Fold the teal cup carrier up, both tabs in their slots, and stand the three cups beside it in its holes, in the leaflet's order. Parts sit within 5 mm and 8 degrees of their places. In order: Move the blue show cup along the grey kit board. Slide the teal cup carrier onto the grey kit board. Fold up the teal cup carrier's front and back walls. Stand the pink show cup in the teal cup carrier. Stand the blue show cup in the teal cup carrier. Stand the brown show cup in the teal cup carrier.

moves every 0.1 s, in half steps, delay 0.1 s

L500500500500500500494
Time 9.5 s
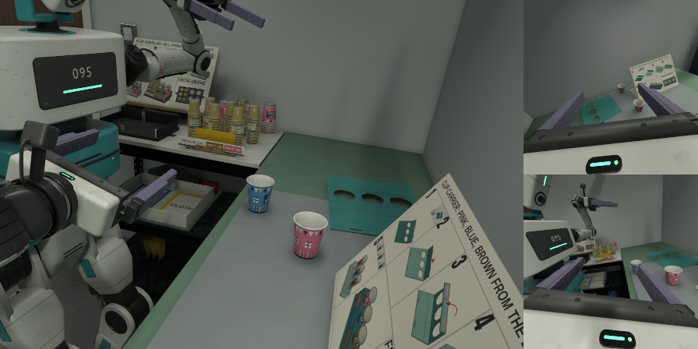C523 R453555387519507598592533480128e375584333 L492506492583529453449505414128e446540576

L517522499503504508500
L544558497507512520487
L561582493510516525500
L560590487513516528493
L552590482514512526500
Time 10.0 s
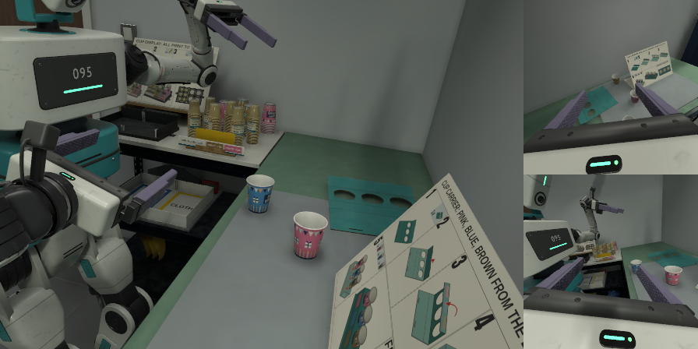C523 R454555387519507598592533480128e374584333 L502519491573544447441502419108e452549571

L544592478515508525493
L537594474515504525500
L530596473515500522494e502480504
L517596472515494519500e526506483
L507598469515488519500e545522463
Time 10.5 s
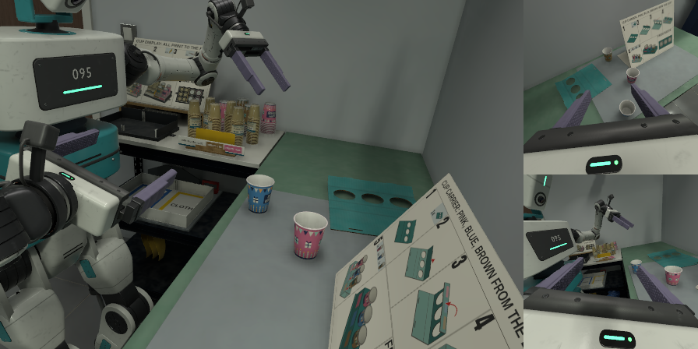C523 R453555387519507598592533480128e375585333 L512546484557566452437499423095e453548571

L497598468514484518500e545532457
L489598468512482516500
L479598470511482515500
L472594472509480514500
L468584476508482512500
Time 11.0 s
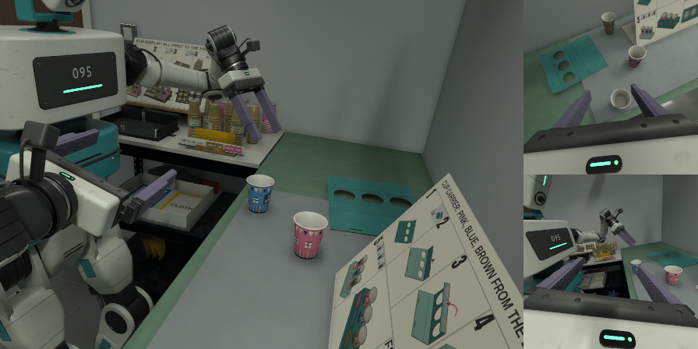C523 R453555387519507598592533480128e374584333 L509573475552580469450499413095e464557560

L468570479508484510500
L474554484506488508500
L481540488503492506500
L488524495502496504500e504500496
L494508497
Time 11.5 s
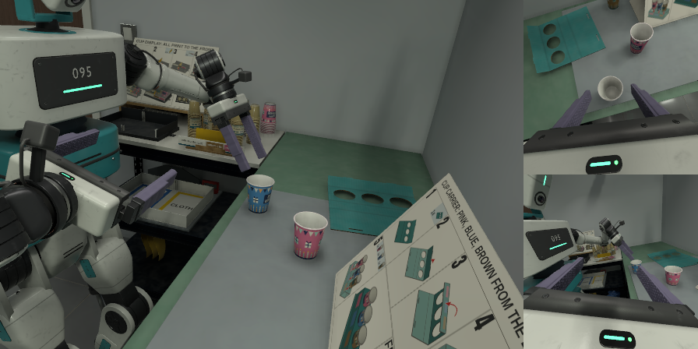C523 R453555387519507598592533480128e375584333 L502589470548585480461500408095e468566551

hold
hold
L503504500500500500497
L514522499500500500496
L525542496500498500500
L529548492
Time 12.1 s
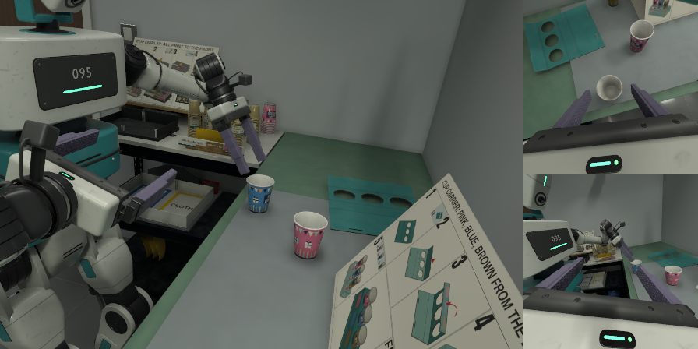C523 R453555387519507598592533480128e375585333 L503592470548585480461500408095e468566552

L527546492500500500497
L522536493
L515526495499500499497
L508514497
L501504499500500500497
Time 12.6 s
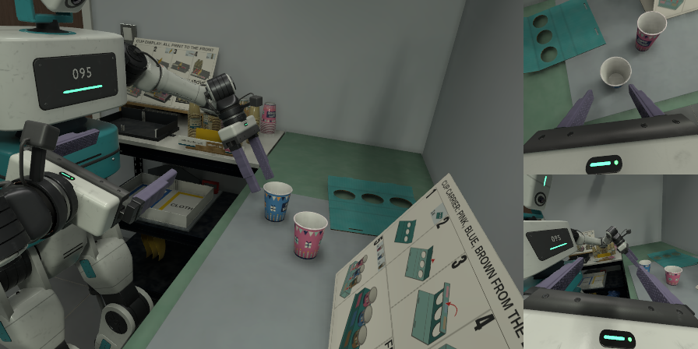C523 R453555387519507598592533480128e375585333 L510603468548585480462500408085e466570552

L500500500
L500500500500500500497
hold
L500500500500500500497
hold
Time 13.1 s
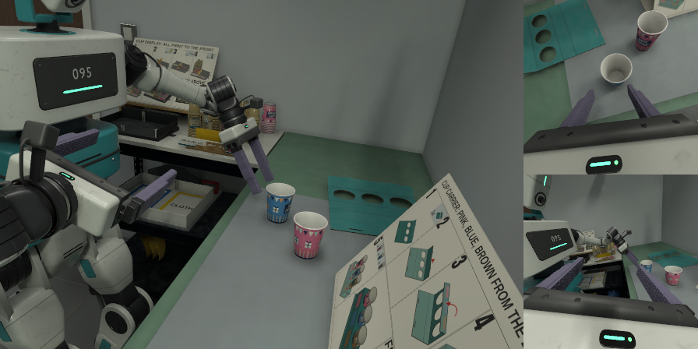C523 R453555387519507598592533480128e375585333 L510603468548585480462500408079e466570552

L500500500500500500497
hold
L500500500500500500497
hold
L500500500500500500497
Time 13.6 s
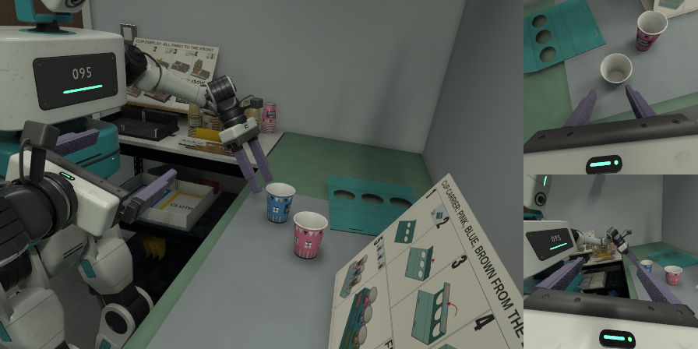C523 R453555387519507598592533480128e375585333 L510603468548585480462500408070e466570552

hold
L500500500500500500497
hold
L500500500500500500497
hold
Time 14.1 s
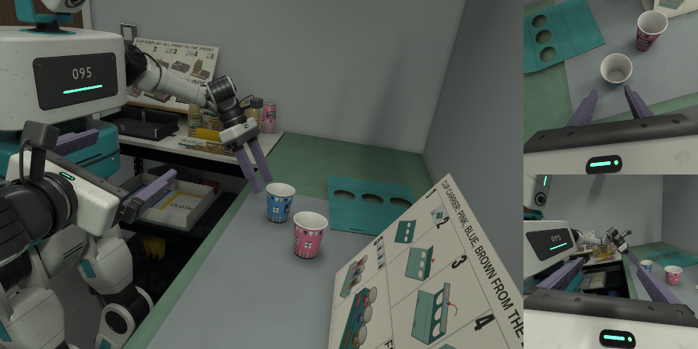C523 R453555387519507598592533480128e375585333 L510603468548585480462500408064e466570552

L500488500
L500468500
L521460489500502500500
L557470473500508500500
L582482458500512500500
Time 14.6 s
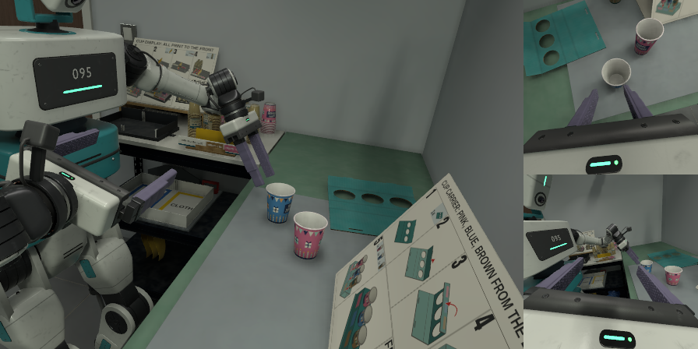C523 R453555387519507598592533480128e375585333 L512598467548585480461500408061e468569549

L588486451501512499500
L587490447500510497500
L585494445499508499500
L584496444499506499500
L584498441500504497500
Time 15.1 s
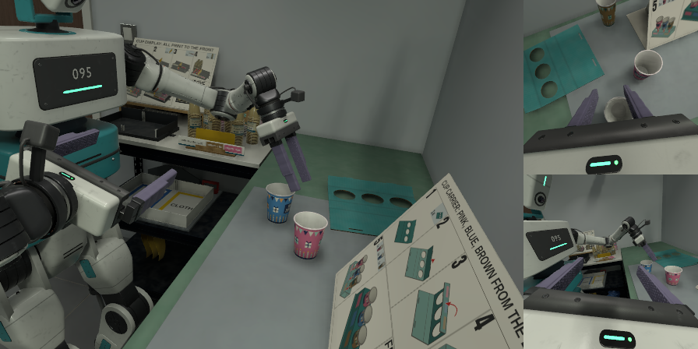C523 R453555387519507598592533480128e375585333 L535594454545586475452500412061e478567533

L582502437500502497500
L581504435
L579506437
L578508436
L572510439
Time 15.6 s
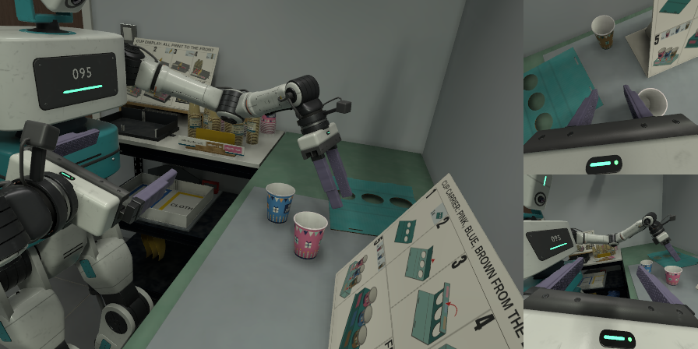C523 R453555387519507598592533480128e375585333 L557595437544586475450500413061e484562510

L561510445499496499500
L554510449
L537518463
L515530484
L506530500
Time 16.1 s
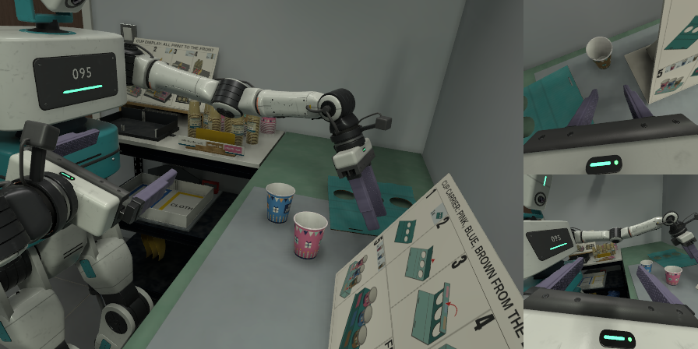C523 R453555386519507598592533480128e375585333 L573599423544586475452499412061e484551485

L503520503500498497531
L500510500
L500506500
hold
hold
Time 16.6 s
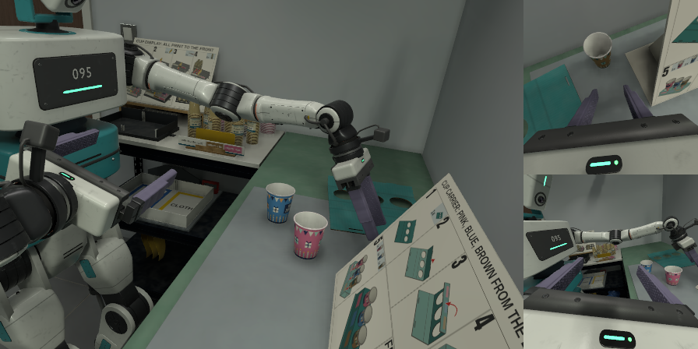C523 R453555387519507598592533480128e375585333 L573603422546585475452500412066e484553486

hold
hold
hold
L485468508
L467440518500502500500
L465446530506506500500
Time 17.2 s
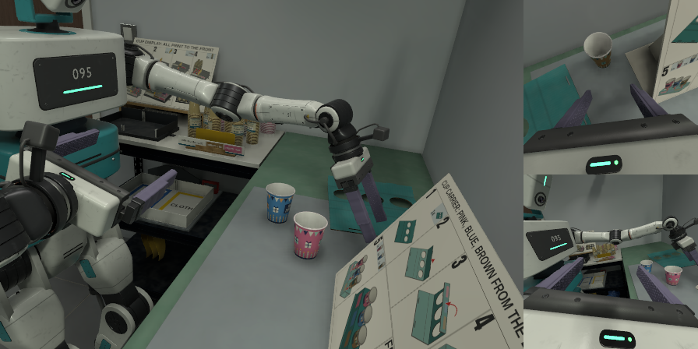C523 R454555386519507598592533480128e375585333 L572601423546585475453500412092e484554488

L468468538510510501503
L475494548516516501500
L480516560520522502505
L483528566524524503500
L483528569524526503508
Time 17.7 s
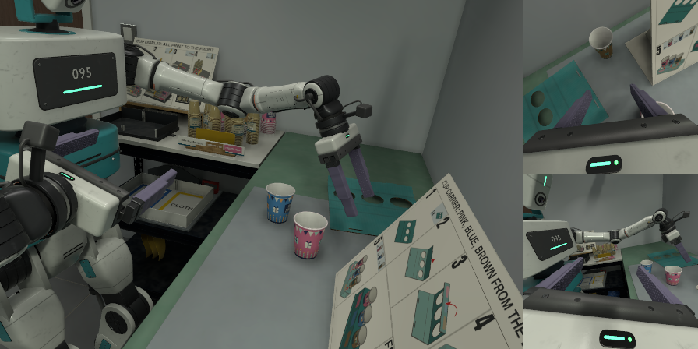C523 R453555387519507598592533480128e375585333 L564594435544587479442510419092e486555503

L483528572524526503500e498512541
L485526573524524506500
L485526576524524506500
L487526580524526506505
L490522583523526507500
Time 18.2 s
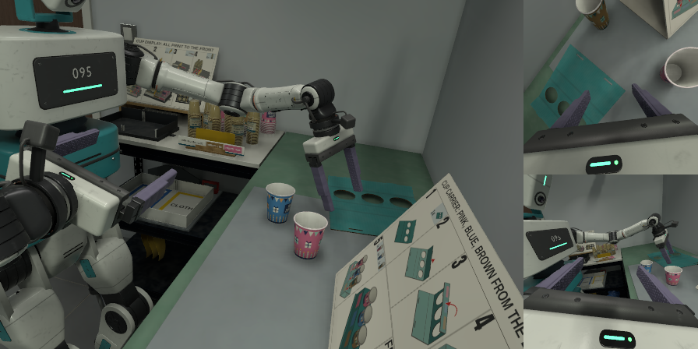C523 R453555387519507598592533480128e374584333 L560602455537592491424525439100e485558515

L490520583522524509503
L491516584522524512500
L493514588522524512503
L496510591520524513500
L496508591521526516504
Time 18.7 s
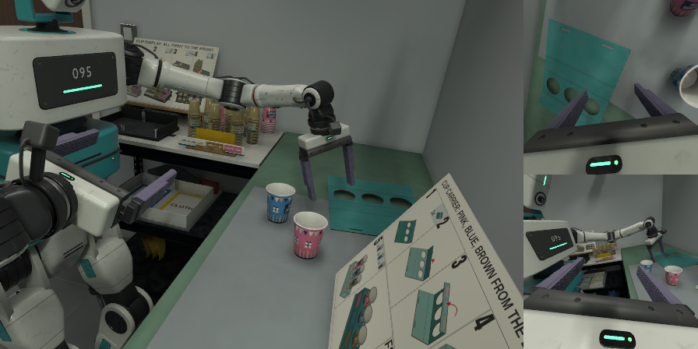C523 R453555387519507598592533480128e374584333 L557607478529596503410528466111e483556526

L500502592519524518500
L501498593518524519505
L506490595515524519500
L506484595514522521506
L507480582509518519500
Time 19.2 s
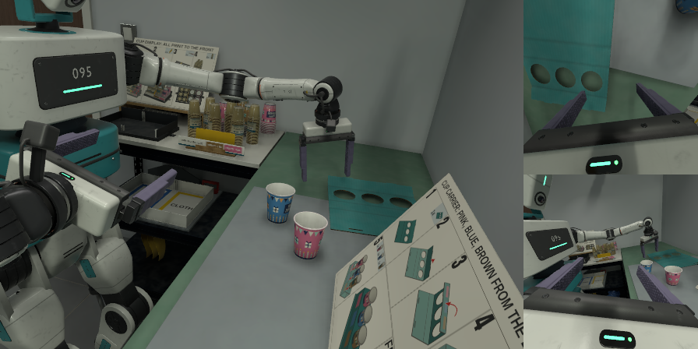C523 R453555387519507598592533480128e374584333 L557607504514598514401515492120e483551531

L504480566508516518500
L504484549506512514500
L504488534505508507500
L502494518503504503500
hold
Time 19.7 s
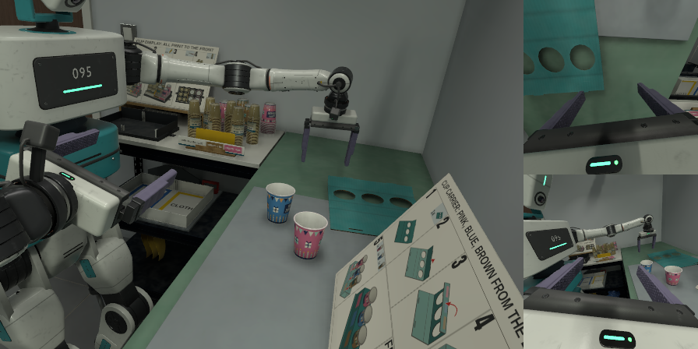C523 R453555387519507598592533480128e374584333 L559602521502598519400500506126e485544527

hold
hold
hold
L489522501493488496496
L476542500484476491492
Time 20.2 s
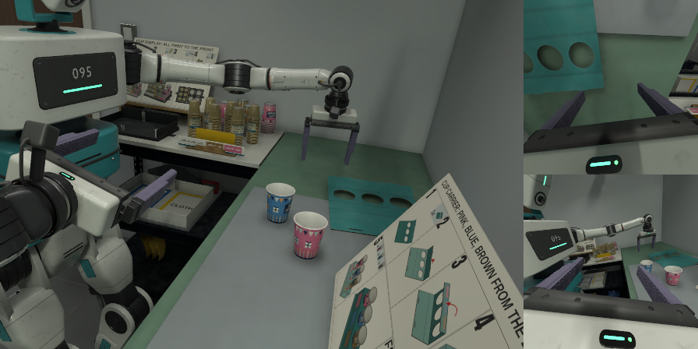C523 R453555387519507598592533480128e375584333 L559602522501598519400500507126e485544527

L469540496481470488500
L464526489480470490496
L459514479480470490500
L455504472480470490496
L450492465481472491500e460512556
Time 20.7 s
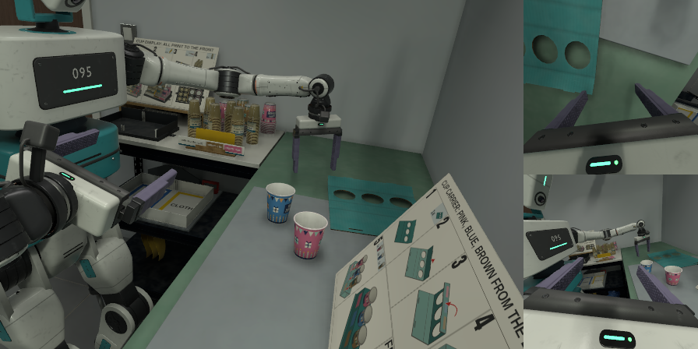C523 R453555387519507598592533480128e375584333 L550610519509600505403509480114e476553546

L447482460481472491495e460508550
L445474453480470492500
L445466447480470492496
L445462439481472491500
L445458433481472491495
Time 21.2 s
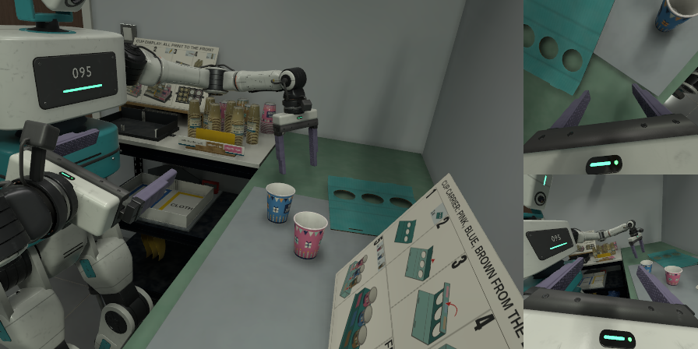C523 R453555387519507598592533480128e375584333 L535605508519598491413513452101e465553560

L447454430480470492500
L450452424480470492500
L454456420481470491500
L459460414483470492500
L466470412483470492500
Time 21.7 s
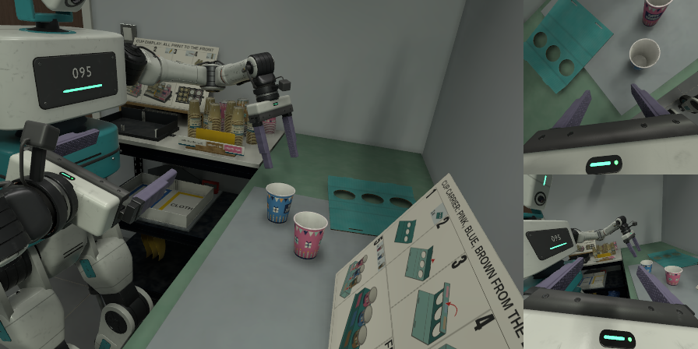C523 R453555387519507598592533480128e375584333 L521593488533593482432510427096e463552562

L475480412483472492500
L486494420485474492500
L495506431487478494500
L501508449490484496500
L501506466493490496500
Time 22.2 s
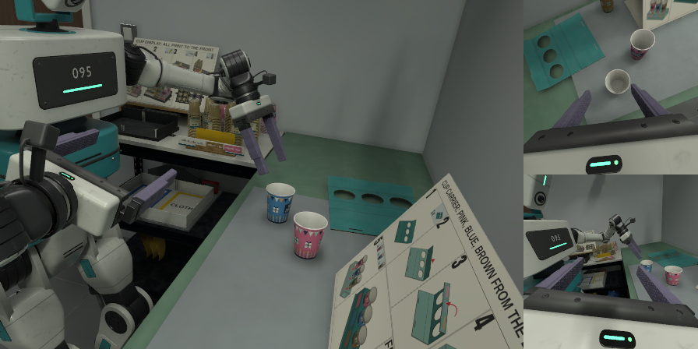C523 R453555387519507598592533480128e375584333 L515589465545587479453502412096e473559548

L501502482
hold
L500500500500500500500
hold
L503504500500500500497
L513522495500500500496
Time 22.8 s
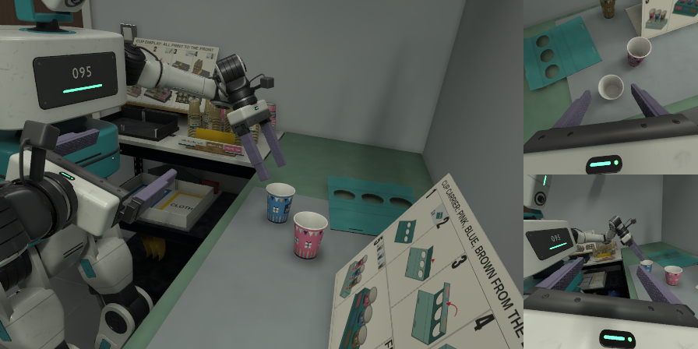C523 R453555387519507598592533480128e374584333 L515589461547585478458500409096e475561544

L522542491
L526552489
L524548489
L519538491500500500497
L515528492
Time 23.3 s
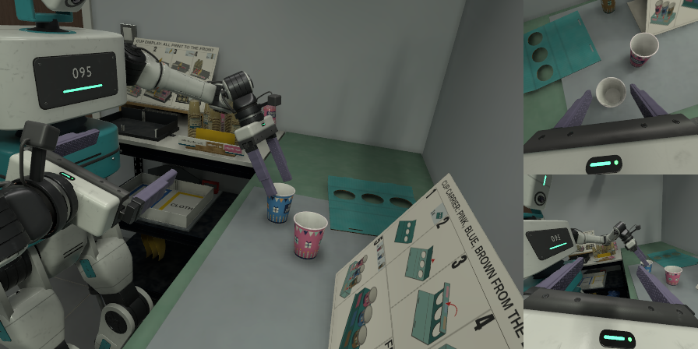C523 R453555387519507598592533480128e374584333 L521600458547586479458500409092e474565543

L508516497499500499497
hold
L500498500500500500497
L500498500
L500500500500500500497
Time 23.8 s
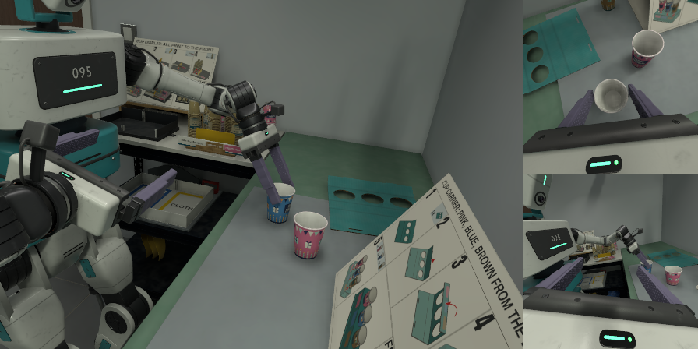C523 R453555387519507598592533480128e374584333 L523603457547585478458500409083e474566542

hold
L500500500500500500497
hold
L500500500500500500497
hold
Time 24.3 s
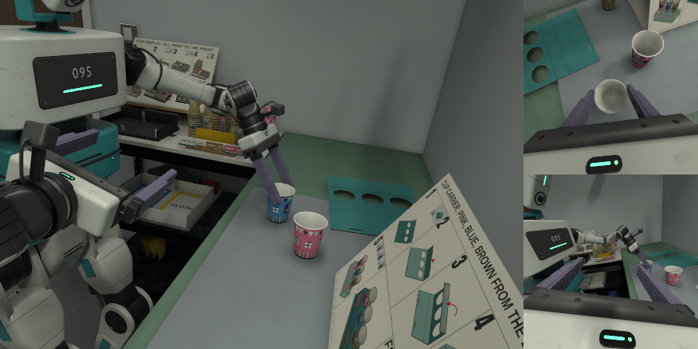C523 R453555387519507598592533480128e374584333 L523604457547585478458500409077e474566542

L500500500500500500497
hold
hold
L500500500500500500497
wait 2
L500486500
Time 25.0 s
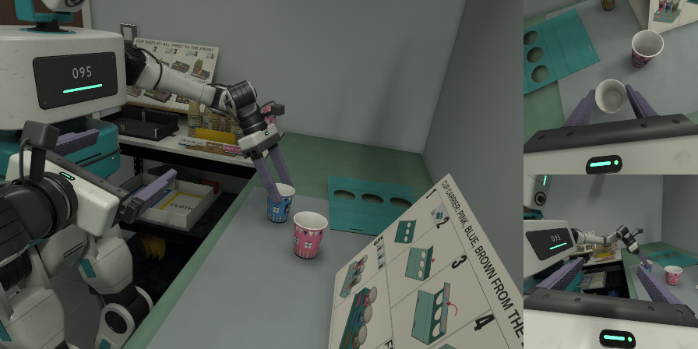C523 R453555387519507598592533480128e374584333 L523603457547585478458500409071e474566542

L500466500500500500497
L500466500500500500496
L500484500500500500508
L500498500500500500508
hold
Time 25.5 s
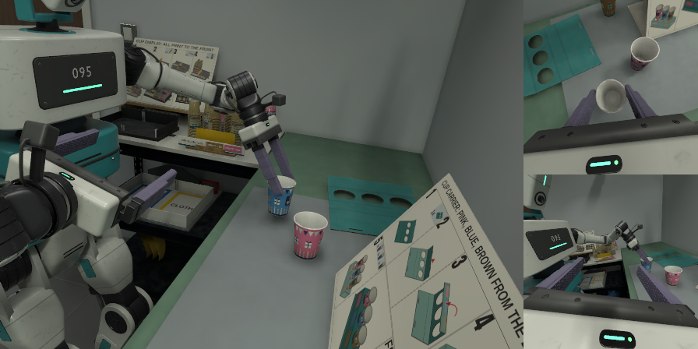C523 R453555387519507598592533480128e374584333 L523598457547585478458500409068e475564541

L500500500500500500508
hold
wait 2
L536490487
L574480475500498500500
L585482464500498500508
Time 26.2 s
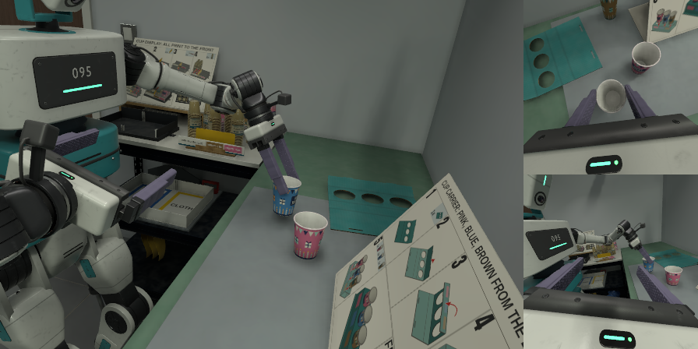C523 R453555387519507598592533480128e374584333 L528596455547586478458500409067e476564540

L581488455
L580494451500502497500
L578496447
L577500443499502499500
L575504441499504499500
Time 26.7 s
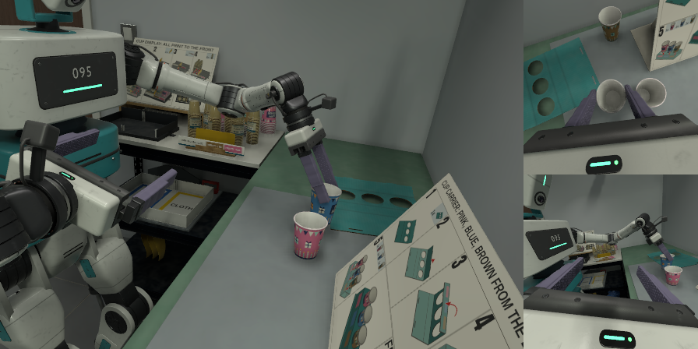C523 R453555387519507598592533480128e374584333 L550594443546586478458500409066e483561521

L574506440500504497500
L571508440500504497500
L563510443500506497508
L554512447
L542516457498504496500
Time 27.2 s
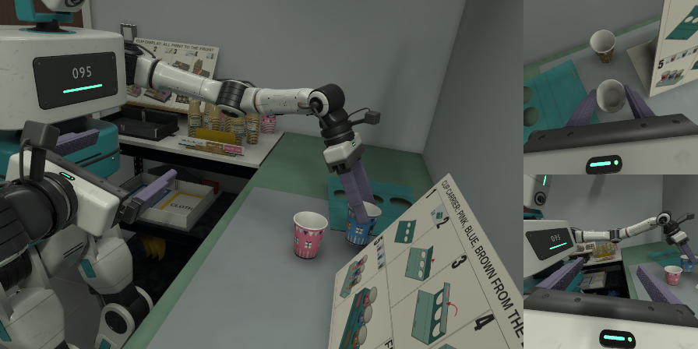C523 R453555387519507598592533480128e374584333 L569597427545586476453500412066e486553497

L522526476
L507530495
L501524501
L500512500500500500527
L500508500
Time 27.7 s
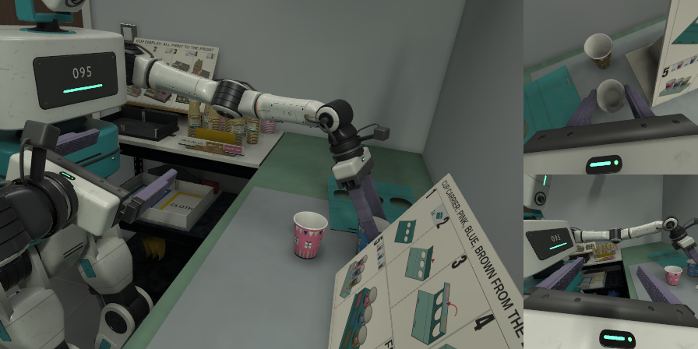C523 R453555387519507598592533480128e374584333 L573603423546585475452500412065e484552487

L500504500
hold
hold
hold
hold
hold
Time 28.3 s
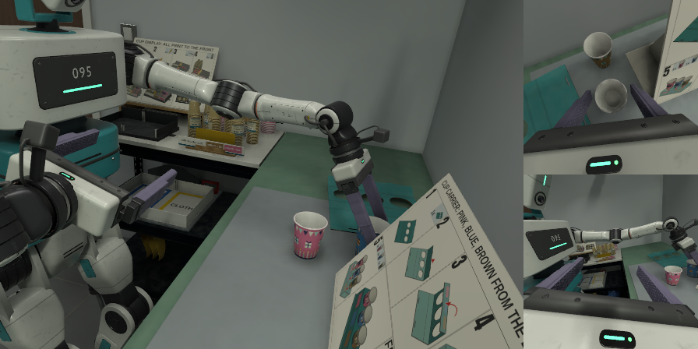C523 R453555387519507598592533480128e374584333 L573604423546585475452500412092e484552486

L483468509
L467440518
L466446531504504501500
L469468540510510501503
L475494551517516502500
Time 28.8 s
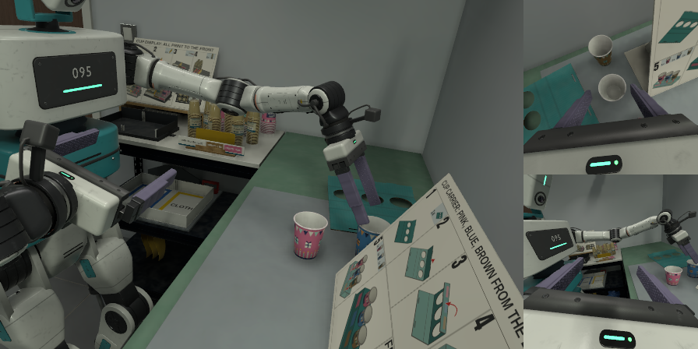C523 R453555387519507598592533480128e374584333 L567594427546586476450502413092e486552496

L479518562521520503505
L482528567524524503500
L483528572524526503500
L485528573524526503500
L484528574524524506505
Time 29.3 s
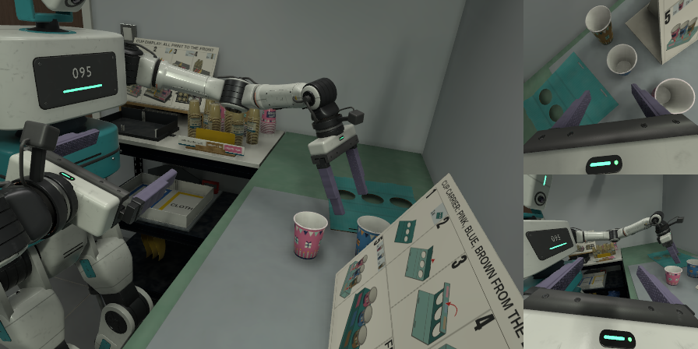C523 R453555387519507598592533480128e374584333 L562599445540590485433518428097e486554509

L485526579524524506500
L487524580523526507503
L488522581523526510500
L490520583523524510503
L490516585523524510500
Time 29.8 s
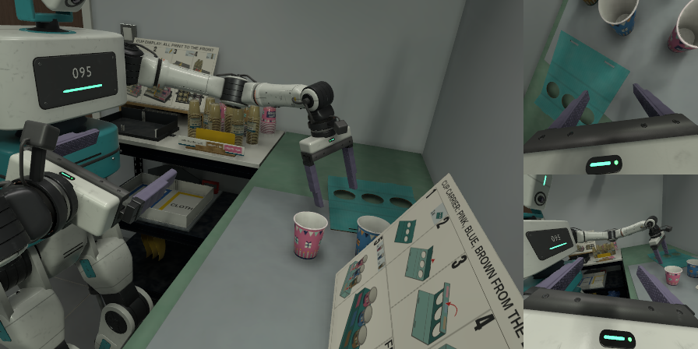C523 R453555387519507598592533480128e374584333 L558605467532595497417527452108e485554521

L493512588522524512503
L495508588519524515500
L497506589519524515504
L500500592518524516500
L503496592516524518505
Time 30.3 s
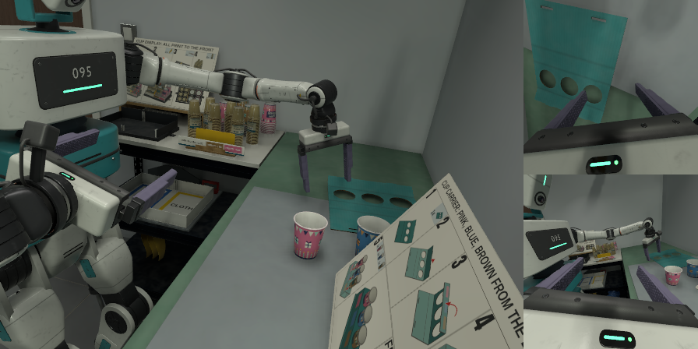C523 R453555387519507598592533480128e374584333 L557608492521597510405523478115e483552530

L506490592514524521500
L506482592512524522505
L505480580509522519500
L506482565508518515500
L505484548506512511500
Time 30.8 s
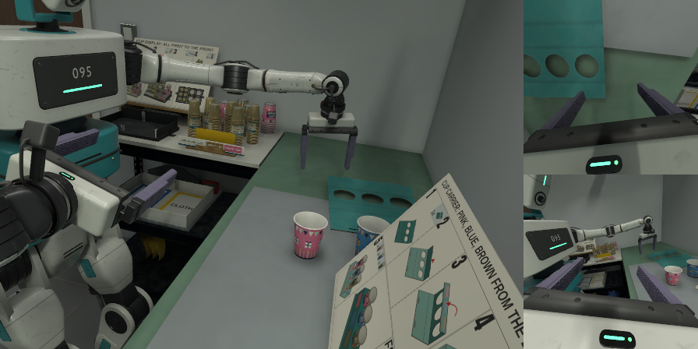C523 R453555387519507598592533480128e374584333 L558604516506598517400506502125e484546531

L504488534506508508500
L502494518
L502498504
L501500501500500500500
hold
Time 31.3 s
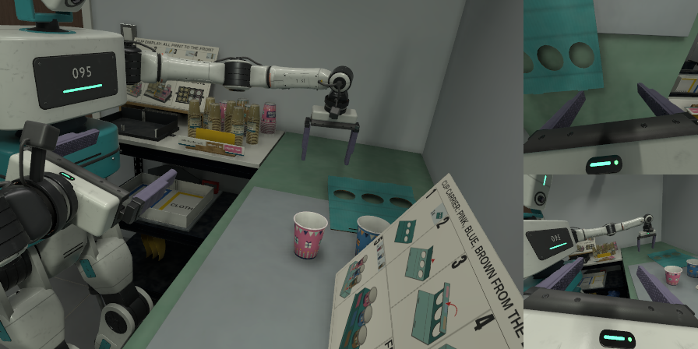C523 R453555387519507598592533480128e374584333 L559602522502598519400500507125e485543527

hold
B501500500
B509500498
L500502500 B523500494
B538500491
B549499488
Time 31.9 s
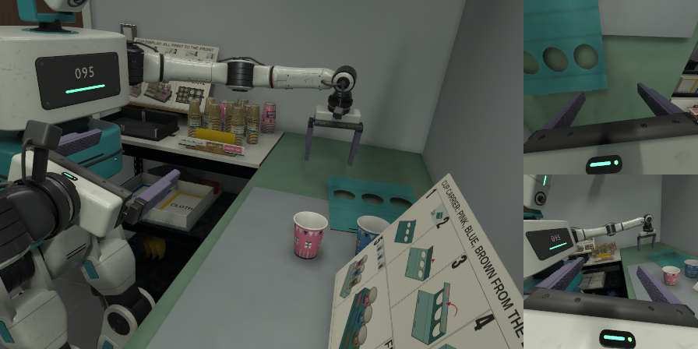C523 R456555385520507598592533479128e378584331 L563602519502598519400501508125e490543525

B553499487
B551499488
B544500490
B532500492
B516500495
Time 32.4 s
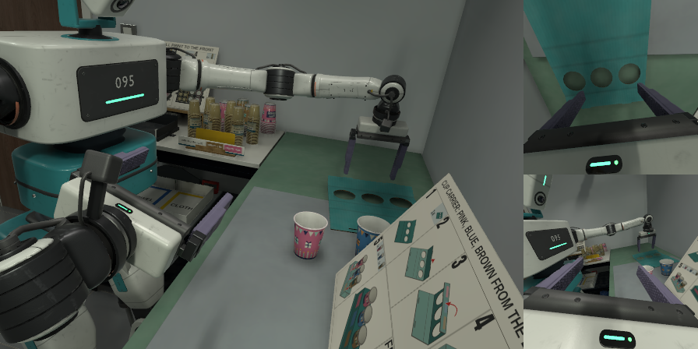C523 R479556370524507597591533475128e397584321 L591603499502598519401500512125e518543509

hold
hold
hold
hold
hold
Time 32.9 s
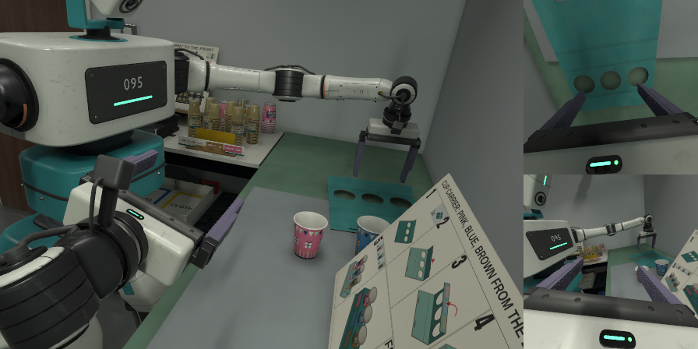C523 R481555368525507597591533474128e399584319 L595602496503598519401500513125e522543506

hold
L500532506
L502566510
L502574510
L502564507
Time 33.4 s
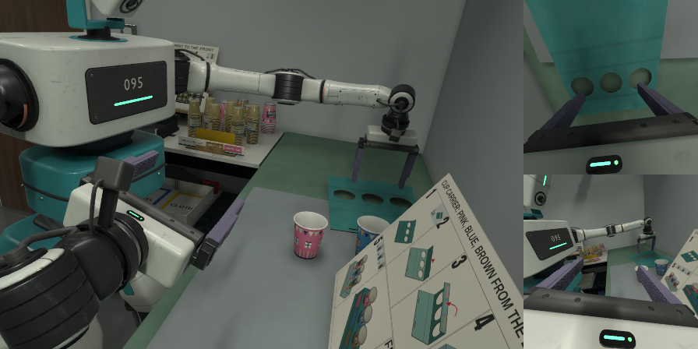C523 R481555368525507597591533474128e399584319 L595609497502598519401500513125e521546506

L500548506
L500534503
L501516499
hold
L500500500
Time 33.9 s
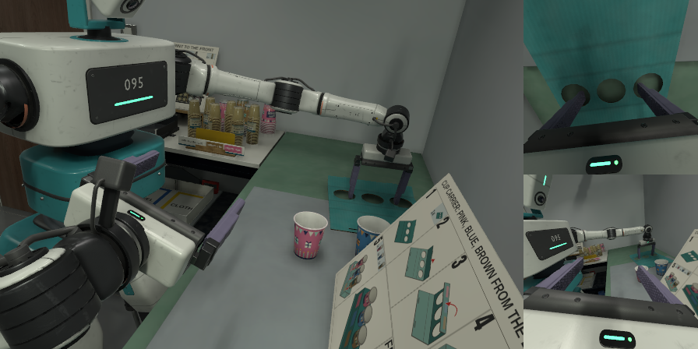C523 R482555368525507597591533474128e399584319 L595621498503598519401500513125e521551505

hold
hold
hold
L500500500500500500476
hold
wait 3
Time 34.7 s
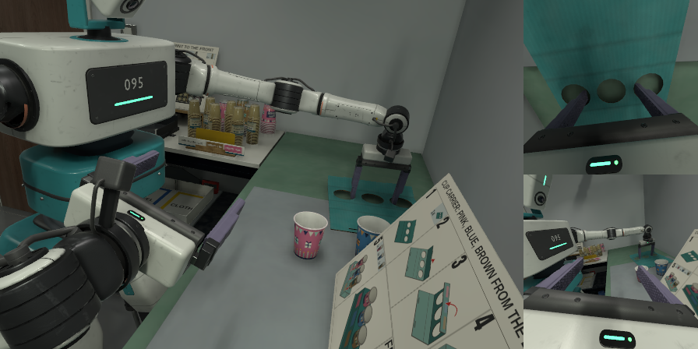C523 R482555368525507597591533474128e399584319 L595621499503598519401500513107e521551505

hold
L493494502500498500500
L483488506500494500500
L465488514500486500500
L442494522499474501500
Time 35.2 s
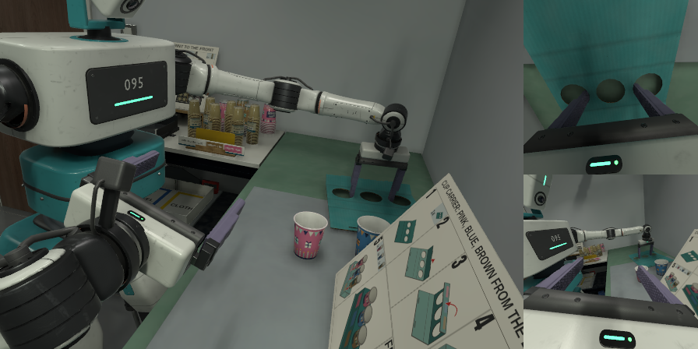C523 R482555368525507597591533474128e399584319 L593620499502598520400501510106e520551509

L426500527499466501500
L422500523499464501500
L422500518499464501500
L423500511499464501500
L422500505499464504500
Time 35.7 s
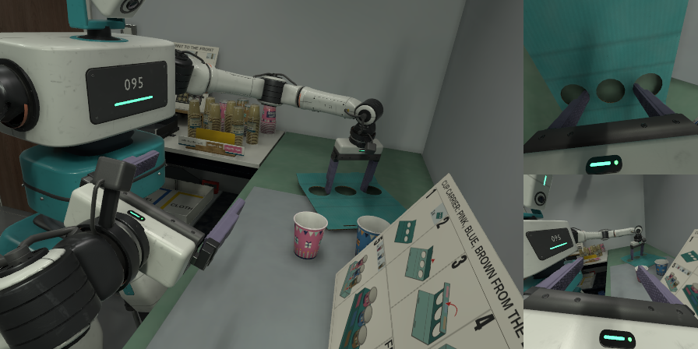C523 R482555368525507597591533474128e399584319 L573619505497598519402502478106e511552530

L424500501499464504500
L425500496499464501500
L425500491499464501500
L423500486499464501500
L423500481499464501500
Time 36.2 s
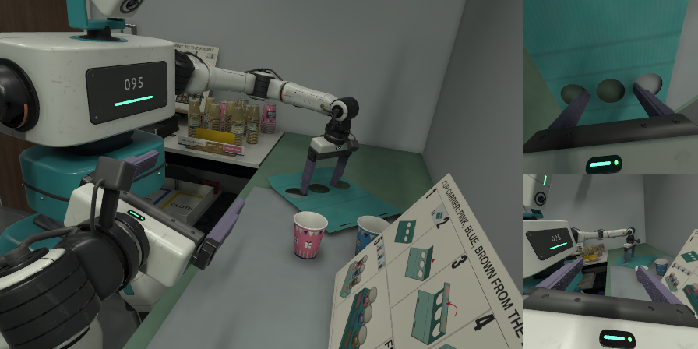C523 R481555368525507597591533474128e399584319 L552619505491598517415501447106e503551542

L424500477499464501500
L425500472500464503500
L424500468499466501500
L422502464499466501500
L423500460499464501500
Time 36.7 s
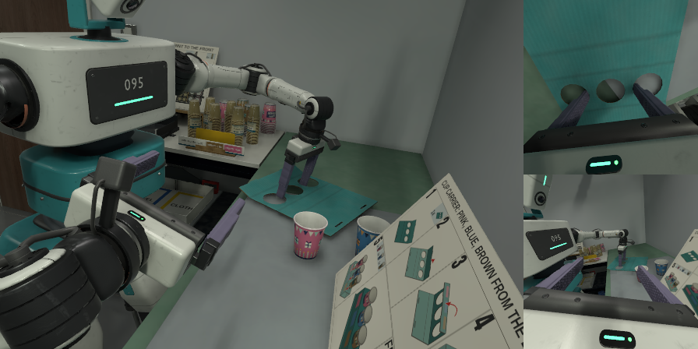C523 R482555368525507597591533474128e399584319 L530619497486598512438501422106e496548549

L424500455499464501500
L424500452499466501500
L426500451499466501500
L431502451499468501500
L438502455499472501500
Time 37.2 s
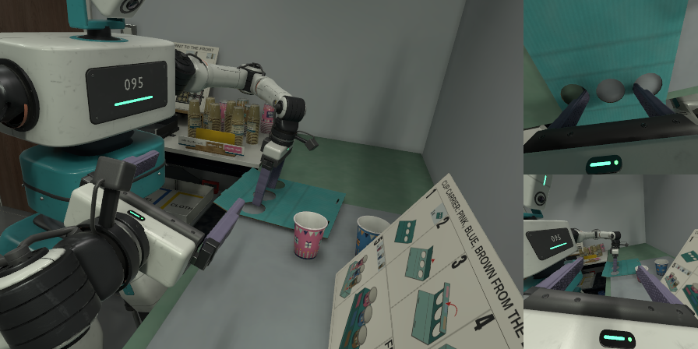C523 R481555368525507597591533474128e399584319 L510620485483598507467501406106e494548550

L444504457499476501500
L449506458499478501500
L463506469499482501520
L482502487
hold
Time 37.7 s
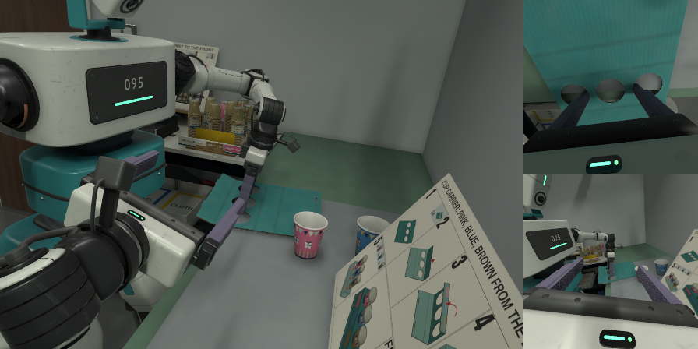C523 R482555368525507597591533474128e399584319 L497620475482598502487500401106e497552547

hold
hold
hold
L501494501500500500500
L501476501
L503462500
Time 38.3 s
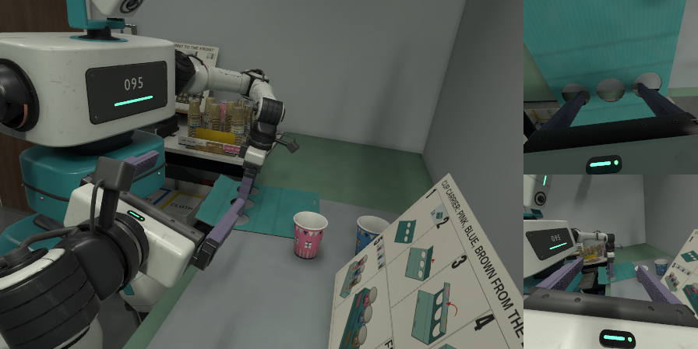C523 R482555368525507597591533474128e399584319 L496620475481598503487500401126e497552547

L504458498
L504464498
L503474500
L500484500
hold
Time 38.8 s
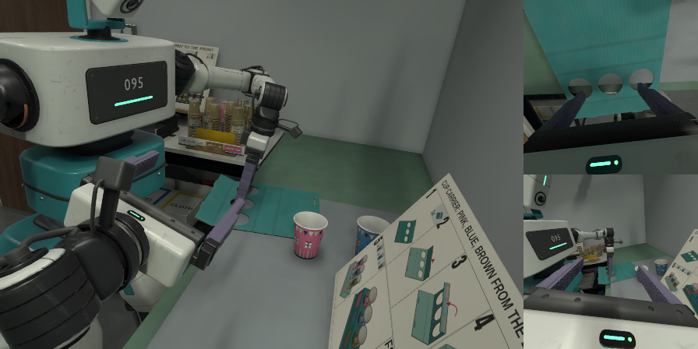C523 R482555368525507597591533474128e399584319 L497610474481598502487500401126e498550547

hold
hold
B497500503
B491500512
B483500525
B474499539
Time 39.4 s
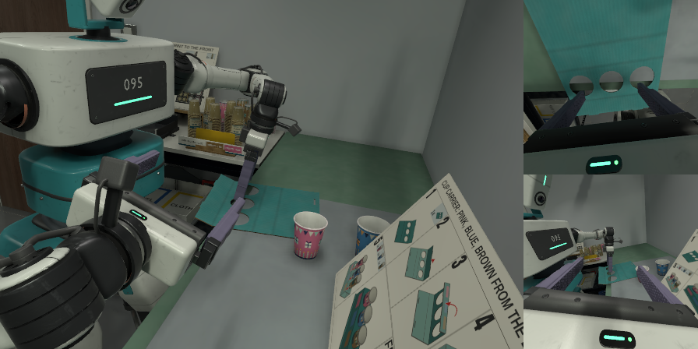C523 R481556369524507597591533476128e400584320 L495610476481598502488500401126e495550549

R500498503 B467498550
L499498501 B460498559
R499500501 B456498566
L499500501 B453497571
L499500501 B451496573
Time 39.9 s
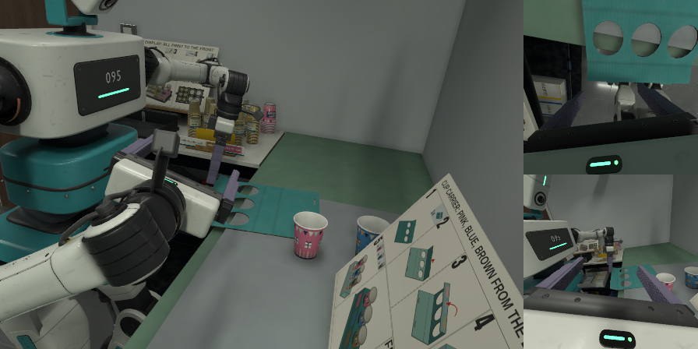C523 R476555392504507600594533494128e407584327 L469609500481598498508500400126e454550571

R500500500500500500500 B451496573
R500500500 B454497570
B458498564
B463498557
B469498547
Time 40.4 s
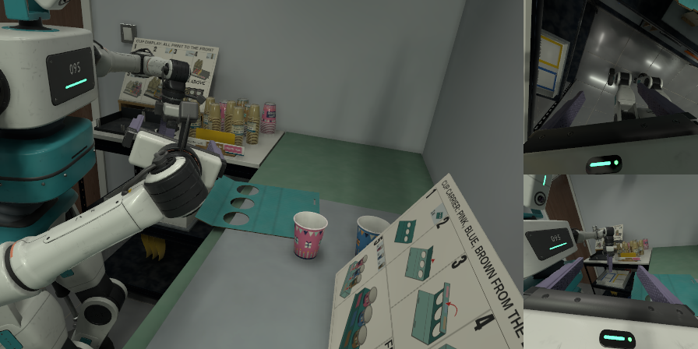C523 R462555421476507597592533520128e413584339 L426609522482598493535500406126e392549586

R501500496 L501500499 B476499535
B485500523
hold
L504502498
L504500498
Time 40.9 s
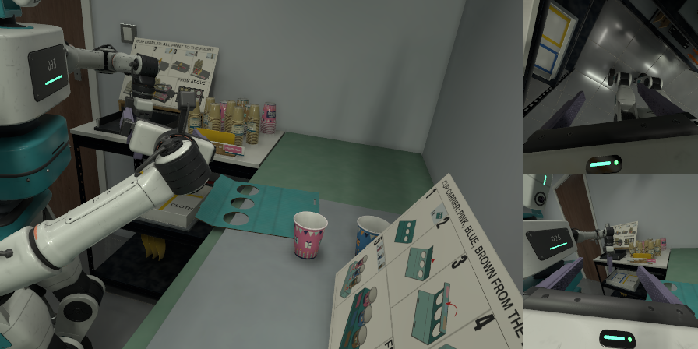C523 R453555431465507593589533531128e414584344 L405609528484598491546500411126e365549587

hold
hold
hold
hold
R507516539491506492492 L529470504497512492500
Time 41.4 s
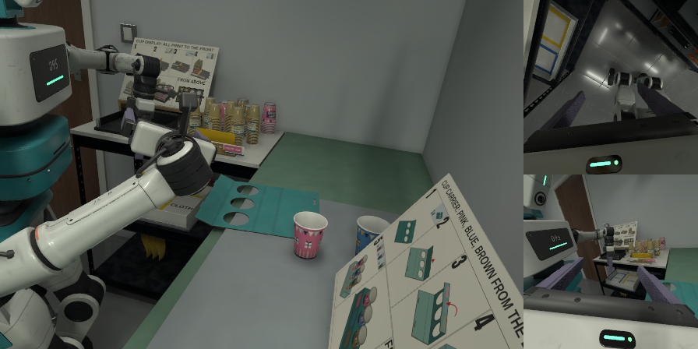C523 R454555431466507594589533530128e414584344 L406609527483598491545500411126e366550587

R515534579482512481483 L557440506495522482500
R517540591481514477500 L567430507493526480500
R517540586481514477482 L564432507493528480500
R518540578479514475500 L563434506496528480500
R519540571479514475490 L563434506498526479500
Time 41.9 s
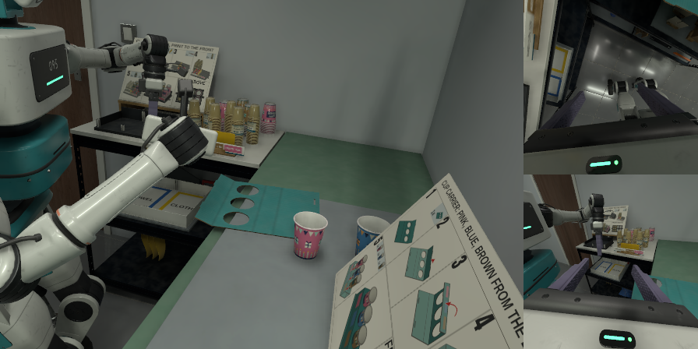C523 R458565451478527594597520516102e419584349 L421593529497599489524490403126e371548587

R518542560480514474500 L561436504496526478500
R517544553480512474491 L558438504496526478500
R516546542480512474500 L557442503499524477500
R516548530483514474489 L557444503499524477500
R512548516485514472500 L554446500499526477500
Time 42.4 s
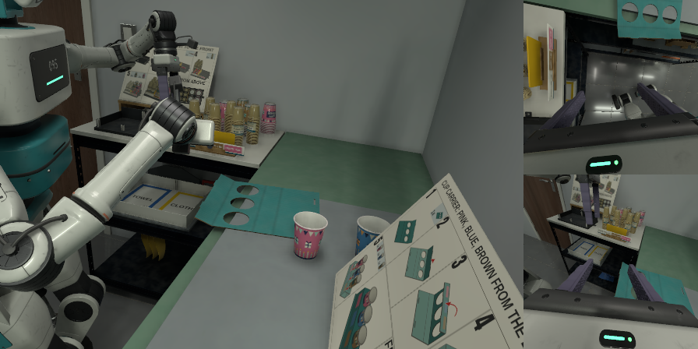C523 R463577466498547588600498503074e425583354 L438576530514598485497485401126e378546585

R512550505485512472489 L551450498499526477500
R511552491485512472500 L550452499500524476500
R506554478485514472488 L548456498502524477500
R503556464487514472500 L542458495502524477500
R501556455489512471486 L539464495502524477500
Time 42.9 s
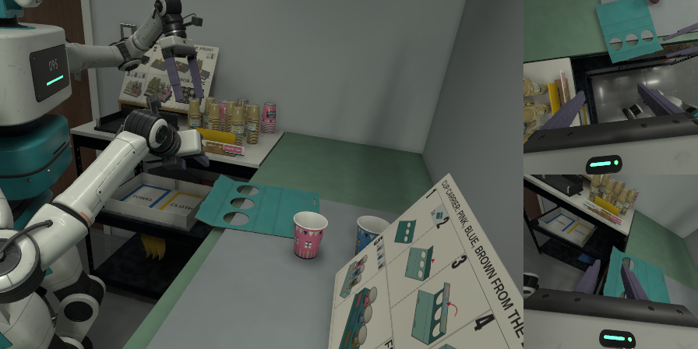C523 R465591464523557579595471493049e421584350 L452563530530593479470489405126e384544583

R495550452492510473500 L534472496503520479500
R492542455495508479500 L527476495502516483500
R494532465496504483500 L521482495501512487500
R495522476497502489500 L514490497501510490500
R498510487498502496500 L507496498
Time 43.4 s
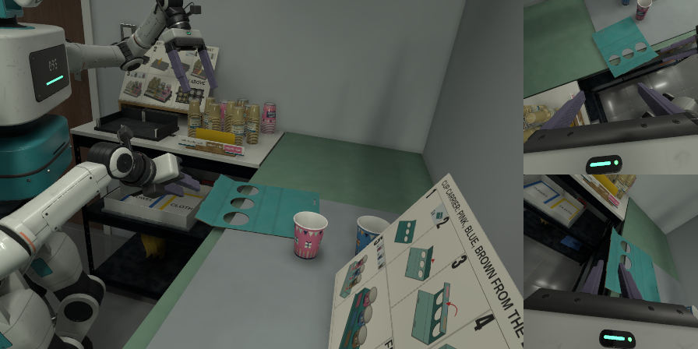C523 R464603453540554574587451488035e405585338 L459556528541588475453497412126e386543582

hold
R500500500
R500500500500500500500
hold
R503506503
R515532516
R528556528
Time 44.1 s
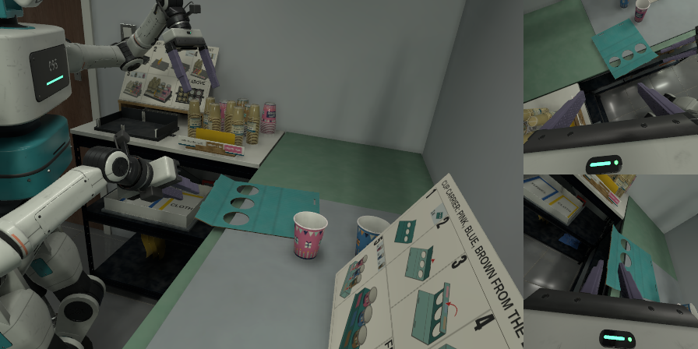C523 R464604452542554573586450488035e403585337 L460555528542587475452498412126e386543582

R534556523
R533542508
R533532500
R531528496
R520518496
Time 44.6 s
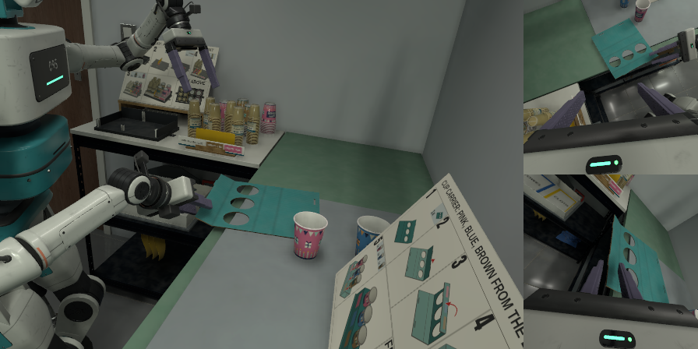C523 R472617456541554573586450488035e405590343 L460555528542587475452498412126e386543582

hold
hold
R500498500500500500481
R500500500
hold
hold
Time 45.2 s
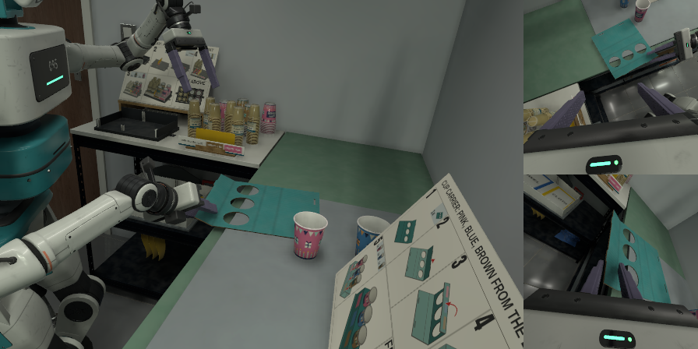C523 R475619456541554573586450488035e406590344 L460555528542587475452498412126e386543582

hold
R499506499499500501500
R499504499499500501490
R499492499499500501490
R497486500499500504493
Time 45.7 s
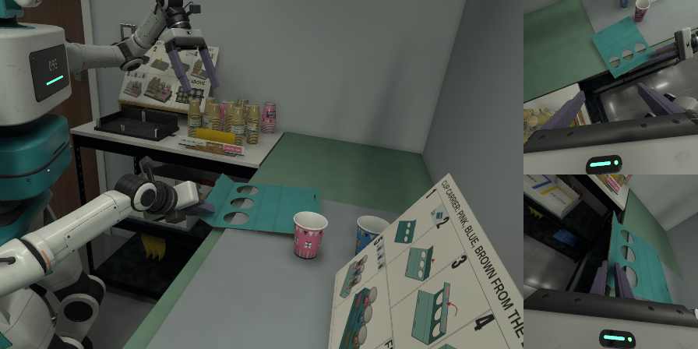C523 R475617456543553574585448488014e406590344 L460555528542587475452498412126e386543582

R497478500499500504493
R496474499499500507495
R479464497502500518500
R464456495504502531500
R459450495504504537500
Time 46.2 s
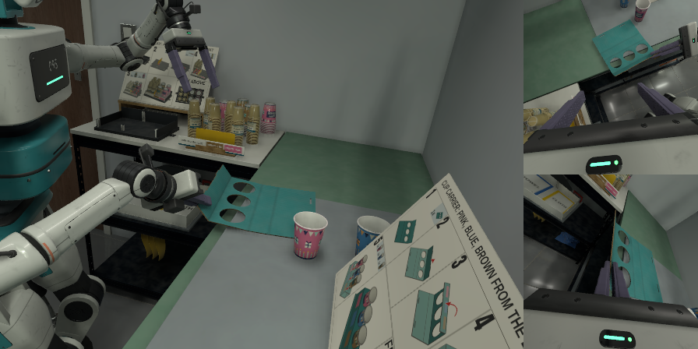C523 R473610455540555574588453487005e408588343 L460555528542587475452498412126e386543582

R457450496506504538500
R456454498506502538490
R456456501506502538500
R458458505506504538500
R458462508507504536500 L503498500500502497500
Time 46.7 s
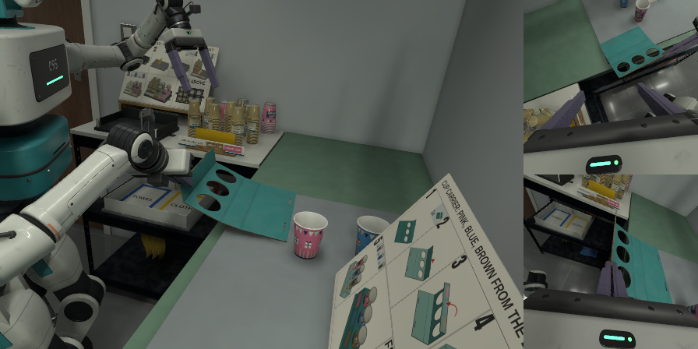C523 R462597454523562575597486483002e413583342 L460555528542587475452498412126e386543582

R455464511509502538500 L513492495502510489500
R455464511509502538500 L522486491503520481500
R458466513507504536500 L526484486503524476500
R460470517507504536500 L526486486505524474500
R460470520509504538500 L523490483505522474500
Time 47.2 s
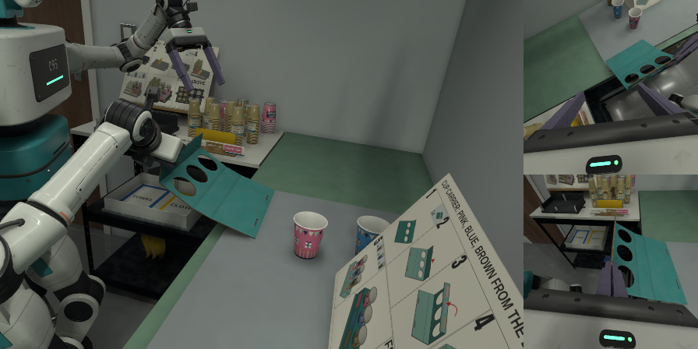C523 R450587457505561579596520479002e418581344 L464553526549582470441506419126e385545583

R464472519509502538500 L522494482505522474500
R475472515510502536500 L518500481507524474500e476508508
R488470510509502535500 L513502480507522474500
R502472504509500532500 L509506481505518477500
R511478499508500527500 L506508484503516481500
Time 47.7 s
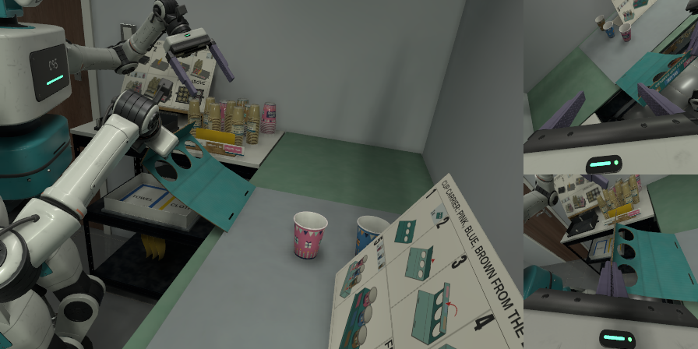C523 R442578461488554583583552479002e421582348 L469552521560571463429527435126e380547584

R513484498507500520500 L504506487504512487500
R510488498503500514500 L502504489502508491500
hold
R500498500
L501500501500500500500
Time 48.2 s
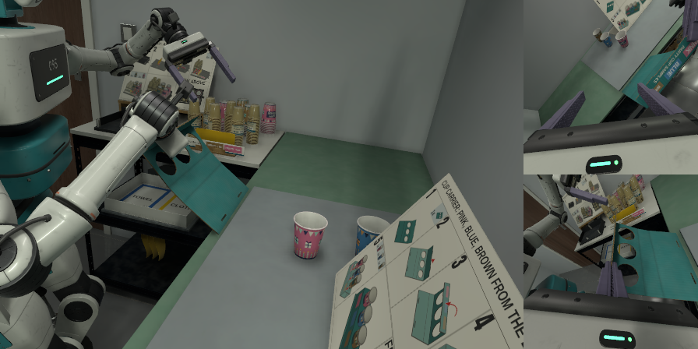C523 R444574461479548585574565482002e423582350 L470553518564565459427537443126e377549585

hold
L500500500
hold
R501502501
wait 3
R522492493505500515500 L502510489502510489500
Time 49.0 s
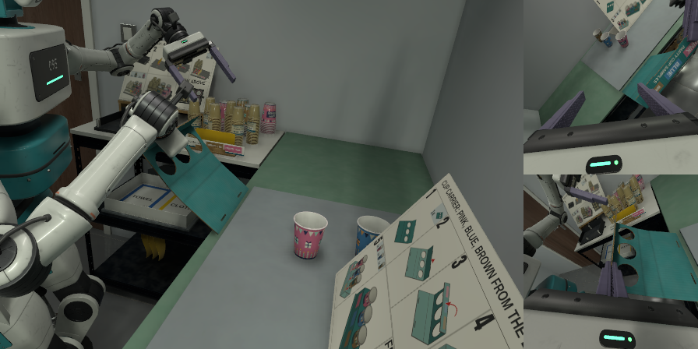C523 R444574461479548586574565482002e423582350 L470553518564565459427537443126e377549585

R546482488509500532500 L502520477507518477500
R555478488509500538500 L500524470509520473500
R552478488510502536500 L499526469509522473500
R545486489509502535500 L494530468509522473500
R538496491509502535500 L491534468509520473500
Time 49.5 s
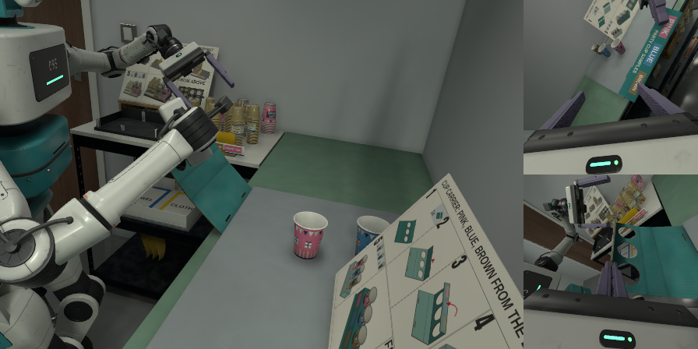C523 R456569458467533589551585488002e426582354 L470559511570553452428556459126e369552586

R532506491507500534500 L489536465507520474500
R528514493507500534500 L487540464507520474500
R521526495507502531500 L486544465510518474500
R514538497505502527500 L484548464512518473500
R511542497504502525500 L481550461510518471500
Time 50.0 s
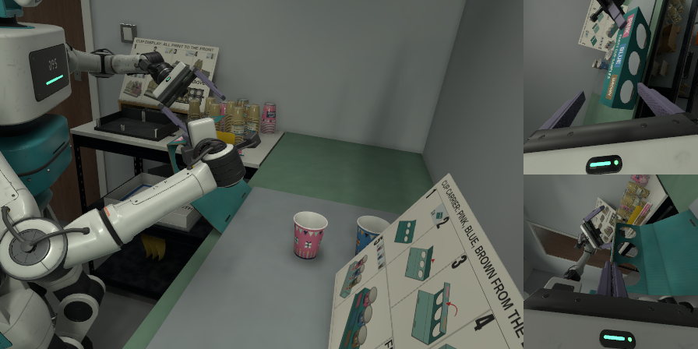C523 R462571456460513591521598495002e428584360 L466570502572539443440577477126e361553587

R507542498504500525500 L478550461509518473500
R507540498505500524500 L474552460510518474500
R508538497504500522500 L473556459510516474500
R508536497504500522500 L473558459510516471500
R507534498505500521500 L471558460510516471500
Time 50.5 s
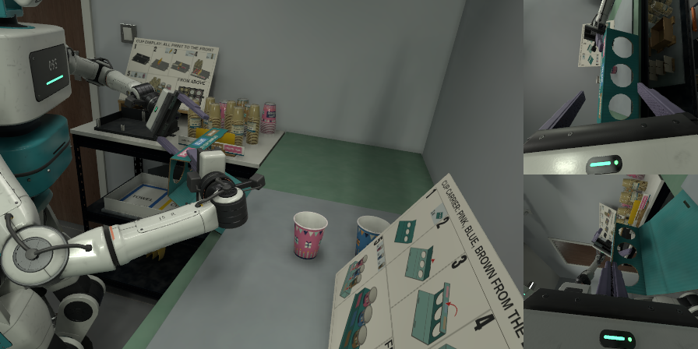C523 R464580456458498591498600501002e425590363 L459584490571525434461592494126e357560586

R507534498504502520500 L474552466509514476500
R508530500502502518500 L477546471509510481500
R507520498502500513500 L483534477506508487500
L489522485504506490500
L495512493
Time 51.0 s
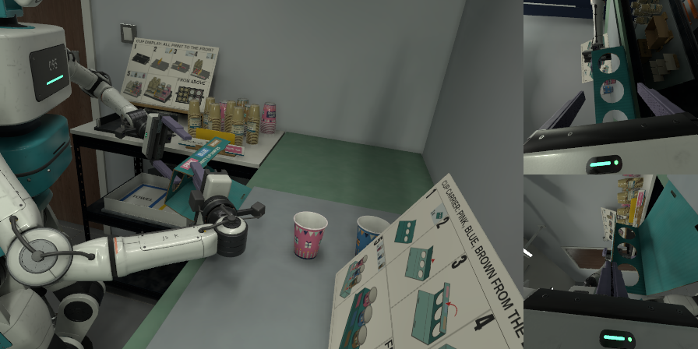C523 R466587455459489591483598504002e423593367 L454596482567516428480598504126e355570582

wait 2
L500500500
hold
L508500491500500503500
L524500476502500507500
L534502469502498507500
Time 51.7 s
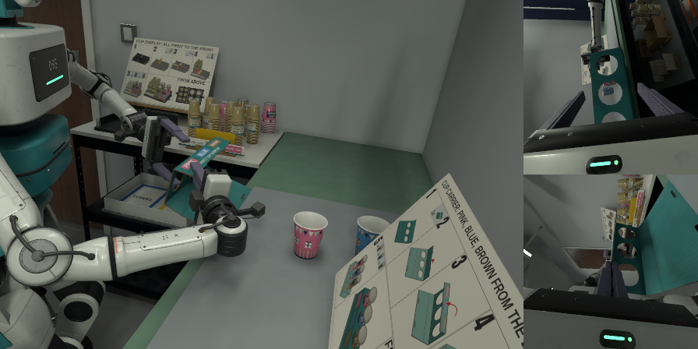C523 R466587455459489591483599504002e424593367 L454597481567517428481598505126e356571582

L533504473
L527506479501500501500
L525506482
L523508483
L525506482
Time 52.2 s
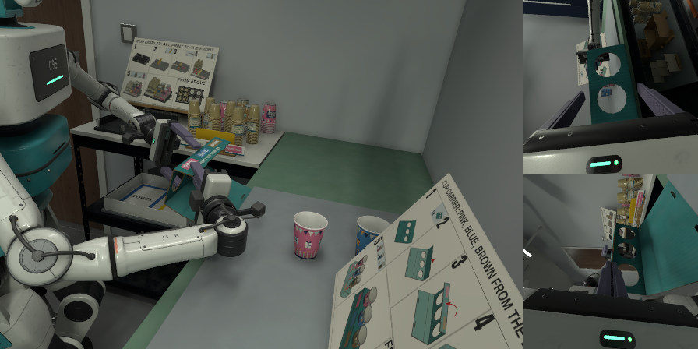C523 R466587455459489591483599504002e424593367 L462599474567520428477597506126e365580576

L521504486
hold
hold
L500500500500500500460
L500500500500500500460
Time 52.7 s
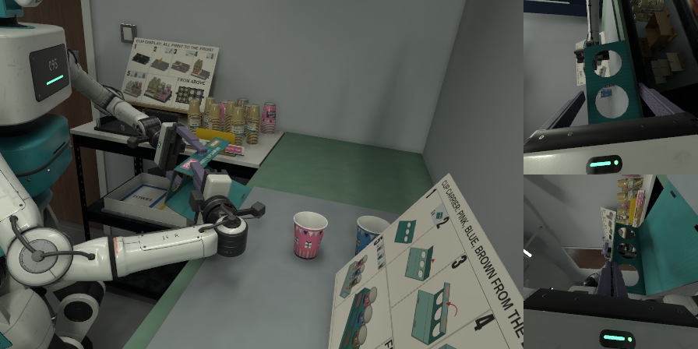C523 R466587455459489591483599504002e424593367 L466600471567520428477597506126e369582574

L500500500500500500460
hold
L500500500500500500460
L500500500500500500490
R501498499498500496523 L500500500500500500490
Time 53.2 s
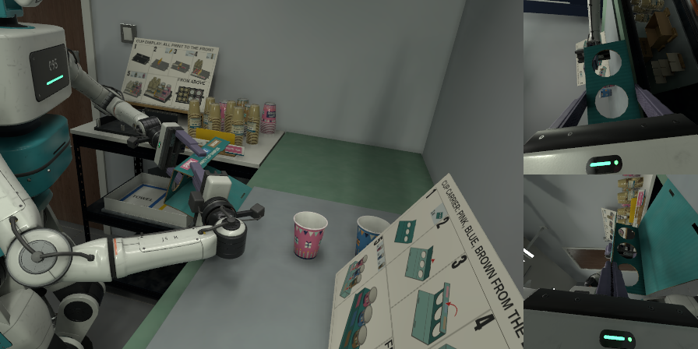C523 R466588455460488591482598505002e423593367 L466600471567520428477597506103e369582574

L500500500500500500490
L500502500500500500490
R501500499499500499500
hold
hold
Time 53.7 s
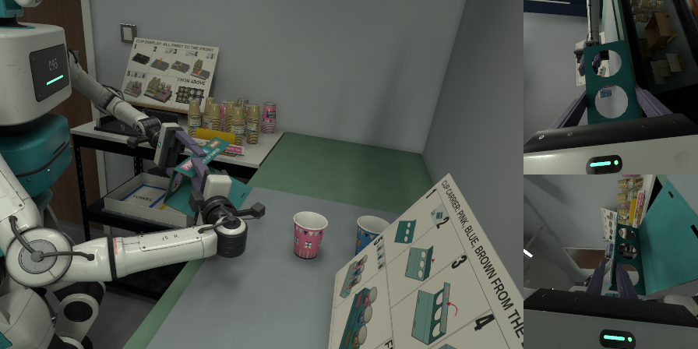C523 R466587455460489591483598504025e423593367 L466600471566520428477597505102e369582574

R501502496
R515506465500500497500
R531510433500500494497 L503496500501500501500
R536512425497500486500 L507488498503500511500
R534514436493500475500 L508480497505500518500
R524516459490498466500 L508480497505500524500
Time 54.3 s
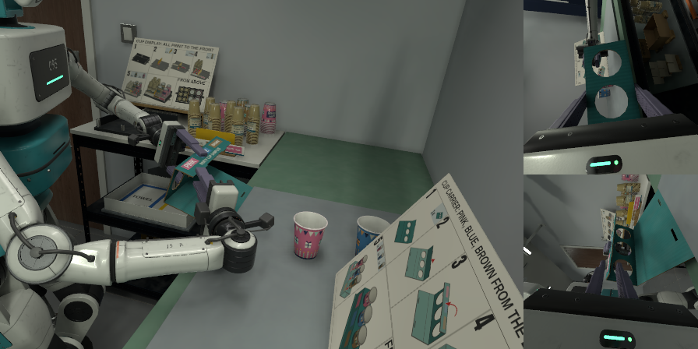C523 R472589444459492591488599503025e426589364 L466599471566523428473596507102e371581574

R515514481490498464493 L508480497505500527500
R510512492491500465500 L513482498508500527500
R508512497491500465497e500496492 L517484496508500527500
R510512498490500464500 L522488493505500527500
R510512498490500464497 L527490495507500525500
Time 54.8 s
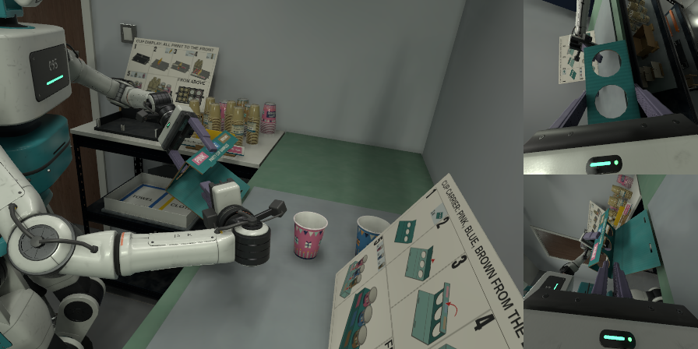C523 R476593437460514591521598495012e429584362 L470593470557543431450586512102e383575574

R510512498491500465500 L528492493507500525500
R511512497491500465500 L525494493507500525500
R511510497491500465500 L522498493507500525500
R510510501493500466500 L521500495505500527500
R505516518495500473500 L517504496505500527500
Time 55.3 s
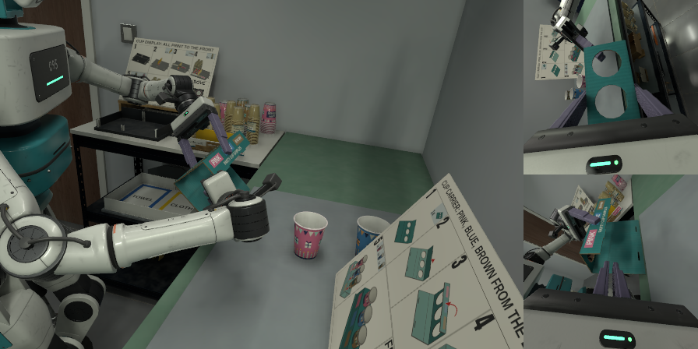C523 R479596437468534588553584487008e429582357 L477591469544560434431570518102e398570568

R500520541496500483503 L517508496505500527500
R496522564497500492503 L517508496505500527500
R492524571500502497503 L514510497507500528500
R488522549500502500503 L508516497505500527500
R484518518500500500503 L507522498505500527500
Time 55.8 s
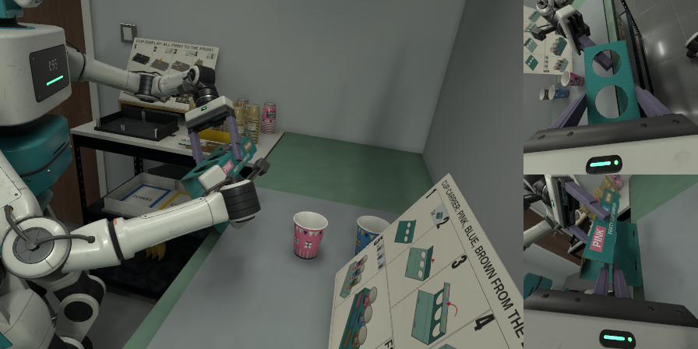C523 R479602449474542587565574484008e428585361 L481593468526574438415548522102e411564559

R485514505500500500495 L507522498507500528500
R485516502 L508522497507500531500
R485518502 L508526497506500529500
R484518499 L511528497505500527500
R494504471 L511534497505498527500
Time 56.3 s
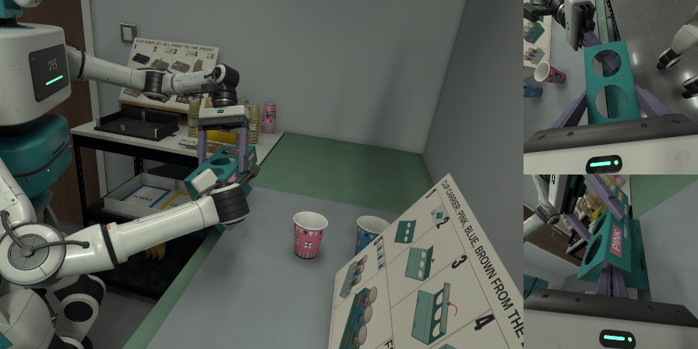C523 R475605452475542587565574484003e425587360 L482597467503583444405520524102e420559548

R507486439 L507540498507498525500
R519472426 L500542500505500515500
R520468434499500499510 L496544502500500506500
R522462464494500492500 L493544502
R525454496489500485524 L493544502
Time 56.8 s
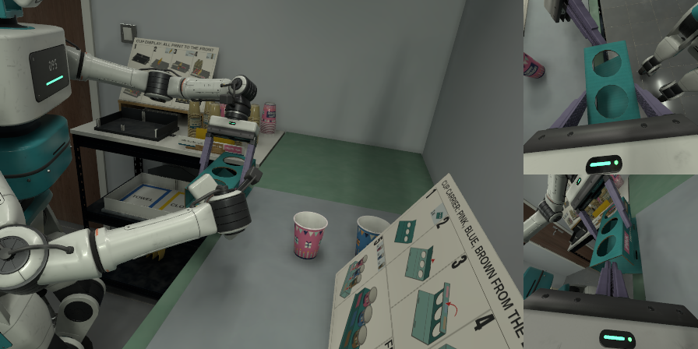C523 R476602438475542587565574483003e424584353 L481605468486584448403499525102e425558538

R521460519485500484500 L497538500
R517466526485500484500 L500536500
R514474523488500486500 L504522498
R511484518492500490500 L507510498
R506492508497500494500
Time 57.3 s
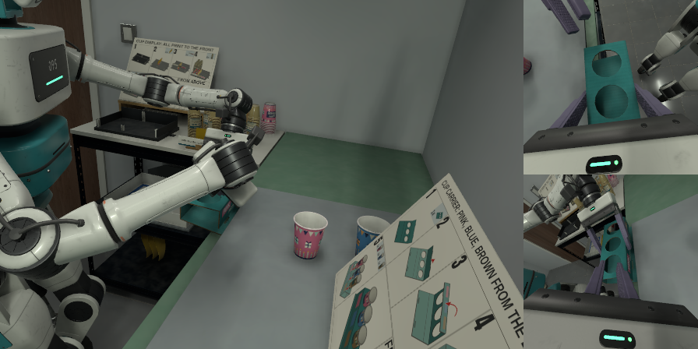C523 R481591441482556581575561475027e430577354 L479614468486584448403499525102e423563540

L507504498
hold
hold
R505484521491502489514 L507504498500500497507
R508470542482502478527
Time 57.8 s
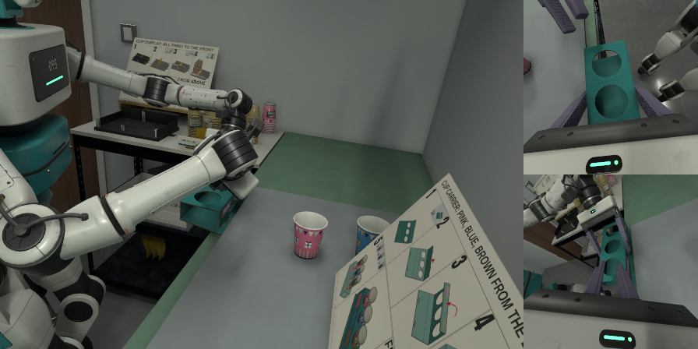C523 R482590443484558580577558473027e431576355 L479614468486584448403499525102e423563540

R499468551479500473500e528478526 L507510498
R491478551478502474540 L507518498
R481486553478502474500 L507520498
R473490554479502473527 L507516498
R461498554480502474500 L508516500
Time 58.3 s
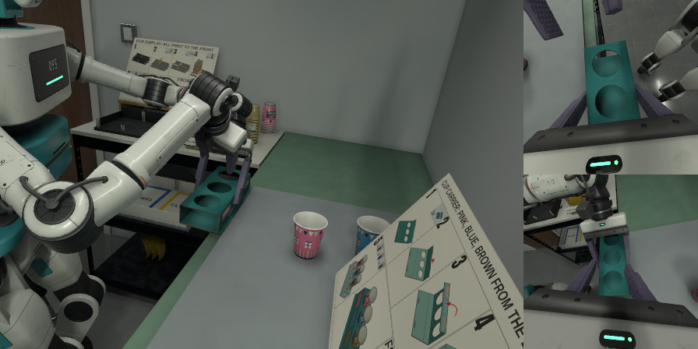C523 R479583457502576566588530463077e438570361 L479616468486584448403499525103e423564539

R456504554479502475514 L508520500
R458508549482500478500
R462510541486500482500 L507510498
R472510531490500488500 L506498500
R481506521491500492500 L501484501499498499504
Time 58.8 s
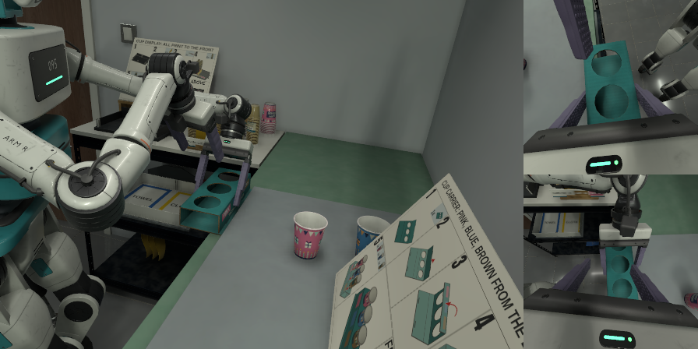C523 R468584471520583552591504459095e443566370 L479618468486584448403499525103e423564539

R491502510496500496500 L496464504500498497500
L486452512
L470456535500502500504
R500500500 L459466554500506500500
L446478568500510500500
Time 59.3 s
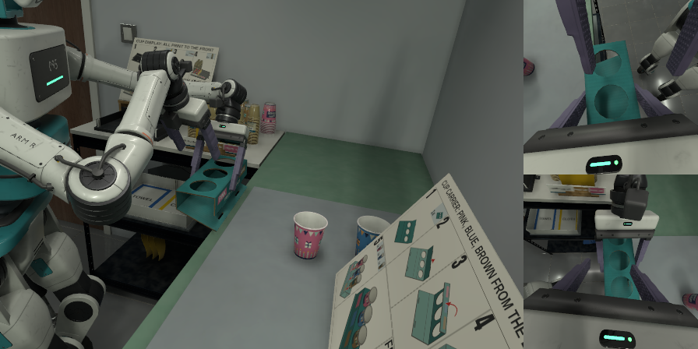C523 R466585472523584550591500458095e445565374 L474607473487584448403501525103e420562546

L437490572500514503500
L434496572500516503500
L432498571501518501500
L431496572500518500500
L432492571499516501500
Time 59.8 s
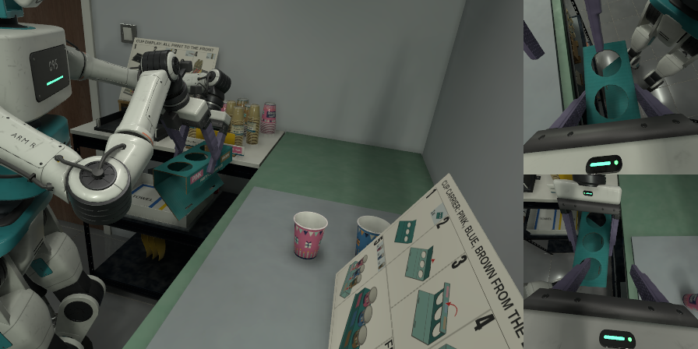C523 R466585473522584550591500459095e445565374 L457605493481585450407501538103e408562563

L442490563500514503500
L454490553500512503500
L468492538
L477496525500504500500
L488498513
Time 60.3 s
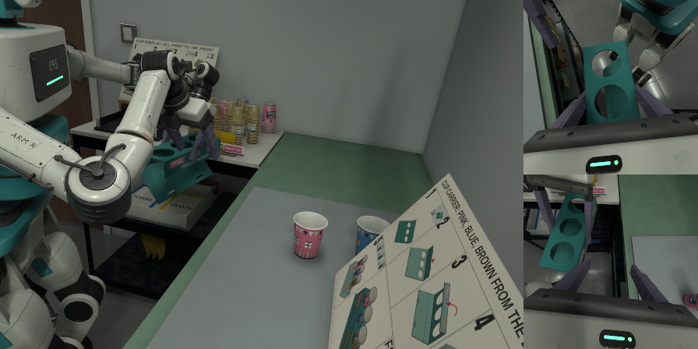C523 R466585473522584550591500459095e445565374 L444603508475584452411501546103e395560574

L496500504501502501500
L500500500
hold
hold
hold
L503466506492494490500
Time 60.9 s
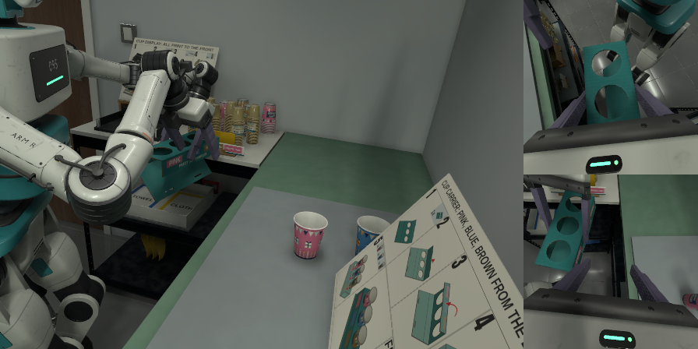C523 R466585473522584550591500459095e445565374 L442603509474584453412500548103e394559575

L505432513488490481500
L502428513488494481500
L500444508489500485500
L502462507492502488500
L500474506494500492500
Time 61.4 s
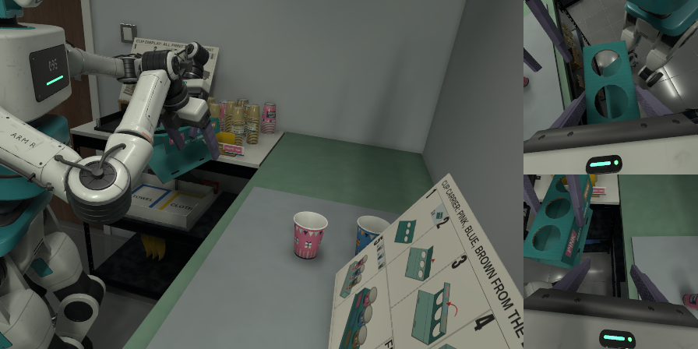C523 R466585473522584550591500459095e445565374 L443588511489582444411517543103e387555580

L500486503496500496500
hold
L500500500
hold
B501500499
B510500489
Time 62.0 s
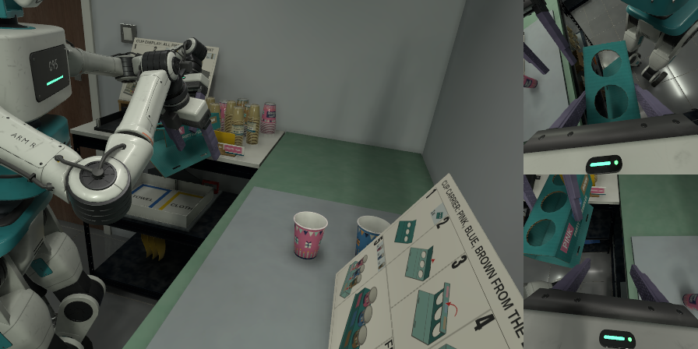C523 R466585472522584550591500459095e445565374 L443585512491581442412521543103e385554581

B524499473
R504504498 B539498457
R506504497 B548498446
R503502497 L504502498 B550498444
L501500499 B544498450
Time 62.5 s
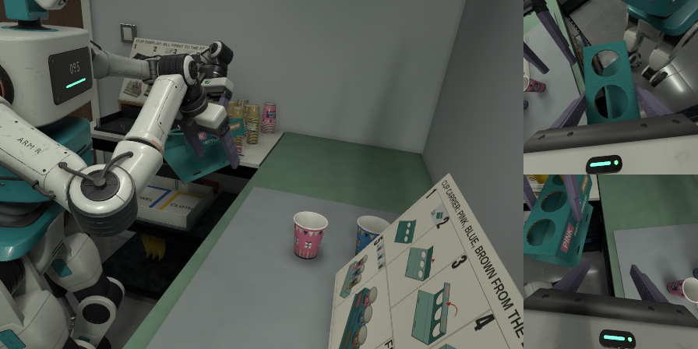C523 R483585460528584546585500448095e450565365 L465585502485581444418521553103e415554578

L499498499 B533499462
B517499479
hold
R496498504 L494498503 B499500501
L497498503 B500500500
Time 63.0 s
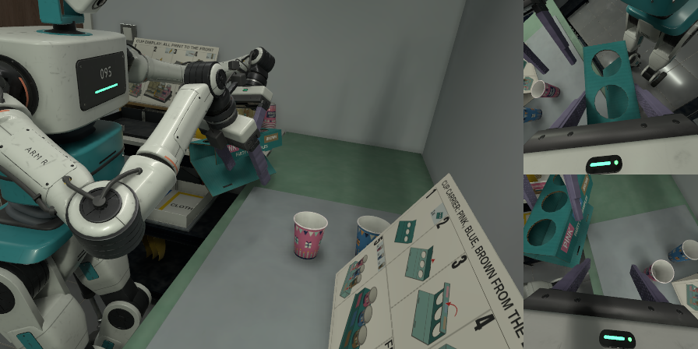C523 R499585445533584543579500438095e454566355 L486585489477581446425520563103e446554570

B503500497
R501500499 B504500495
B505500494
B506500494
B507500493
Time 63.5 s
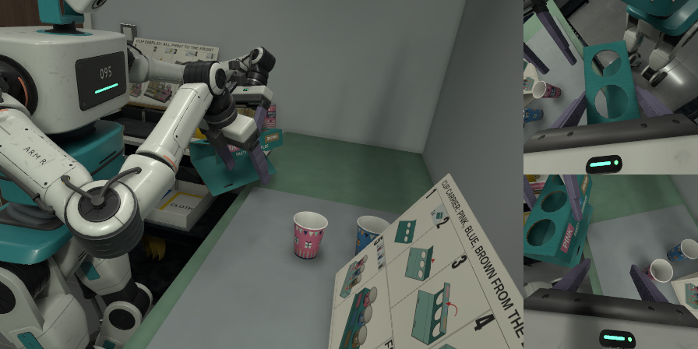C523 R500585445534584542578500437095e454565355 L487585488477581446425521563103e448554570

B507500492
B508500491
B508500491
B509500490
B509500490
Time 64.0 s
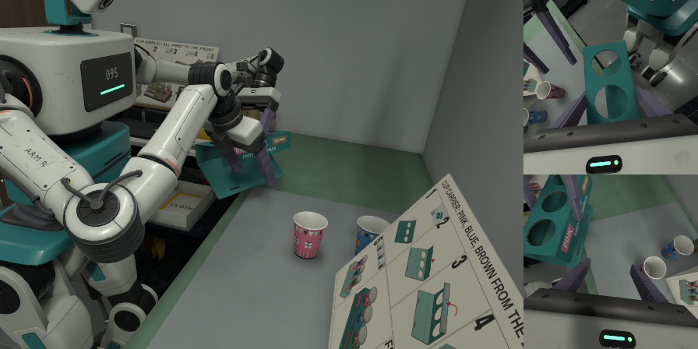C523 R504585441535584541576500435095e456565352 L493585485476581447427521565103e456554568

B510500489
B510500489
B510500488
B510500488
B511500488
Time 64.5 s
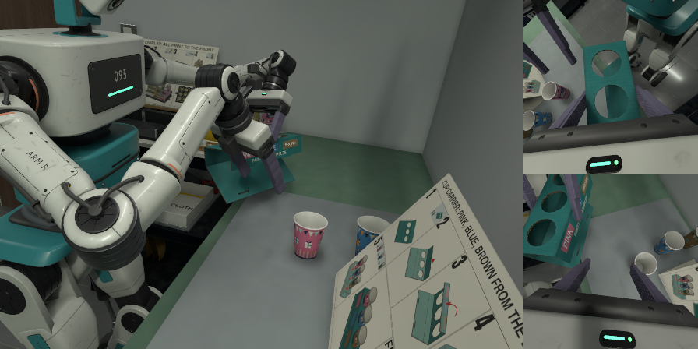C523 R508585435537584540573500432095e457565348 L499585480473581448430521569103e466554564

B511500488
B510500488
B510500488
B510500489
B510500489
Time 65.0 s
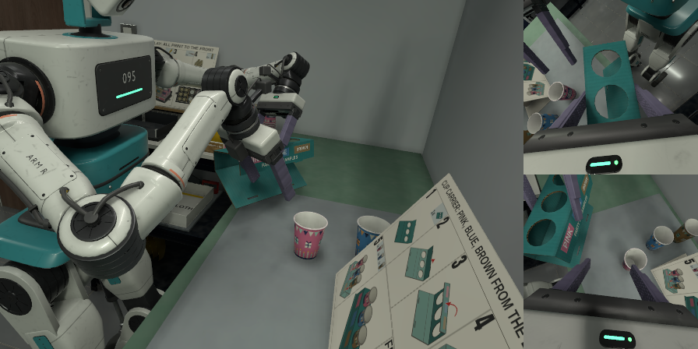C523 R513585428539584538570500428095e458565345 L506585474471581450434521572103e477554559

B510500489
B509500490
B508500490
B508499491
B507499492
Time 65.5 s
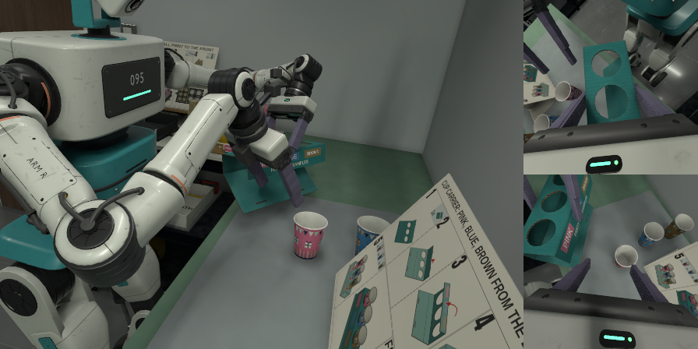C523 R517585423540584536567500426095e458565341 L512585468469581451436521574103e486554555

B506500493
B506501493
B505500494
B504500495
B503500496
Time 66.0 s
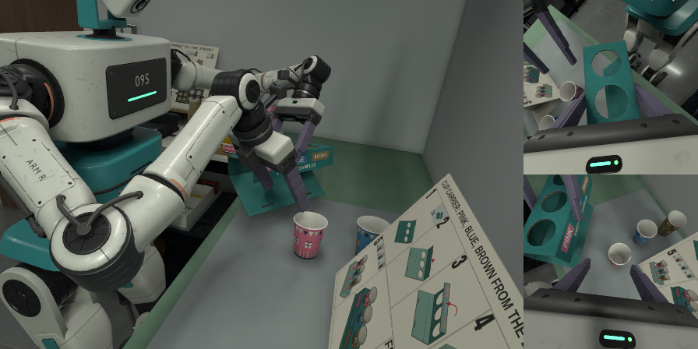C523 R520585419541584535565500424095e459565339 L516585464468581452439521576103e493554552

B503500498
B502500499
hold
hold
hold
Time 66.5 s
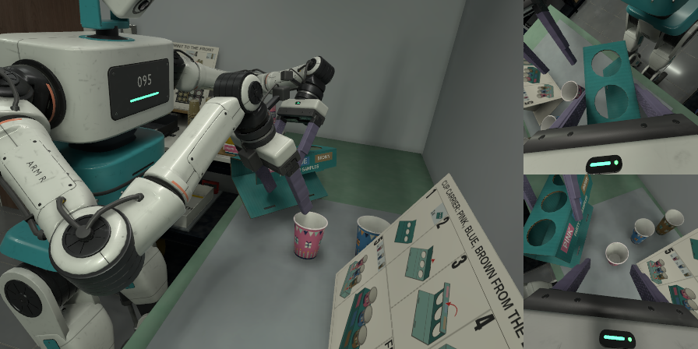C523 R521585417542584535564500423095e459565338 L518585463467581452439521577103e495554550

hold
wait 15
R517510505499510501500 L526514489500508500500
R534518510499522501500 L550528478500516500500
R537520510499522501500 L560536473500520500500
R530516509499518501500 L557536476503518500500
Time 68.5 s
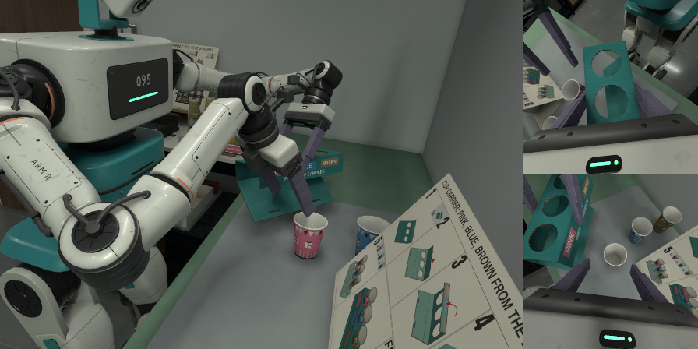C523 R525587418544584531558500418095e461566341 L523588460464581454444521580103e499556544

R520510508499514501500 L540542485507512501500
R513508504499510501500 L522552493513506504500
R507504501 L508556500517502508500
R501500501 L499558504519500509500
L497558506517500508500
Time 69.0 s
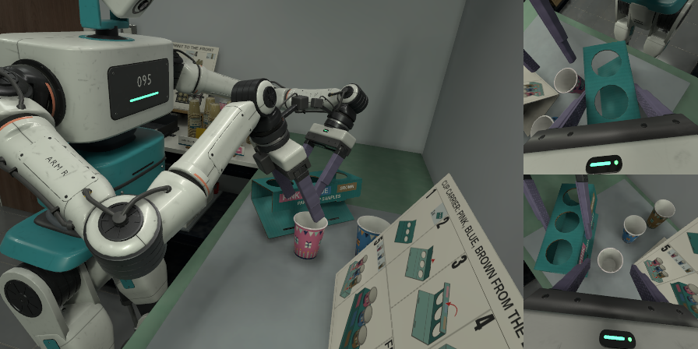C523 R530590420546586525548500412095e464565345 L532601457456583465452511587102e507559530

L499552504513500509506
L499540501
L497532500
L497518500
L500506500
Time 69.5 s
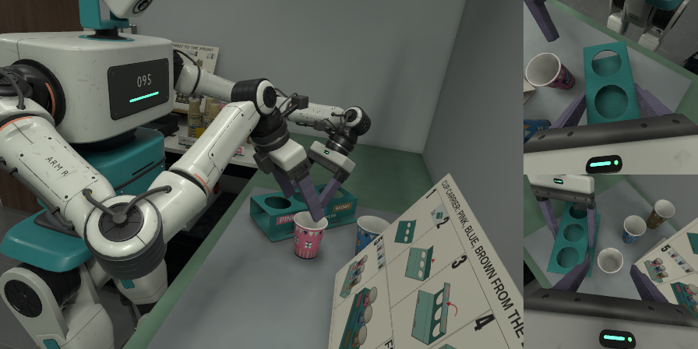C523 R530589420546585525548500412095e465565345 L532613458452583473451500587103e507562525

hold
hold
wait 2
L500502500496500499504
L501504499491500498500
L501506499493500499500
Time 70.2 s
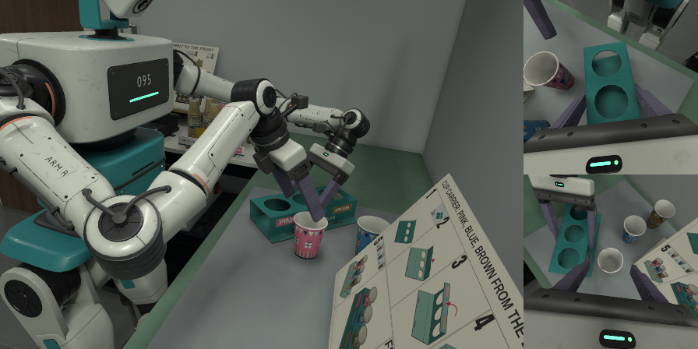C523 R530589420546585525548500412095e464565345 L532614458452583472451502587102e507563526

L500508497497500500500
L503508494
L504506490
L504506490
L504506490
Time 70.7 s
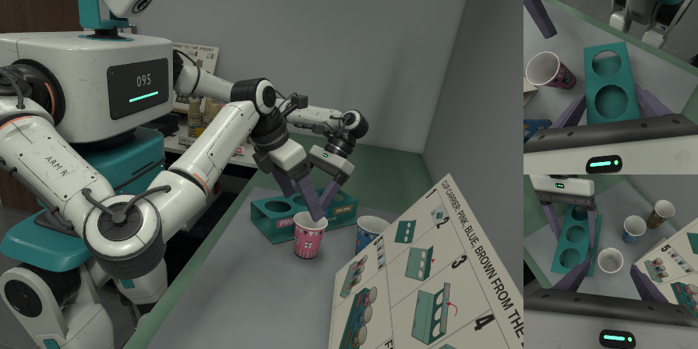C523 R530589420546585525548500412095e464565345 L532615457453583469451505587102e507563526

hold
hold
hold
R497532494
R492564488
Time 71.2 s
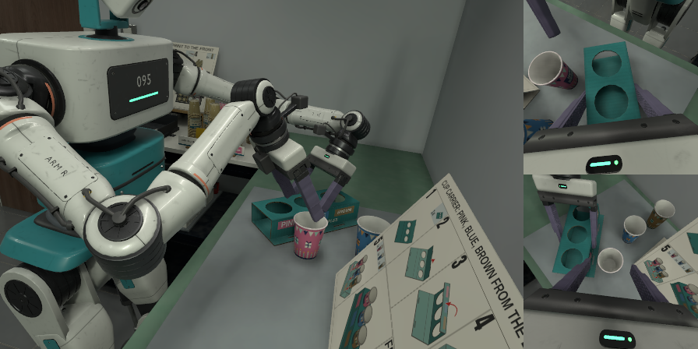C523 R530589420546585525548500412095e464565345 L533615456453583469452505587102e507563524

R491576486
R492572488500498500500
R497566492
R501558496
R507550498
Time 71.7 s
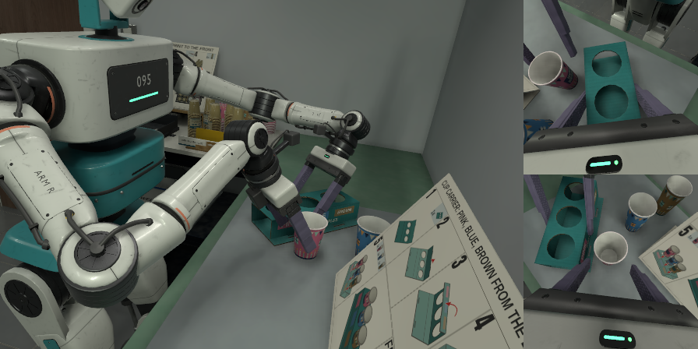C523 R528608417545585525549500413095e457574342 L533615456453583469452505587102e507563524

R508544500
R506536500
R503526500
R503514500
hold
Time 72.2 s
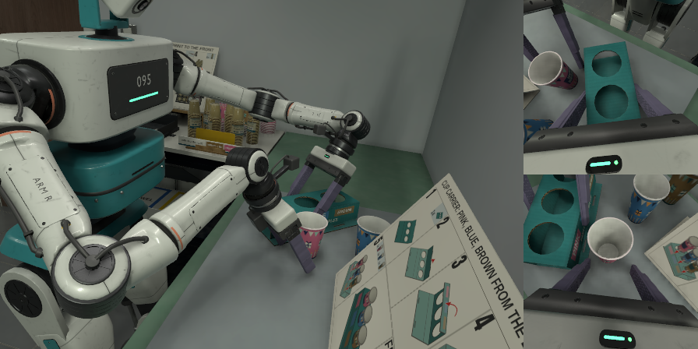C523 R529619417545586525549500413095e454579342 L533615456453583469452505587102e507563524

hold
R500504500 L503506494
L507506490
L506506487
L505506488
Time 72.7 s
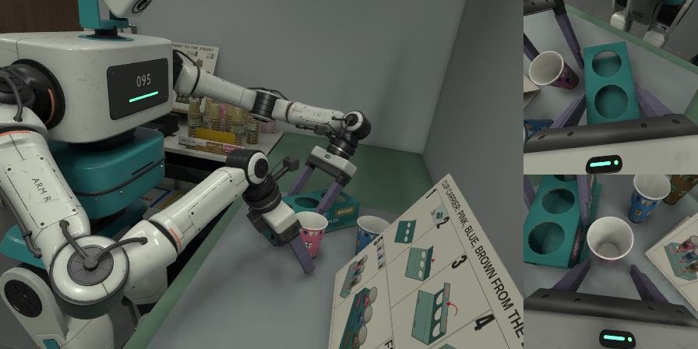C523 R529619417545585526549500413095e454579342 L533615455453583470452504587102e508563523

L505508491
hold
R501504501499500501500
L503506494
hold
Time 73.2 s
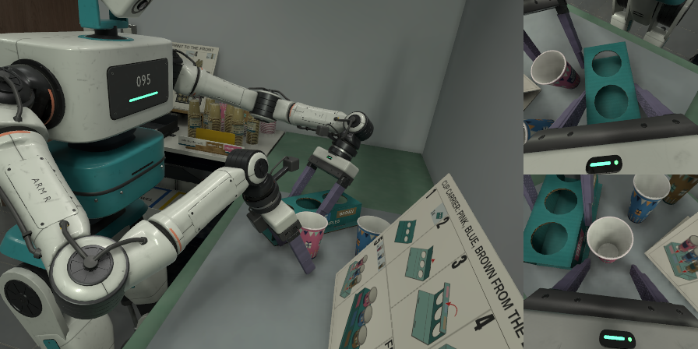C523 R529619417545585525549500413095e454579342 L534615454452583471452503588103e508563521

hold
L503508494500498500500
L503510494501498501500
L504510493503498503500
L504512493504498504500
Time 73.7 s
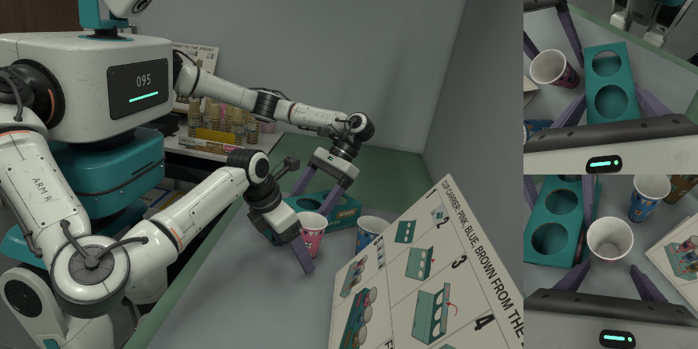C523 R529619417545586525549500413095e454579342 L534615454451583472452501588103e509563520

L503512494
L501514496501498501500
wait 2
L500504497
R499500501 L497496503
R497480500 L493486507
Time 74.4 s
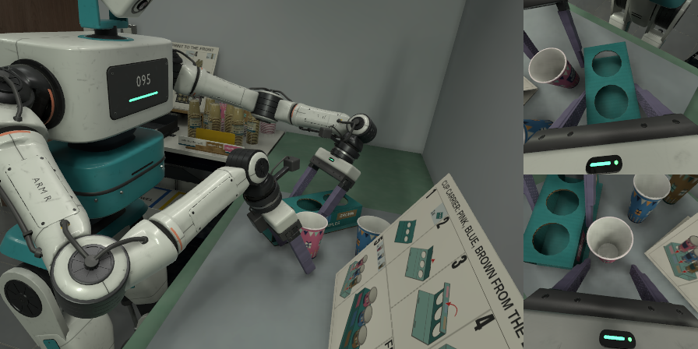C523 R529619417545586525549500413094e454579342 L534615454450583474452499588102e509562518

R494458497 L491474513
R494442500 L489470517497500500500
R496440502 L489474517497502500500
R502432507 L495486512
R505430513500502500500 L499494504
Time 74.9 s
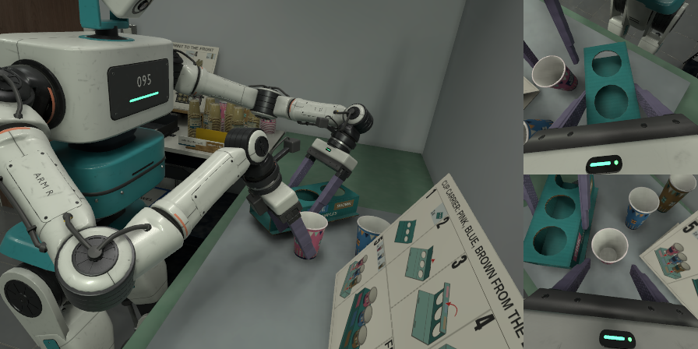C523 R528608417545586525549500413095e457574341 L532610457451583473452500588102e508561524

R506434511
R506444511 L500500500
R506460508
R503472506501500499500
R501486501
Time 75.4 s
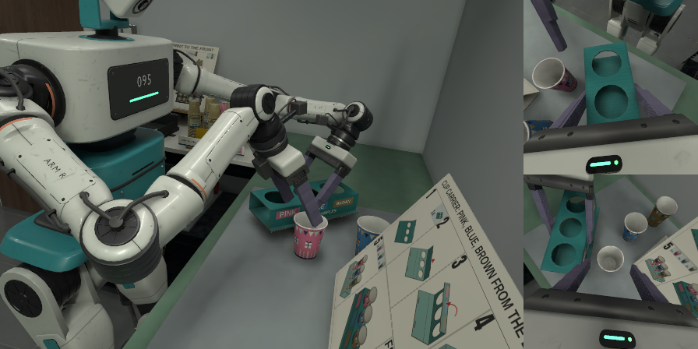C523 R530591420545586525548500412095e464566345 L531609458450583473452500588102e508561524

hold
hold
R512522508500500500497 L500500500500500500508
R525544514 L500504500
R529552516 L500518500
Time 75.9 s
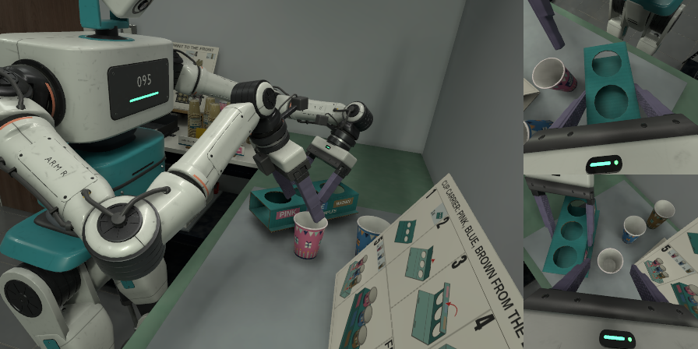C523 R531591420546585525548500412095e464566346 L531609458451583473452500588102e508561524

R526546513500500500497 L500530500
R520538510 L500532500
R515528508500500497497 L500526500500500500525
R507516504 L500516500
R501504501500500500497
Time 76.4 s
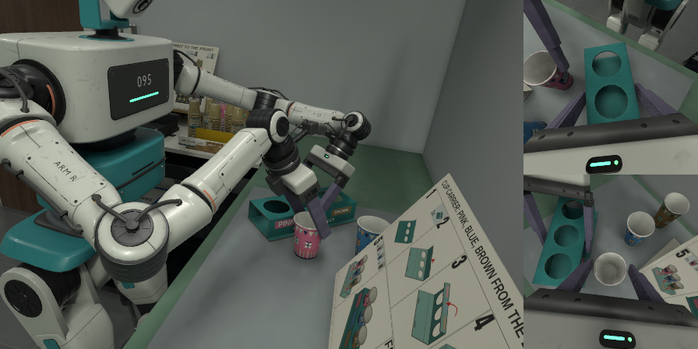C523 R537603424546585525548500412086e465570350 L531615458450582473452500588123e507563524

hold
R501498499500500500497
hold
R500500500500500500497
hold
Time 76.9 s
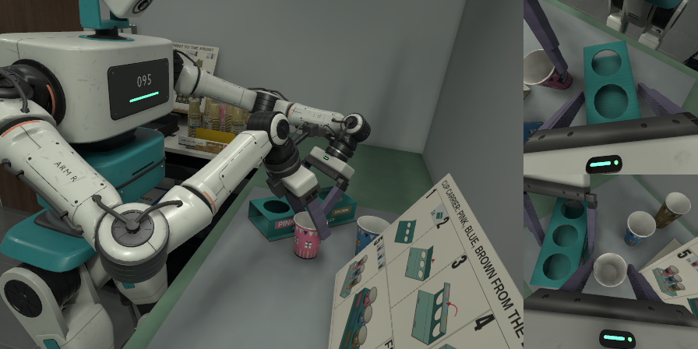C523 R537603424546585525548500412080e465570350 L531616458450582473452500588128e507563524

R500500500500500500497
R500500500
R500500500500500500497
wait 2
R500498500500500500497
hold
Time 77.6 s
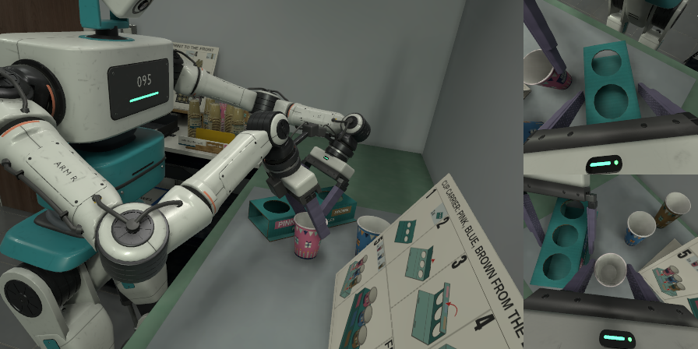C523 R537603424546585525548500412072e465570350 L531616458450582473452500588128e507563524

hold
R499500501500500500497
hold
hold
L503480503
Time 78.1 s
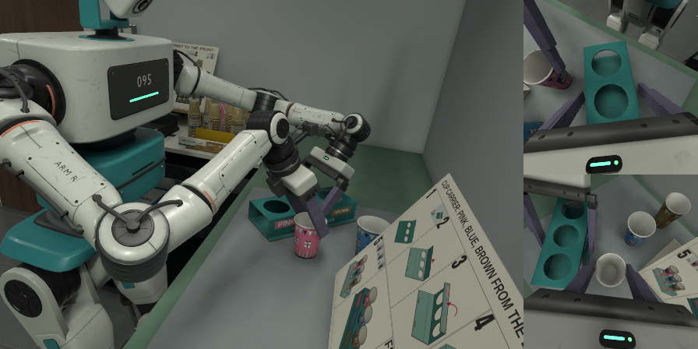C523 R537603424546585525548500412069e465570350 L531616458450582473452500588128e507563524

R500502500500500500497 L507446504
R500500500500500500496 L509424505500498500500e512452508
R500500500500500500508 L506420505e509448511
L496434502500490500500e502460521
R501502499500500500508 L480460495500480500500
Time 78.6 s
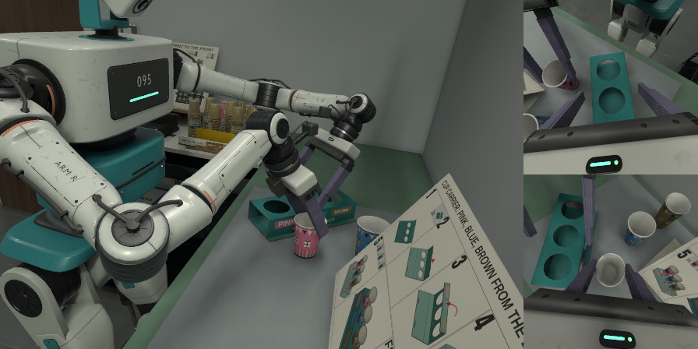C523 R537603424546585525548500412067e465570350 L533602459451583472451500587128e509555525

L471478493501472501497
L468488490501468501500
L471494487500466500500
L478494485500466500500
L487492485501466501497
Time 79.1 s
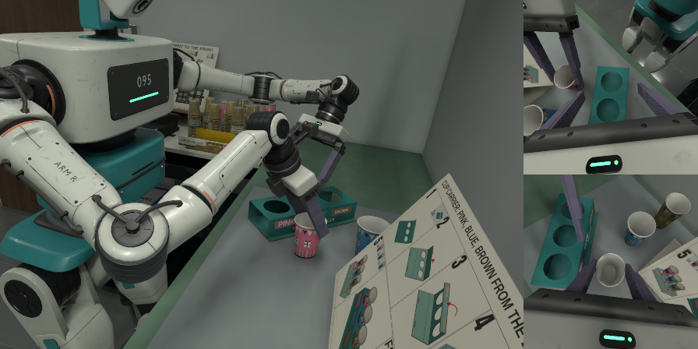C523 R537603424546585525548500412066e465570350 L526595456460583462430499571125e504553538

L497492486501464501500
R500500500 L505492486500464500497
L512492484500464500500
L520490484501464501497
L529490483503466500500
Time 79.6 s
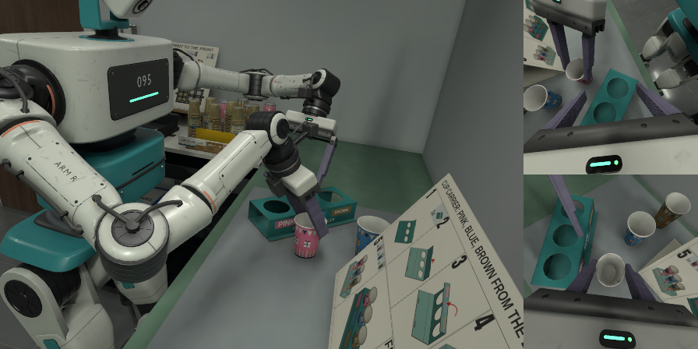C523 R537603424546585525548500412066e465570350 L525593452476584451410499543119e500552545

L539490481501466499497
R500500500500500500508 L546490480501464499500
L554490479501464499497
L561490475501466499500
L568490473501464499497
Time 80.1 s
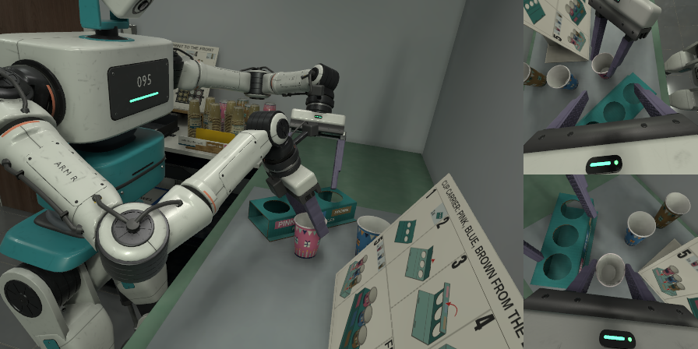C523 R537603424546585525548500412066e465570350 L537590447493585448401498510110e501551543

L574490470501464499500
R500490500 L578492465501464499497
R500468500 L580498460501464499500e526484451
R487450505501492501500 L572502454501468499497e526486445
R465440511506480505500 L557506455501472499500
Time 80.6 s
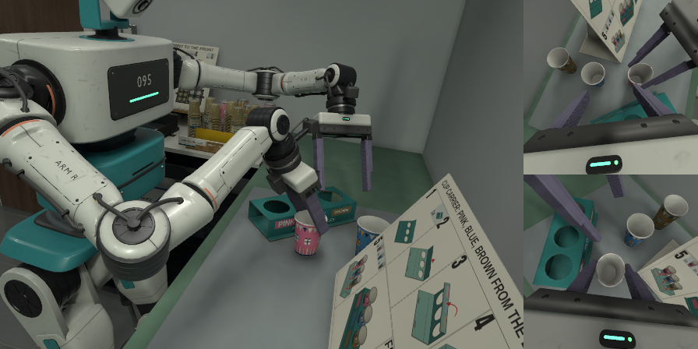C523 R537600424546585525548500412065e466569350 L557588438511586450403498476104e508548531

R453440528507476504500 L541508461501476499497
R454446550504478504500 L527504470501484496500
R462458571501482501500 L516504482500490497497
R470474581499486499500 L508502494
R474490576497490497500
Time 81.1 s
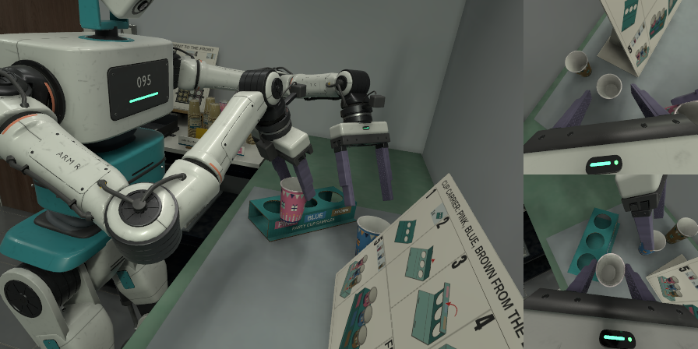C523 R527585435538585536563504423065e469563352 L568589428521586454409500458095e512547520

R476504565497496497500
R481508550497498497500e512506541
R486508536498498496500
R493506523
hold
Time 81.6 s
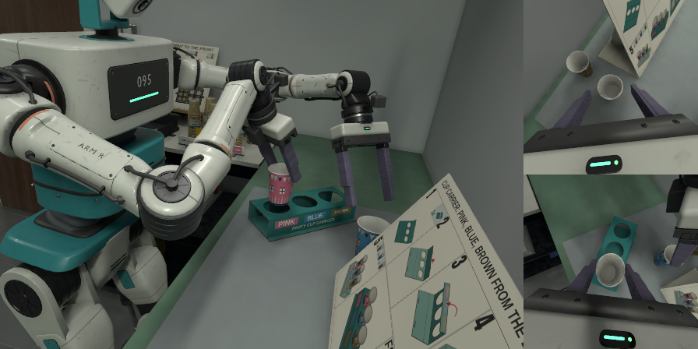C523 R521585451539585535567500426065e474562363 L568589428521586454409500458095e512547520

hold
hold
R497516503
R496534507499498501500 L501504499500500500497
R497544506 L506522487500500500496
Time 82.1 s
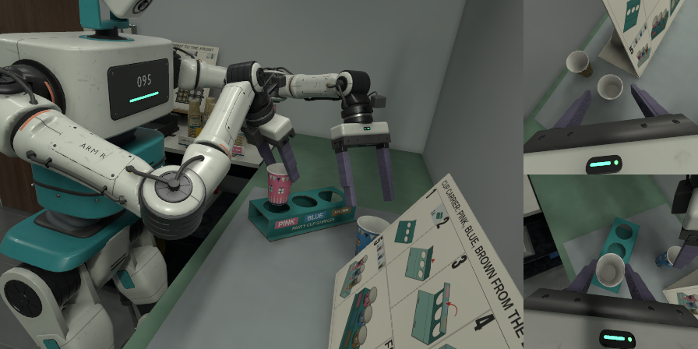C523 R520587452539585535567500426065e474563364 L568589428521586454409500458095e512547520

R500546503 L513542477
R501546499 L514550472
R501544499 L513548474500500500497
R500534500 L510540480
R500524500500500500527 L508528485500500497497
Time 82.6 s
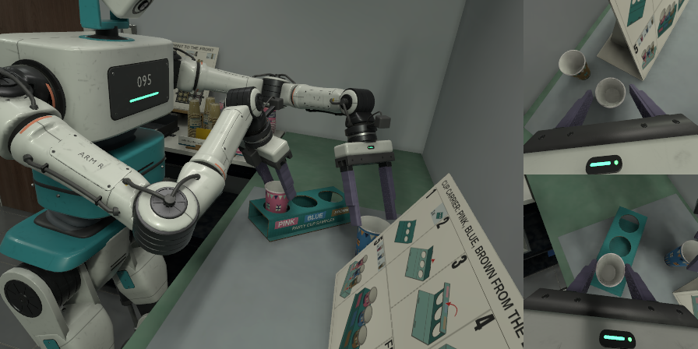C523 R520599453538585535568500427065e471569363 L571600423521586454409499458088e513551514

R500512500 L504514493
R499506499 L500504497500500500497
hold
R500500500 L501498499500500500497
hold
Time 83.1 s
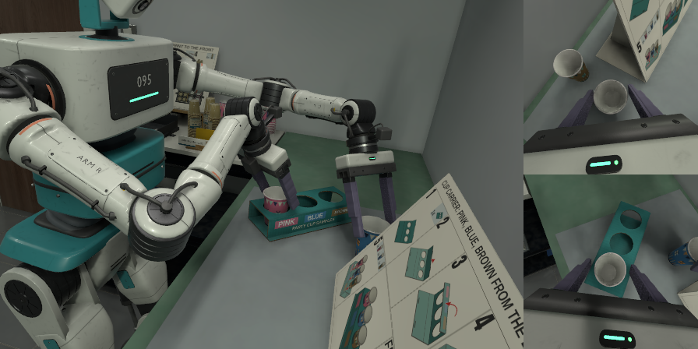C523 R520603453538585535568500427092e470571363 L572604421521586454409500458082e513553512

L501500501500500500497
hold
L499500501500498500497
hold
L500500500
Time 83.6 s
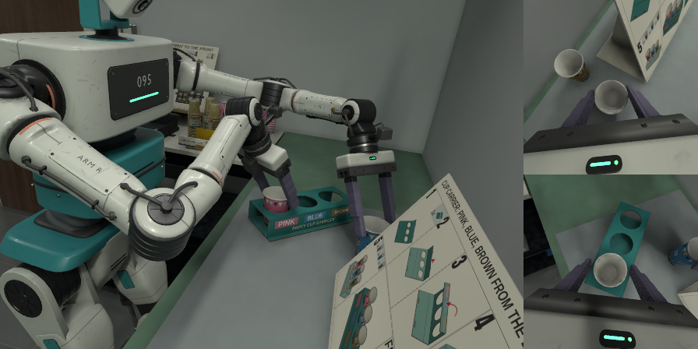C523 R520603453538585535568500427092e470571363 L572603421521586454409500458075e513553512

hold
L500500500500500500497
L500500500500500500496
L500500500500500500508
R499496499 L500498500500500500508
R488472489 L500480500
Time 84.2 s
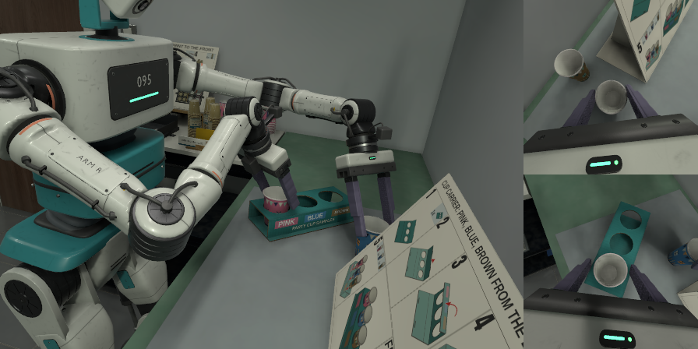C523 R520603453538585535568500427092e470571363 L572603421521586454410500457071e513553512

R476446476 L499456501500498500508
R469438469500498500500 L491438516500486500500
R467442462500496500500 L479434535500472500500
R462446452500494500500 L467444557500466500500
R459450444500492500500 L458458570501464501500
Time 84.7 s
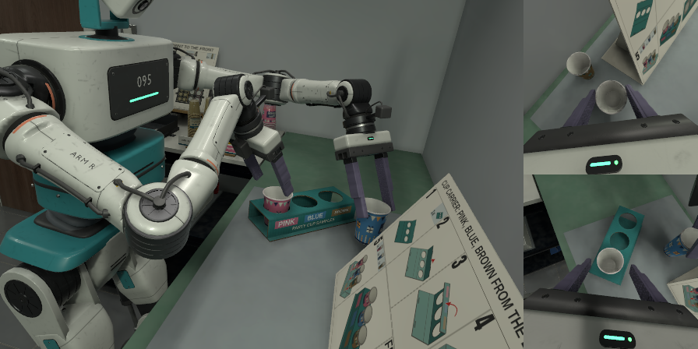C523 R514590446538585536569500428092e470566357 L570591425527586457415500448071e513547517

R462456449 L454472574501464501500
R468462460 L450482576501464501508
R476472473 L448490575500464503500
R484480480 L449494570500464503500
R491490489499500501500 L452500562501464501500
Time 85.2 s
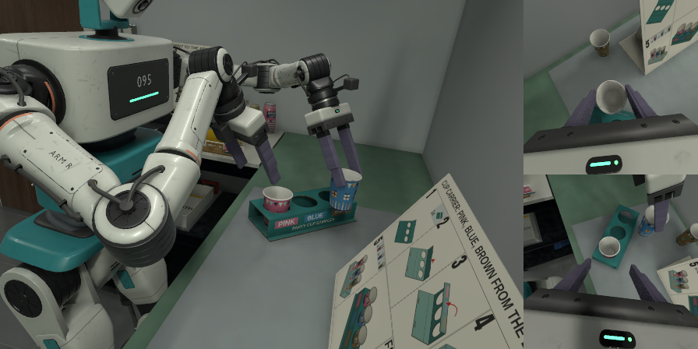C523 R504578434537585538571500430092e467562347 L557583445540586468438500422069e507544535

L453504555501464501508
L455508546501464501500
L459508536501466501500
L466510523500470503500
L472510513500474503508
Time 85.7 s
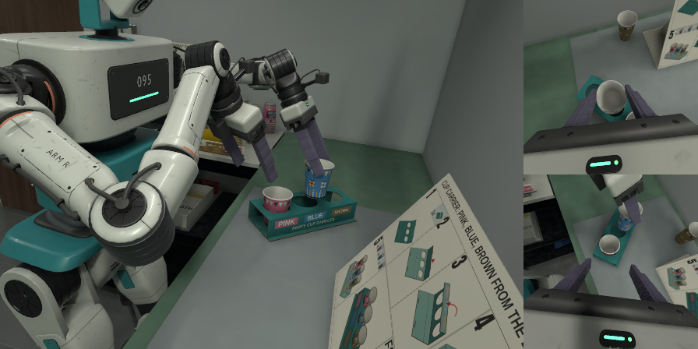C523 R503577433537585537571500430092e467561346 L544584459549586483468500405068e503543542

L479510508501480501500
L487506505500488500500
L494502503500494500500
L499500501
hold
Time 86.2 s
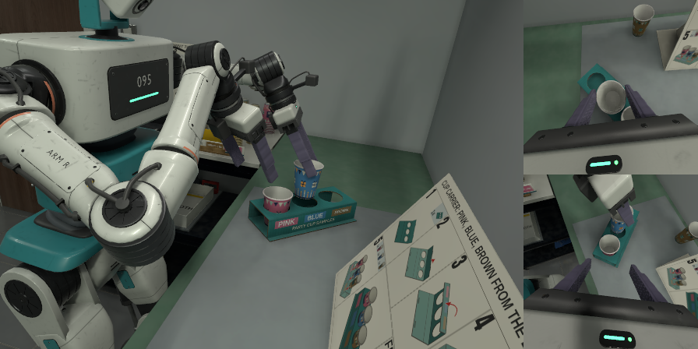C523 R503577433537585537571500430092e467561346 L539586461550586491483500401067e504544540

L500500500500500500508
L500504500
L503518497
L504532496
L504542496500502500500
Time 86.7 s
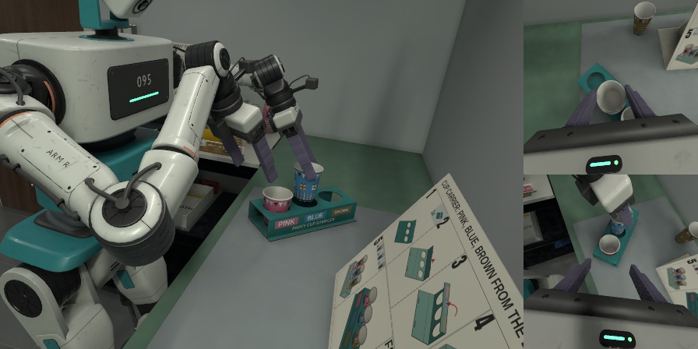C523 R503577433537585537571500430092e467561346 L540588461550586492484500401067e504544540

L501548499
L500546500e495512506
L500542500
L500532500
L500524500500500500526
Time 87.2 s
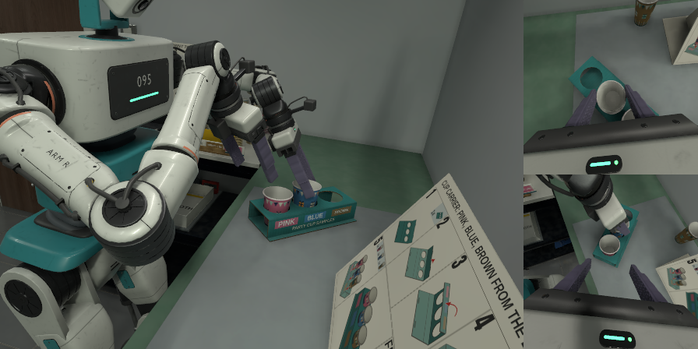C523 R503577433537585537571500430092e467561346 L540600460550586491483500401066e503549541

L500514500
hold
hold
hold
hold
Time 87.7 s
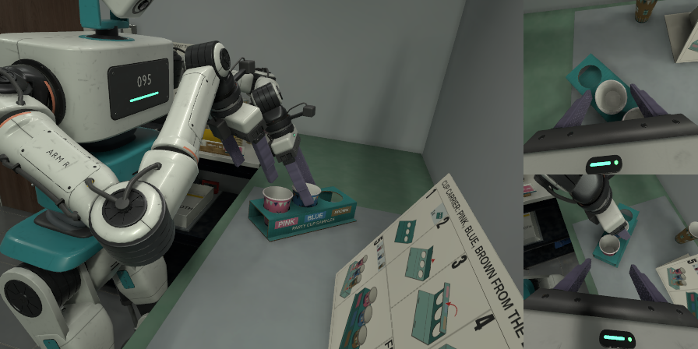C523 R503577433537585537571500430092e467561346 L540603460550586491483500401092e503550541

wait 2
L482470502
L466444504
L476440497500502500500
L497454486500506500500
L531474469500512500500
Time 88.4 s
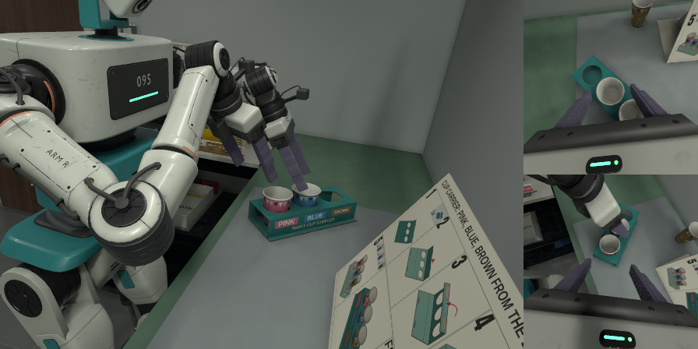C523 R503577433537585537571500430092e467561346 L535592460550586490481500402092e503547541

L559490456501516499500
L575496447500520497500
L580500445500520497500
L582500445498520496500e517498464
Re500506503 L582500442498522496500e517496461
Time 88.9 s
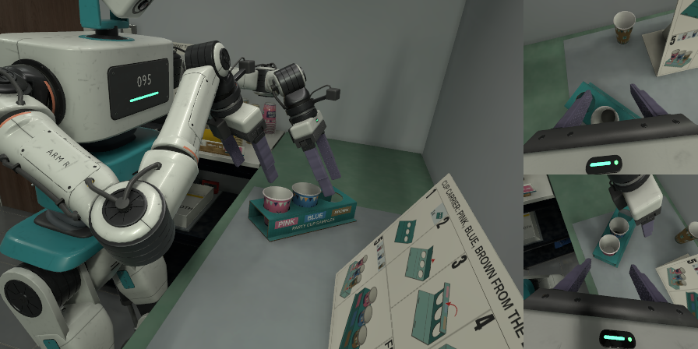C523 R503577433537585537571500430092e467561346 L553590447549586483466501406092e508546533

L581498444498522493500e517498458
L582498445498522493500
L582498445497522494500
L582498442495522493503
L582498442494522492500
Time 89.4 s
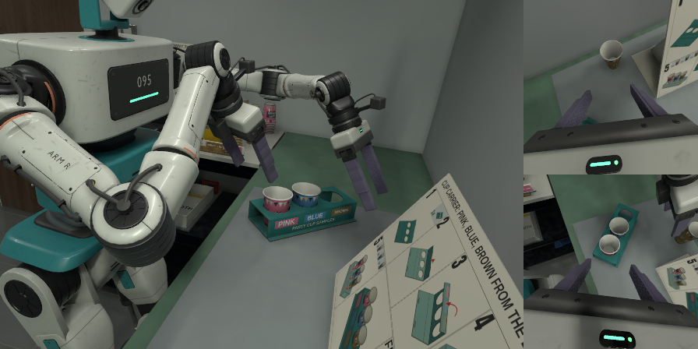C523 R503577433537585537571500430092e467561346 L576590432547584472447501415092e512545520

L578500444493522493500
L568502449494520495500
L558504458494518495500
L542502468494514495500
L530502479497508494500
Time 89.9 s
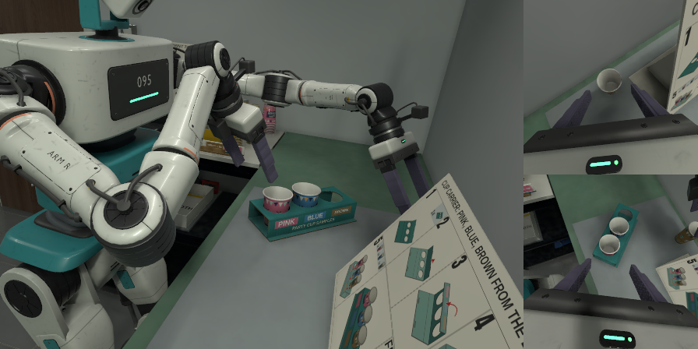C523 R503577433537585537571500430092e467561346 L594590418544580459432499427095e515546503

L516500488
L504500496
hold
hold
L512522490500500500497
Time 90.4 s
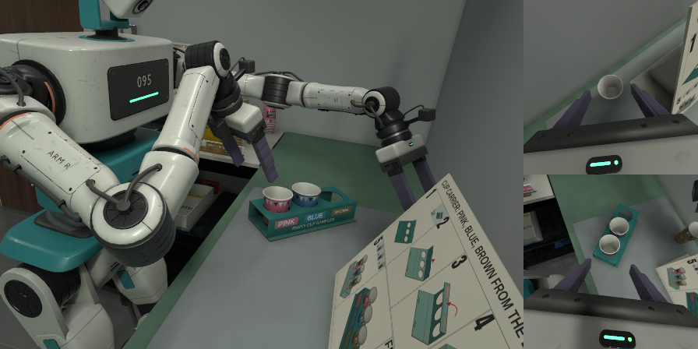C523 R503577433537585537571500430092e467561346 L597590416544579457430500428095e515546498

L523542478500500500496
L526548472
L526540475499500499497
L520534481
L515526487500500500497
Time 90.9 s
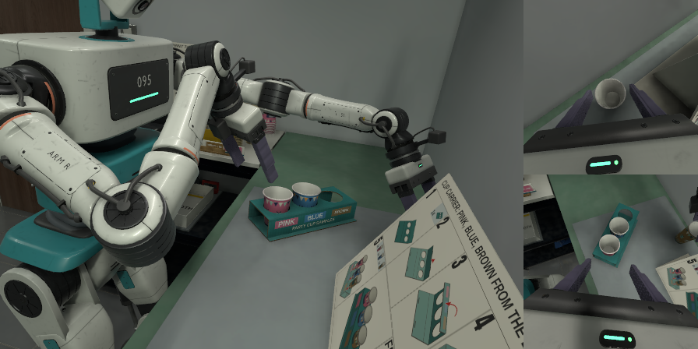C523 R503577433537585537571500430092e467561346 L602600411544579457430500429088e513549487

L510514492
L503502497501500499497
hold
L501500501500498500497
hold
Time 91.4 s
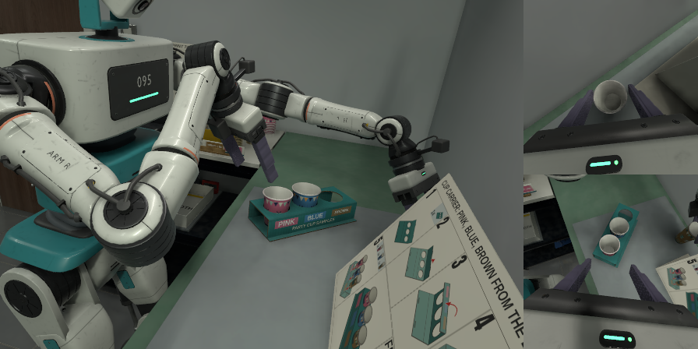C523 R503577433537585537571500430092e467561346 L604603409544579457430500429079e512549480

L499500499500500500497
hold
L501500501500500500497
hold
hold
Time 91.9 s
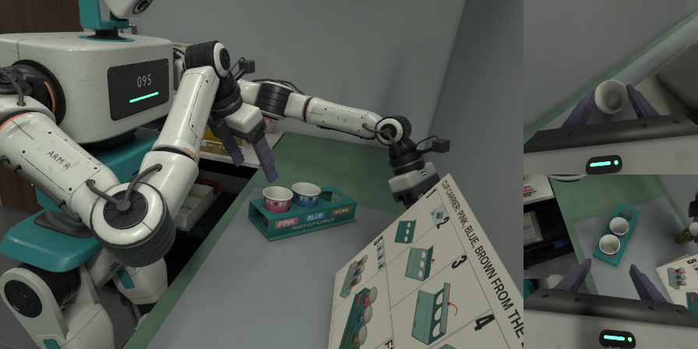C523 R503577433537585537571500430092e467561346 L604603409544579457430500428074e512549480

L500500500500500500497
hold
L500496500
L500480500
L497462503500500500497
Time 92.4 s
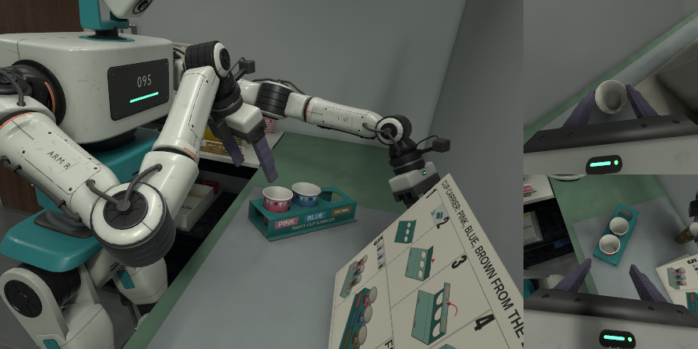C523 R503577433536585537571500430092e467561346 L604602409544579457430500428072e512548480

L487462518500492500496
L476472532500486500508
L468480541500484500508
L461480548500482500500
L452476562499478501508
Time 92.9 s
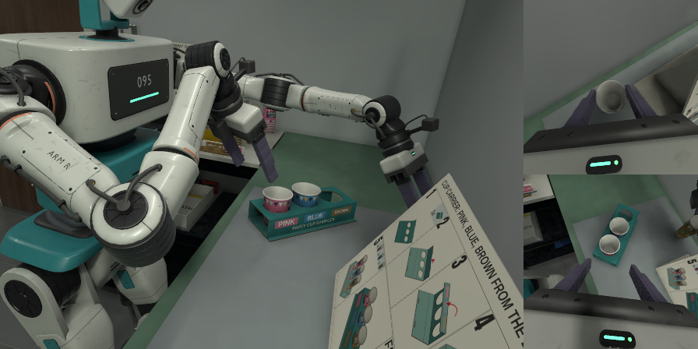C523 R503577433536585537571500430092e467561346 L598594416549578462438501421069e515547495

L444474573500474503500
L441476579501476501500
L441480579501478501500
L441482579500478503500
L441484579500478503500
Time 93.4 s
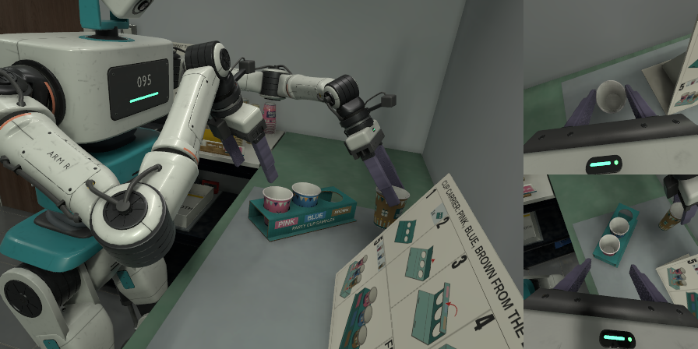C523 R503577433536585537571500430092e467561346 L583587437557578474457500410068e512545519

L440486581501478501508
L441490582501478501500
L441494582500480503500
L445498577500480503500
L455504567501482501500
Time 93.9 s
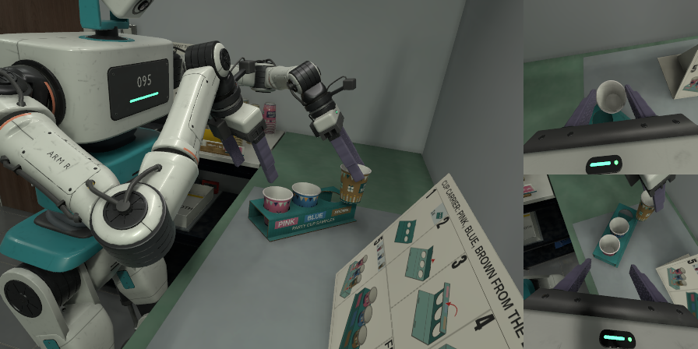C523 R503577433536585537571500430092e467561346 L566584459561578485476500403068e505544538

L466508553501484501500
L475508539500488503500
L484504526500492503500e489490515
L493502510e497492503
hold
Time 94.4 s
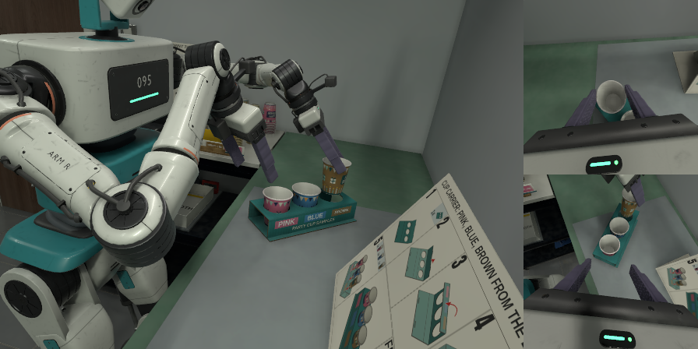C523 R503577433536585537571500430092e467561346 L559585471561579492488500401067e499543548

L500500500500500500508
L500500500
hold
hold
hold
L501518499500502500508
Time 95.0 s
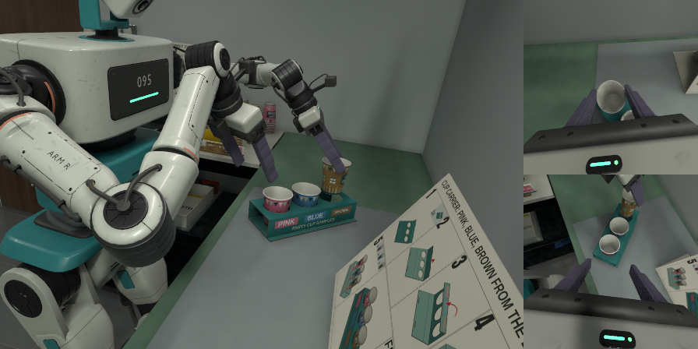C523 R503577433536585537571500430092e467561346 L559585470561579492488500401066e499543548

L501536499
L501544499
L500546500
L500546500
L500542500
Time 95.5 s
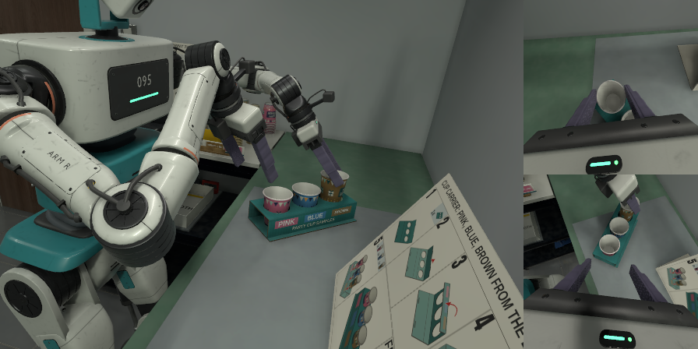C523 R503577433537585537571500430092e467561346 L559596470561579492487500401065e498547548

L500534500
L499524499500500500527
L500512500
L500504500
hold
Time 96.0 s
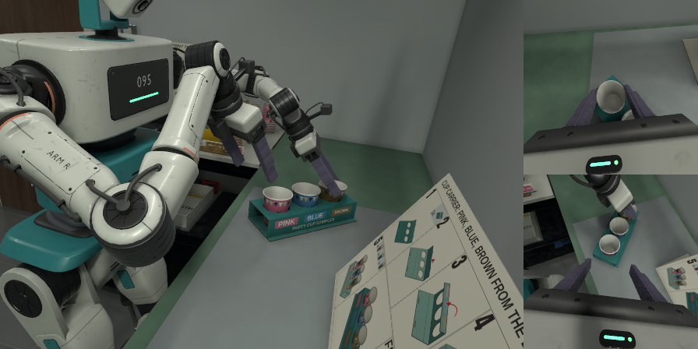C523 R503577433537585537571500430092e467561346 L559602470561579491487499401066e498550548

L500502500
hold
hold
hold
L480474504
L461446505
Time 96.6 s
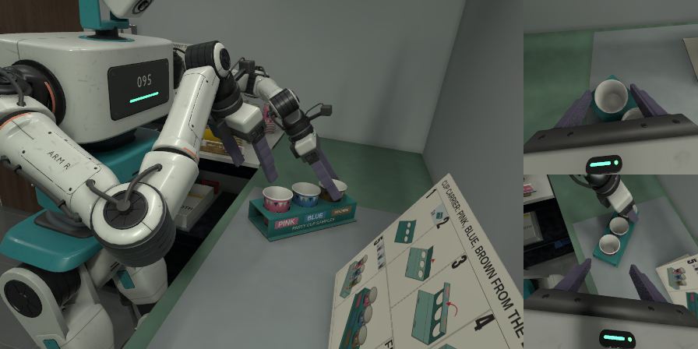C523 R503577433536585537571500430092e467561346 L558602470561579492487500401092e498550548

L461432505e497470506
L470432503e501466501
L483434501
L496440502
L500454500
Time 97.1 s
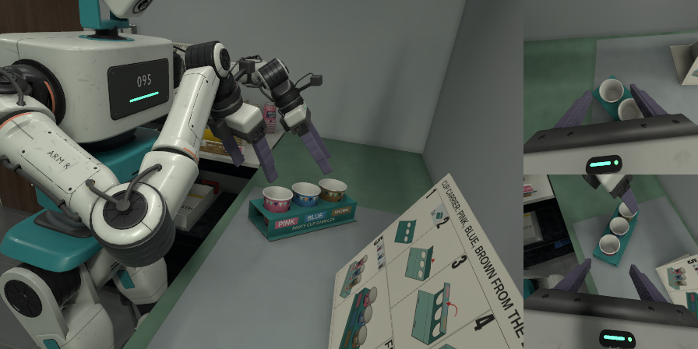C523 R503577433536585537571500430092e467561346 L550584471561579491487499401092e497543550

L501468499
L501484499
hold
L501500501
hold
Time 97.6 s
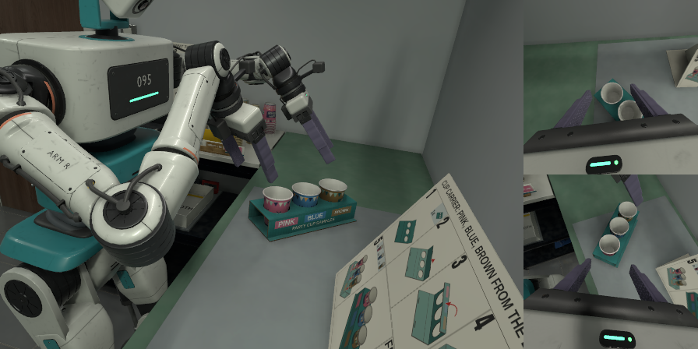C523 R503577433537585537571500430092e467561346 L551578471561579492487500401092e498541549

hold
hold
hold
hold
hold
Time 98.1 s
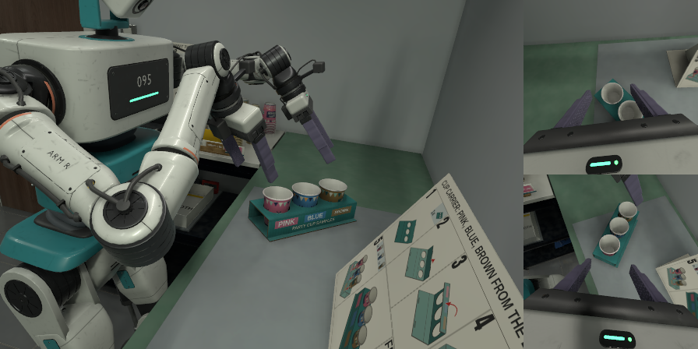C523 R503577433537585537571500430092e467561346 L551578471561579492487500401092e498541549

done
